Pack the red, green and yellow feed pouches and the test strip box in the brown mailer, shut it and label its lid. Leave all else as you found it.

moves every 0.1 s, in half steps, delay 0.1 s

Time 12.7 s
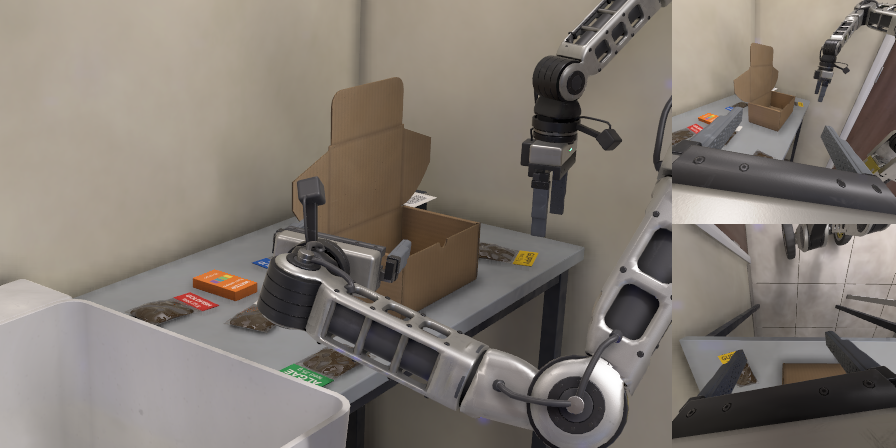C518 R582628625500600500459500409110e633530652 L507605540530507595595510469110e555616459

hold
B501500503
B503500511
B505500521
B508500531
R499500499 B510500541
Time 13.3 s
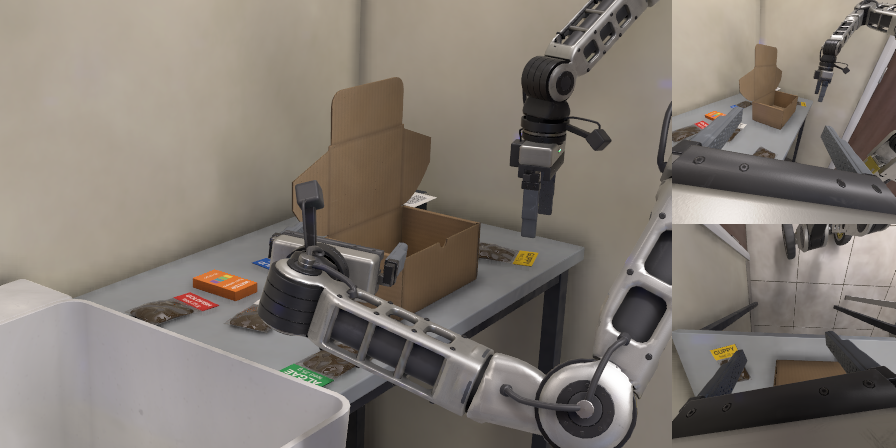C518 R574628623500600500465500406110e624530653 L505605534524507597596510475110e557616456

L499500499 B512501550
L500500497 B514501558
R499500499 B516501565
B518501570
B519501574
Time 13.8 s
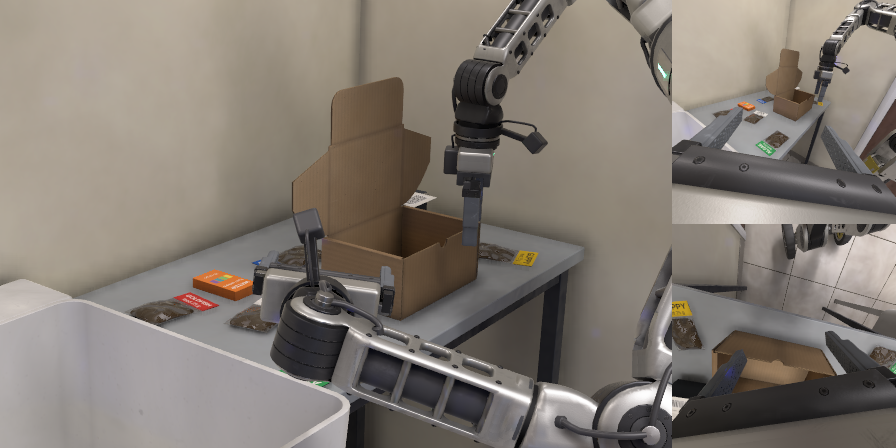C518 R545628611500600500487500401110e586530652 L498605509502507600599510498110e567616444

B519501577
B519502578
B519502577
L499500498 B519501576
B518501573
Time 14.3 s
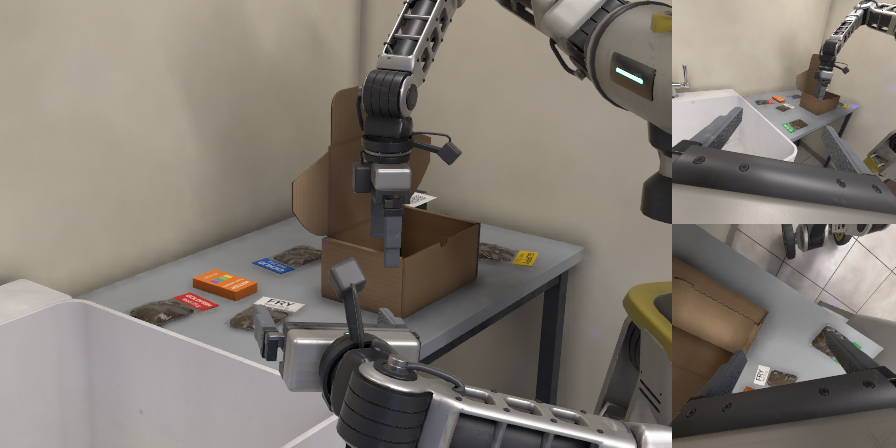C518 R513628587500600500517500401110e541530638 L498605475472507596596510527110e583616434

R500500500 B517501569
B516501563
B514501556
L500500502 B512501547
L500500502 B509500538
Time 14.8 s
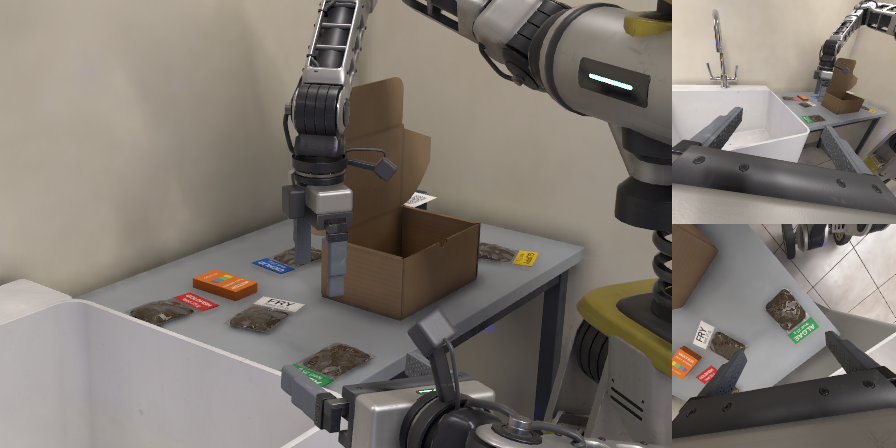C518 R494628562500600500539500408110e509530617 L505605450451507587587510548110e598616429

R500500502 B507500529
B505500519
L500500502 B502500509
R500498502 L498500502 B501500499
R502498502 B501500491
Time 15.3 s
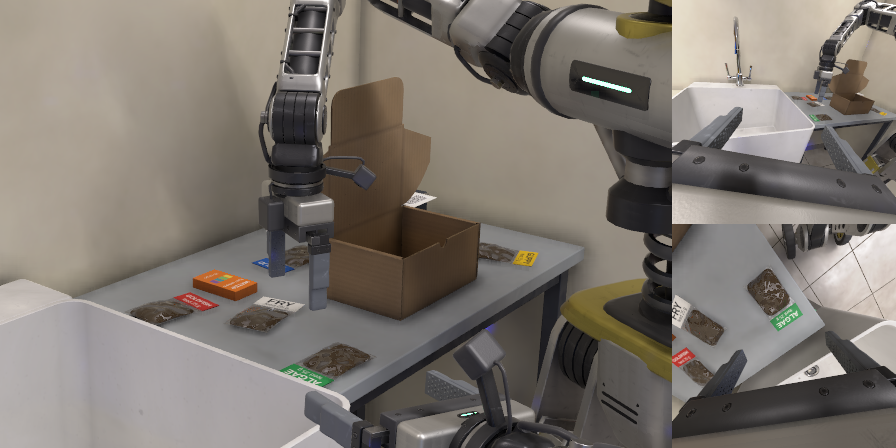C518 R490628555500600500544500410110e502530612 L508605444446507584584510553110e601616429

B501500484
B502500477
R500500502 L500500502 B503500471
B504500464
B504500458
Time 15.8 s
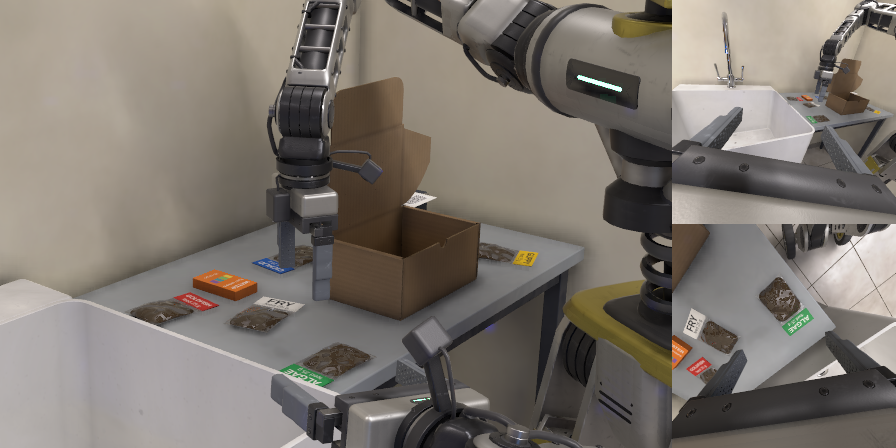C518 R492628565500600500536500407110e510530620 L499605452454507589589510545110e591616428

B505500452
B505499446
B506499441
R500500502 B506500436
B507500432
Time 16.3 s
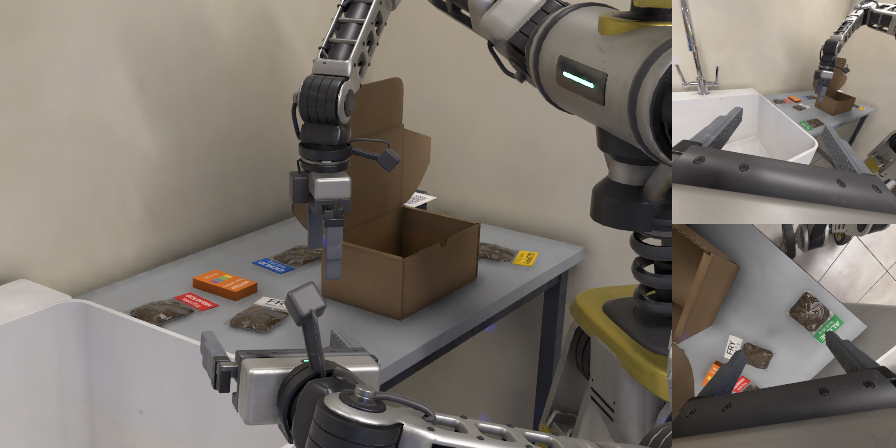C518 R500628585500600500515500401110e529530635 L483605473474507596596510525110e567616430

L500500500 B507500428
B507499425
B508499422
B508499420
B508500418
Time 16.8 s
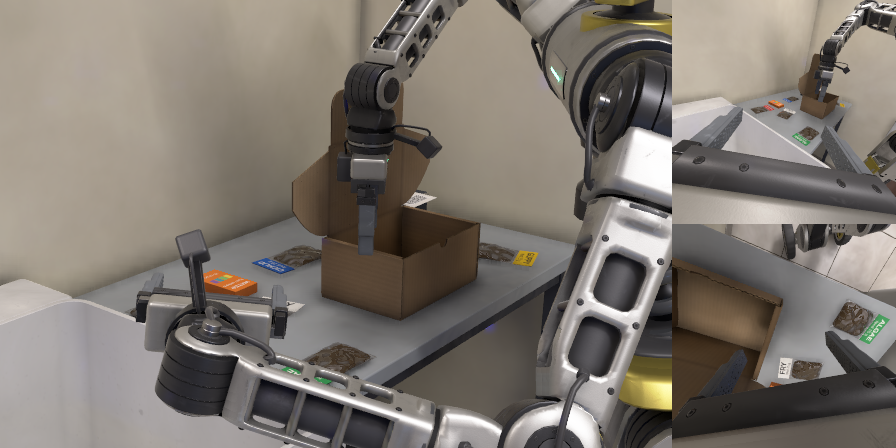C518 R518628608500600500486500401110e560530648 L469605506503507600599510496110e537616441

B508500418
B508499418
B508499418
B508499418
B508500419
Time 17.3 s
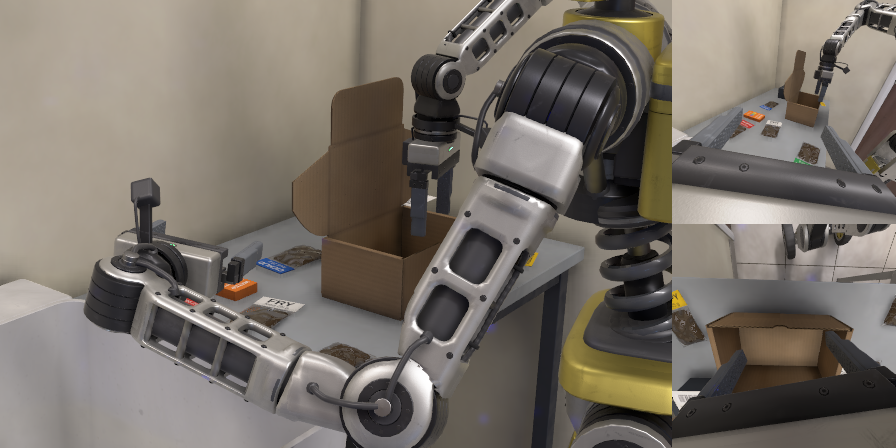C518 R543628627500600500455500411110e596530651 L465605545534507594593510465110e509616462

L500500500 B508500422
B507499425
B507499428
B507500432
B506500436
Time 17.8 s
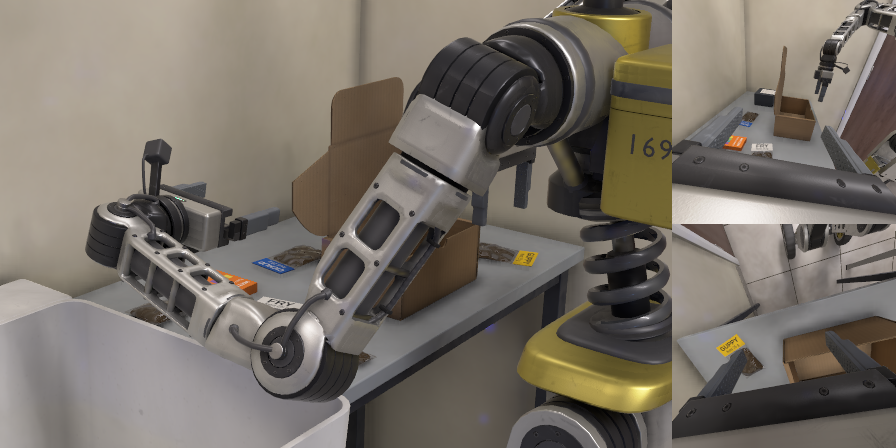C518 R570628635500600500432500427110e628530644 L472605580559507580579510440110e491616487

B505500441
B505500446
B505500451
B505499457
L498500498 B504499464
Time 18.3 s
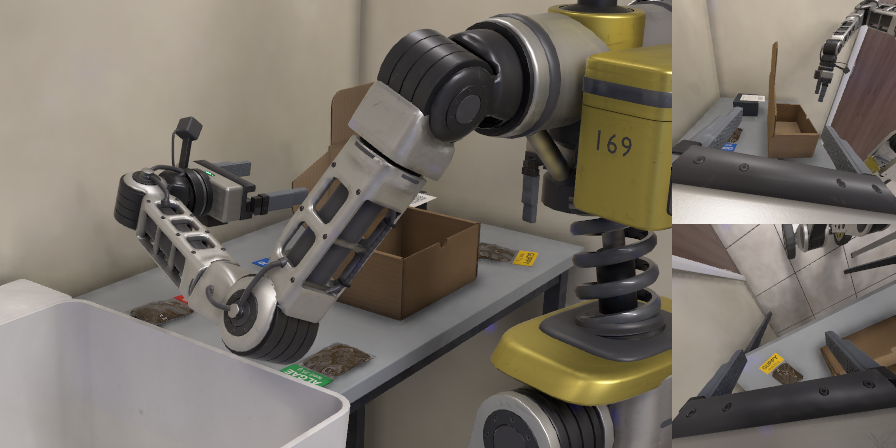C518 R590628637500600500419500442110e648530634 L483605602574507567566510425110e483616508

B503500471
R498500500 B502500477
B501500484
B501500491
hold
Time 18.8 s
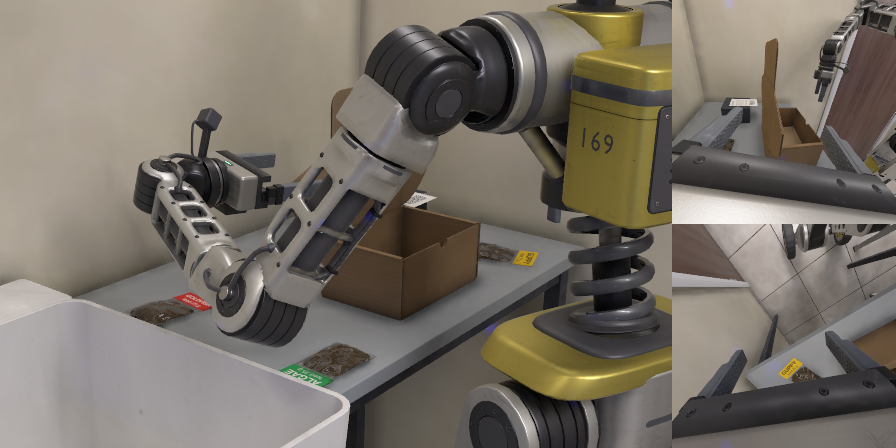C518 R598628636500600500414500449110e655530629 L489605610579507561560510421110e481616516

R498500500
hold
hold
R502498504502492500497 L486510501494494499500
R501498508506484499492 L472522502488488499500
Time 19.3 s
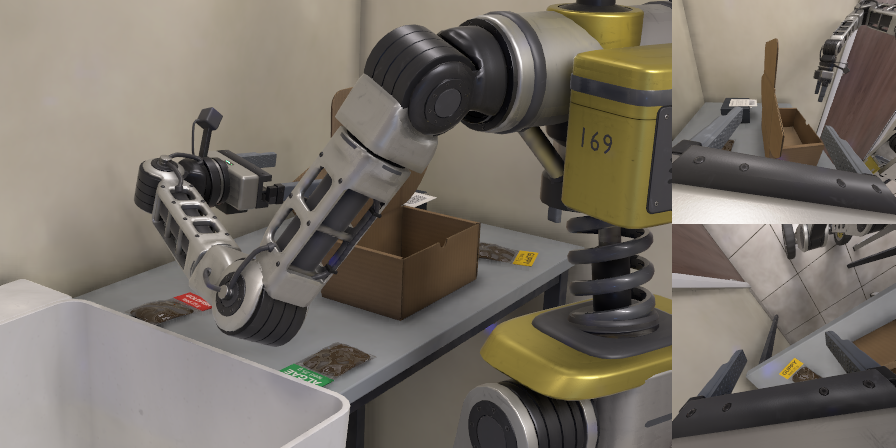C518 R598628637500600500415500447109e655530629 L487606610578508562561509421110e480616515

R503496512510476497500 L458532502484482499500
R503494516512470497494 L448540504478478498500
R504492518514468497500 L447540506474476498500
R504494518514466497495 L453536508474474500493
R502494520514466497500 L459532509476474500500
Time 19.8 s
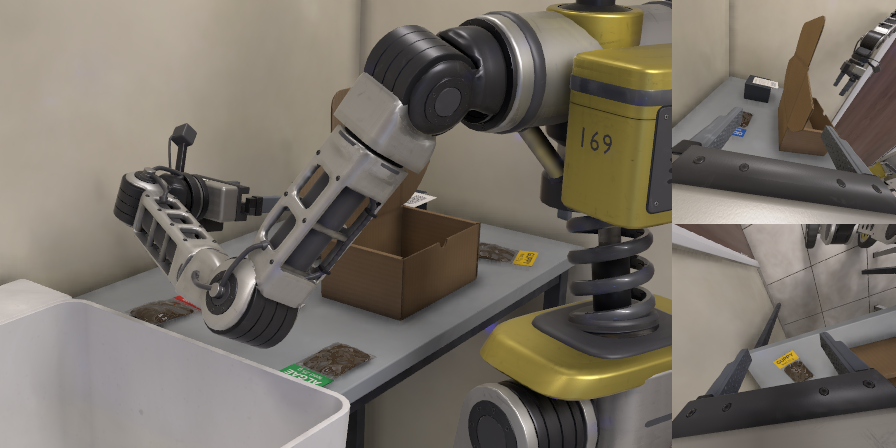C518 R599627641501599512434510426091e655528628 L474616611564521574576493436110e478614511

R502494520514466497500 L463530509476474498488
R502492520516466495500 L467528511474474498500
R502490522516466495500 L471524512474474500496
R504490522516468495500 L473520512476474500500
R502490524516468495500 L477520512476474498496
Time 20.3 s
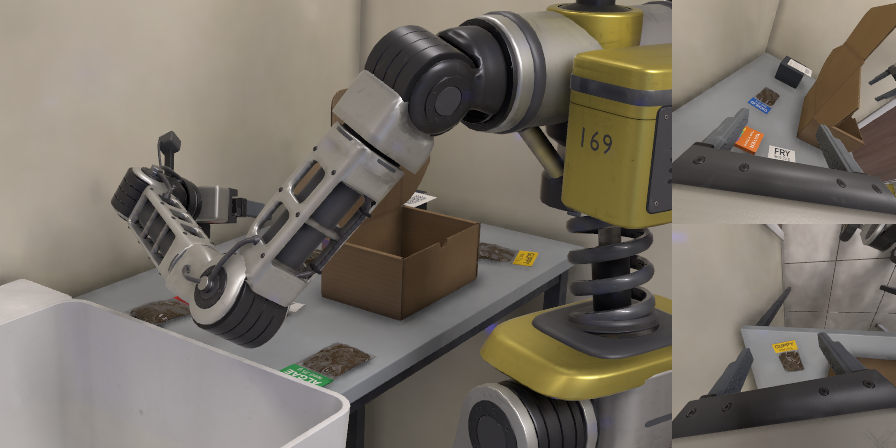C518 R600624647498596527461524411091e657526626 L465623614545539580589479460094e475612508

R502490524516468495500 L479520510476474498500
R502490524516468495500 L481518510474474500496e494494501
R500490522519468494500 L483518511474474500500
R500490524521468494500 L485518511474474498496
R500488526520468496500 L483518509476474498500
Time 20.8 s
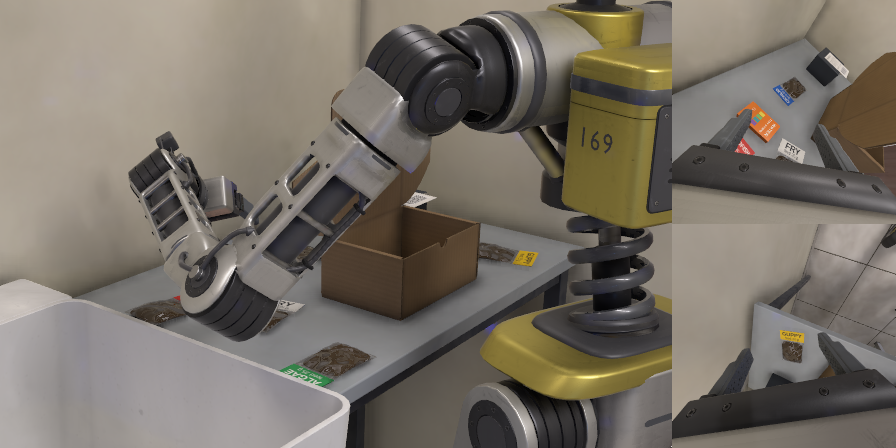C518 R600622654492591542491541409091e659526624 L460629617526558577595472489082e473610509

R500488524518470496500 L485516507476474498496
R498488522518470496500 L487514507474472498500
R498488524520470496500 L487516507474472498497
R496490524522470496500 L490516505476474498500
R496490522522470496500 L490516505476474498497
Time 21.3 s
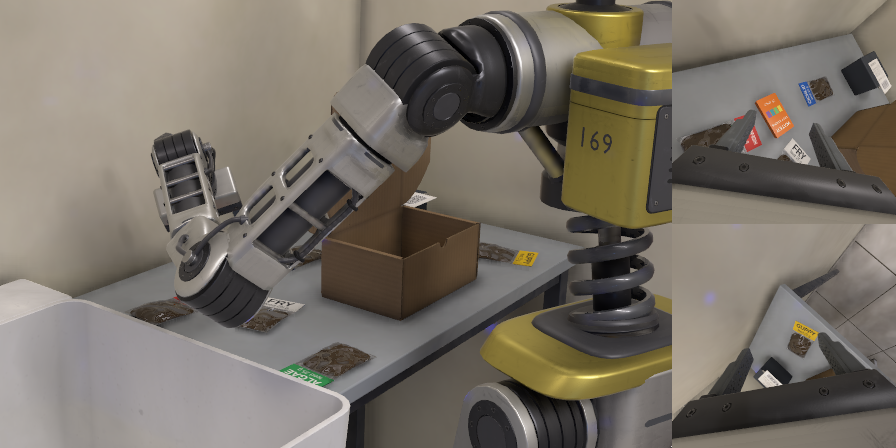C518 R599618660482583553516556419091e663526621 L457632619510573568594471517075e471608514

R494490520520470496500 L490516505474474500500
R493490517522470498500 L490514503474474500500
R491492515522470498500 L492514503476474498500
R491494513520470498500 L492514501476474498500
R489496511520470500500 L492516501474474500500
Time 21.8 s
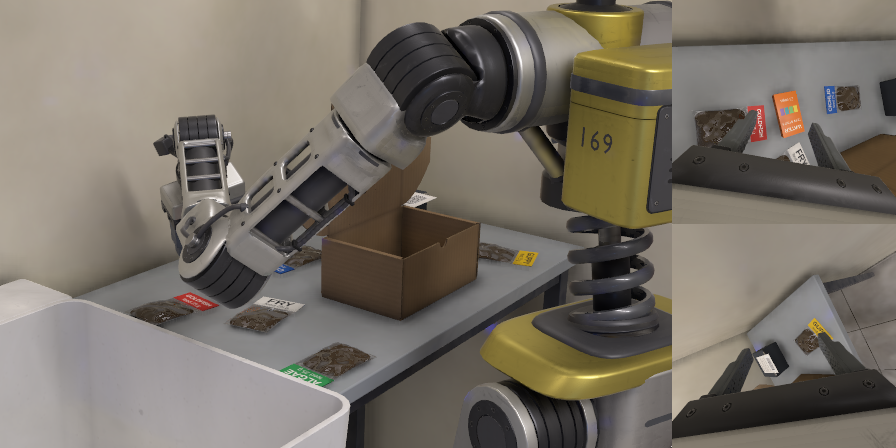C518 R597616665468571562539570440091e669530618 L454637620497587550586477546072e471607524

R485498509520470500500 L490516499474474500497
R486500505520470498500 L492514499476474498500
R484502501520470498500 L492514499476474498500
R482504498520468498500 L492514499474474500500
R482506498518468498500 L494514499476476500500e496476542
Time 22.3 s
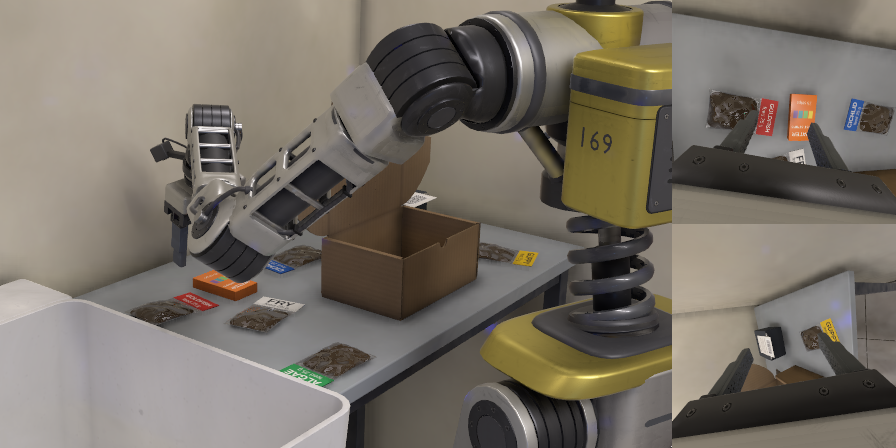C518 R593616666448559562555579472091e675539614 L451641620488597522569492572069e472603539

R482508496518468496500 L496510498482482500500e492476529
R483510493518468496500 L494506496488486499500e495482518
R483512491518468496500 L498504498494492499500
R485514493519470494500 Le494492503
R484516495519470492500
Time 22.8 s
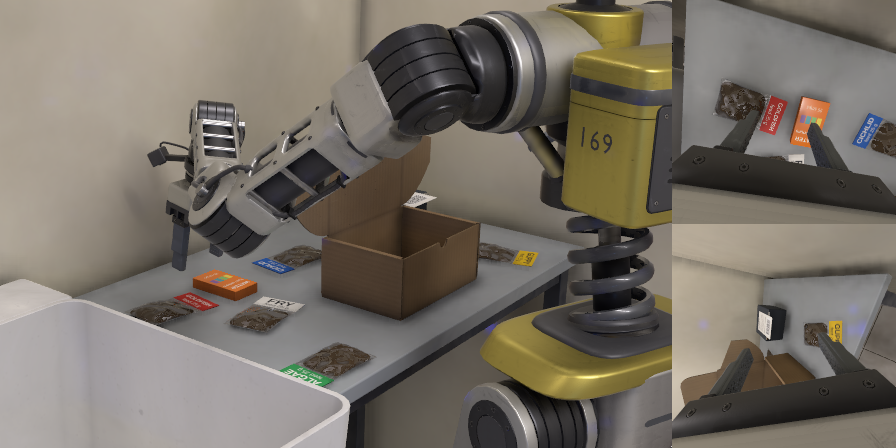C518 R588619665434552555562578501091e677546613 L451643620486598511560500580069e471599543

R485516493519470490500 L498500500
R486516495519470490500
R488516497519470490500
R488516497519472488500
R490516499521472488500
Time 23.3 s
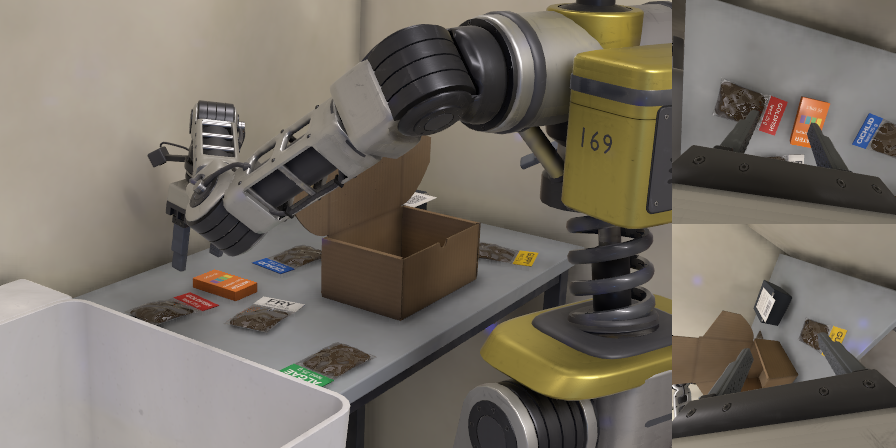C518 R584624663424550543565567536091e679556611 L451643620486598511561500580069e471599543

R492518503521472488500
R494518503519474488500
R496514504515480489500
R496508504511486491500
hold
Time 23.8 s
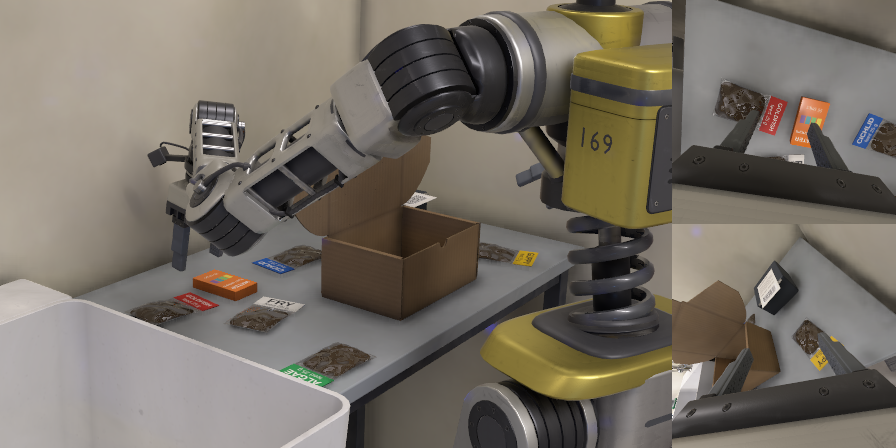C518 R583628664422552534561552560091e678564611 L451643620486598511561500580069e470599543

R500502500502498500500
hold
hold
R500500504504496496500e500508498 L513512513e501494512
R498504506509490493500 L526524528e506490523
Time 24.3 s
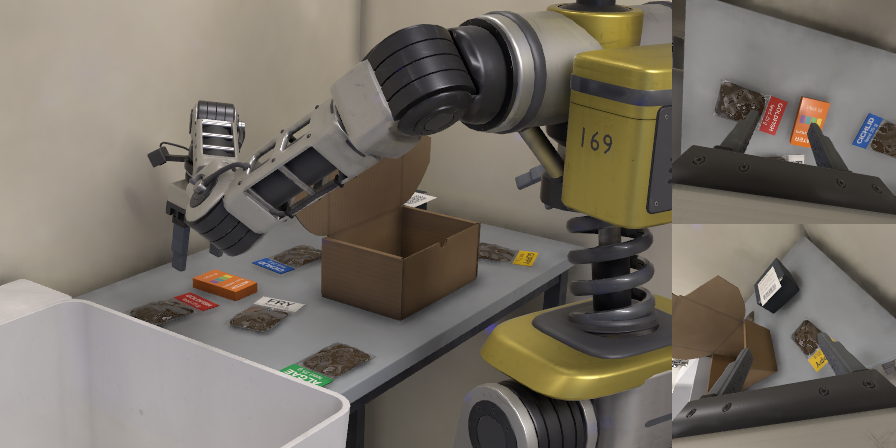C518 R583628664421552534560550562091e679566610 L452644621486598511561500580069e471598544

R495512508511484491500 L537538539500502500500e519496534
R495514510515480487500 L539550541e531504539
R493514511519478486500 L526548528e528508528
R491512511519476486500 L513538513
R489514509517476483500 L504524504
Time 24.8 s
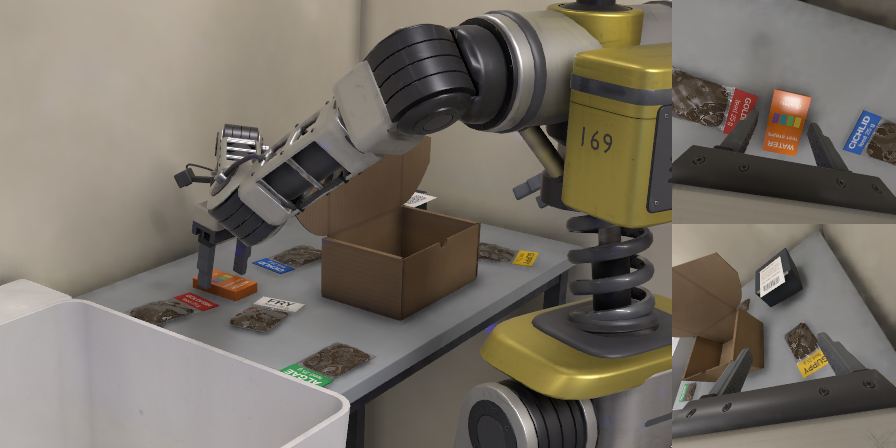C518 R581631667422557527551533579091e676574610 L459655629486598511561500579069e477599551

R485516509515476483500 L502508502500500500496
R481516508514476481500 L500500500
R477518508514478479500 L500498500500500500496
R475518508516484477500
R477516508516490475500 L500500500500500500496
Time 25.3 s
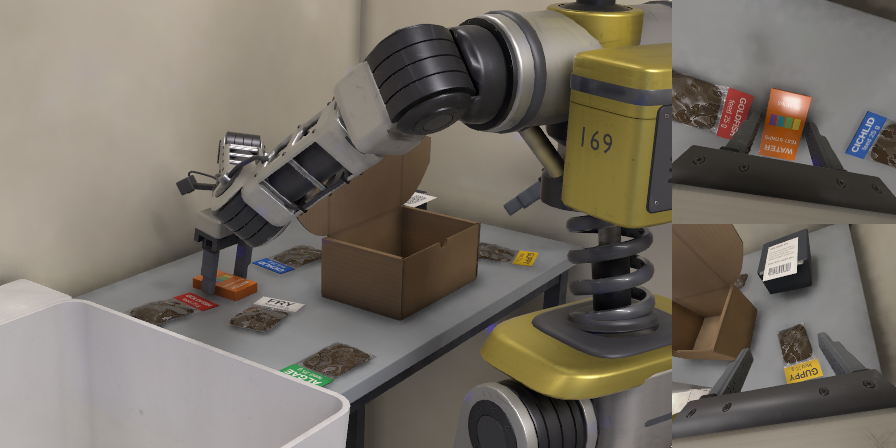C518 R575636669429568520537512592091e669582615 L459656629486598511561500579061e477599552

R483510507514496481500
R490504505511500489500 L500500500500500500496
R496502504506500495500
L500500500500500500496
R500502502500500498500
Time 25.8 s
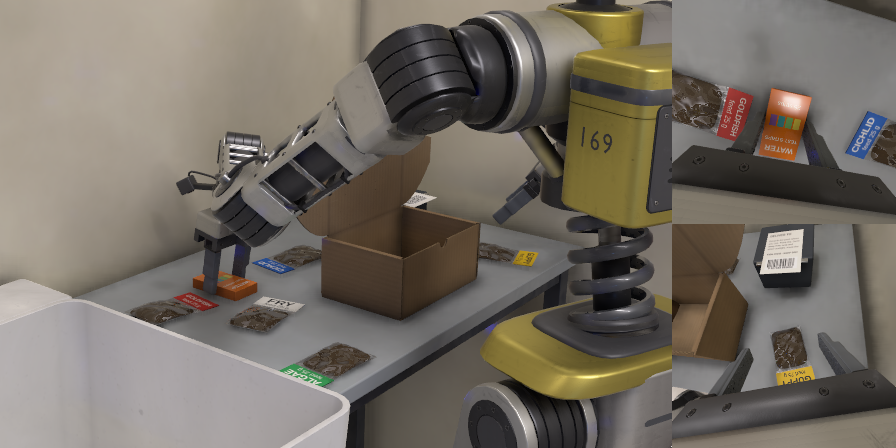C518 R573638671436573525536500593091e666584617 L459656629486598511561500579050e477599552

R500500500 L500500500500500500496
hold
hold
L500500500500500500506
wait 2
L498498500
L496482496
L491464489
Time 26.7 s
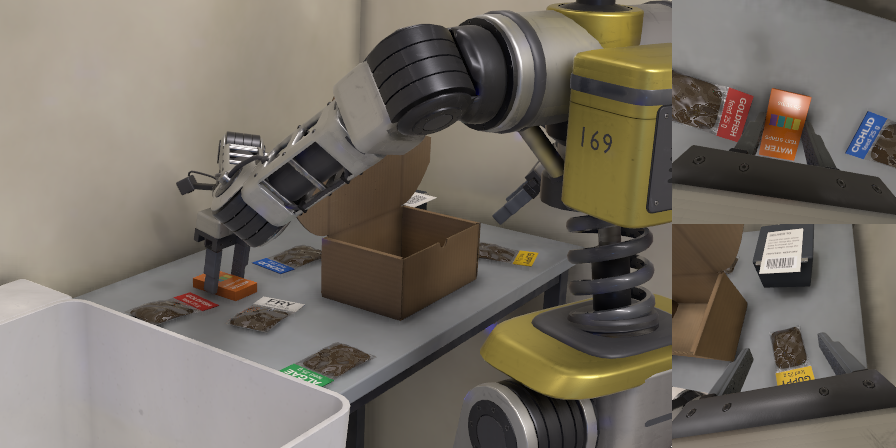C518 R573638671437573525536500593091e666584617 L459656629486598511561500579049e476599551

L478452472
L467448457
L469458459
L478472472
L489486485
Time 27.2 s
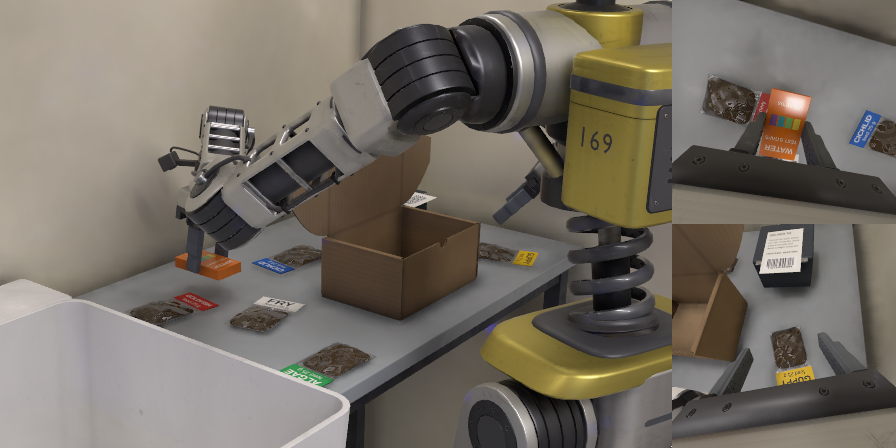C518 R573638670437573525536500593091e666584617 L453644620486598511561500579049e469597543

L495494494
hold
L500500500
hold
hold
L505498486500508500500
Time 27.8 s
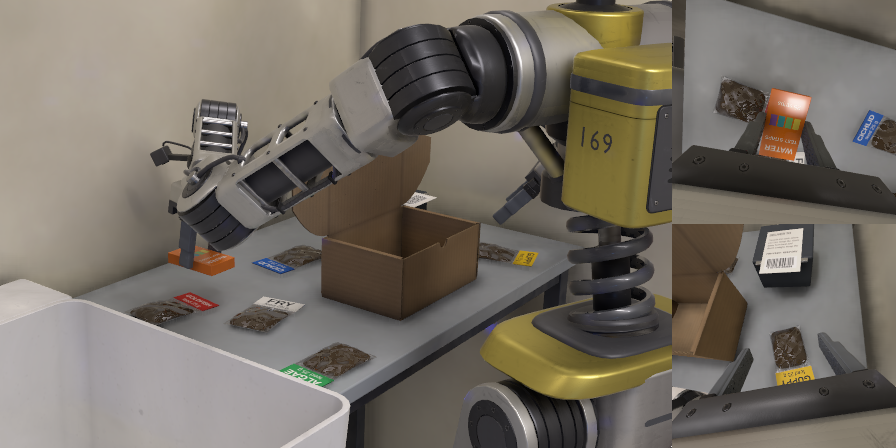C518 R573638671437573525536500593091e666584617 L452643619486598511561500579049e468597542

L510496471500518500500
L516492455502526500500
L523490446502532500500
L535488441502536502500
L545484442502538502500
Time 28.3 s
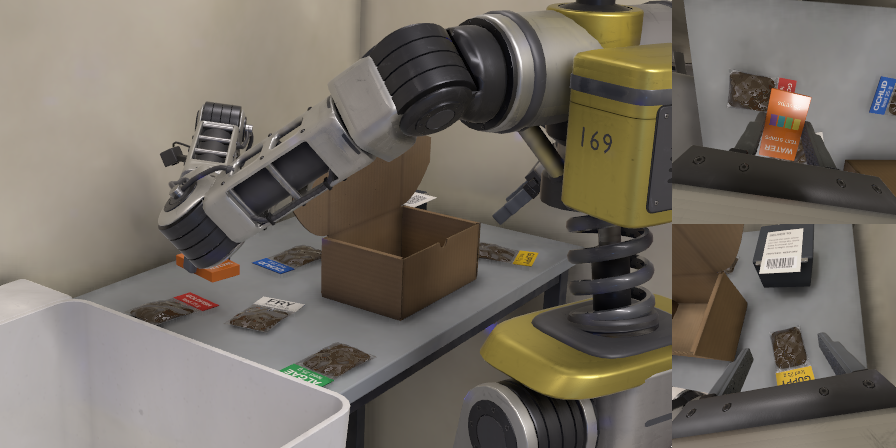C518 R573638671437573525536500593091e666584617 L456641608488598515577500564049e465598531

L555480446502538500500e491502443
L564478451500536498500
L576476460500536500500
L585474471500538500500
L590474483500538500500
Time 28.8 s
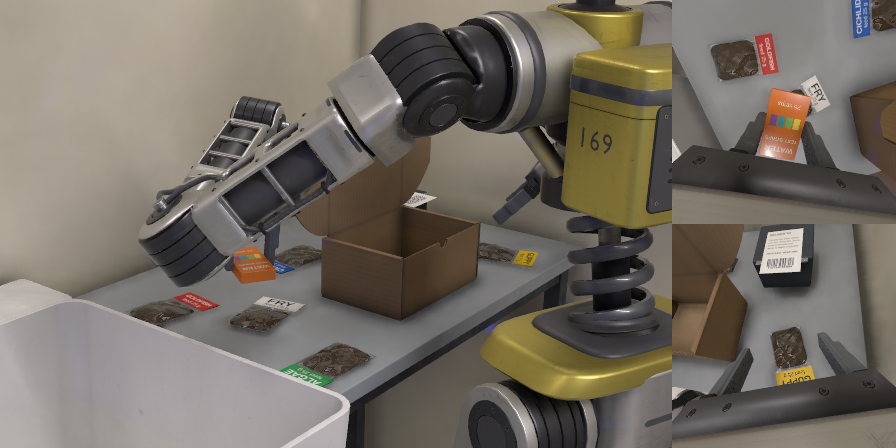C518 R573638671437573525536500593091e666584617 L476634595494598521596500529049e462598516

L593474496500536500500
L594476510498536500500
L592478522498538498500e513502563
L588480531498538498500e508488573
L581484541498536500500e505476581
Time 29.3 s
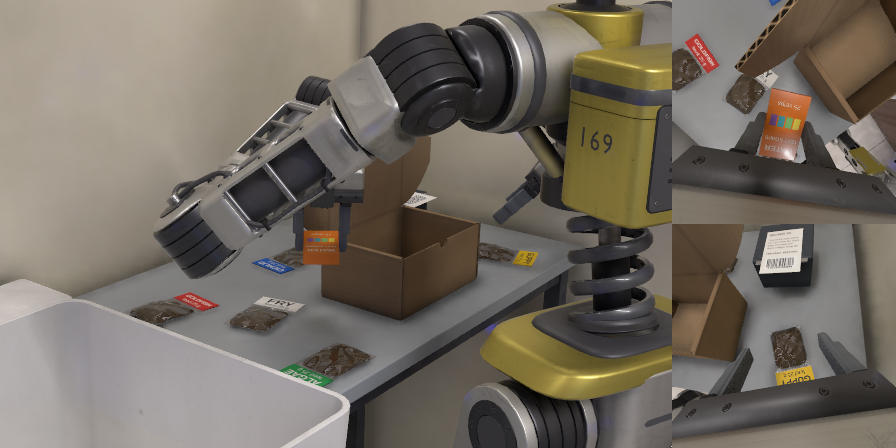C518 R573638671437573525536500593091e666584617 L502627598501598521600500493049e464598529

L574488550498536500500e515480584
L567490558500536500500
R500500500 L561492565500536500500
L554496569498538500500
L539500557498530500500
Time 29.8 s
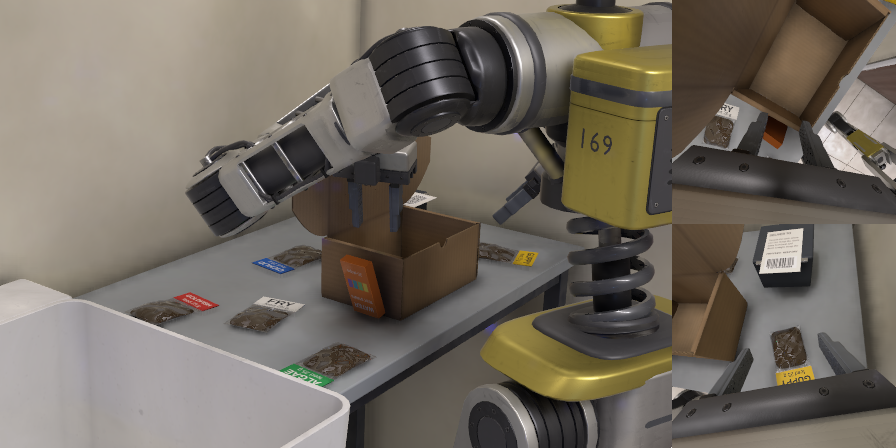C518 R573638671437573525536500593091e666584617 L520625614508598517591500459045e472594552

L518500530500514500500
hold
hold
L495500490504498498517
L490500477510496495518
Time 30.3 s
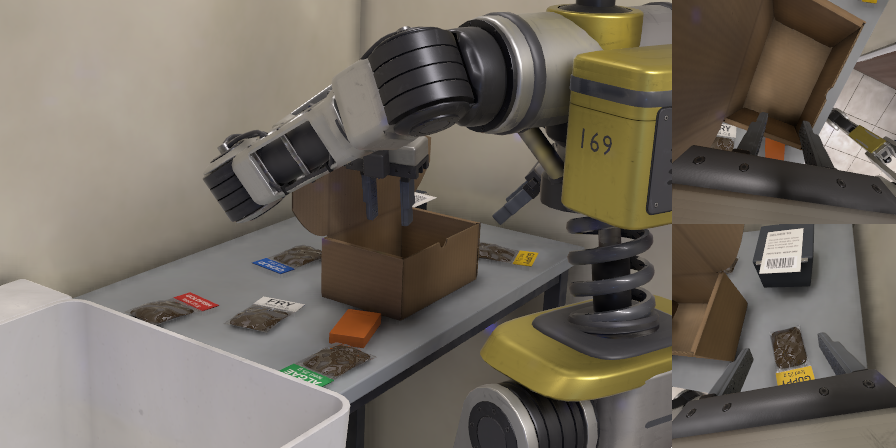C518 R573638671437573525536500593091e666584617 L522625617509598517589500454050e474593554

L479504462519492492500
L472510449525490488500
L471514443527488486500
L471520441527490488505
L471526441529490488500
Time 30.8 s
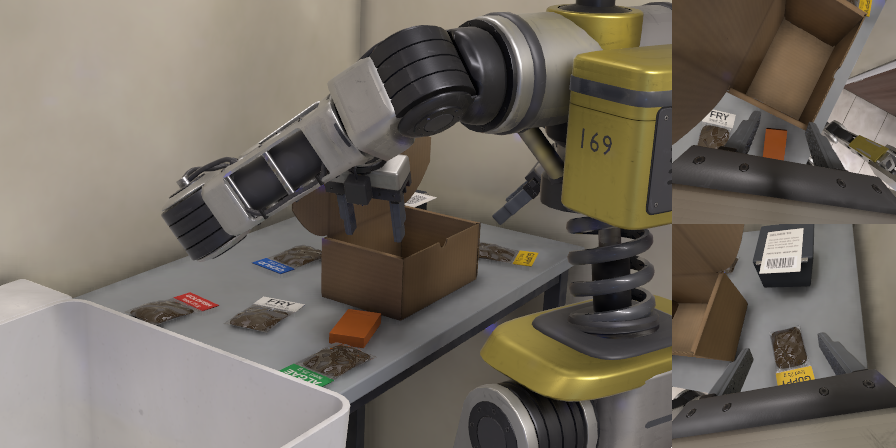C518 R573638671437573525536500593091e666584617 L515628604516590540593500462068e463598527

L471530439529490488500
L475532438529490488500
L481530440527492490500
L488524451521494494500
L495516467514496495503
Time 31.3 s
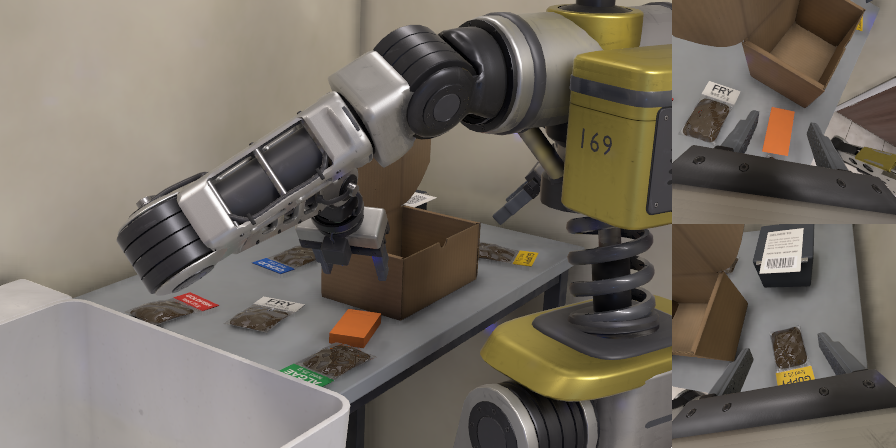C518 R573638670437573525536500593091e666584617 L509636589519577561595500469068e460592497

L500508482
L499504492502500498500
hold
hold
hold
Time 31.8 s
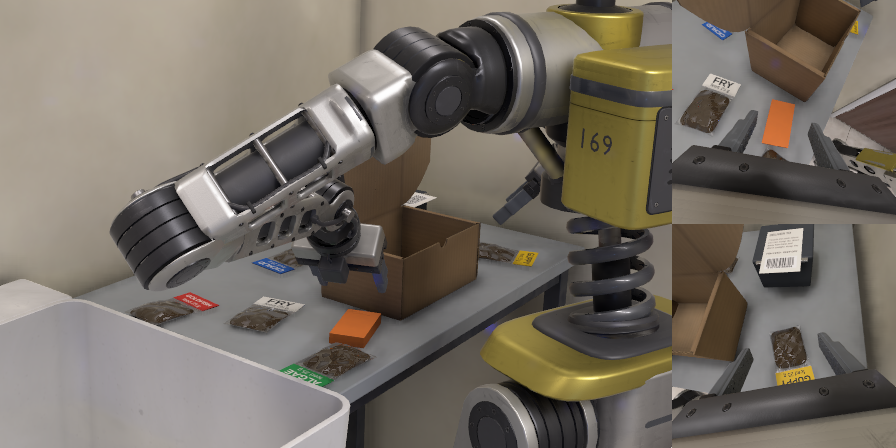C518 R573638671437573525536500593091e666584617 L508637585520573565596500470071e460588488

L503520510
L504542518500502500500
L506560523
L506568523500502500500
L505560514
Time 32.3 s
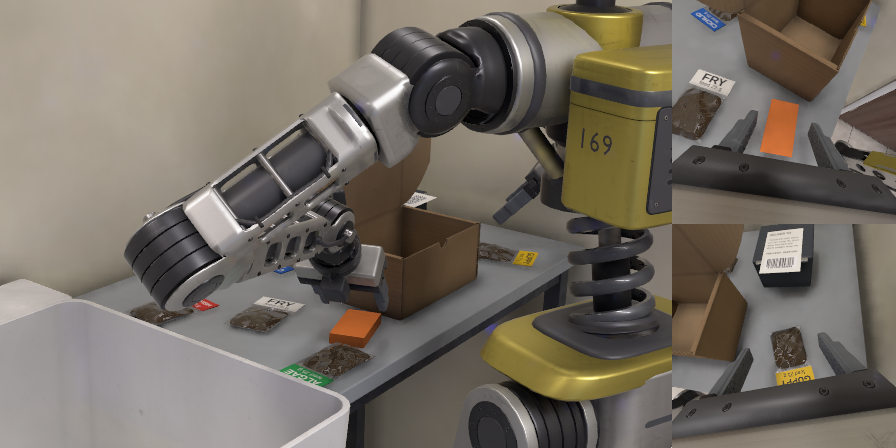C518 R573638671437573525536500593091e666584617 L509649590521573565595500469071e464596492

L501544506
L500524502
hold
hold
L500498500500500500496
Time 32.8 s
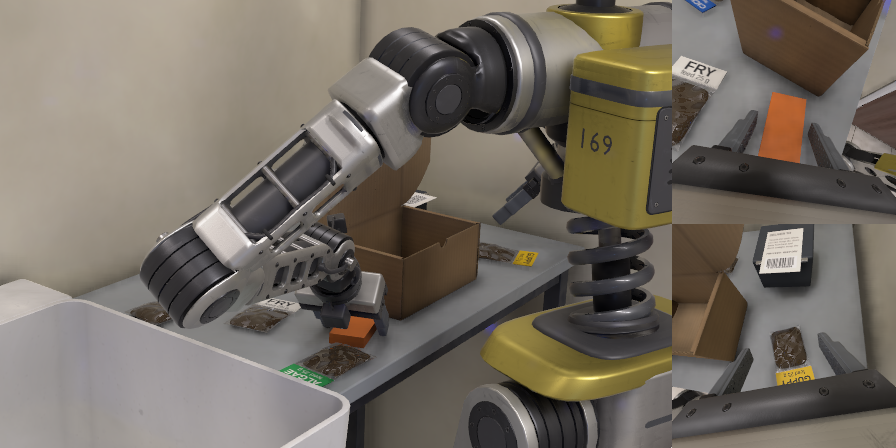C518 R573638671437573525536500593091e666584617 L510655591521573565595500469071e466599492

hold
L500500500500500500496
L500500500
L500500500500500500496
hold
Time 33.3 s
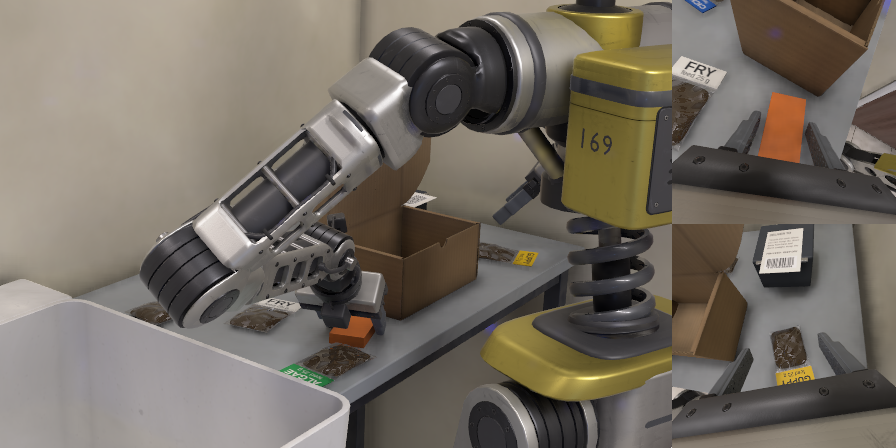C518 R573638671437573525536500593091e666584617 L510655591521573565595500469059e466599492

L500500500500500500496
hold
L500500500500500500496
hold
L500500500500500500496
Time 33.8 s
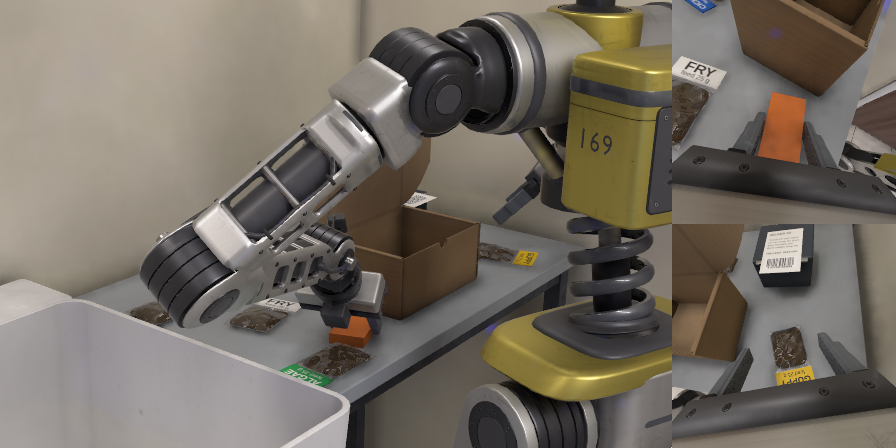C518 R573638671437573525536500593091e666584617 L510655591521573565595500469051e466599492

hold
L500496500500500500496
L500480500
L500458500
L500432500e478472504
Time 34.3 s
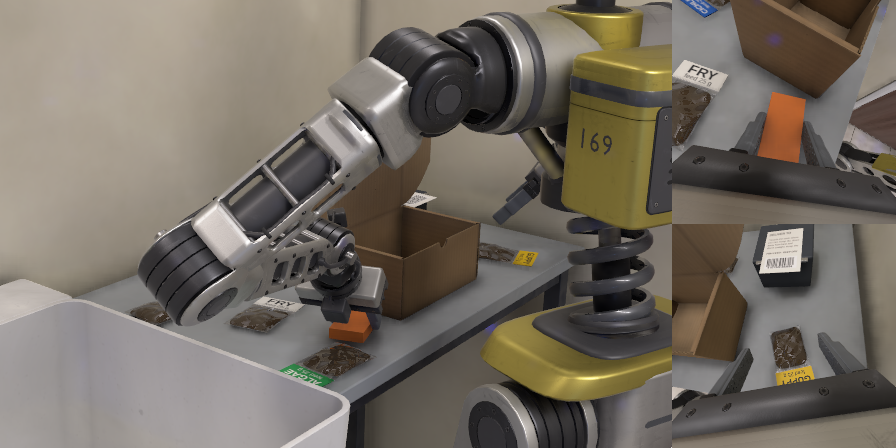C518 R573638671437573525536500593091e666584617 L510651591521573565595500469049e465598492

L500416500
L500428500
L500450500
L500472502
L500488502
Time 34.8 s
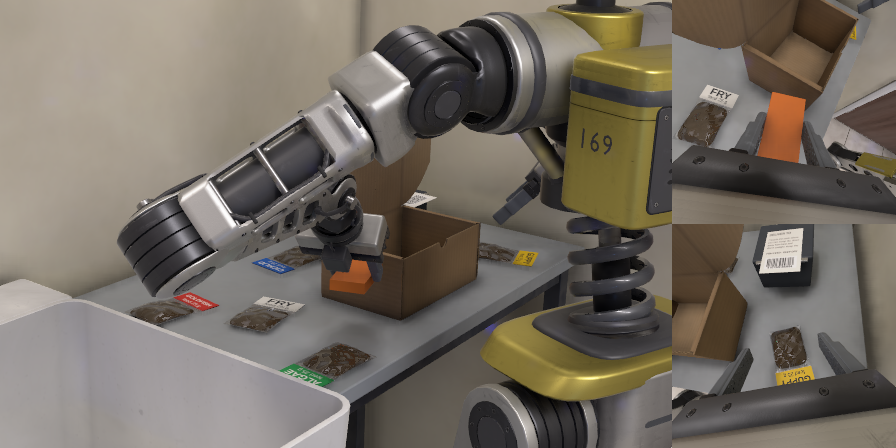C518 R573638671437573525536500593091e666584617 L510634591521573565595500469049e460592494

hold
hold
hold
L497484508502502494500
L498468520505504488500
L510456543505508482500
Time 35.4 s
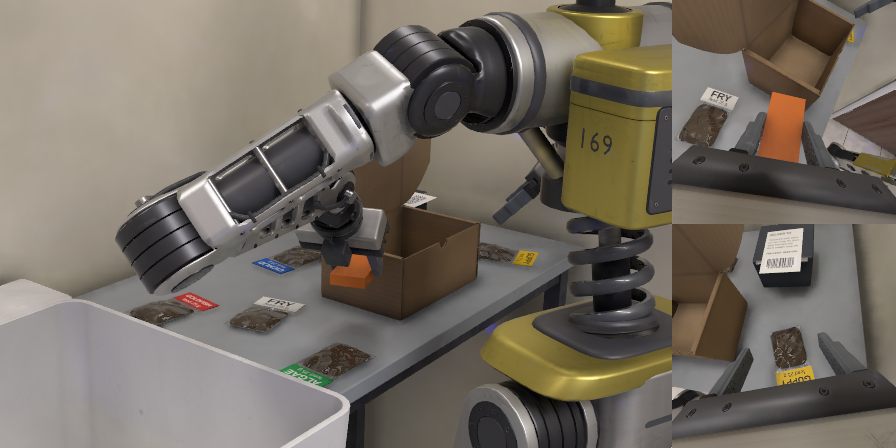C518 R573638671437573525536500593091e666584617 L509632592524572565595497468049e459590494

L527452564506510480500
L544466576503512488500
L554486579500512496500
L555496581498512504500e527536611
L555502583497514508500e528522615
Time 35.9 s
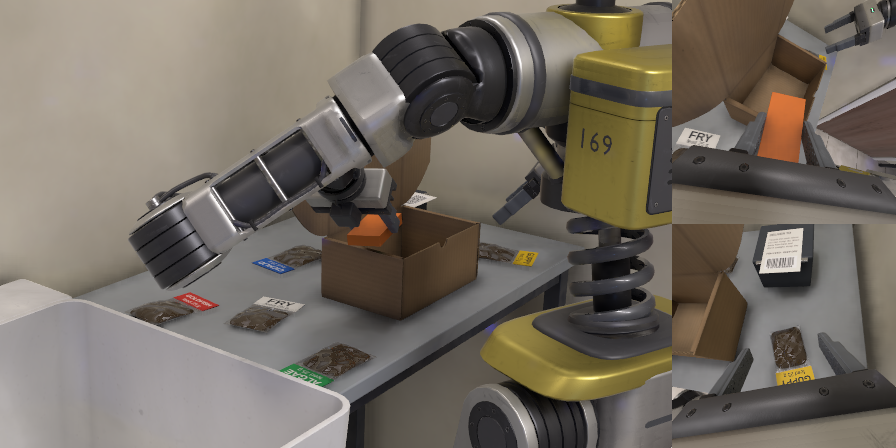C518 R573638671437573525536500593091e666584617 L520624611538567564590488458049e463599518

L551504585497516510500
L547506584495518512500
L545506584497520516500
L539512582497518516500
L525536562497514512500
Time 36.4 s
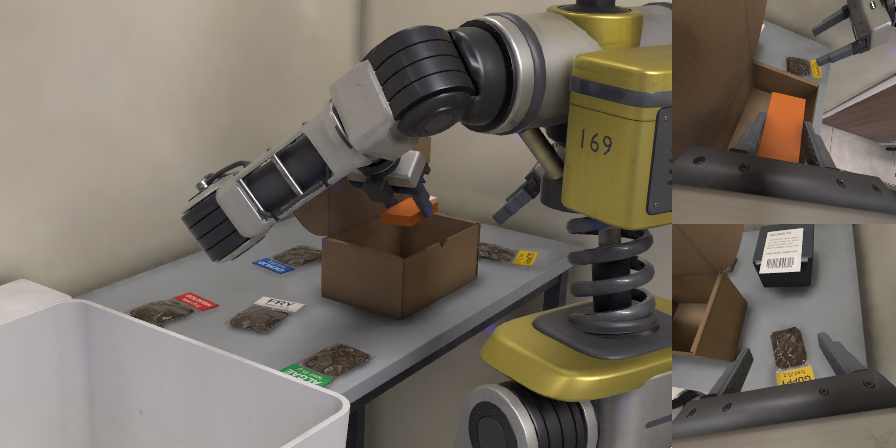C518 R573638671437573525536500593091e666584617 L533625634540574554583497444049e473599548

L511560541499508508500
L498576520
L493580507
L494576501500500500500
L498568500
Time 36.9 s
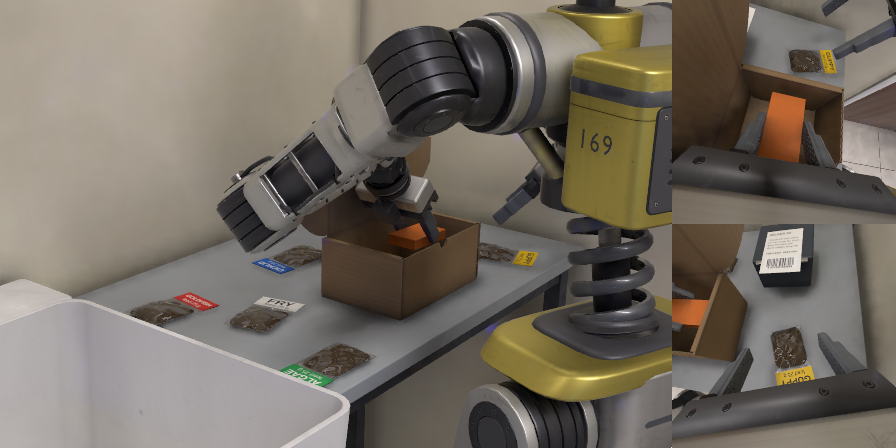C518 R573638671437573525536500593091e666584617 L535643642539577551580500439049e480603551

L500556498
L498540500500500500513
L498520500
hold
hold
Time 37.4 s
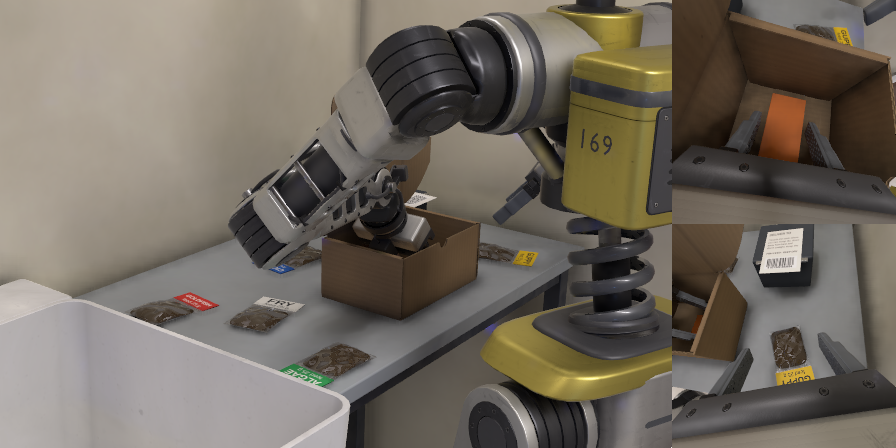C518 R573638671437573525536500593091e666584617 L535654642539577551579500439062e482605550

hold
hold
R492520503500498500500 L500480500
R483542507 L502458498
R477558508500496500500 L502432498
R479566510 L502412496
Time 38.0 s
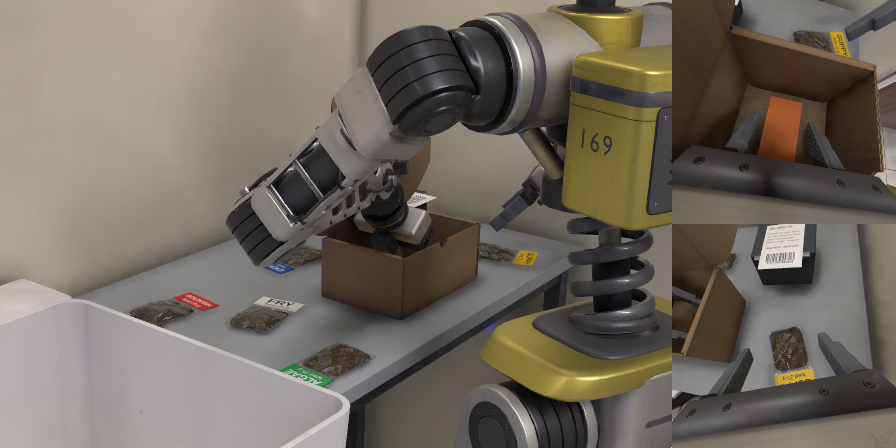C518 R571642671436573524535500594091e664588617 L535649642539577551579500439062e481604550

R485560507 L503406486500498502500
R494544501 L502414472499496508500
R498522500 L495442443500492518500
R500506500500500500460 L489472417500486526500
R500500500500500500460 L486490406500484528500
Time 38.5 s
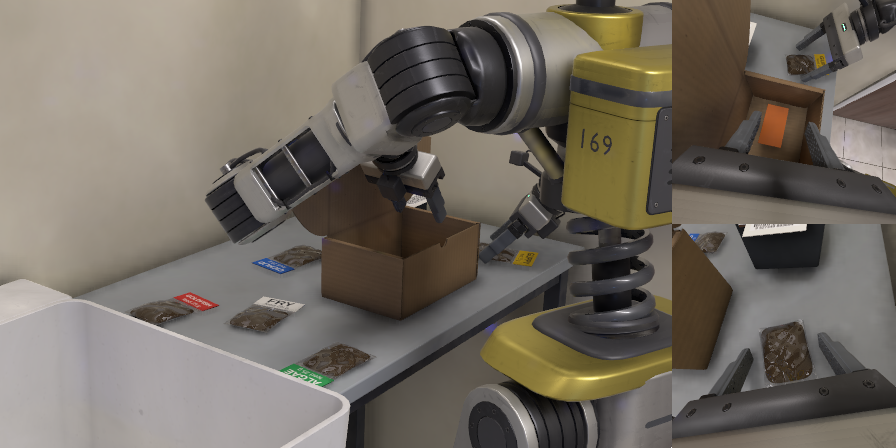C518 R568656673436573523534500594090e657596617 L535627632529580553582508443062e473598548

R502500500500500500471 L484494408499484530506
L479502410499484530500
L475510412499484530510
L465526417500488524500
R500496500 L454540426501494514508
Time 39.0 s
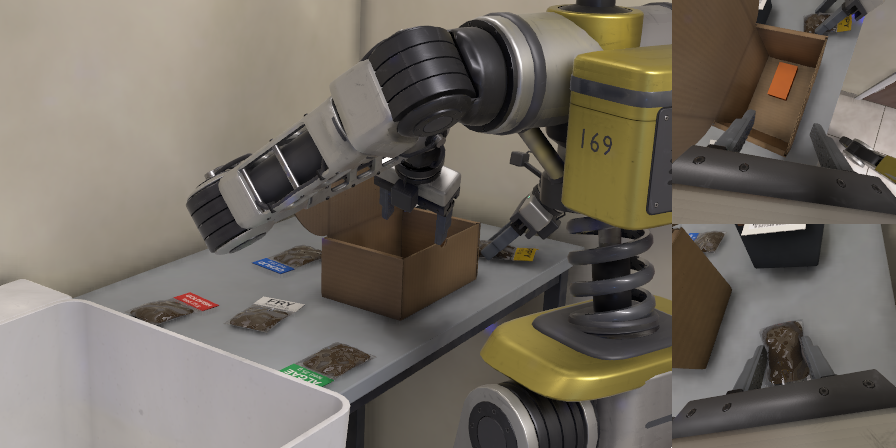C518 R568656673436573523534500594049e657596617 L529627608498583556584532456078e469600540

R498478500 L446546431500504498500
R496456498 L443542433502512482504
R495430494 L443536433502516474500
R493416489 L446528431500518472500
R493428491 L450516424500518472500
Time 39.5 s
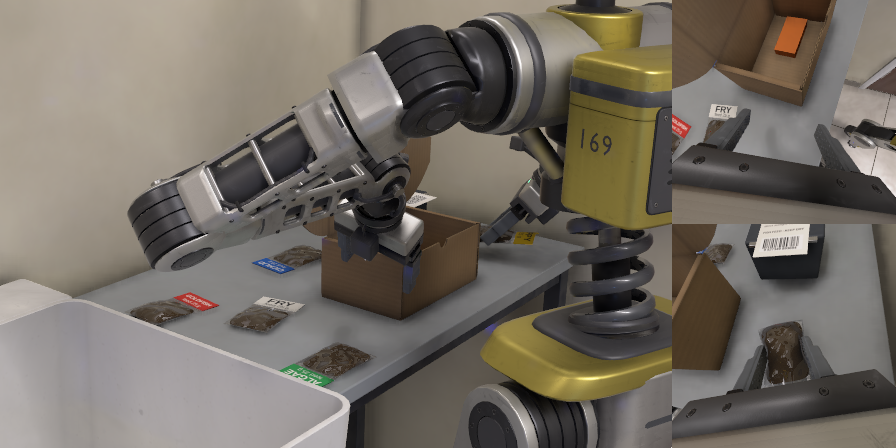C518 R567644672436573523534500594048e661590618 L514638589511582557583524450090e455586504

R495450494 L457504418500516472500
R496474496 L464498427500514476500
R498490498 L471496439502512480500
R498496500 L474496446502510482500
L478498452501508486500
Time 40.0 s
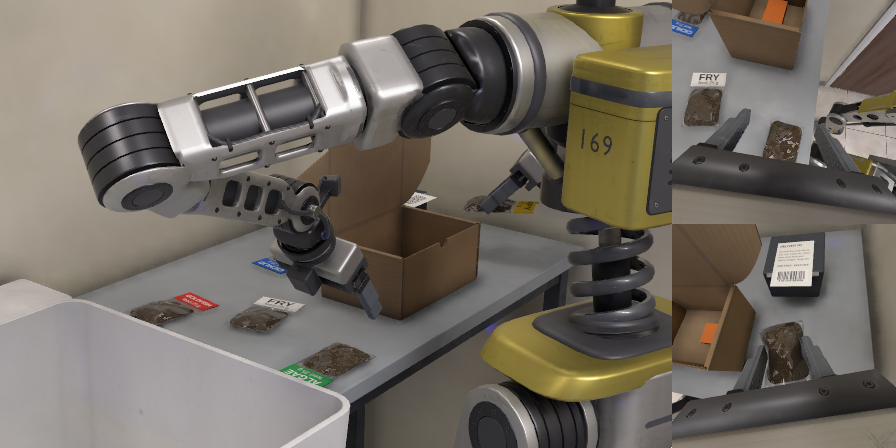C518 R566635670436573523534500594048e662587619 L503638569536576554579505439090e455562481

R500500500 L483498462501506490500
L490498479501504494500
L497500492
L500500496498502498500
L500500498
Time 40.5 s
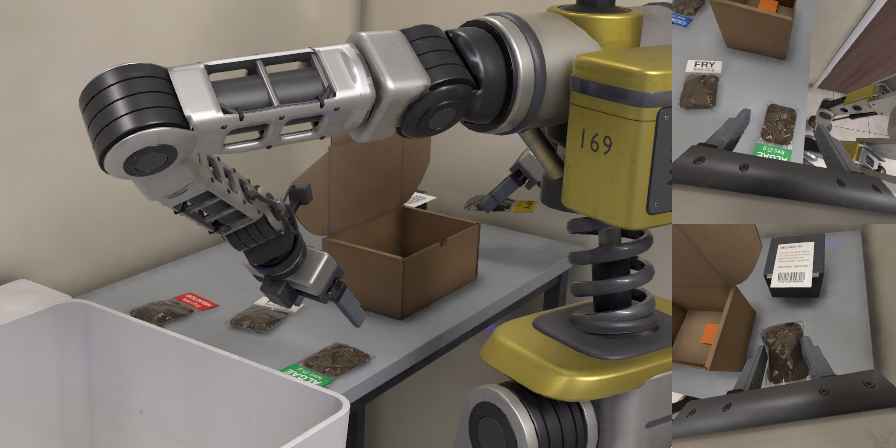C518 R566634670436573523534500594048e662587619 L500638562543573553577501436090e456557477

hold
hold
hold
hold
hold
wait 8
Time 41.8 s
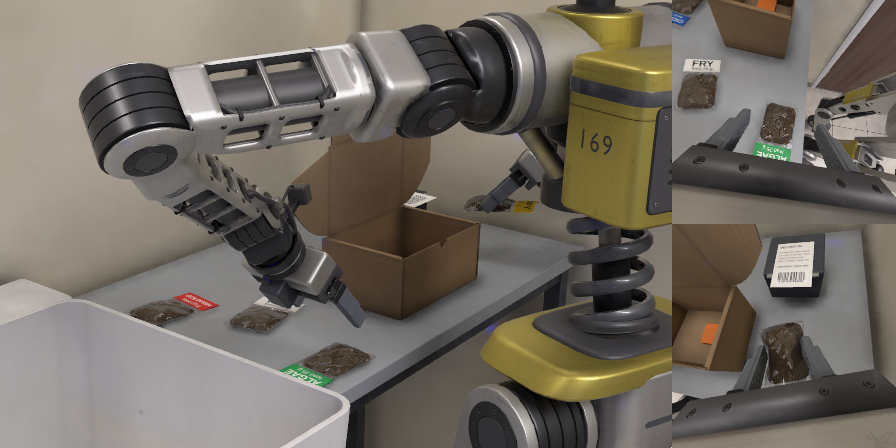C518 R566634670436573523534500594048e662587619 L500638562544573552577500436090e456557477

hold
hold
hold
hold
hold
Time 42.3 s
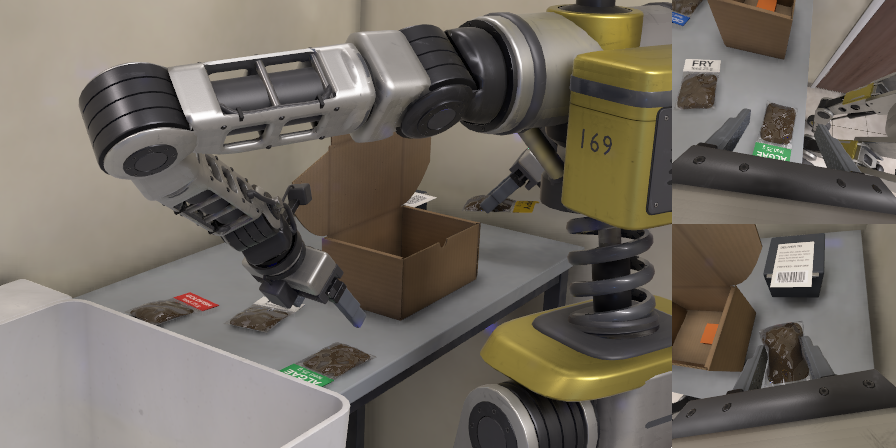C518 R566634670436573523534500594048e662587619 L500638562544573552577500436090e456557477

R494488496500492500500
R487474491502484498500
R479462484502474498500
R472456476502468498500
R468458469502464498500
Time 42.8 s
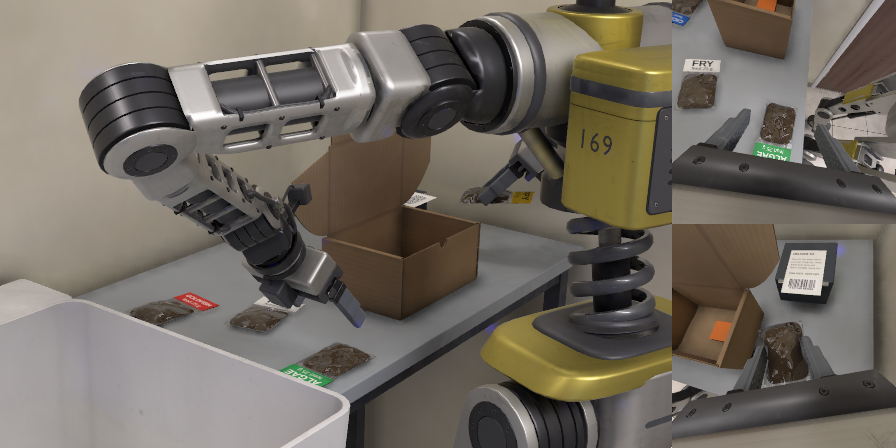C518 R562628668434574514520499598048e659586622 L500638562544573552577500436090e456557477

R465464463500464498500
R463474457500464496500
R462482453502462496500
R460488450500462498500
R458494448500464498500
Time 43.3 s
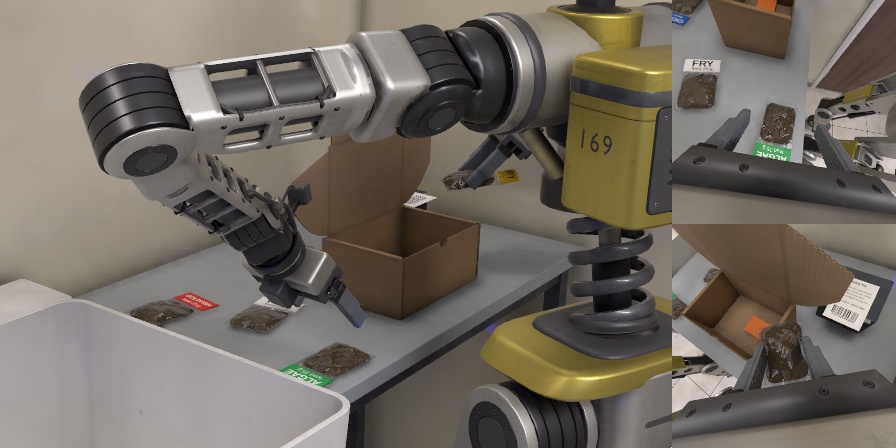C518 R554621657435575494488497599048e653587626 L500638562544573552577500436090e456557477

R456502446500464496500
R455504444500464496500
R455508444500464498500
R454510446500464498500
R452512448500464496500
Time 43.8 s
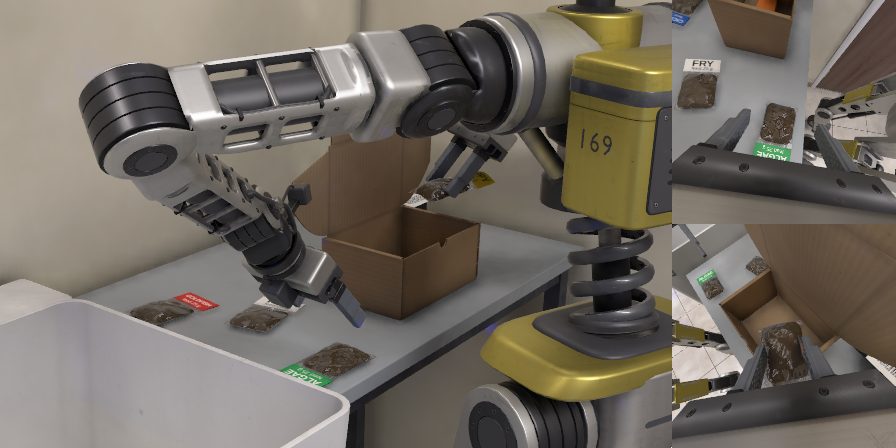C518 R541621642443577473455497589048e639591631 L500638562544573552577500436090e456557477

R450512450500464496500
R452512452500464496500
R454516456500466496500
R461536467500472496500
R468560477502478496500
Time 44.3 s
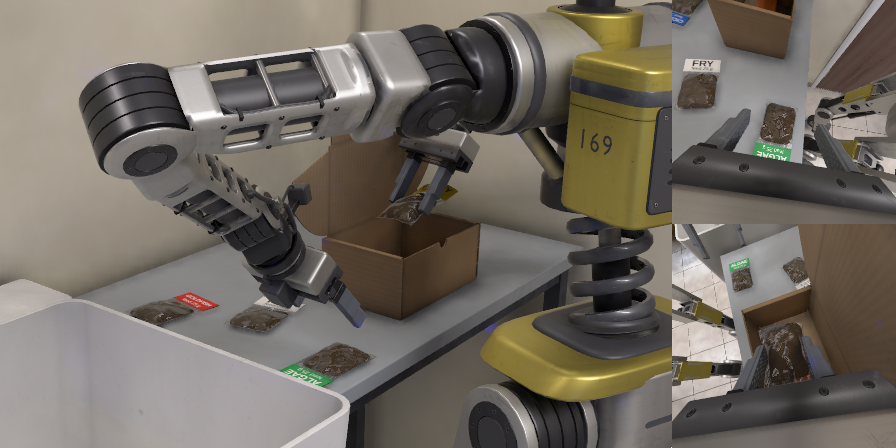C518 R527626628459579454425500566048e616594633 L500638562544573552577500436090e456557477

R481576492
R490582501500498500500
R496582504
R498574502
R500558500
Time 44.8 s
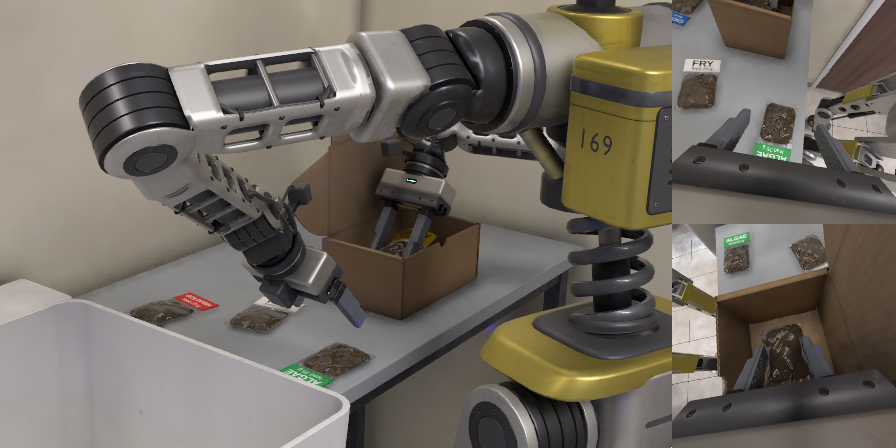C518 R523647626464580452420501561048e611600628 L500638562544573552577500436090e456557477

R502542500500500500518
R500522502
R500506500
hold
hold
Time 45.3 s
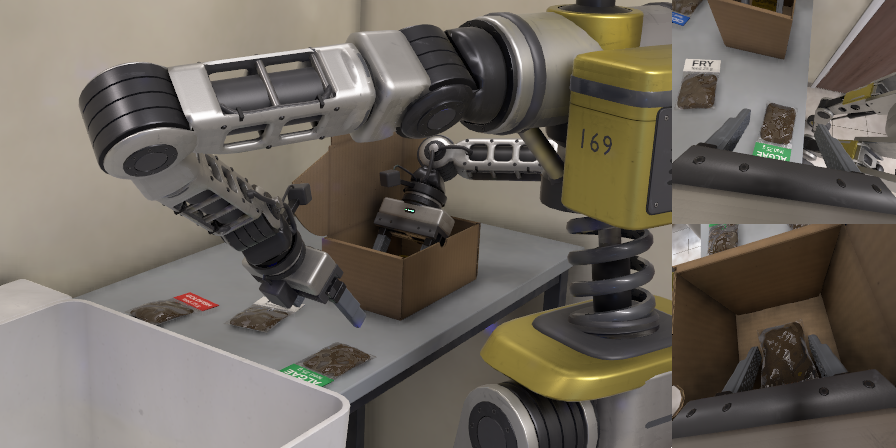C518 R523654626464580452420501560066e610601627 L500638562544573552577500436090e456557477

hold
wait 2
R500480500 L505520508500502500500
R502458500 L511542517
R502434498 L514560519500504500500
R504416498 L514566519
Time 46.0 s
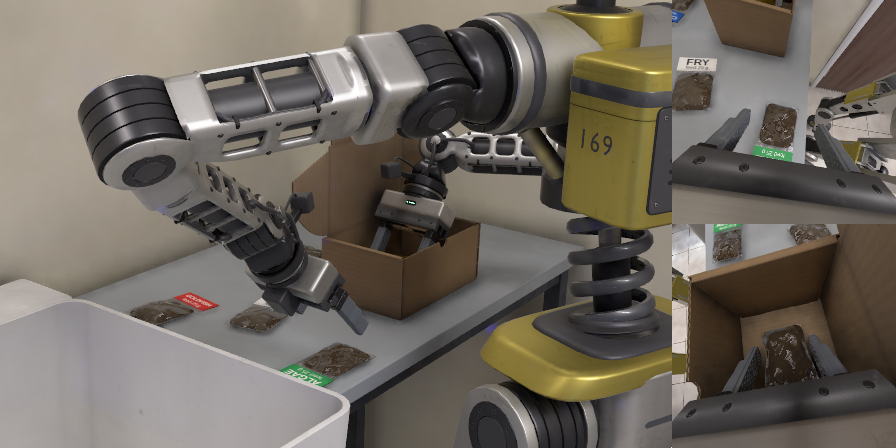C518 R523648626464580452420501561066e612599629 L502644564544573552576500435090e454565482

R508406501502500500500 L509558515500502500500
R515410507502502500500 L503544506
R532428529504506500500 L500524500
R550446552508510499494 L500506500500500500460
R559456567508510497500 L500500500500500502460
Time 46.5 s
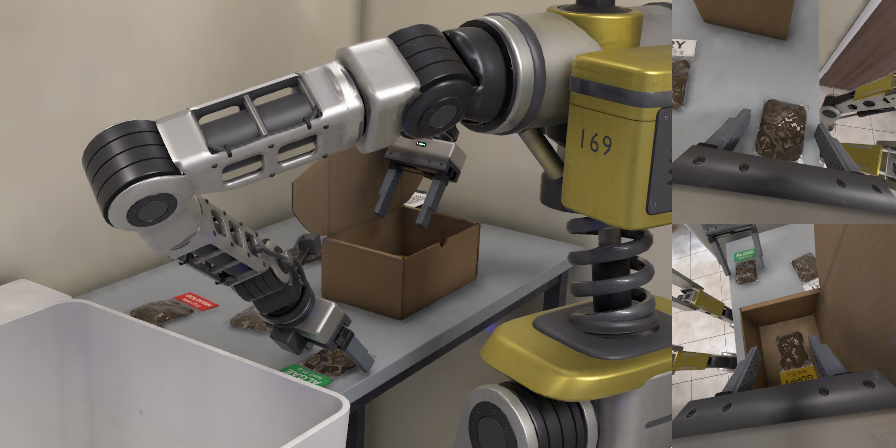C518 R527627629463581455422499563066e617592634 L503656567545573551575500434090e454572487

R556460571508508497492 L500500500500500502460
R554464573510506497500 L498500500500500500488
R552464575510504497492 L498500500500500500496
R552464577510502495500
R552464577509500493492 L500496500
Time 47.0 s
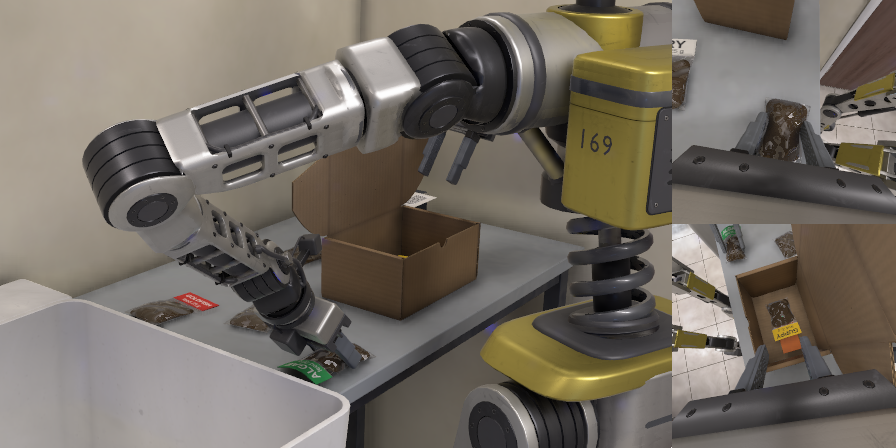C518 R544615651462586467427494568045e629581638 L503656567545573551575500434048e454572487

R550464574509496491500 L502478502
R552464575509494489497 L502456504
R554464573507492487500 L505432506
R555466567507490487500 L507416509
R544472552507490489500 L507428509
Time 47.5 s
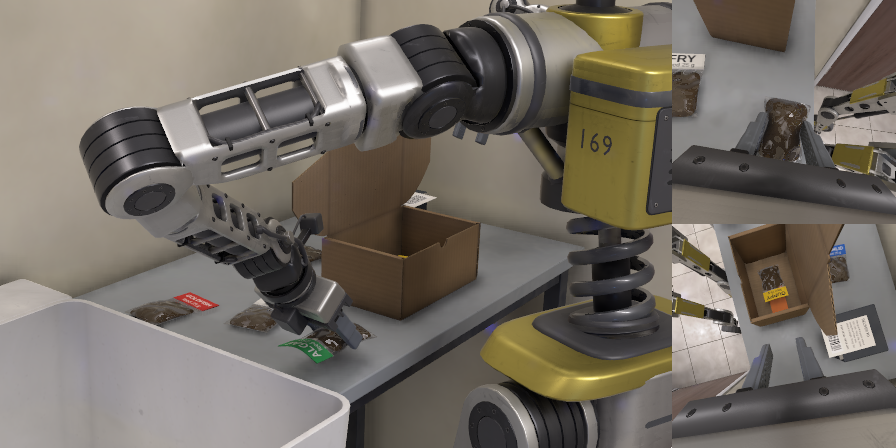C518 R559605671473592471423497564034e627571642 L504644568545574551575500434048e454565483

R531482535505492490500 L507450507
R515492517 L503472506
R504498504500500498500 L502490502
R500500500500500498500
L500500500
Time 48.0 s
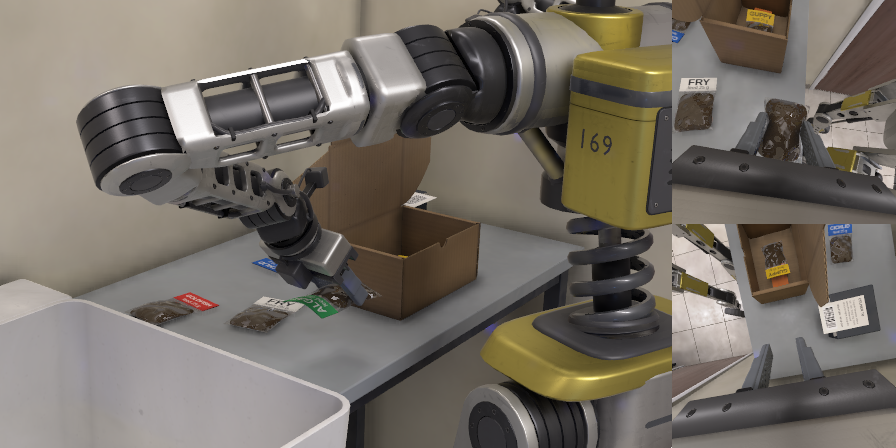C518 R565601678479594473420500560034e625567643 L505634569545574551575500434048e454563482

hold
hold
hold
hold
hold
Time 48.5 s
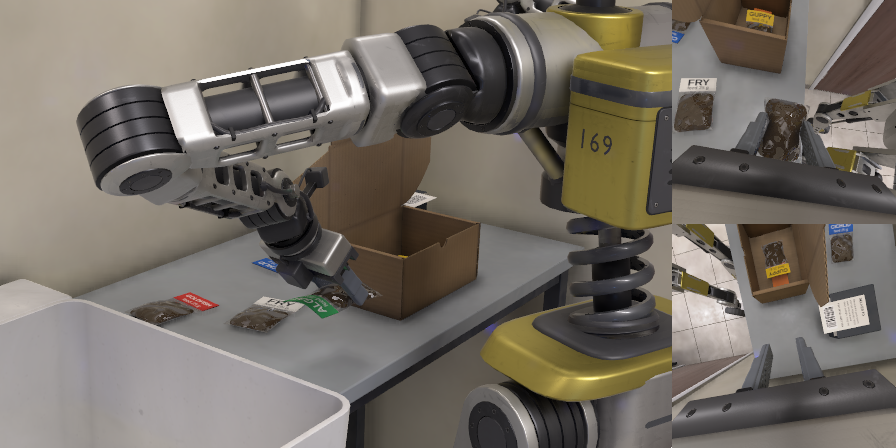C518 R565601678480594473420500560034e625567643 L505635569545573551575500434048e454563482

hold
hold
hold
hold
hold
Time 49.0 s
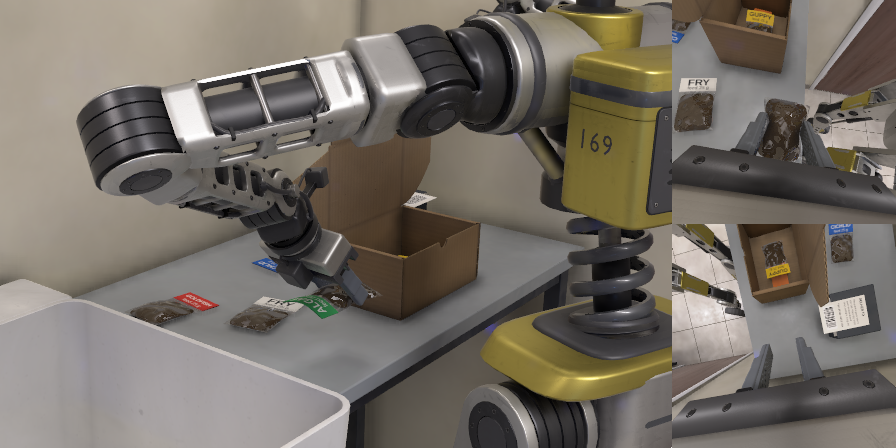C518 R565601678480594473420500560034e625567643 L505635569545573551575500434048e454563482

hold
hold
hold
hold
hold
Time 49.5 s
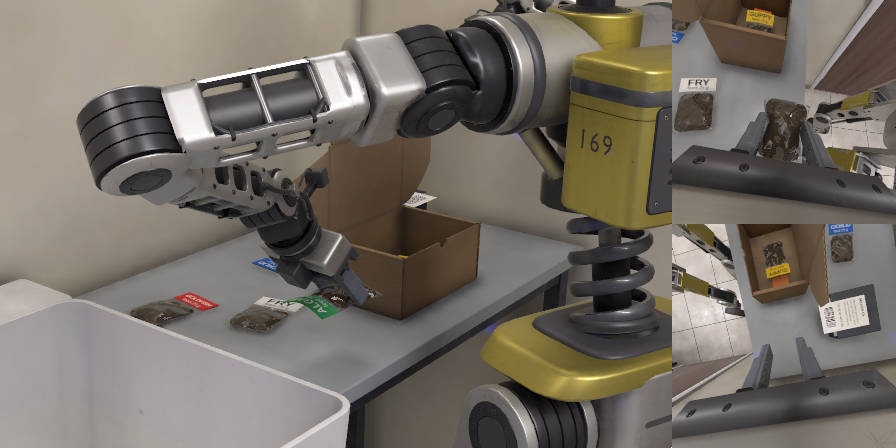C518 R565601678480594473420500560034e625567643 L505635569545573551575500434048e454563482

hold
hold
L508492519504498498500
L517482540506496497500
L527470562508496495500e488530543
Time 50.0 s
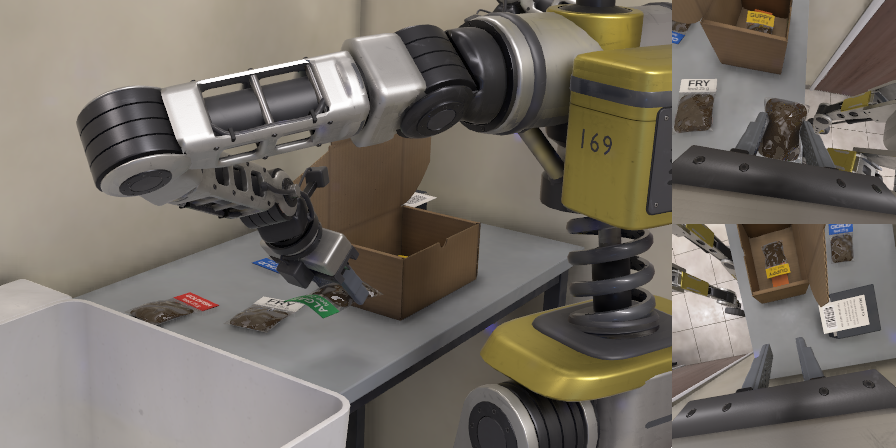C518 R565601678480594473420500560034e625567643 L506634571545573552575501434048e454564483

L533464579510494495500e487540559
L537464587512492497500
L538464592512492495500
L538466594510494495500
L538470594508494497500
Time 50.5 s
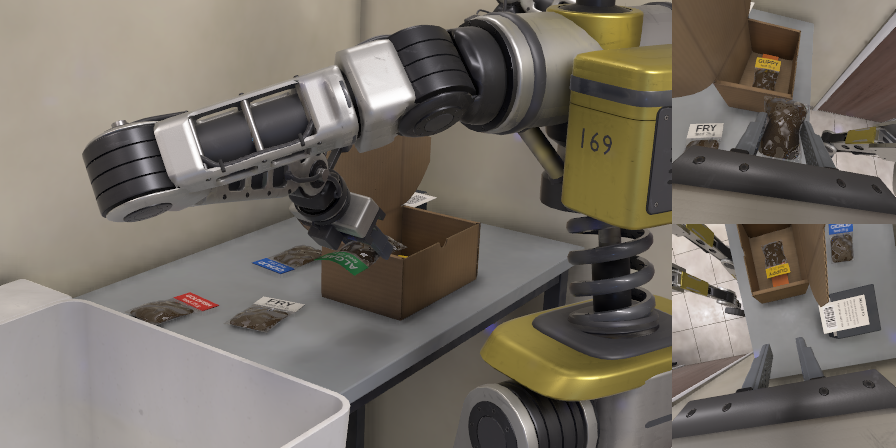C518 R565601678480594473420500560034e625567643 L516624595545564562579503439048e452579504

L538476594504494498500
L538484594502494498500e522538602
L540492592500496500500
L540500592496498504500
L541512590490502505500
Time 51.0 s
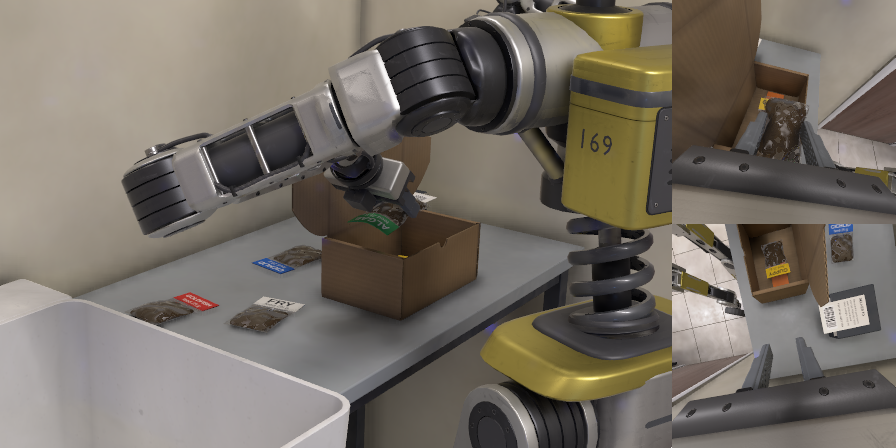C518 R565601678480594473420500560034e625567643 L527619621543563565582504443048e459589532

L539522586486504505500
L536538577483504507500
L529554563485504507500
L513570539492504503500
L497580516
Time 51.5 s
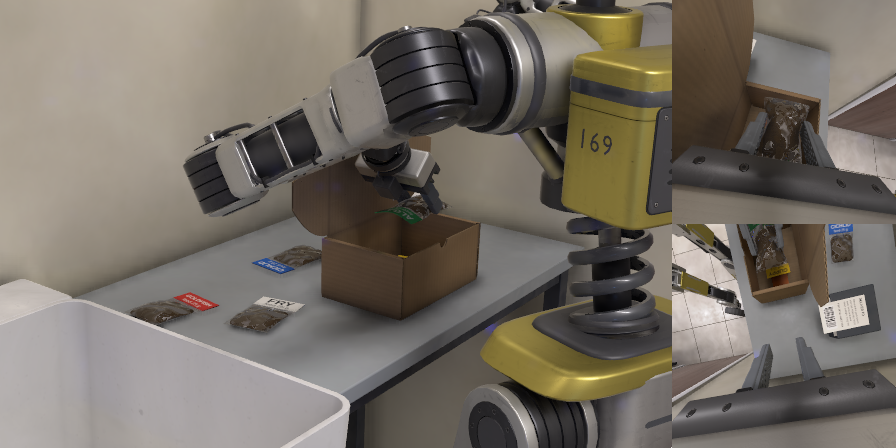C518 R565601678480594473420500560034e625567643 L537629642541573555580501440048e472591554

L492580501
L496572500500500500500e512520495
L500558500
L500542500500500500518
L498522498
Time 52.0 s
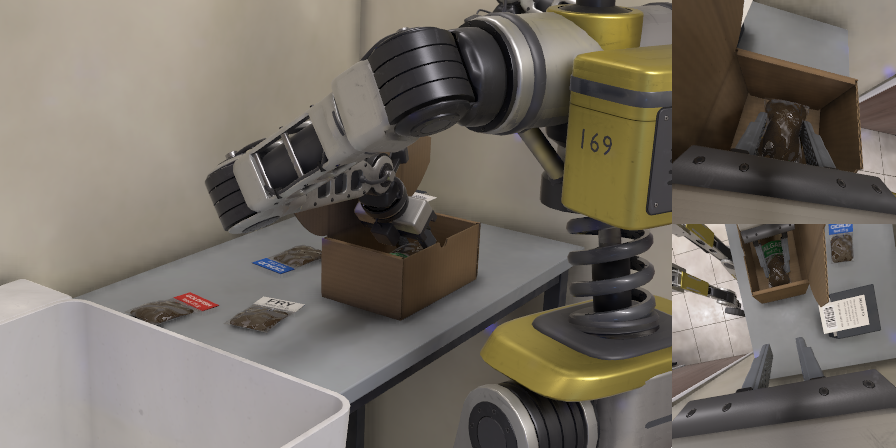C518 R565601678480594473420500560034e625567643 L536648643542573554579500439048e476597553

hold
hold
hold
hold
hold
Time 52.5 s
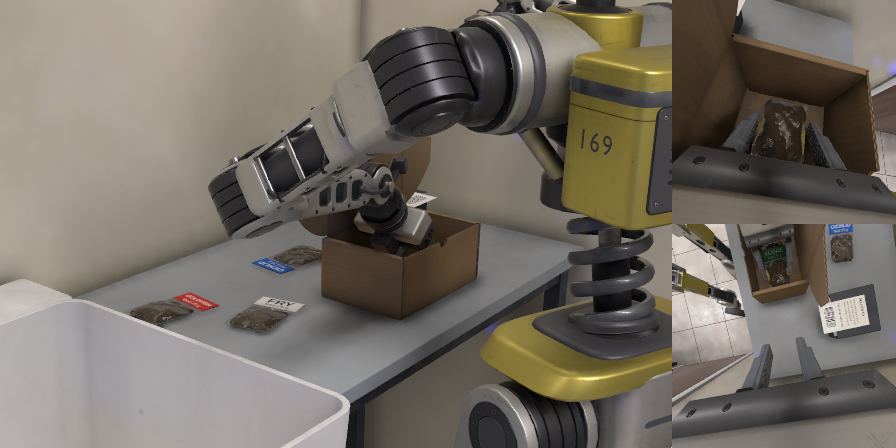C518 R565601678480594473420500560034e625567643 L536650643542573554579500439066e476597552

hold
L500478500
L502452498
L504424496
L503408490498498500500
L487420465494490501500
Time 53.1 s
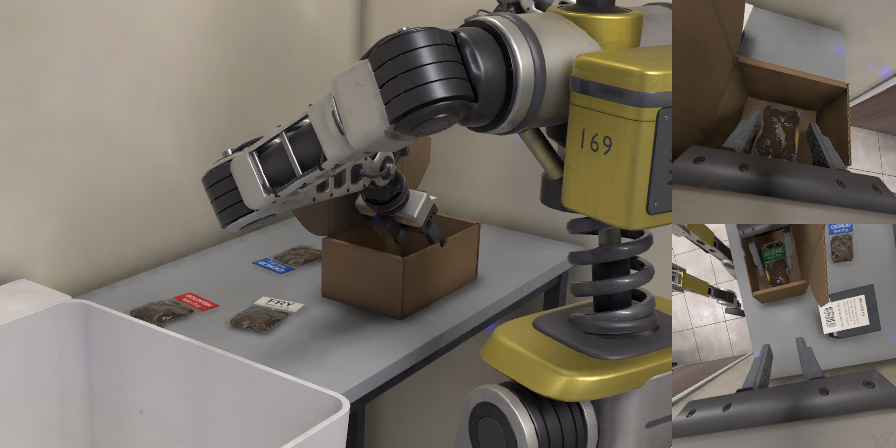C518 R565601678480594473420500560034e625567643 L536637642541573554580500439066e472592553

L467448437490482501500
L453472418488478501500
L445488409488476501503
L439496409486474501500
L433500410486474501504e459478420
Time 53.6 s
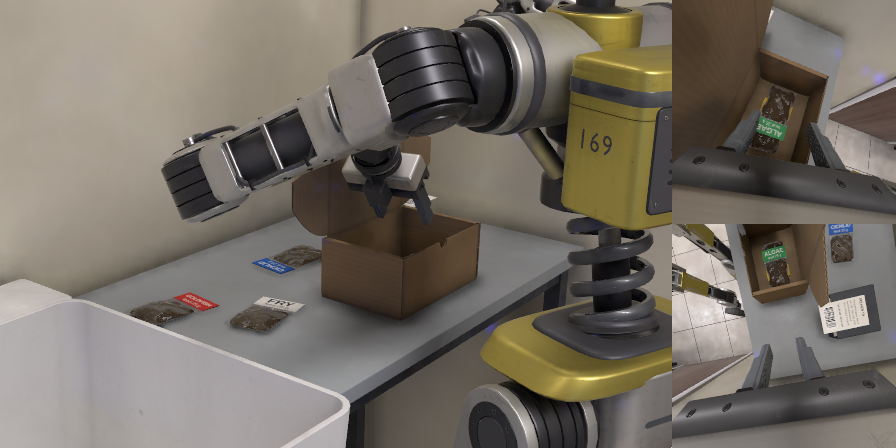C518 R565601678479594473420500560034e625567643 L525626623530579554589496455069e460589537

L425504417486478501500
L418508427488482501505
L409514442490486501500
L403518456492492501505
L398520473496502500500
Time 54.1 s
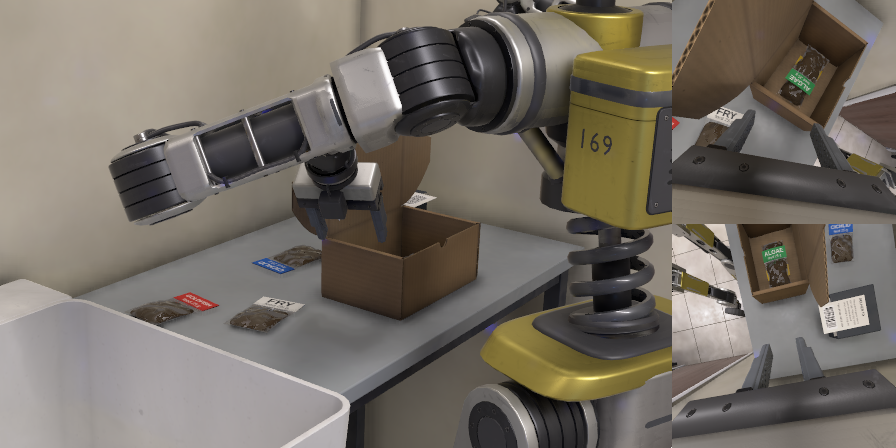C518 R565601678479594473420500560034e625567643 L503628603520584550596493473082e452580513

L397520487502510500504
L398520499506516501500
L397520505508520499503
L397518507508524499500
L399516508510526499500
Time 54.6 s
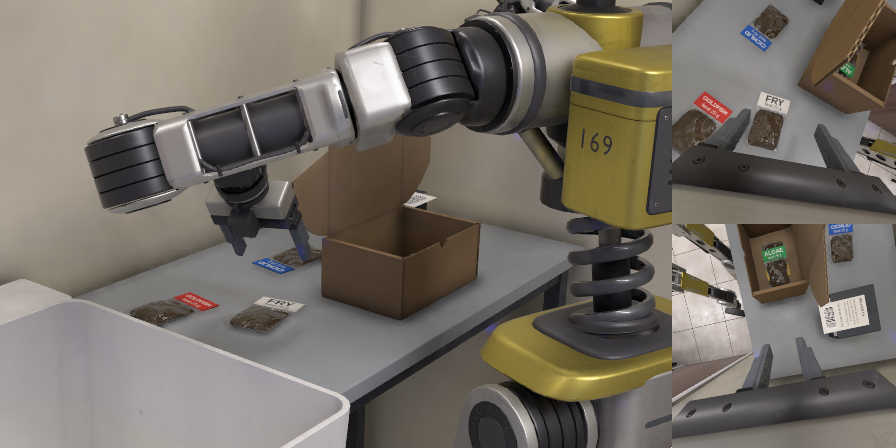C518 R565601678479594473420500560034e625567643 L474633601527582550592493461089e450574504

L399516508512530499500
L399516506512532499500
L401512504512530497500
L405510502512528497500
L424508500512524499500
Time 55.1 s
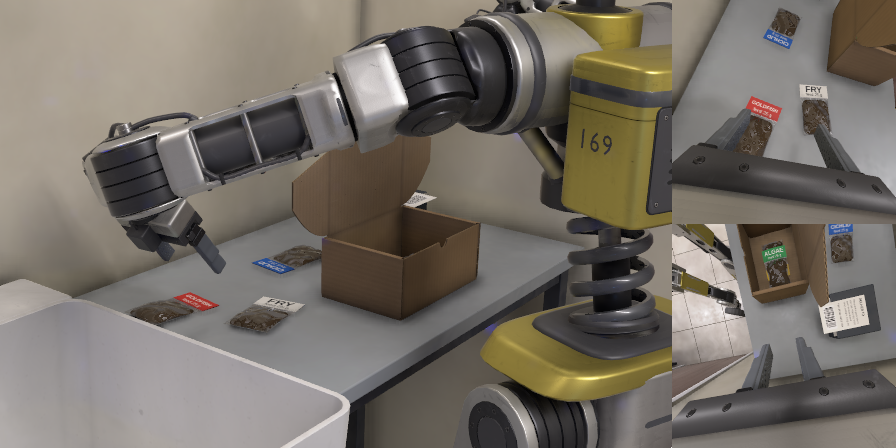C518 R565601678480594473420500560034e625567643 L447637603543576549577496437089e452580514

L446506499508518501500
L468504499504510502500
L486500501
hold
L498500500500500500500
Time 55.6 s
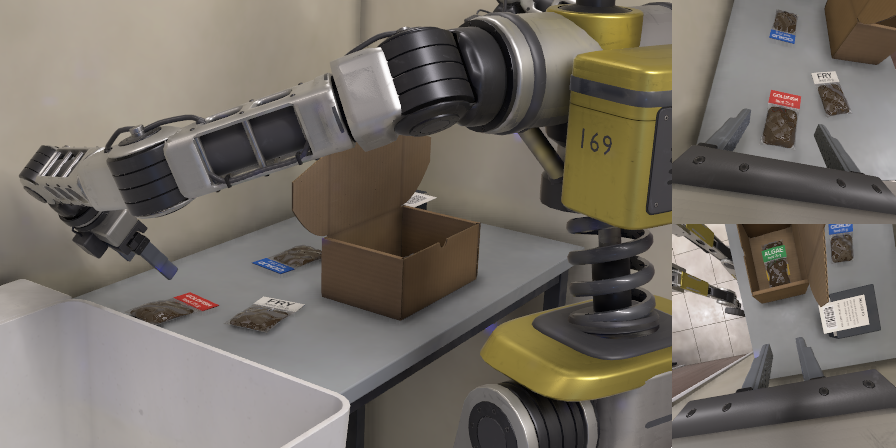C518 R565601678480594473420500560034e625567643 L436638603549573547569500428089e453581521

hold
hold
L510520505
L519540510500498500500
R500500500 L525560512
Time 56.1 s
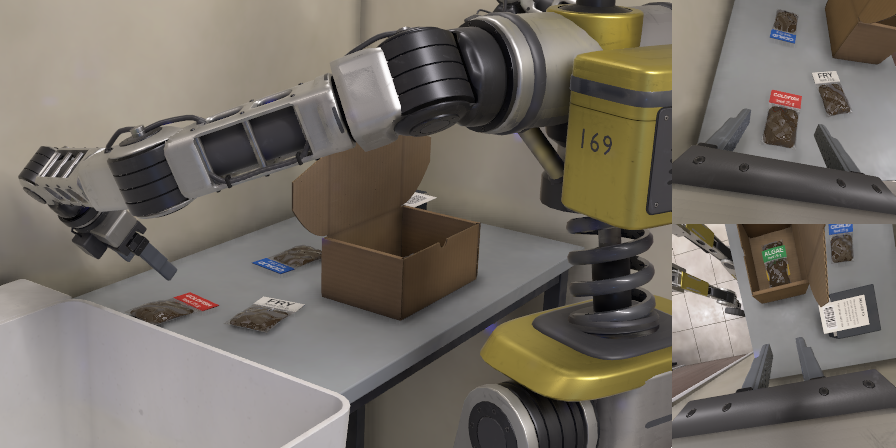C518 R565601678480594473420500560034e625567643 L437640603549573547569500428089e453582522

L523566514500496500500
L515560509
L506544504
L502524502
hold
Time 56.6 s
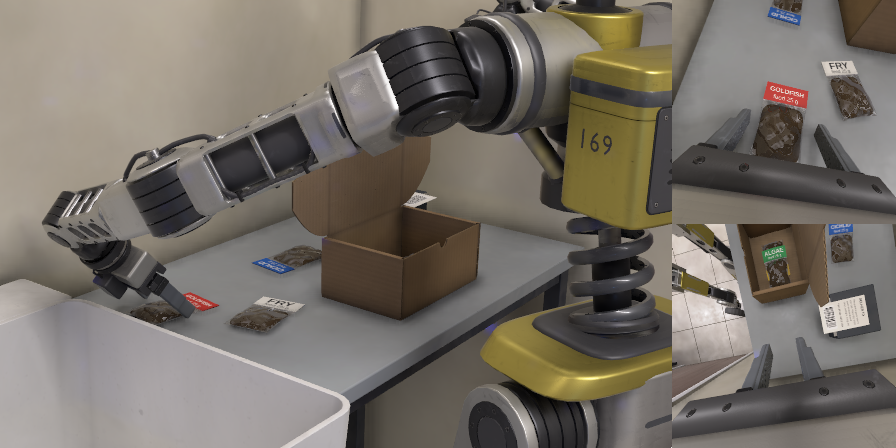C518 R565601678480594473420500560034e625567643 L442656606549573548571500429089e457589527

hold
L500500498500500500460
L500500500500500500460
L500498500500500500476
L500498500500500500496
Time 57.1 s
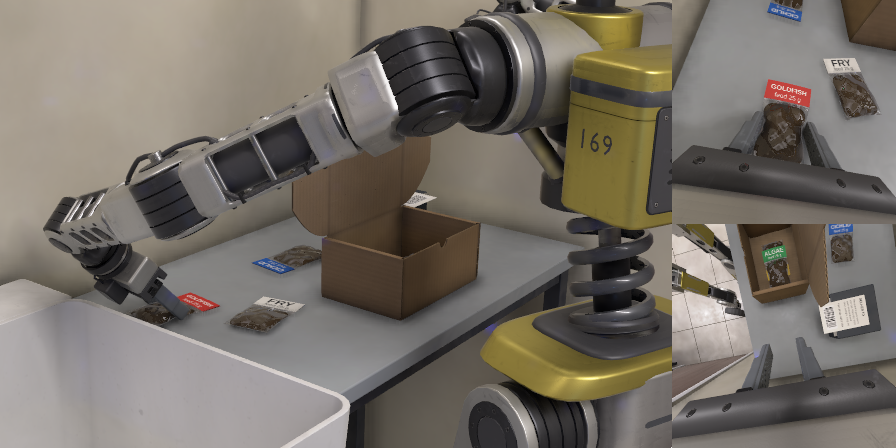C518 R565601678480594473420500560034e625567643 L442656606548573548571500429049e457589527

hold
hold
L500496500
L500480502
L502458504
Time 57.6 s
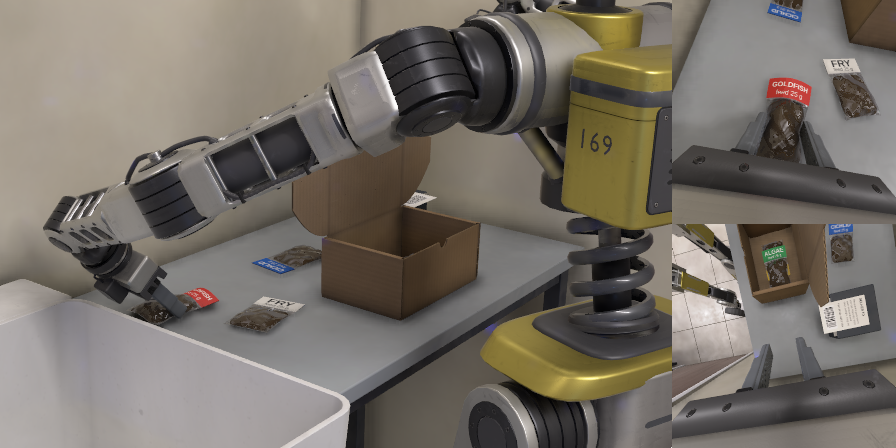C518 R565601678480594473420500560034e625567643 L442655606548573548571500429048e457588526

L503432506
L507416509
L507426509
L507450507
L504474504
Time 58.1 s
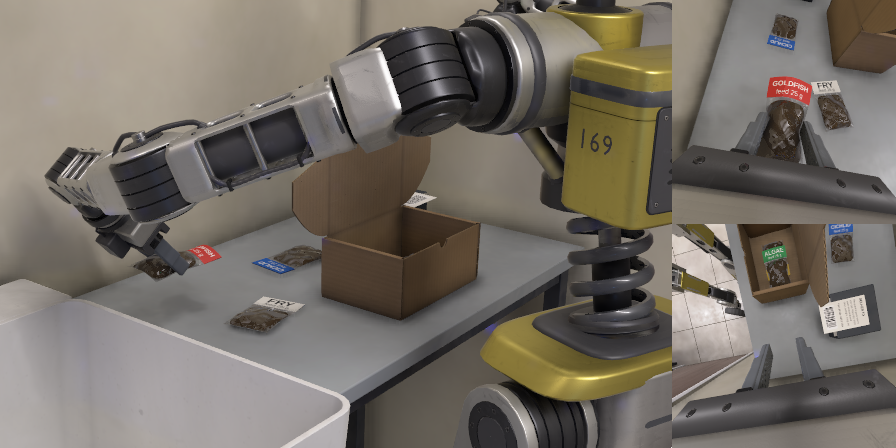C518 R565601678480594473420500560034e625567643 L443637608548573548571500429048e453581520

L500488502
hold
hold
hold
hold
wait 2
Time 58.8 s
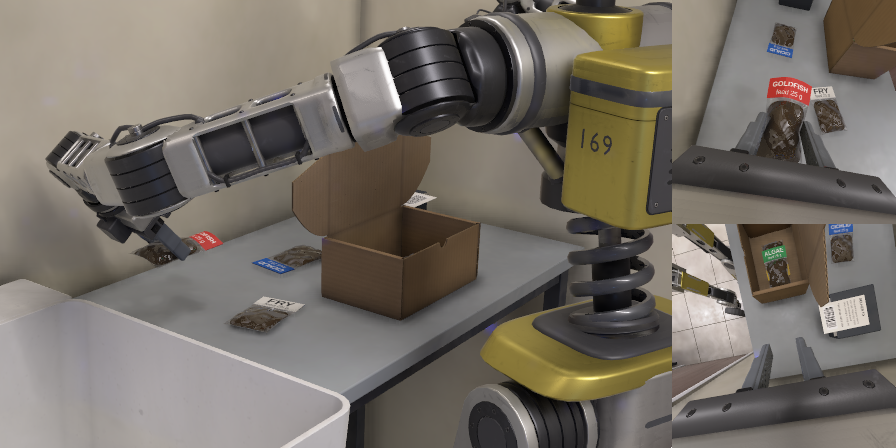C518 R565601678480594473420500560034e625567643 L444635608548573548571500429048e452581520

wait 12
L519502492496504506500
L540506481491506509500
L561504469489508513500e490476457
L578498458487510515500e490472451
L588488455487508515500
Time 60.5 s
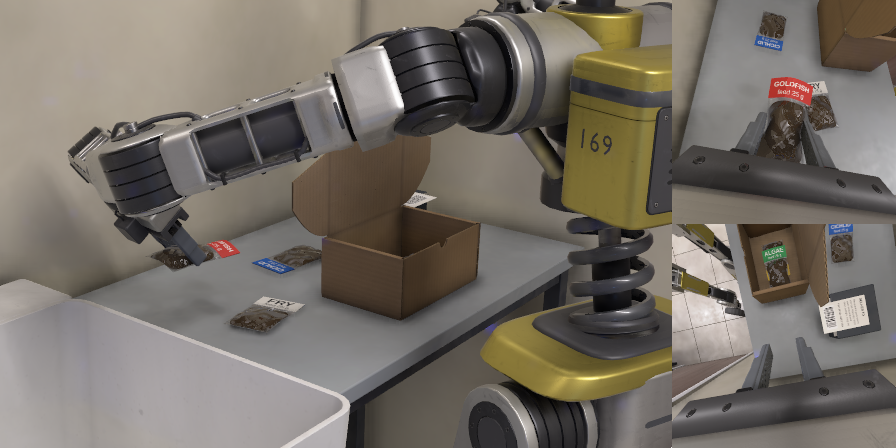C518 R565601678480594473420500560034e625567643 L452635604545579542568500427048e451578515

L590480457489506511500
L589470463491506507500
L589466469491504507500
L590464477
L594462486498500502500
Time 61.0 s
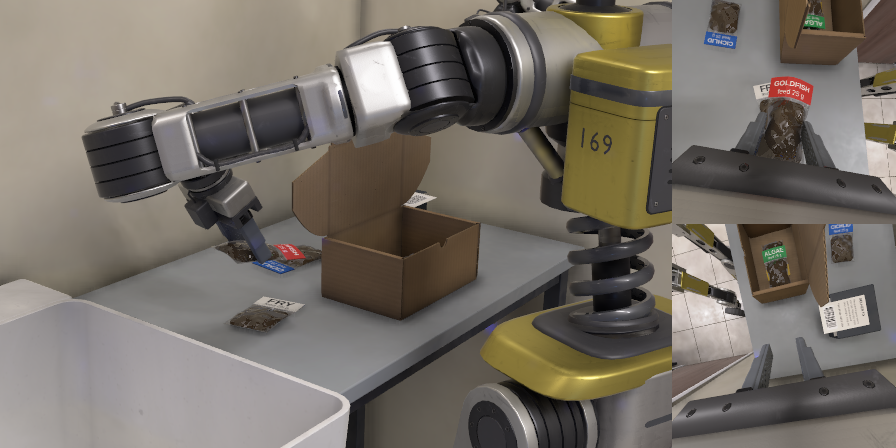C518 R565601678480594473420500560034e625567643 L476629594538587532564500423048e450572505

L595464498498498500500
L595466512500496498500
L592472528502494496500
L589478544504492494500
L583488557505490492500e511522581
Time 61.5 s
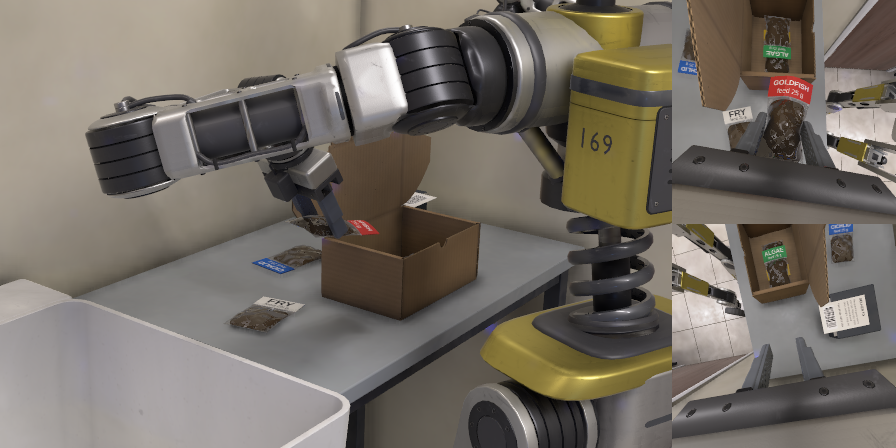C518 R565601678480594473420500560034e625567643 L504619596537587533567500425048e450575516

L577498569507490493500
L568504578509490493500
L561510581509488493500
L553516585509488493500
L549522588509488493500
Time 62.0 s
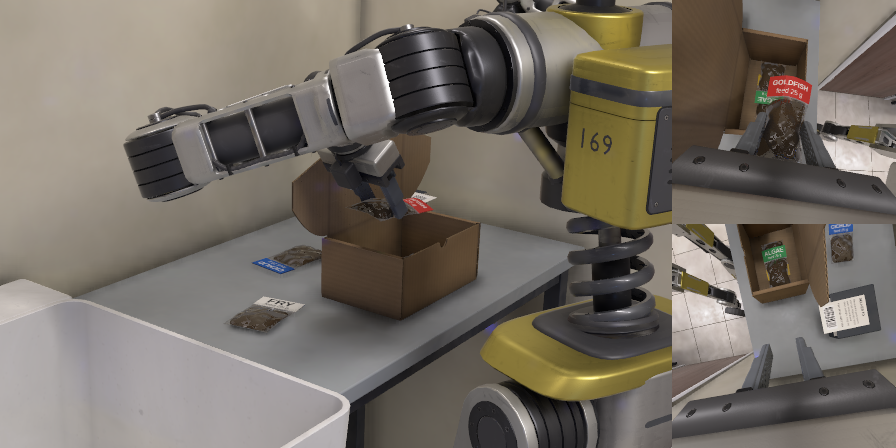C518 R565601678480594473420500560034e625567643 L523620616539582543574500432048e458583539

L543528590509488493500
L535534583509490493500
L517554558504492496500
L499572532502496498500
L493576513
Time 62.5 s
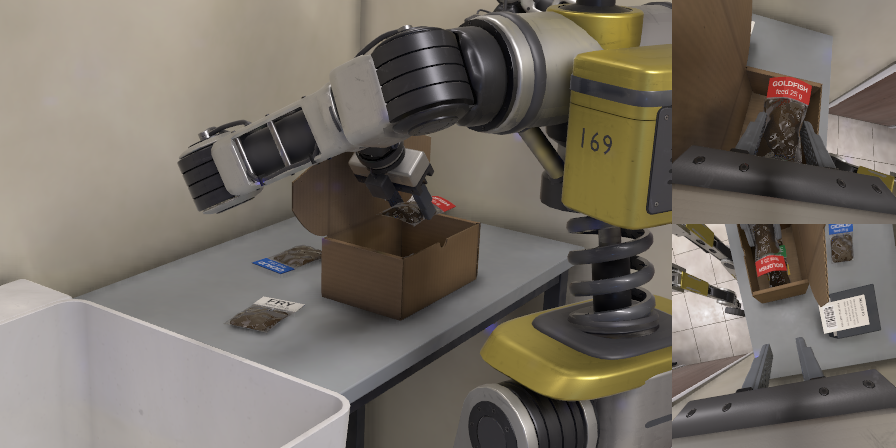C518 R565601678480594473420500560034e625567643 L533631636539577550579500439048e469591550

L494570503
L498556500
L500540500500500500518
L498520500
L498508500
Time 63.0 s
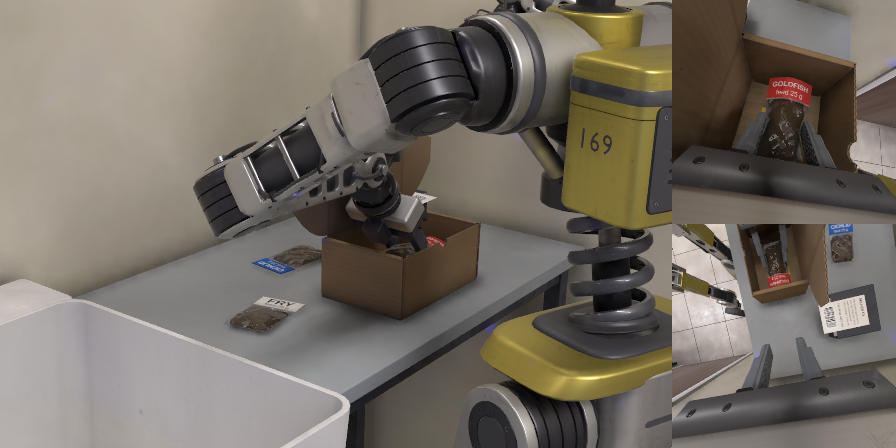C518 R565601678480594473420500560034e625567643 L532645638539577551579500439062e472596549

hold
hold
L500498500
hold
hold
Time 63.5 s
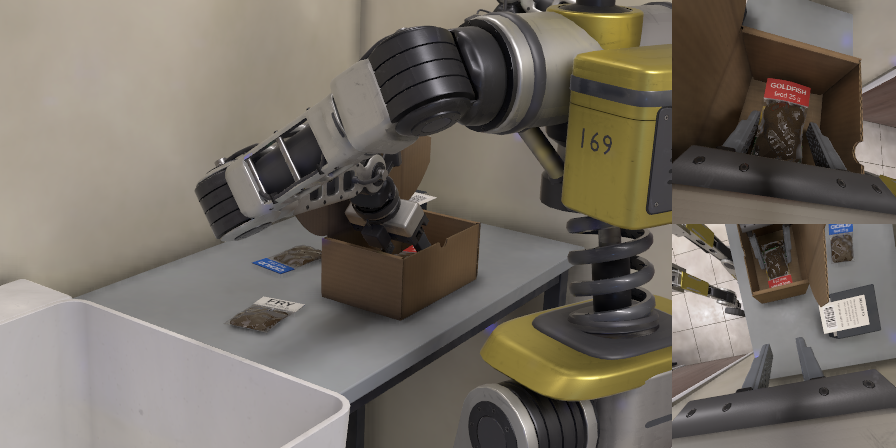C518 R565601678480594473420500560034e625567643 L532646638539577551579500439066e472597549

hold
hold
L500484498
L502464498
L504440498e485474509
L506428497e483468511
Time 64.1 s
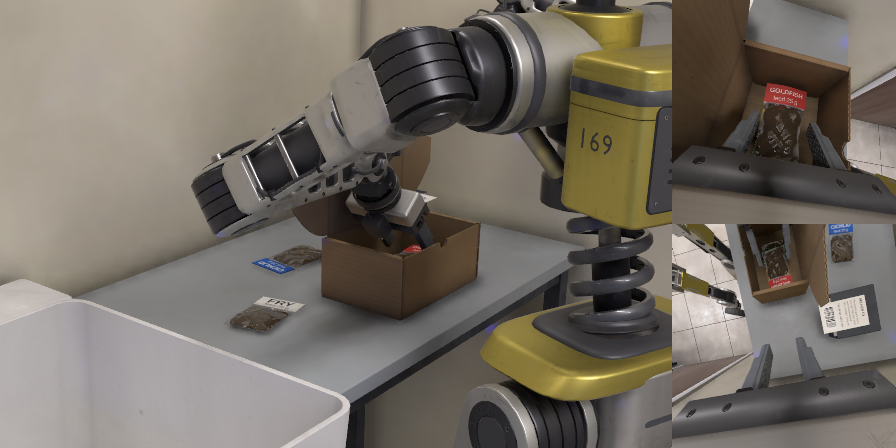C518 R565601678480594473420500560034e625567643 L532639637539577551579500439066e470594549

L504436496
L504456496
L502476500
hold
L500500500
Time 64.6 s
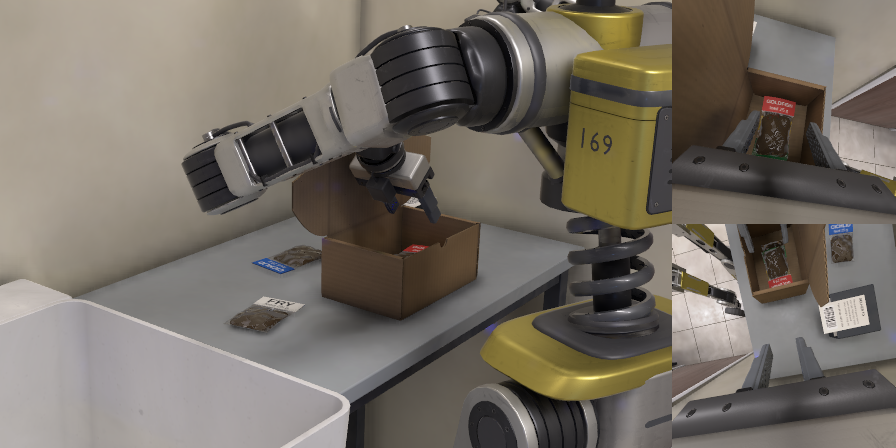C518 R565601678480594473420500560034e625567643 L533628637539577551579500439066e468589551

hold
B499500501
B493500511
B482500529
R498498496 B472499544
L499498496 B467498550
B470499545
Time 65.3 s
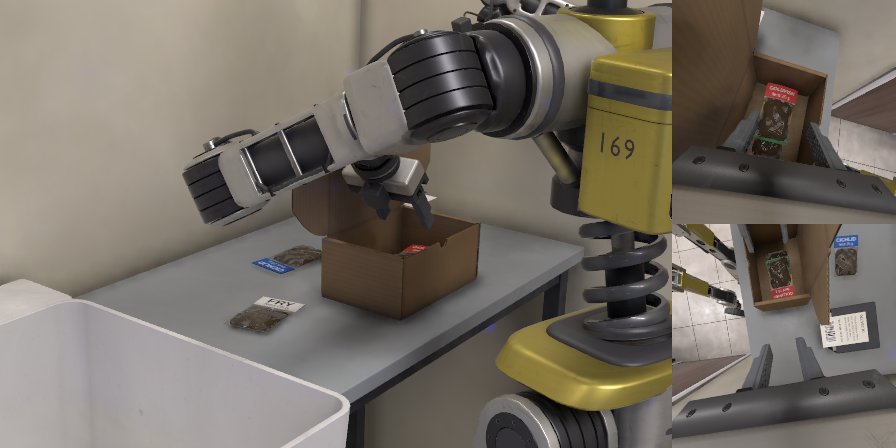C518 R557601671482594471416500554034e620567640 L528628627535577554584500445066e471589537

B480499530
hold
R501502504 L501502504
hold
R500500500
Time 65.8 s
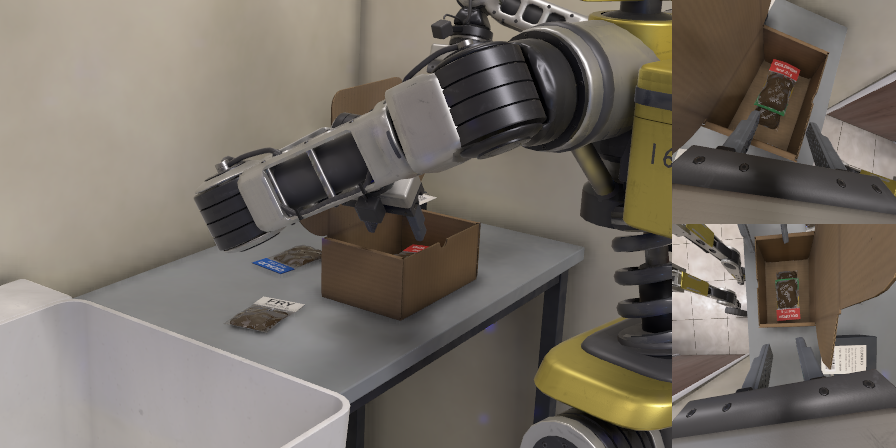C518 R549601661484594470411500546034e615567637 L525628615530577557588500453066e476590520

hold
hold
R493500519506502502500 L486490490501500504500
R484500539510506503500 L471476478500500506495
R472496553506514502500 L456460470500500506500
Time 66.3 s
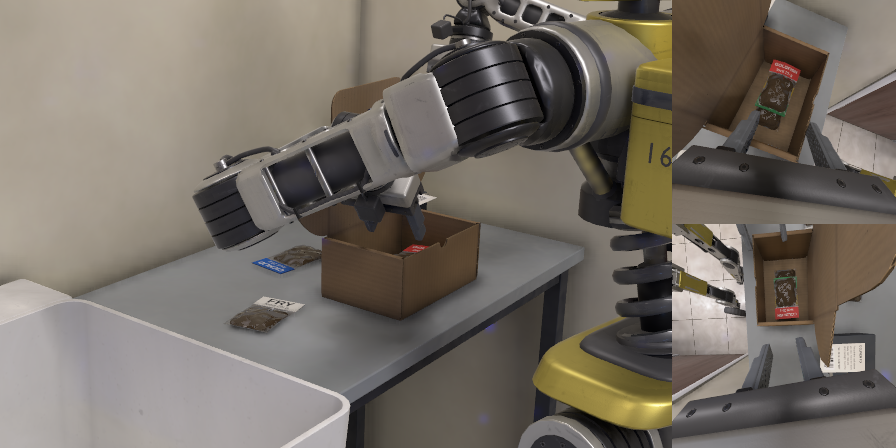C518 R548601664483595473412498547034e612566637 L523627614528577557588502453066e474588517

R464494561498520501500 L446450468500500508492
R468496554496520501500 L443446471500502506500
R475502539496514499500 L442446475501504504500
R483506527496508499500 L440446478501504504490
R490504514 L430444482499506502500
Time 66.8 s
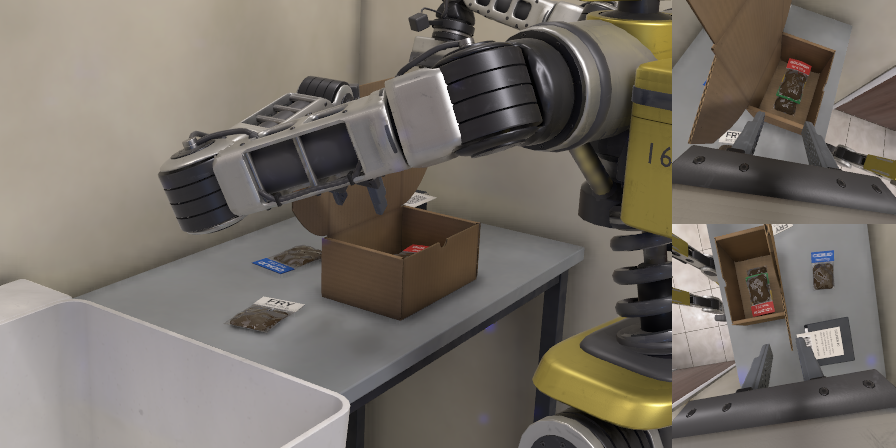C518 R541601677479594473419499559034e591556632 L508613606525578557587507452043e466579507

R496502507 L421448486499510498491
L416470499500516494500
L421496509498520491500
L445516515498518491500
L471524515500512494500
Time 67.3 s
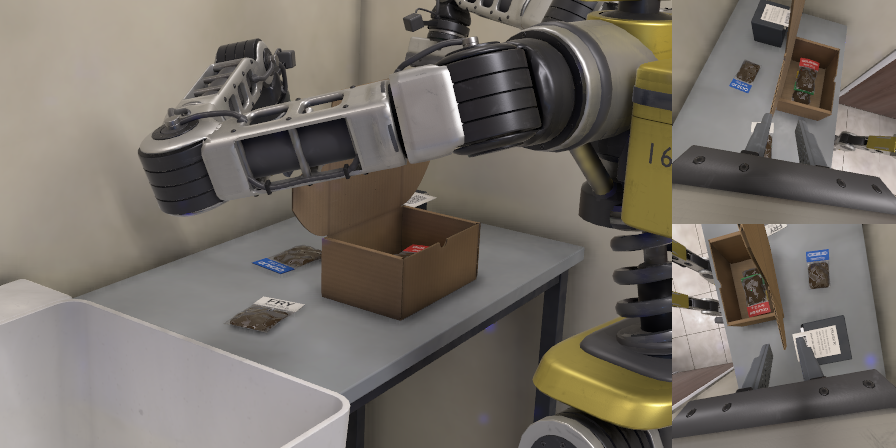C518 R540601678479594473420499560034e587553631 L487605605536577552581503441034e465575505

L489518510499506496500
L495508503
hold
L500502500
hold
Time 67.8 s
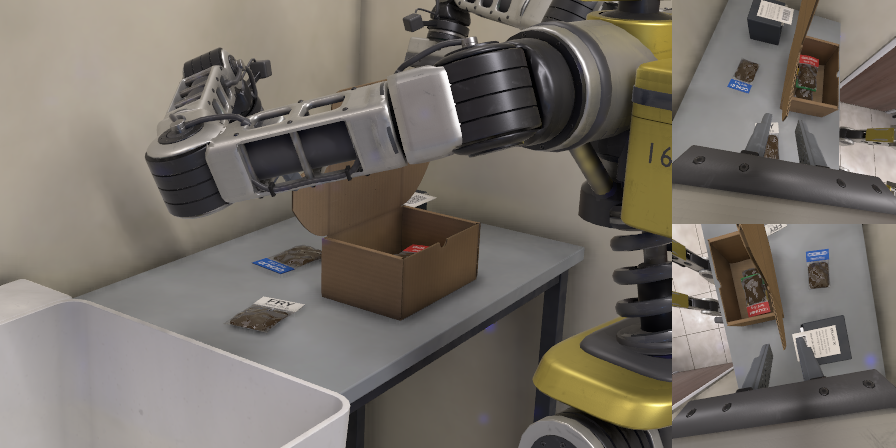C518 R540601678479594473420499560034e587553631 L484608606540576550578500438034e465576507

hold
R499514496500504500496 L507510506501502502496
R499526489500508500500 L511520513
R499534487499508502500 L514528518
R493538486 L515532521
R491538487 L515532521
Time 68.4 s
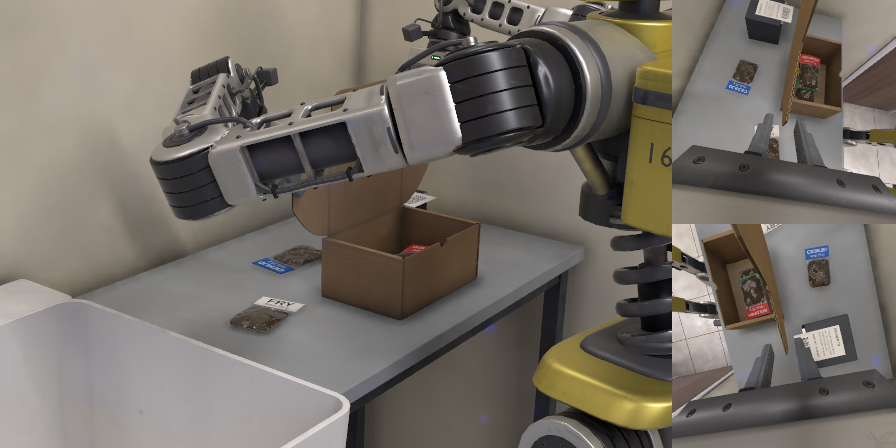C518 R539607676477594474423499563030e596562634 L487613609540577550578501437030e467578510

R494528492 L512524516
R497516497 L508514508
R499508498
hold
hold
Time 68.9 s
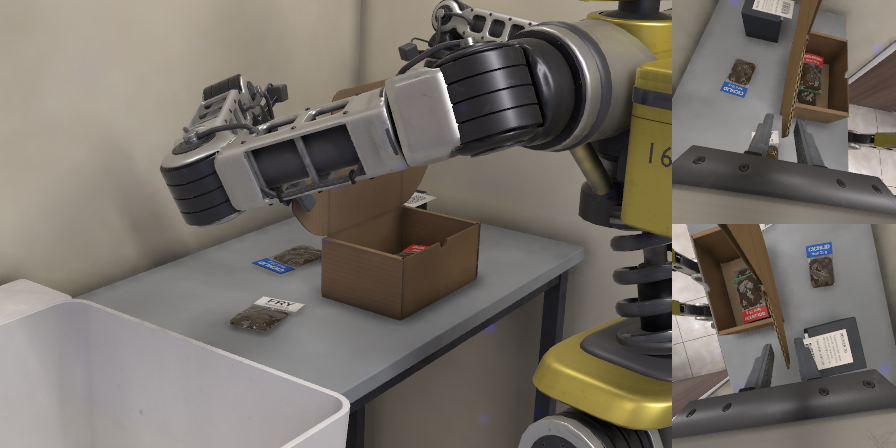C518 R538613674477594474422499563030e597565634 L489617612540577550578501437030e468580512

R500498500500500500470 L500500500500500500470
hold
hold
hold
R502500501500504500500 L502500501500496500500
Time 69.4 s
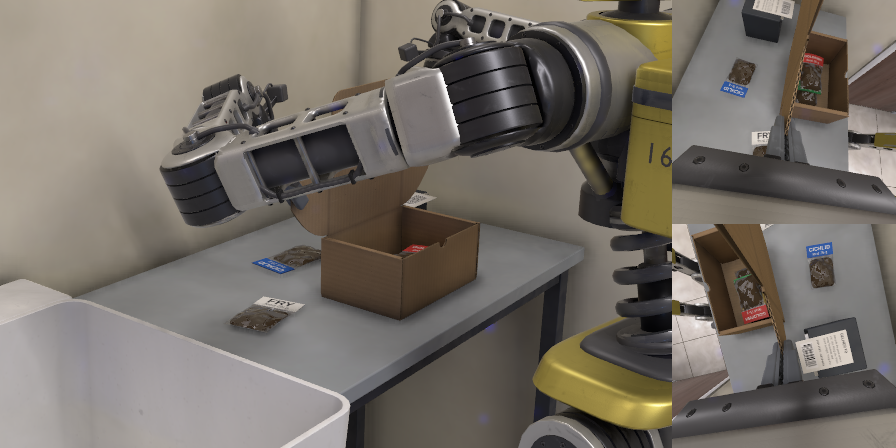C518 R538613674477594474422499563002e597565634 L489617612540577551578501437002e468580512

R505500497500510500500 L505500497500488500500
R508500494500520500500 L510500492500480500500
R509500490500528500500 L515500489500472500500
R511500488500534500500 L517500490500466500500
R510500486500536500500 L519500490500464500500
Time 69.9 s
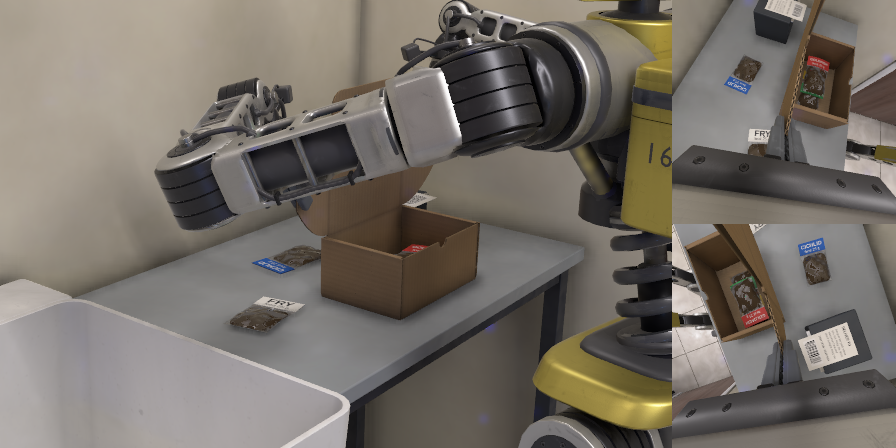C518 R540613673473594478434498575002e608570635 L491617611530577557588501452002e467580507

R510500486500534500500 L520502493500464500500
R508500486500534500500 L520502495500466500500
R506500485498534499500 L520500495500466500500
R506500485498534499500 L521500497499464498500
R506500485498534499500 L521502499501464498500
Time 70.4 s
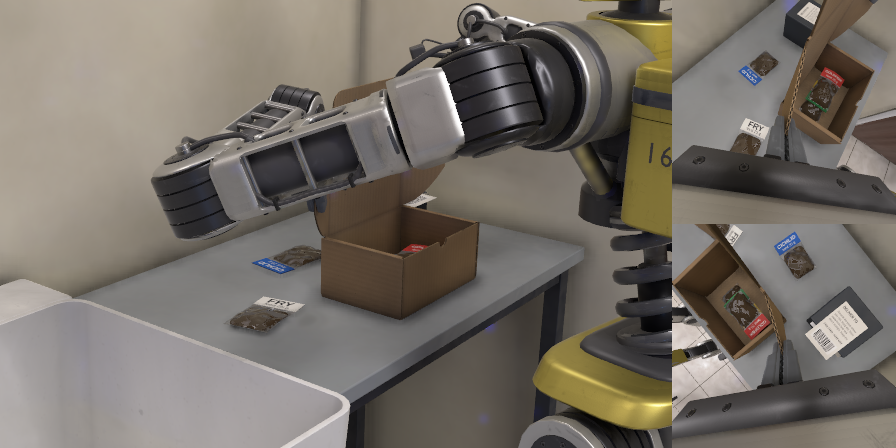C518 R542613669467594488462499593002e620574635 L497617609509576564599502484002e468583506

R505500483500534500500 L520502501500466500500
R505500483500536500500 L520502501500466500500
R502500484498534499500 L522502504500464500500e518514536
R500500484498534499500 L522500504498464499500
R500500484498534499500 L519500505499466498500
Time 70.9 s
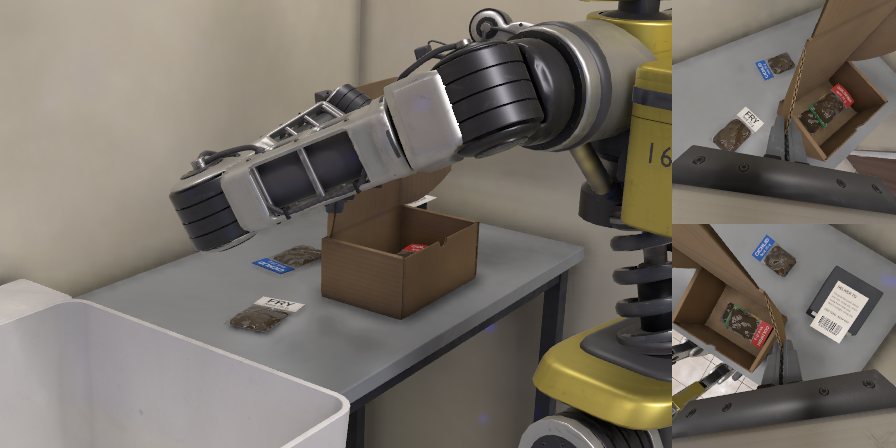C518 R543613664464593499494499600002e627575634 L502617609487576564598501518002e472587514

R500502484498534499500e507512496 L519502507501466498500
R498502483500534500500 L518502509500466500500
R496500483500534500500 L518502509500466500500
R496500484498534499500 L518502509500466500500e528496551
R494500484498534499500 L518502511500466500500e525480556
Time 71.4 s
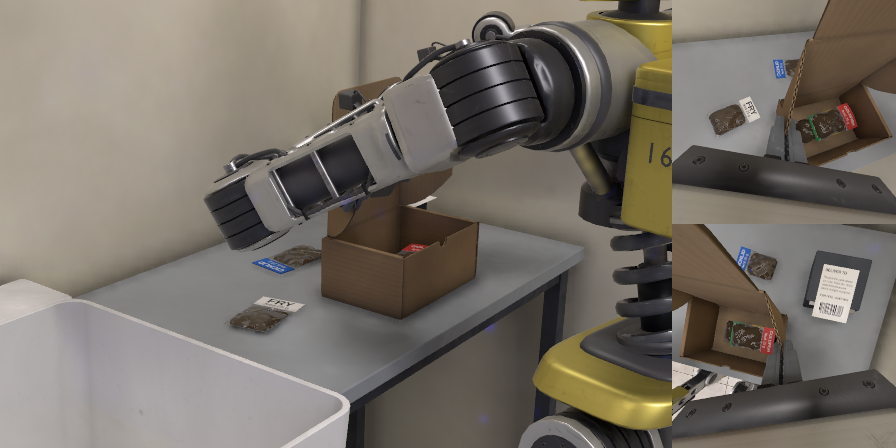C518 R542613660466593511527499596002e629577633 L507617611467576557587501550002e481590527

R494500484498534499500 L517502513501466498500e527478555
R493500486500532500500 L515502514501466498500e530478553
R491500485500532500500 L514502516500466500500e532478552
R493502486501532504500 L515504512501468502500e532478545
R498506485504526509500 L514508508506474508500e528480536
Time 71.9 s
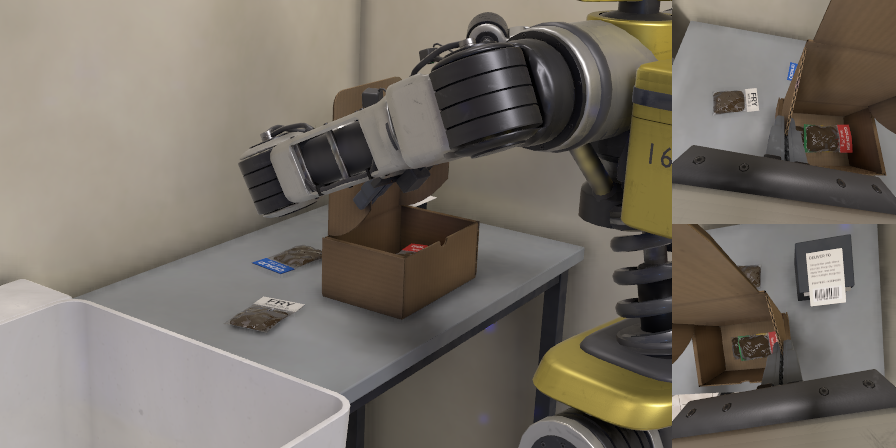C518 R541613656470593520553499585002e626579633 L511617614452576544568500573002e487585539

R506512485510518517500 L514512502513482514500e522484526
R514516485517508523500 L514520495517492521500e516490519
R518520488520502526500 L513524491520498526500e511492513
R517524490522498526500 L513526489520502528500e514484518
R517524490521496524500 L511526490518504525500e520472526
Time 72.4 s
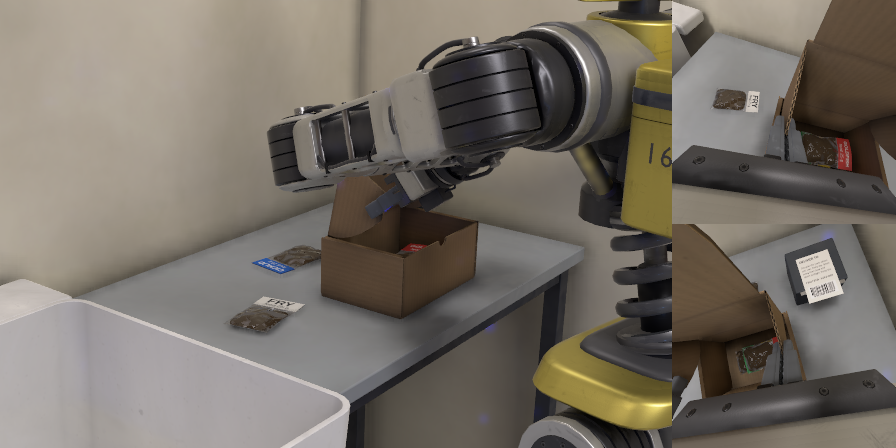C518 R543617652455581537565501576002e641583628 L516622614433557548557499582002e494580548

R517522492519494522500 L508524492516506525500e524468529
R512518495516494517500 L504520493513506520500e523474524
R507512498512494509500 L502516494509506515500e518482517
R504508499507494504500 L499510496504504509500e510490509
Le501496502
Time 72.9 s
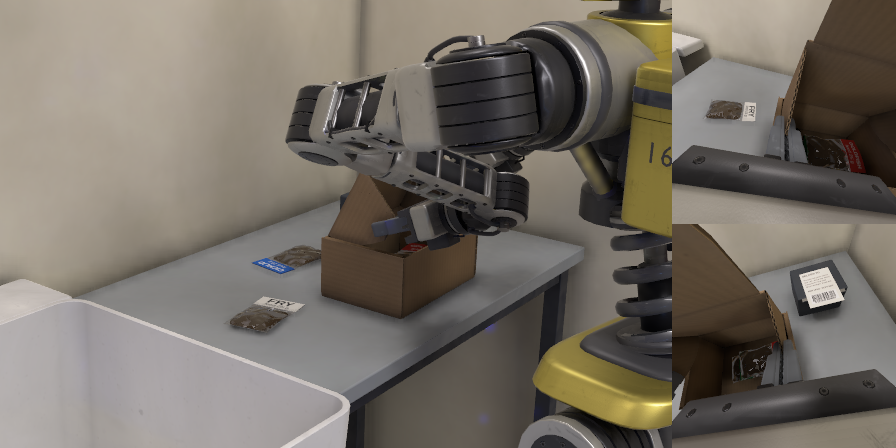C518 R547622650440565546560500580002e652583623 L517627612427536557562500579002e499574553

hold
hold
hold
hold
R500502500499500498514
hold
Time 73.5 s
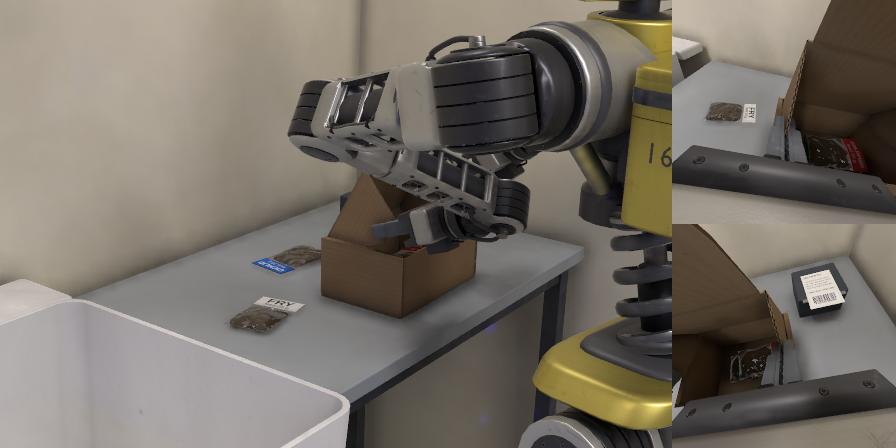C518 R547622650439565546559499580002e652583623 L517627611427536558562501578002e499574554

hold
hold
R505494495
R516482488
R525468482500498500500
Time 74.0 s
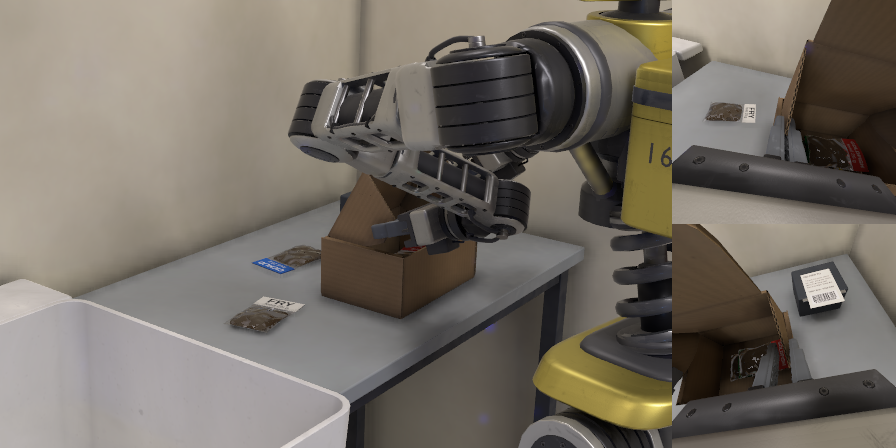C518 R548621649440566545559499580016e653583623 L517627611426535558562501578002e499574554

R530454479501490498500
R527448482500480494500
R517452492498472491500
R507456498498468491500
R502456501501466490500
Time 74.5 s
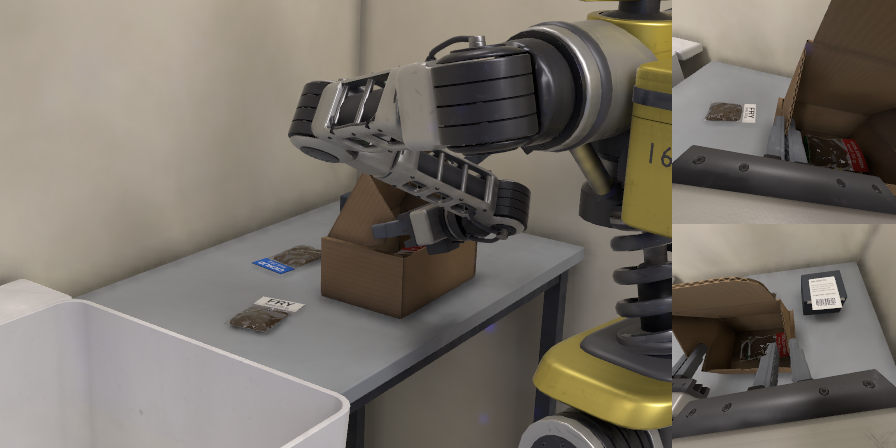C518 R554608645435569532542497591016e662569623 L517627611426535558562501578002e499574554

R502456501501466490500
R500458500498466491500
R499458502498466491505
R496458501501466490500
R491458502501466490506
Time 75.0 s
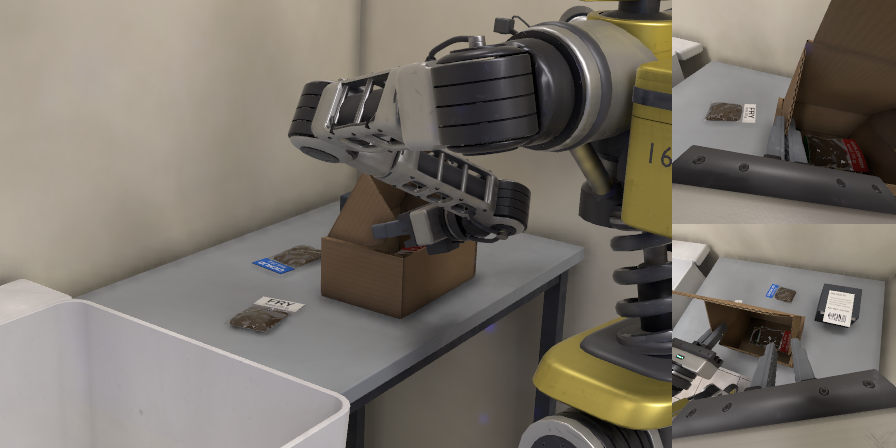C518 R554595646435575512511494599021e660566625 L517627611426535558562501578002e499574554

R487458503501466490500
R483458504501466490511
R478460505501466490500
R467464506501466490515
R457468507500466492500
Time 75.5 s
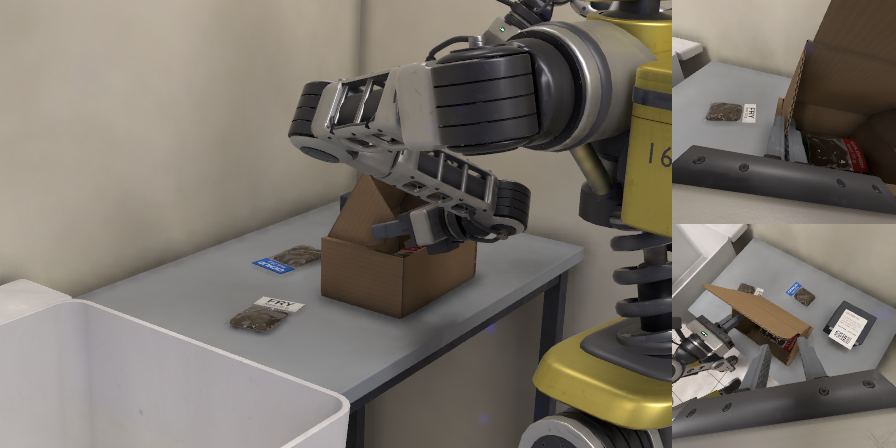C518 R549584647442581491478494597053e644567632 L517627611426535558562501579002e499574554

R443476506500468492518
R429486502502468492500
R420498498502466492517
R420508492502466494500
R427516485501466496505
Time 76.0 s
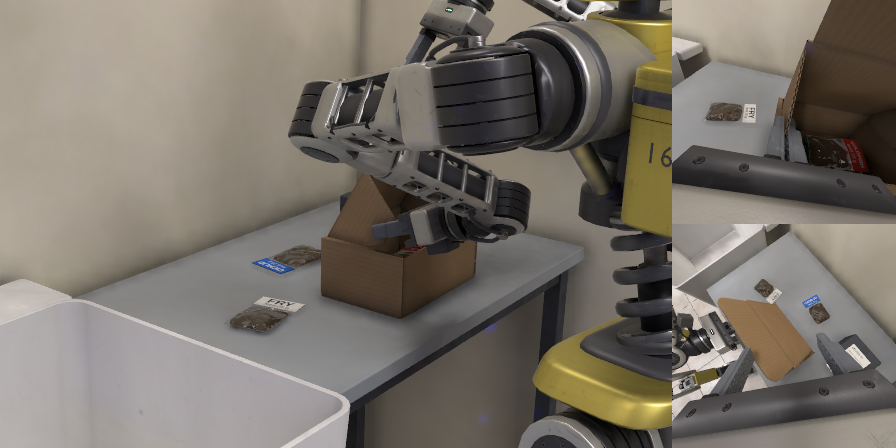C518 R531581647453585476450497586088e621566637 L517627611426535558562501579002e499574554

R439522480501466496500
R452524477501468496500
R465522474501468496500
R475518477501472498500
R484514483499478498500
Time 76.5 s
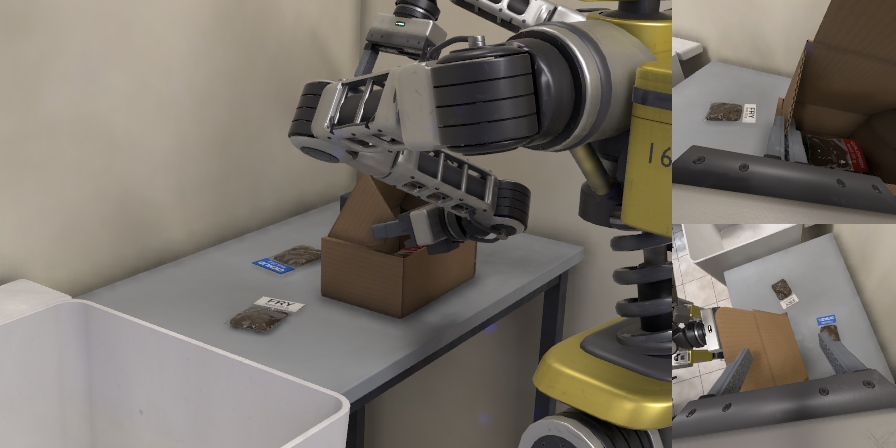C518 R517587640467586462424499564093e598564634 L517627611426535558562501579002e499574554

R490510489499486498500
R495504495
hold
hold
hold
R513510489
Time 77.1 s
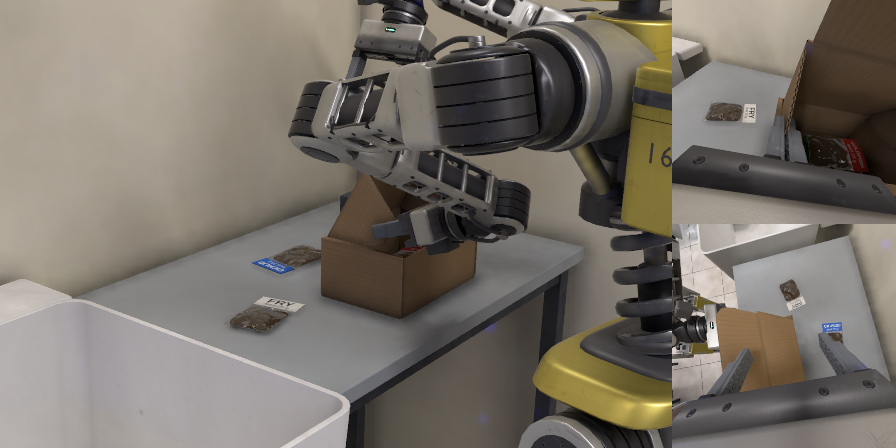C518 R516588639470586460420500559093e595563633 L517627611426535558562501579002e499574554

R526518480
R528524478500500494500
R523528481499498487500
R522536481499498481500
R521546483500500477500 L500500500
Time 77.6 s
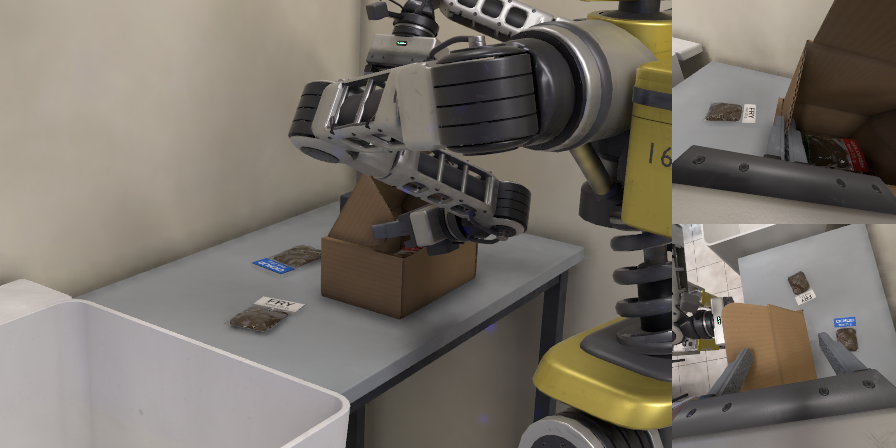C518 R522594634478588459420507559092e600567634 L517627611426535558562501578002e499574554

R521554485498498475500
R518558486498498475500
R513558491500498477500
R507554498500496477500
R501552504500496477500
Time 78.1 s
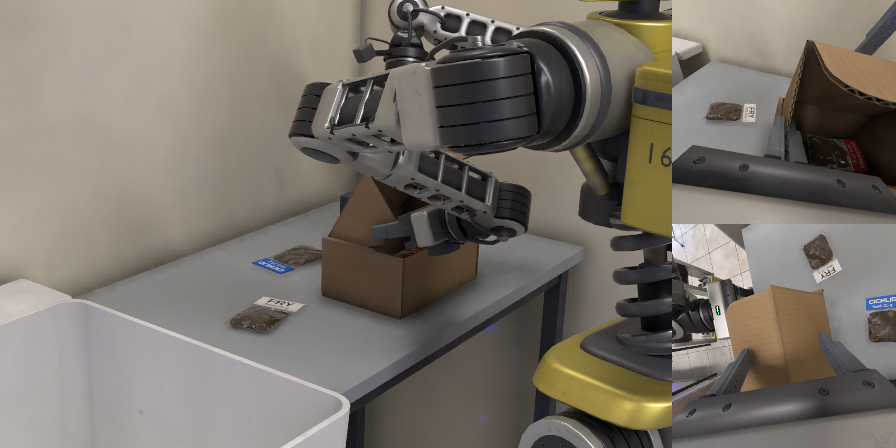C518 R526608631499590457422526557093e594570632 L517628611426535558562501578002e499574554

R496550509499496479500
R493544513499496481497
R490536514500496484500
R486526507501498488496
R484516500503498490500 L500500500500500500516
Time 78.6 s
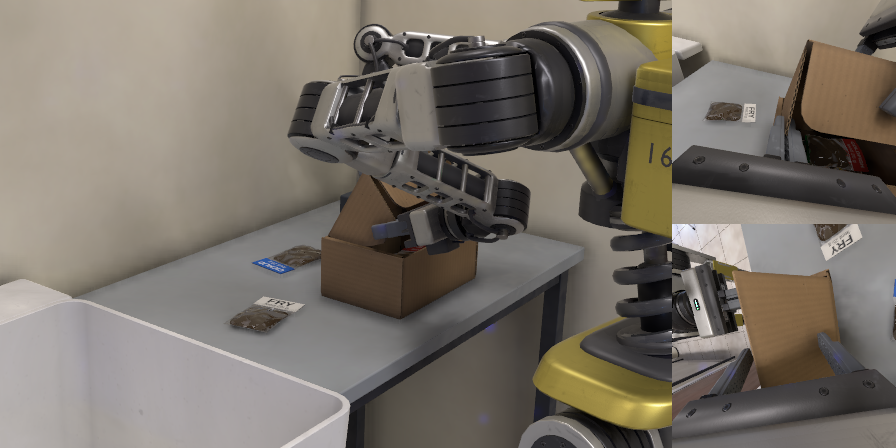C518 R524618633516588456426540554087e580569625 L517627611426536557562501579002e499574553

R488508499
hold
hold
hold
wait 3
L513494489e508488508
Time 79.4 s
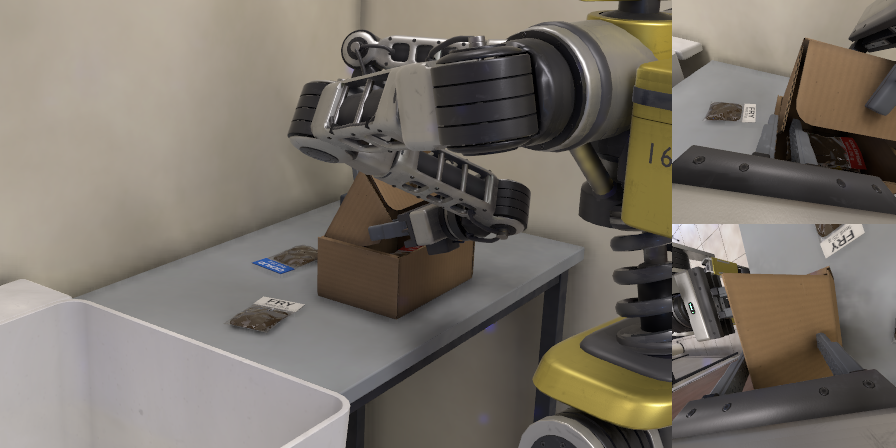C518 R523618633518588457427542554087e576568623 L517627611427536558562501578018e499574553

L529486475e518476517
L534478457e518464519
L527474445e512460516
L506474444495506497500e494444507
R500504500 L487478453487512493500e472430495
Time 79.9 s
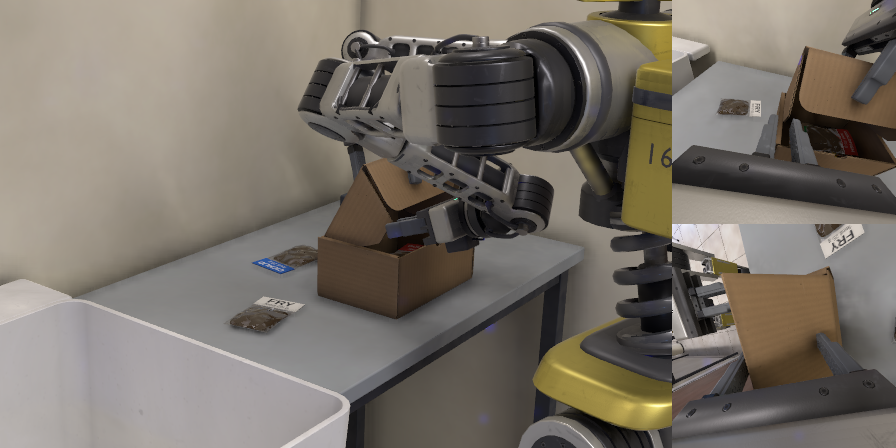C518 R523618633518588457427542554087e576568623 L524622601428536559563501578018e502563557

R501508498503500505500 L479484478482518491500e460428486
R505512497508500510497 L483488502478522488497
R510518494512500518497 L488490513476524488500
R513522491515500521500 L488492515478526490496
R515526491519500523500 L486496513480528491500
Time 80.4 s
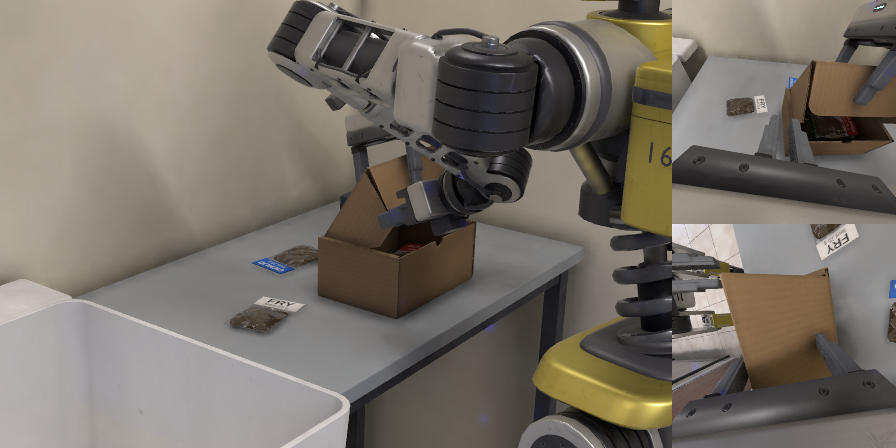C518 R524620632511592462424533556085e585571627 L520618598442552562576507565015e493550552

R515528491518500525500 L484498512480528491500
R512530493520500528500 L484498512480528491500
R512532493520500528500 L484498512479528493496
R510530494518500525500 L485500511481530493500e473464460
R507528496515500521511 L484502512482530491500e477466461
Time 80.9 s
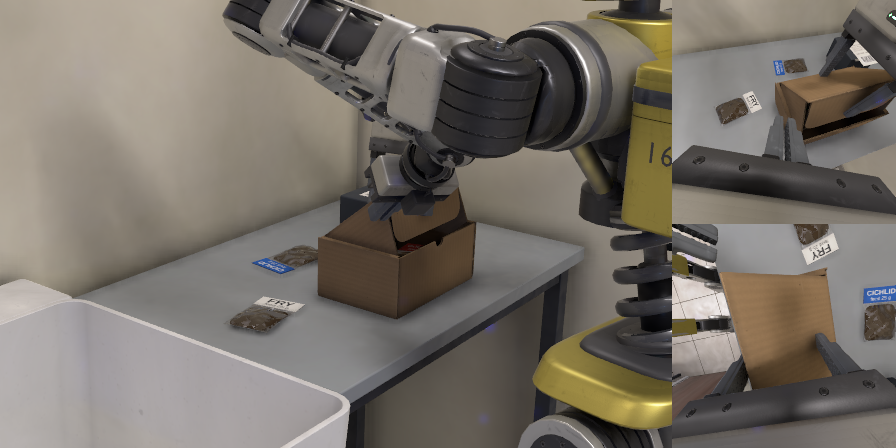C518 R527627630483597482420497559085e609579633 L515618601466570563592511538005e480537539

R510520494505500505500 L484502512482530491500e480470464
R513510491494500492506 L486502513484530492495
R515510489489498487500 L486502513484530492500e485484471
R513512491489498485503 L490500514484532492500e484494473
R510514492489500485500 L492498514486532492500e489498480
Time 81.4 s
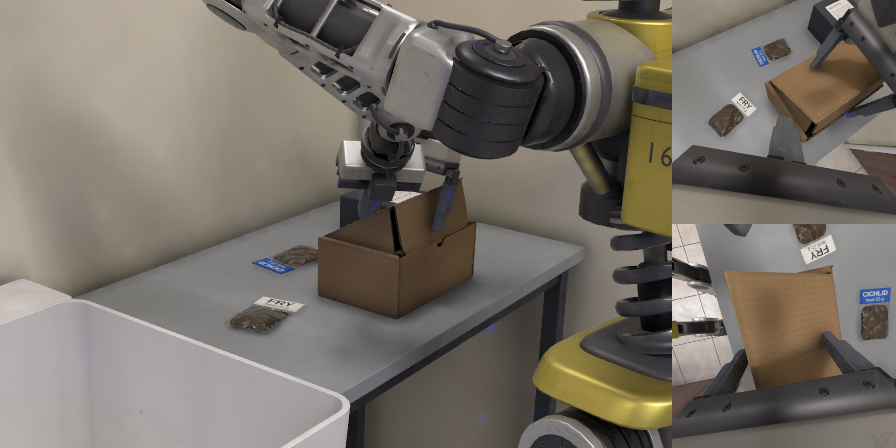C518 R529629628480597484420493559103e612580633 L512618604487581558599508512000e476532532

R510518492489500485500 L494500517488530491500e491502487
R508518494491500487500 L496500514491524494500e492506492
R505514495491500487500 L497498510495516497500e493508494
R503514497492500490500 L499500504497510497500e495510497
R502514499494500490500 L499500502e495512497
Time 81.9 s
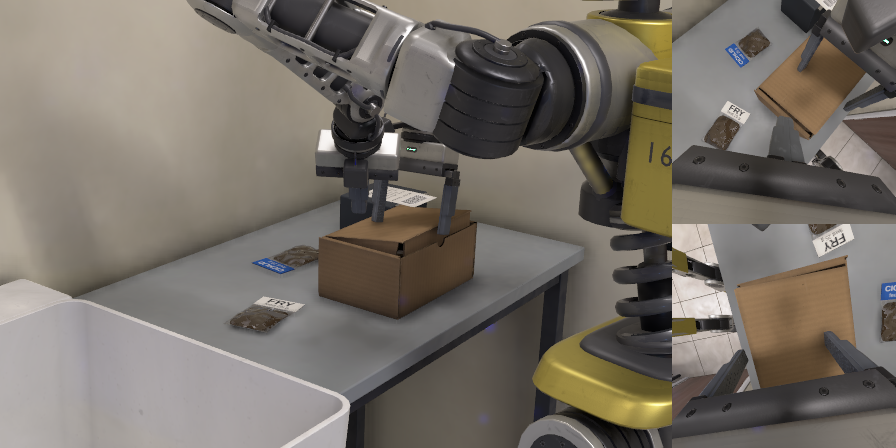C518 R530631627490597477420506559106e607580632 L510617608506586550599501487000e473533528

R502512499496500493500 Le495512497
R502506499495500495500
R502492499
R502478499
R500466500
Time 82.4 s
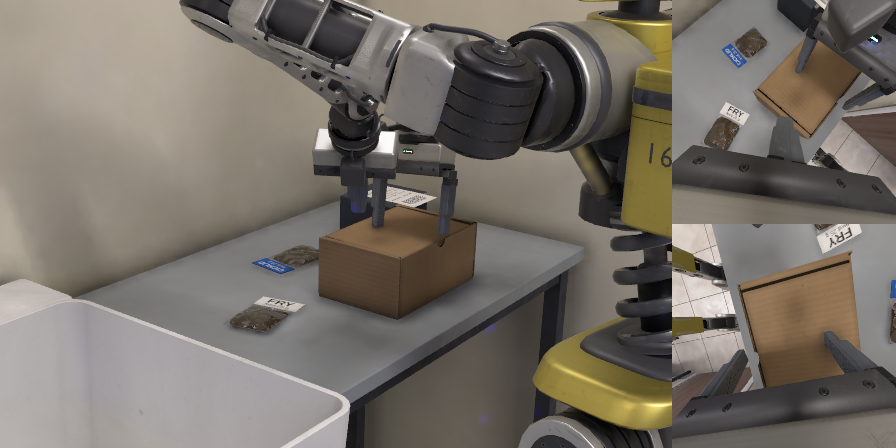C518 R530631627494596474420511559106e605579632 L510618608507586550599500486000e473535528

R500466500 L500500500
R500478500
R500492500
R500498500
hold
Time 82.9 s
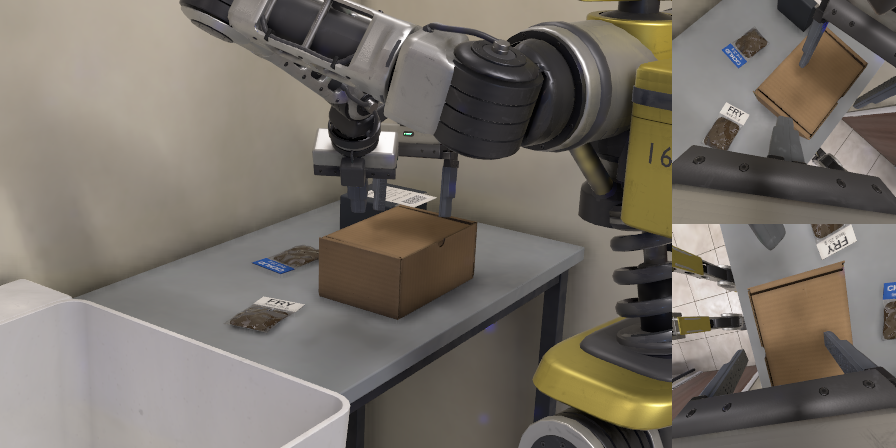C518 R530625627494596474420511559106e605577633 L510618608507586550599500486000e473535528

hold
R505500520503500505500 L498502514
R510500542508500510497 L498504531
R518498565514500518500 L497506551500502500500
R525496581518500525480 L495510567
R527496588520500528500 L493512575
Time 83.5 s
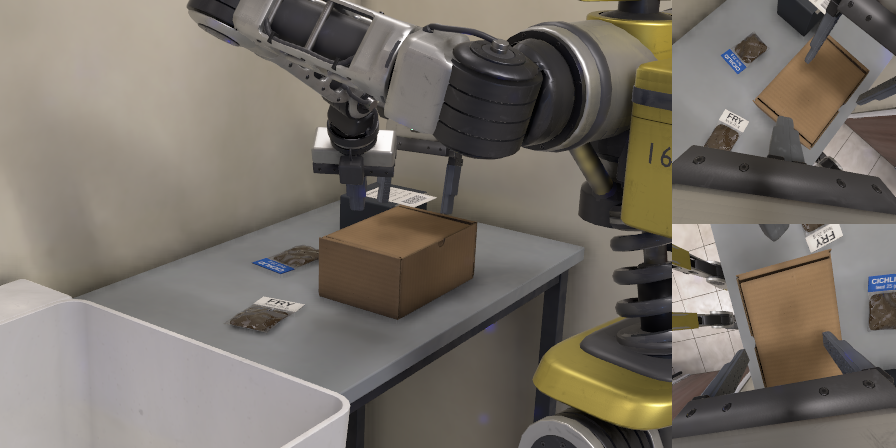C518 R533625638484597481420498559089e615576634 L509619617508587549599500485000e476539534

R527498588520500528478 L494510571
R526500581520500528500 L494506554
R527504573520500528481 L496504538
R526512569522500528500 L497502520
R524522566522500528491 L498502506500502500500
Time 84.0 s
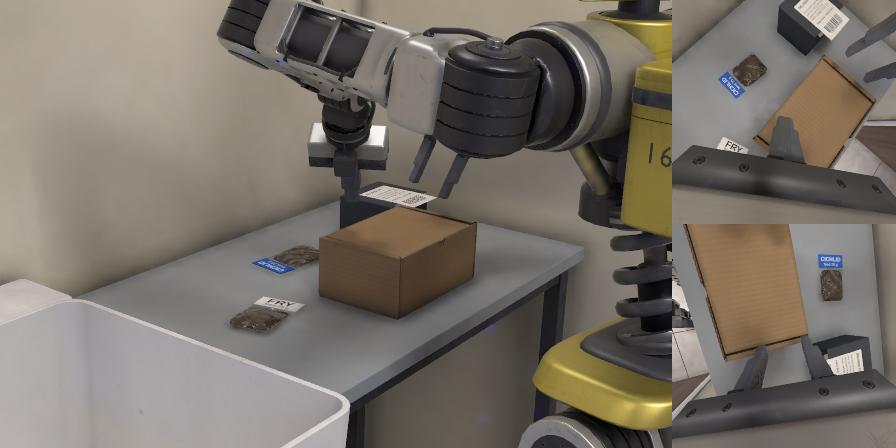C518 R540625658461592497423469557042e629577634 L508621631508587549599500485000e481545542

R521530561520500528500
R522536559520500528500
R520540557520500528500
R519540554518500525500
R516532543515502521500
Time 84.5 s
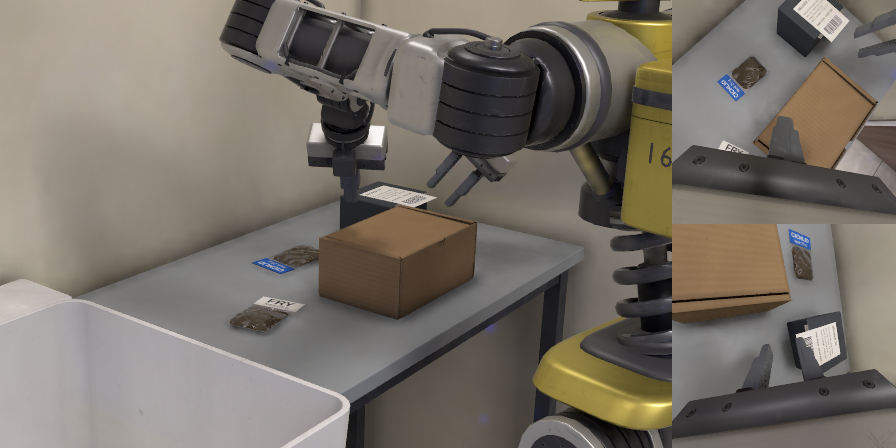C518 R547634676436576515437438547033e641583628 L508621632508587549599500484000e481545542

R511522530511502513500
R505512514506500508500
R501506504
hold
R500500500
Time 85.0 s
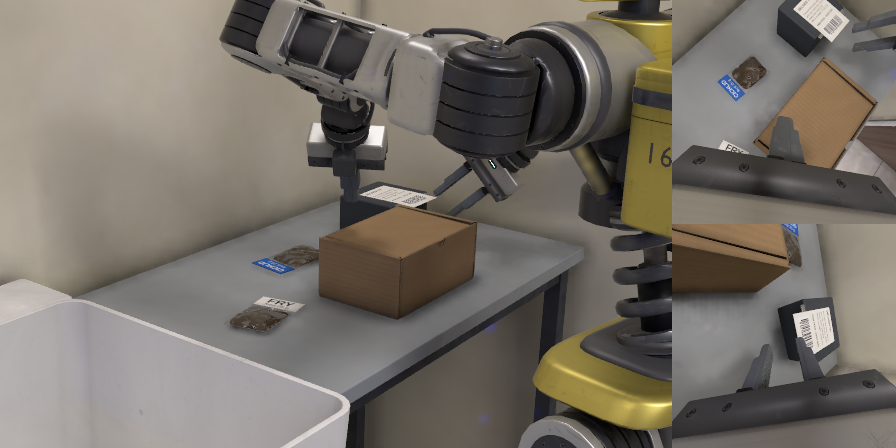C518 R549639682430568520444429542033e642585627 L508621632508587549599500484000e481545542

hold
hold
R488500507500500500497
R478502515500500500496
R470502521
R465502524
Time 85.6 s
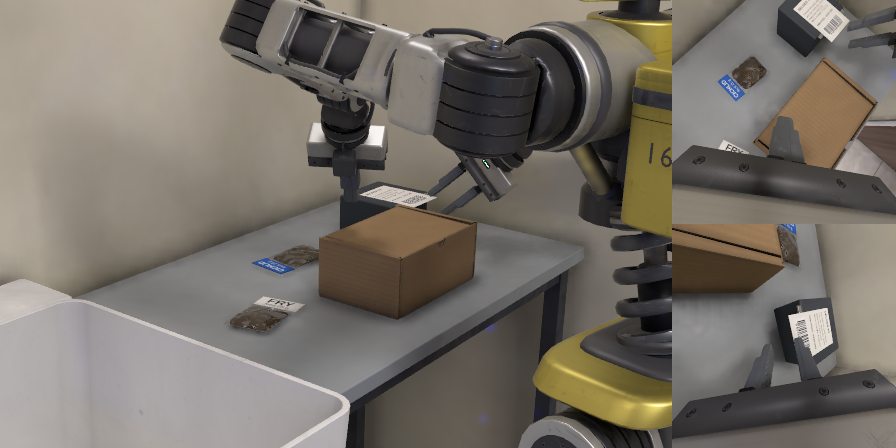C518 R545639685430568520443429542029e637587628 L508621632508587549599500484000e481545542

R468502521
R475502516
R485500511
hold
hold
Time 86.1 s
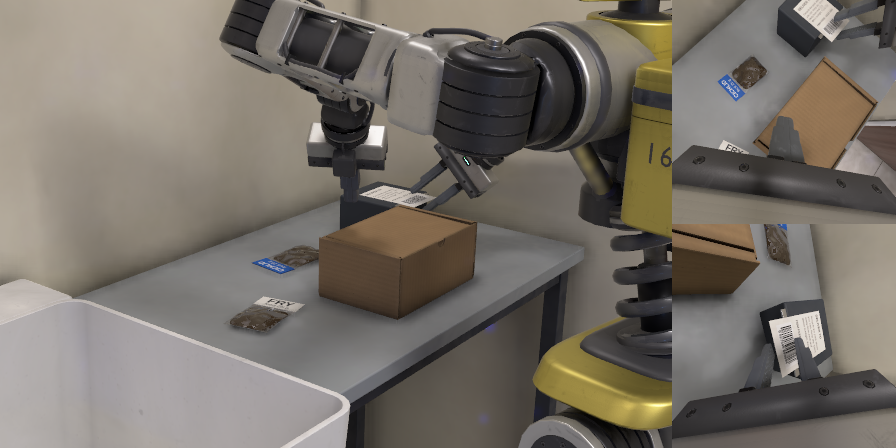C518 R539639689430568520443429542029e629588629 L508621632508587549599500484000e481545542

R502500499500500500470
hold
R500500500
hold
R502520499
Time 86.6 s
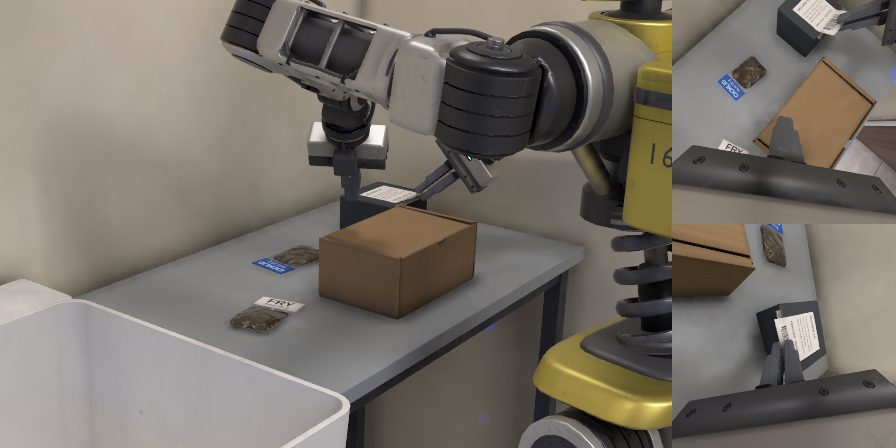C518 R539636689428567521445427541004e630587629 L508621632508587549599500484000e481545542

R508508494
R518490486 L499500502
R529462476
R538434475
R528412480
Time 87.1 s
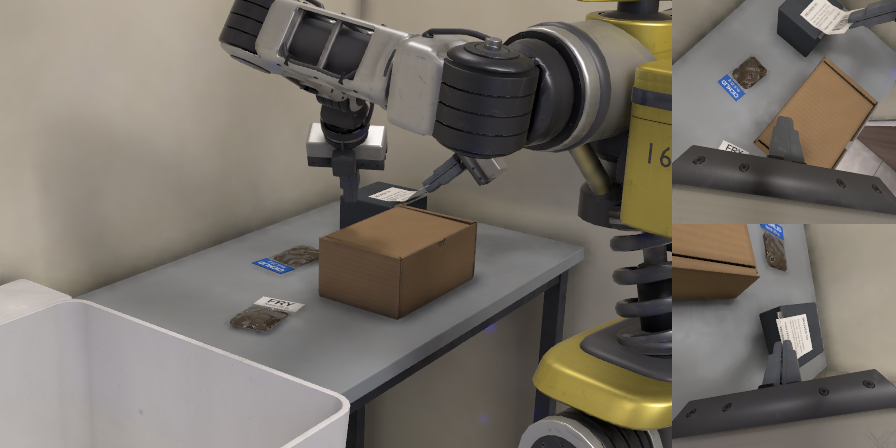C518 R544628685429568521444429542000e639582629 L508621632508587549599500484000e481545542

R521416483
R516432488
R513454491
R505476495
R502492499
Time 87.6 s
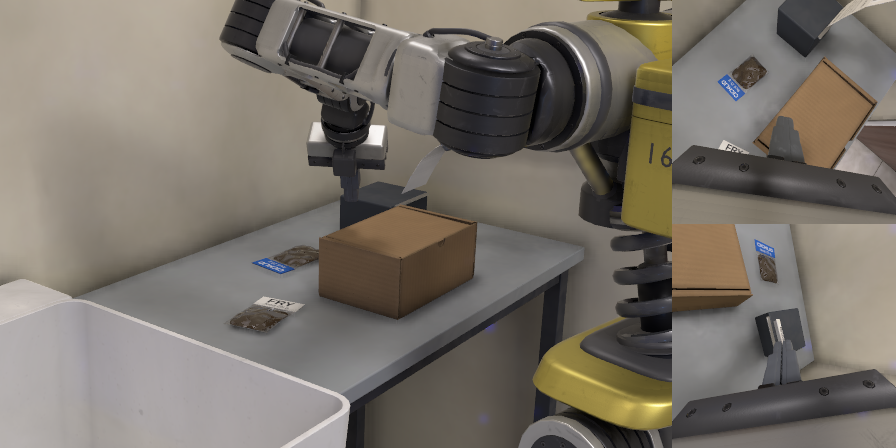C518 R548612682430568520443429542000e646575630 L508621632508587549599500484000e481545542

R500498500
hold
hold
hold
R492498483499500502500
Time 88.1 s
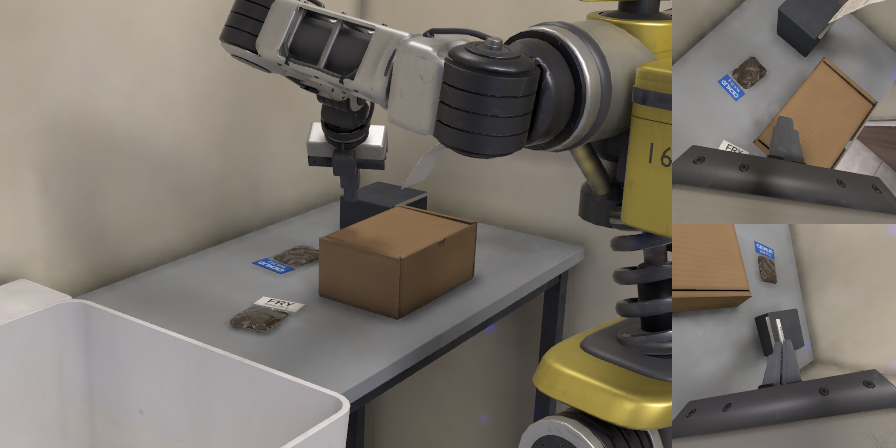C518 R548612682430568520443429542000e646575630 L508621632508587549599500484000e481545542

R481494462
R472492439501500504500
R464490423
R460490413499500504500
R459490411
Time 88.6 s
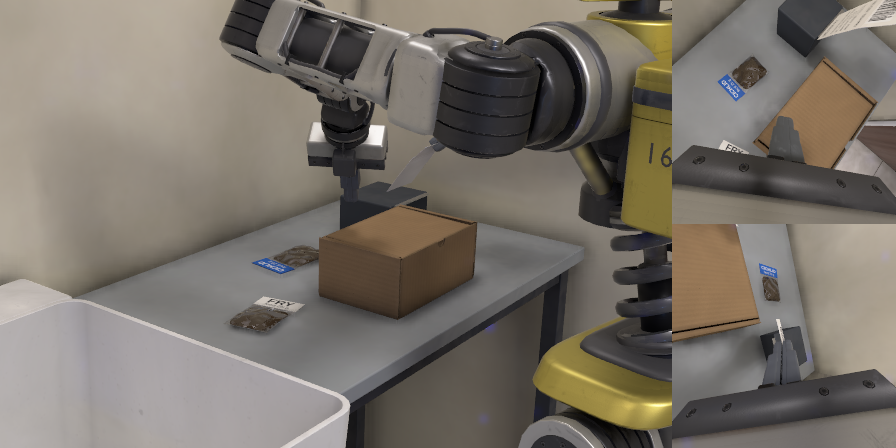C518 R540609665427566520446427542000e648575629 L508621632508587549599500484000e481545542

R460492409
R461492409501500498500
R461492409499500496500
R464498414499500496500e461514508
R474524433499498496500e470520503
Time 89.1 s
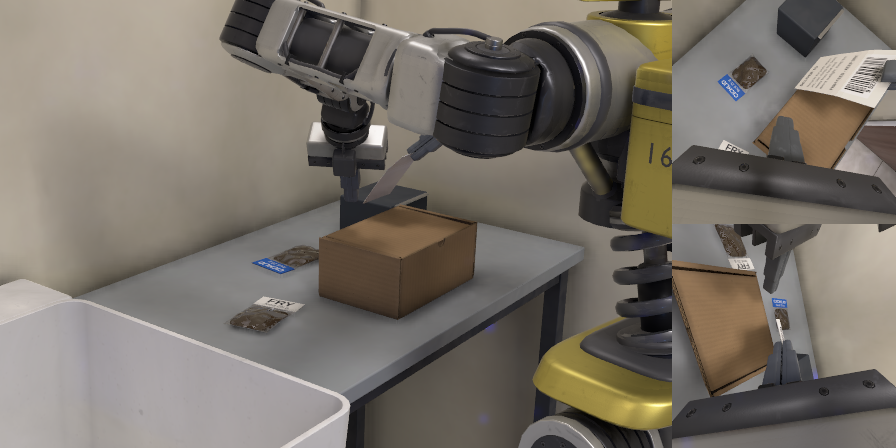C518 R529608640429567520444428542000e640579630 L508621632508587549599500484000e481545542

R489548456e486528492 L502502501
R512562468e514524485 L510506509
R528560472500500500500 L524512521500498500500
R533556477 L540522535
R527552482 L549530544
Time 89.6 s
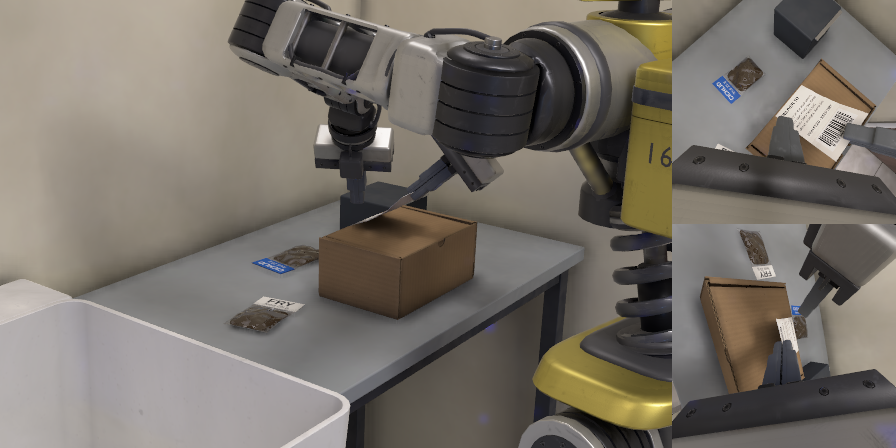C518 R533622631429568520443429542000e643585626 L513624636508587549599500484000e486548547

R518546486 L542536538
R510536492 L531538525
R505520497 L516534510e523516516
R502506499500500500513 L506528502
L502516501
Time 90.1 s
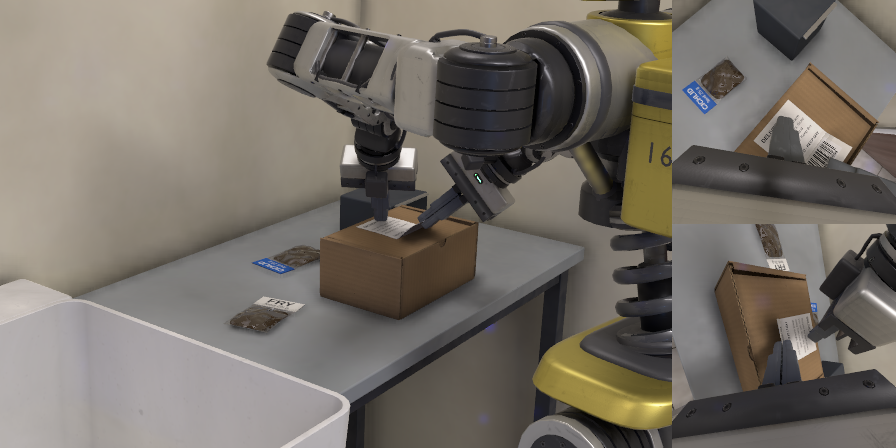C518 R535630629429568520444429542005e646587624 L520633642508587549599500485000e494555553

hold
hold
R498500501
hold
hold
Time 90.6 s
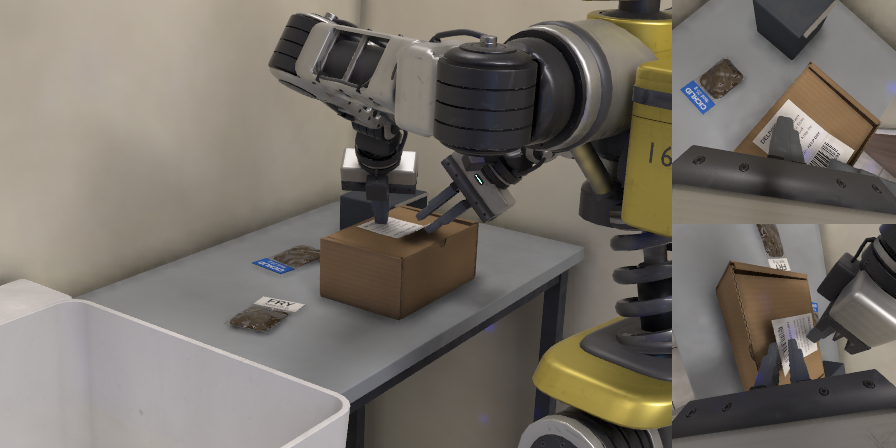C518 R535630628429568520443429542013e646587624 L520633642508586550599500485000e494555553

hold
L500506500
hold
R499500504
hold
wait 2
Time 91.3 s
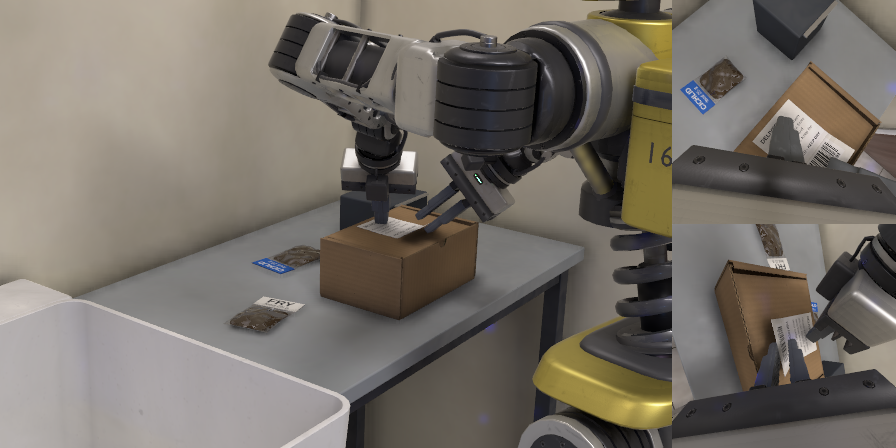C518 R535630629429568520443429542013e646587624 L520633642508586550599500485000e494555553

R513498491
R525496484500500500504
R538490487
R549482494498500499512 L496504499
R556472516 L499492498
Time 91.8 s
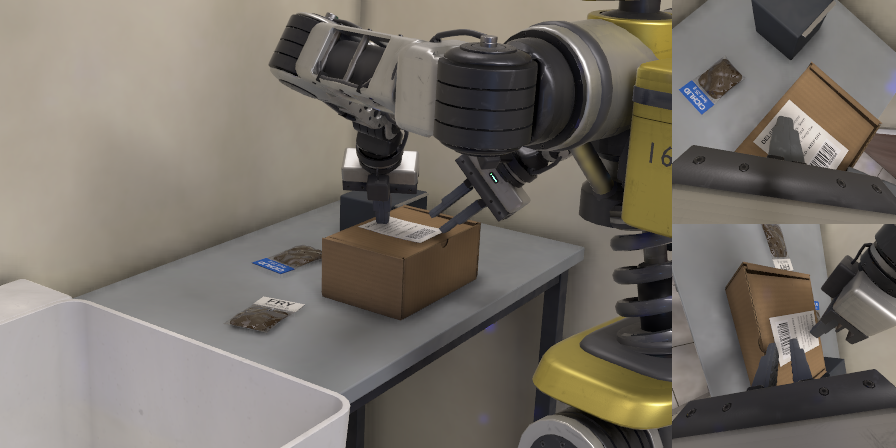C518 R543627626429568520444429542029e653583623 L521633642508586550599500484000e494555554

R561464536500500500511 L504480493500498500516
R561458545 L525480482
R557460542500500500505 L543492468499500502525
R545470534 L546504466
R531480523 L541510471
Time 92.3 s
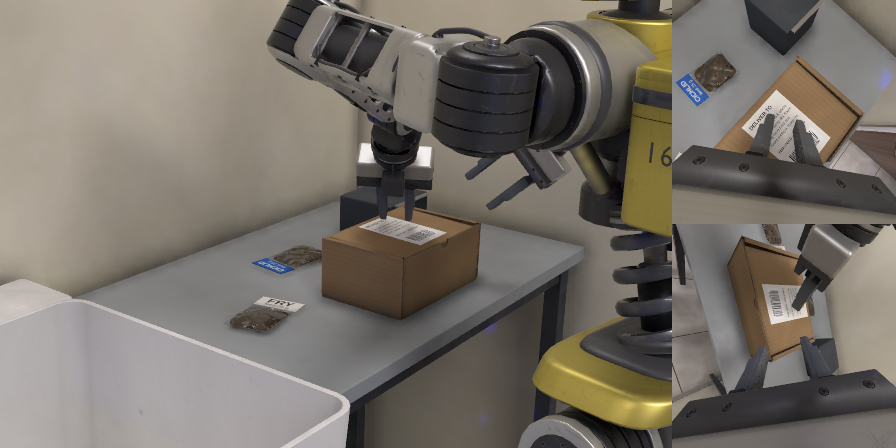C518 R559618636429568520444429542045e668564619 L528630636507587550599501485028e494548553

R515490512 L523520481
L508524494
L502518499
hold
L501508498
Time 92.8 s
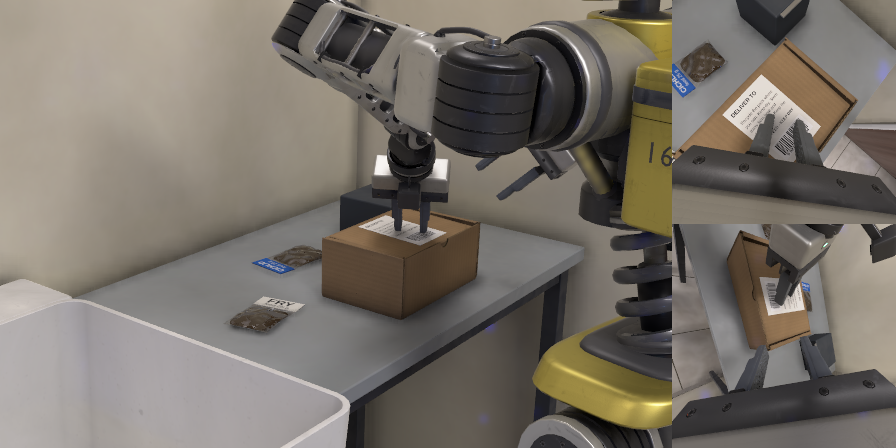C518 R561616638429568520444429542045e669561618 L531633634507586550599501485028e495549554

hold
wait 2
L501494498
L499476498499500498507
L493450496
L486432492500500500512
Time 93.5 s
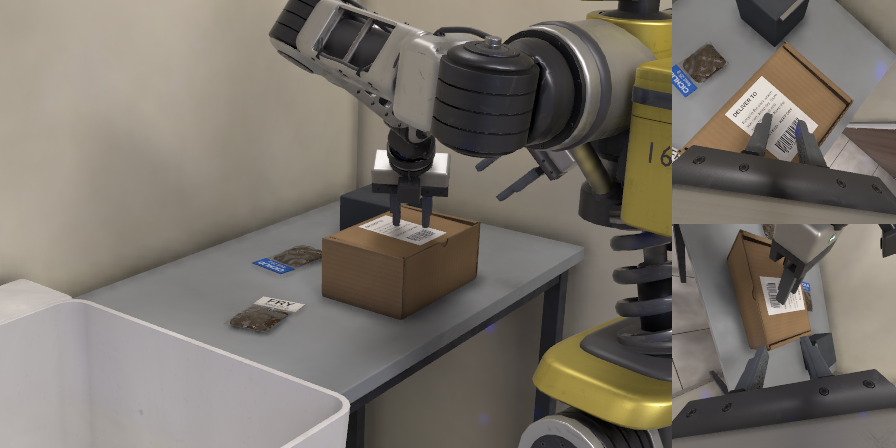C518 R561616638429568520444429542045e669562618 L531628634507586550599500485035e493545552

L480426489
L477428486500500500505e478452472
L483444487e484460475
L487462493
L494482498
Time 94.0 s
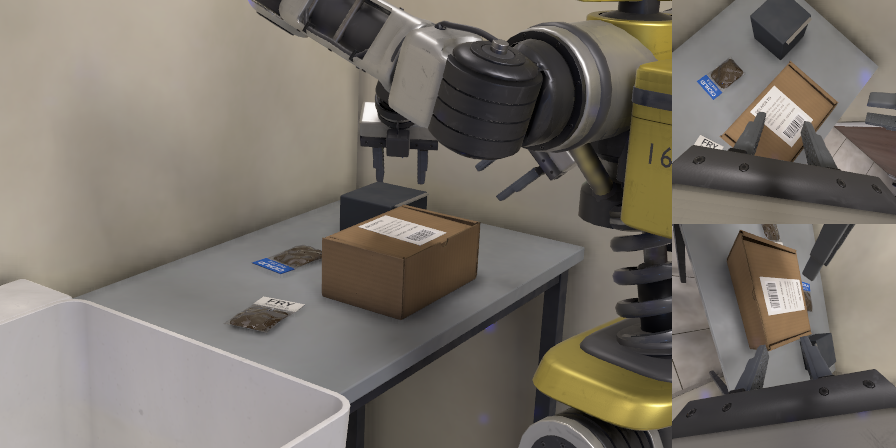C518 R561616638429568520444429542045e669562618 L526612631507586550599500485050e489535547

L498496499
hold
hold
hold
hold
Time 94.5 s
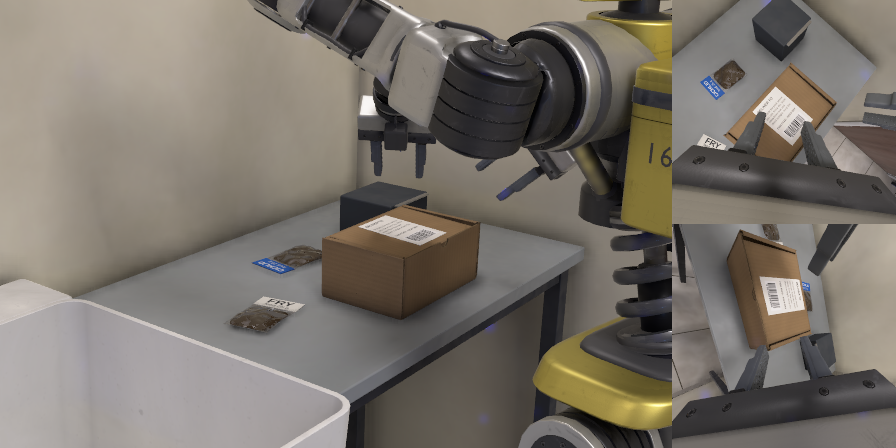C518 R561616638429568520444429542045e669562618 L526610630507586550599500485050e488534546

hold
hold
hold
hold
hold
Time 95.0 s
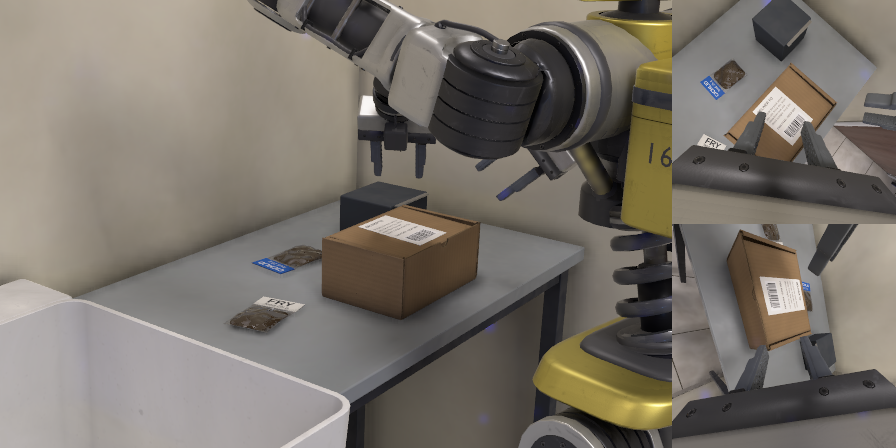C518 R561616638429568520444429542045e669562618 L526610630507586550599500485050e488534546

done
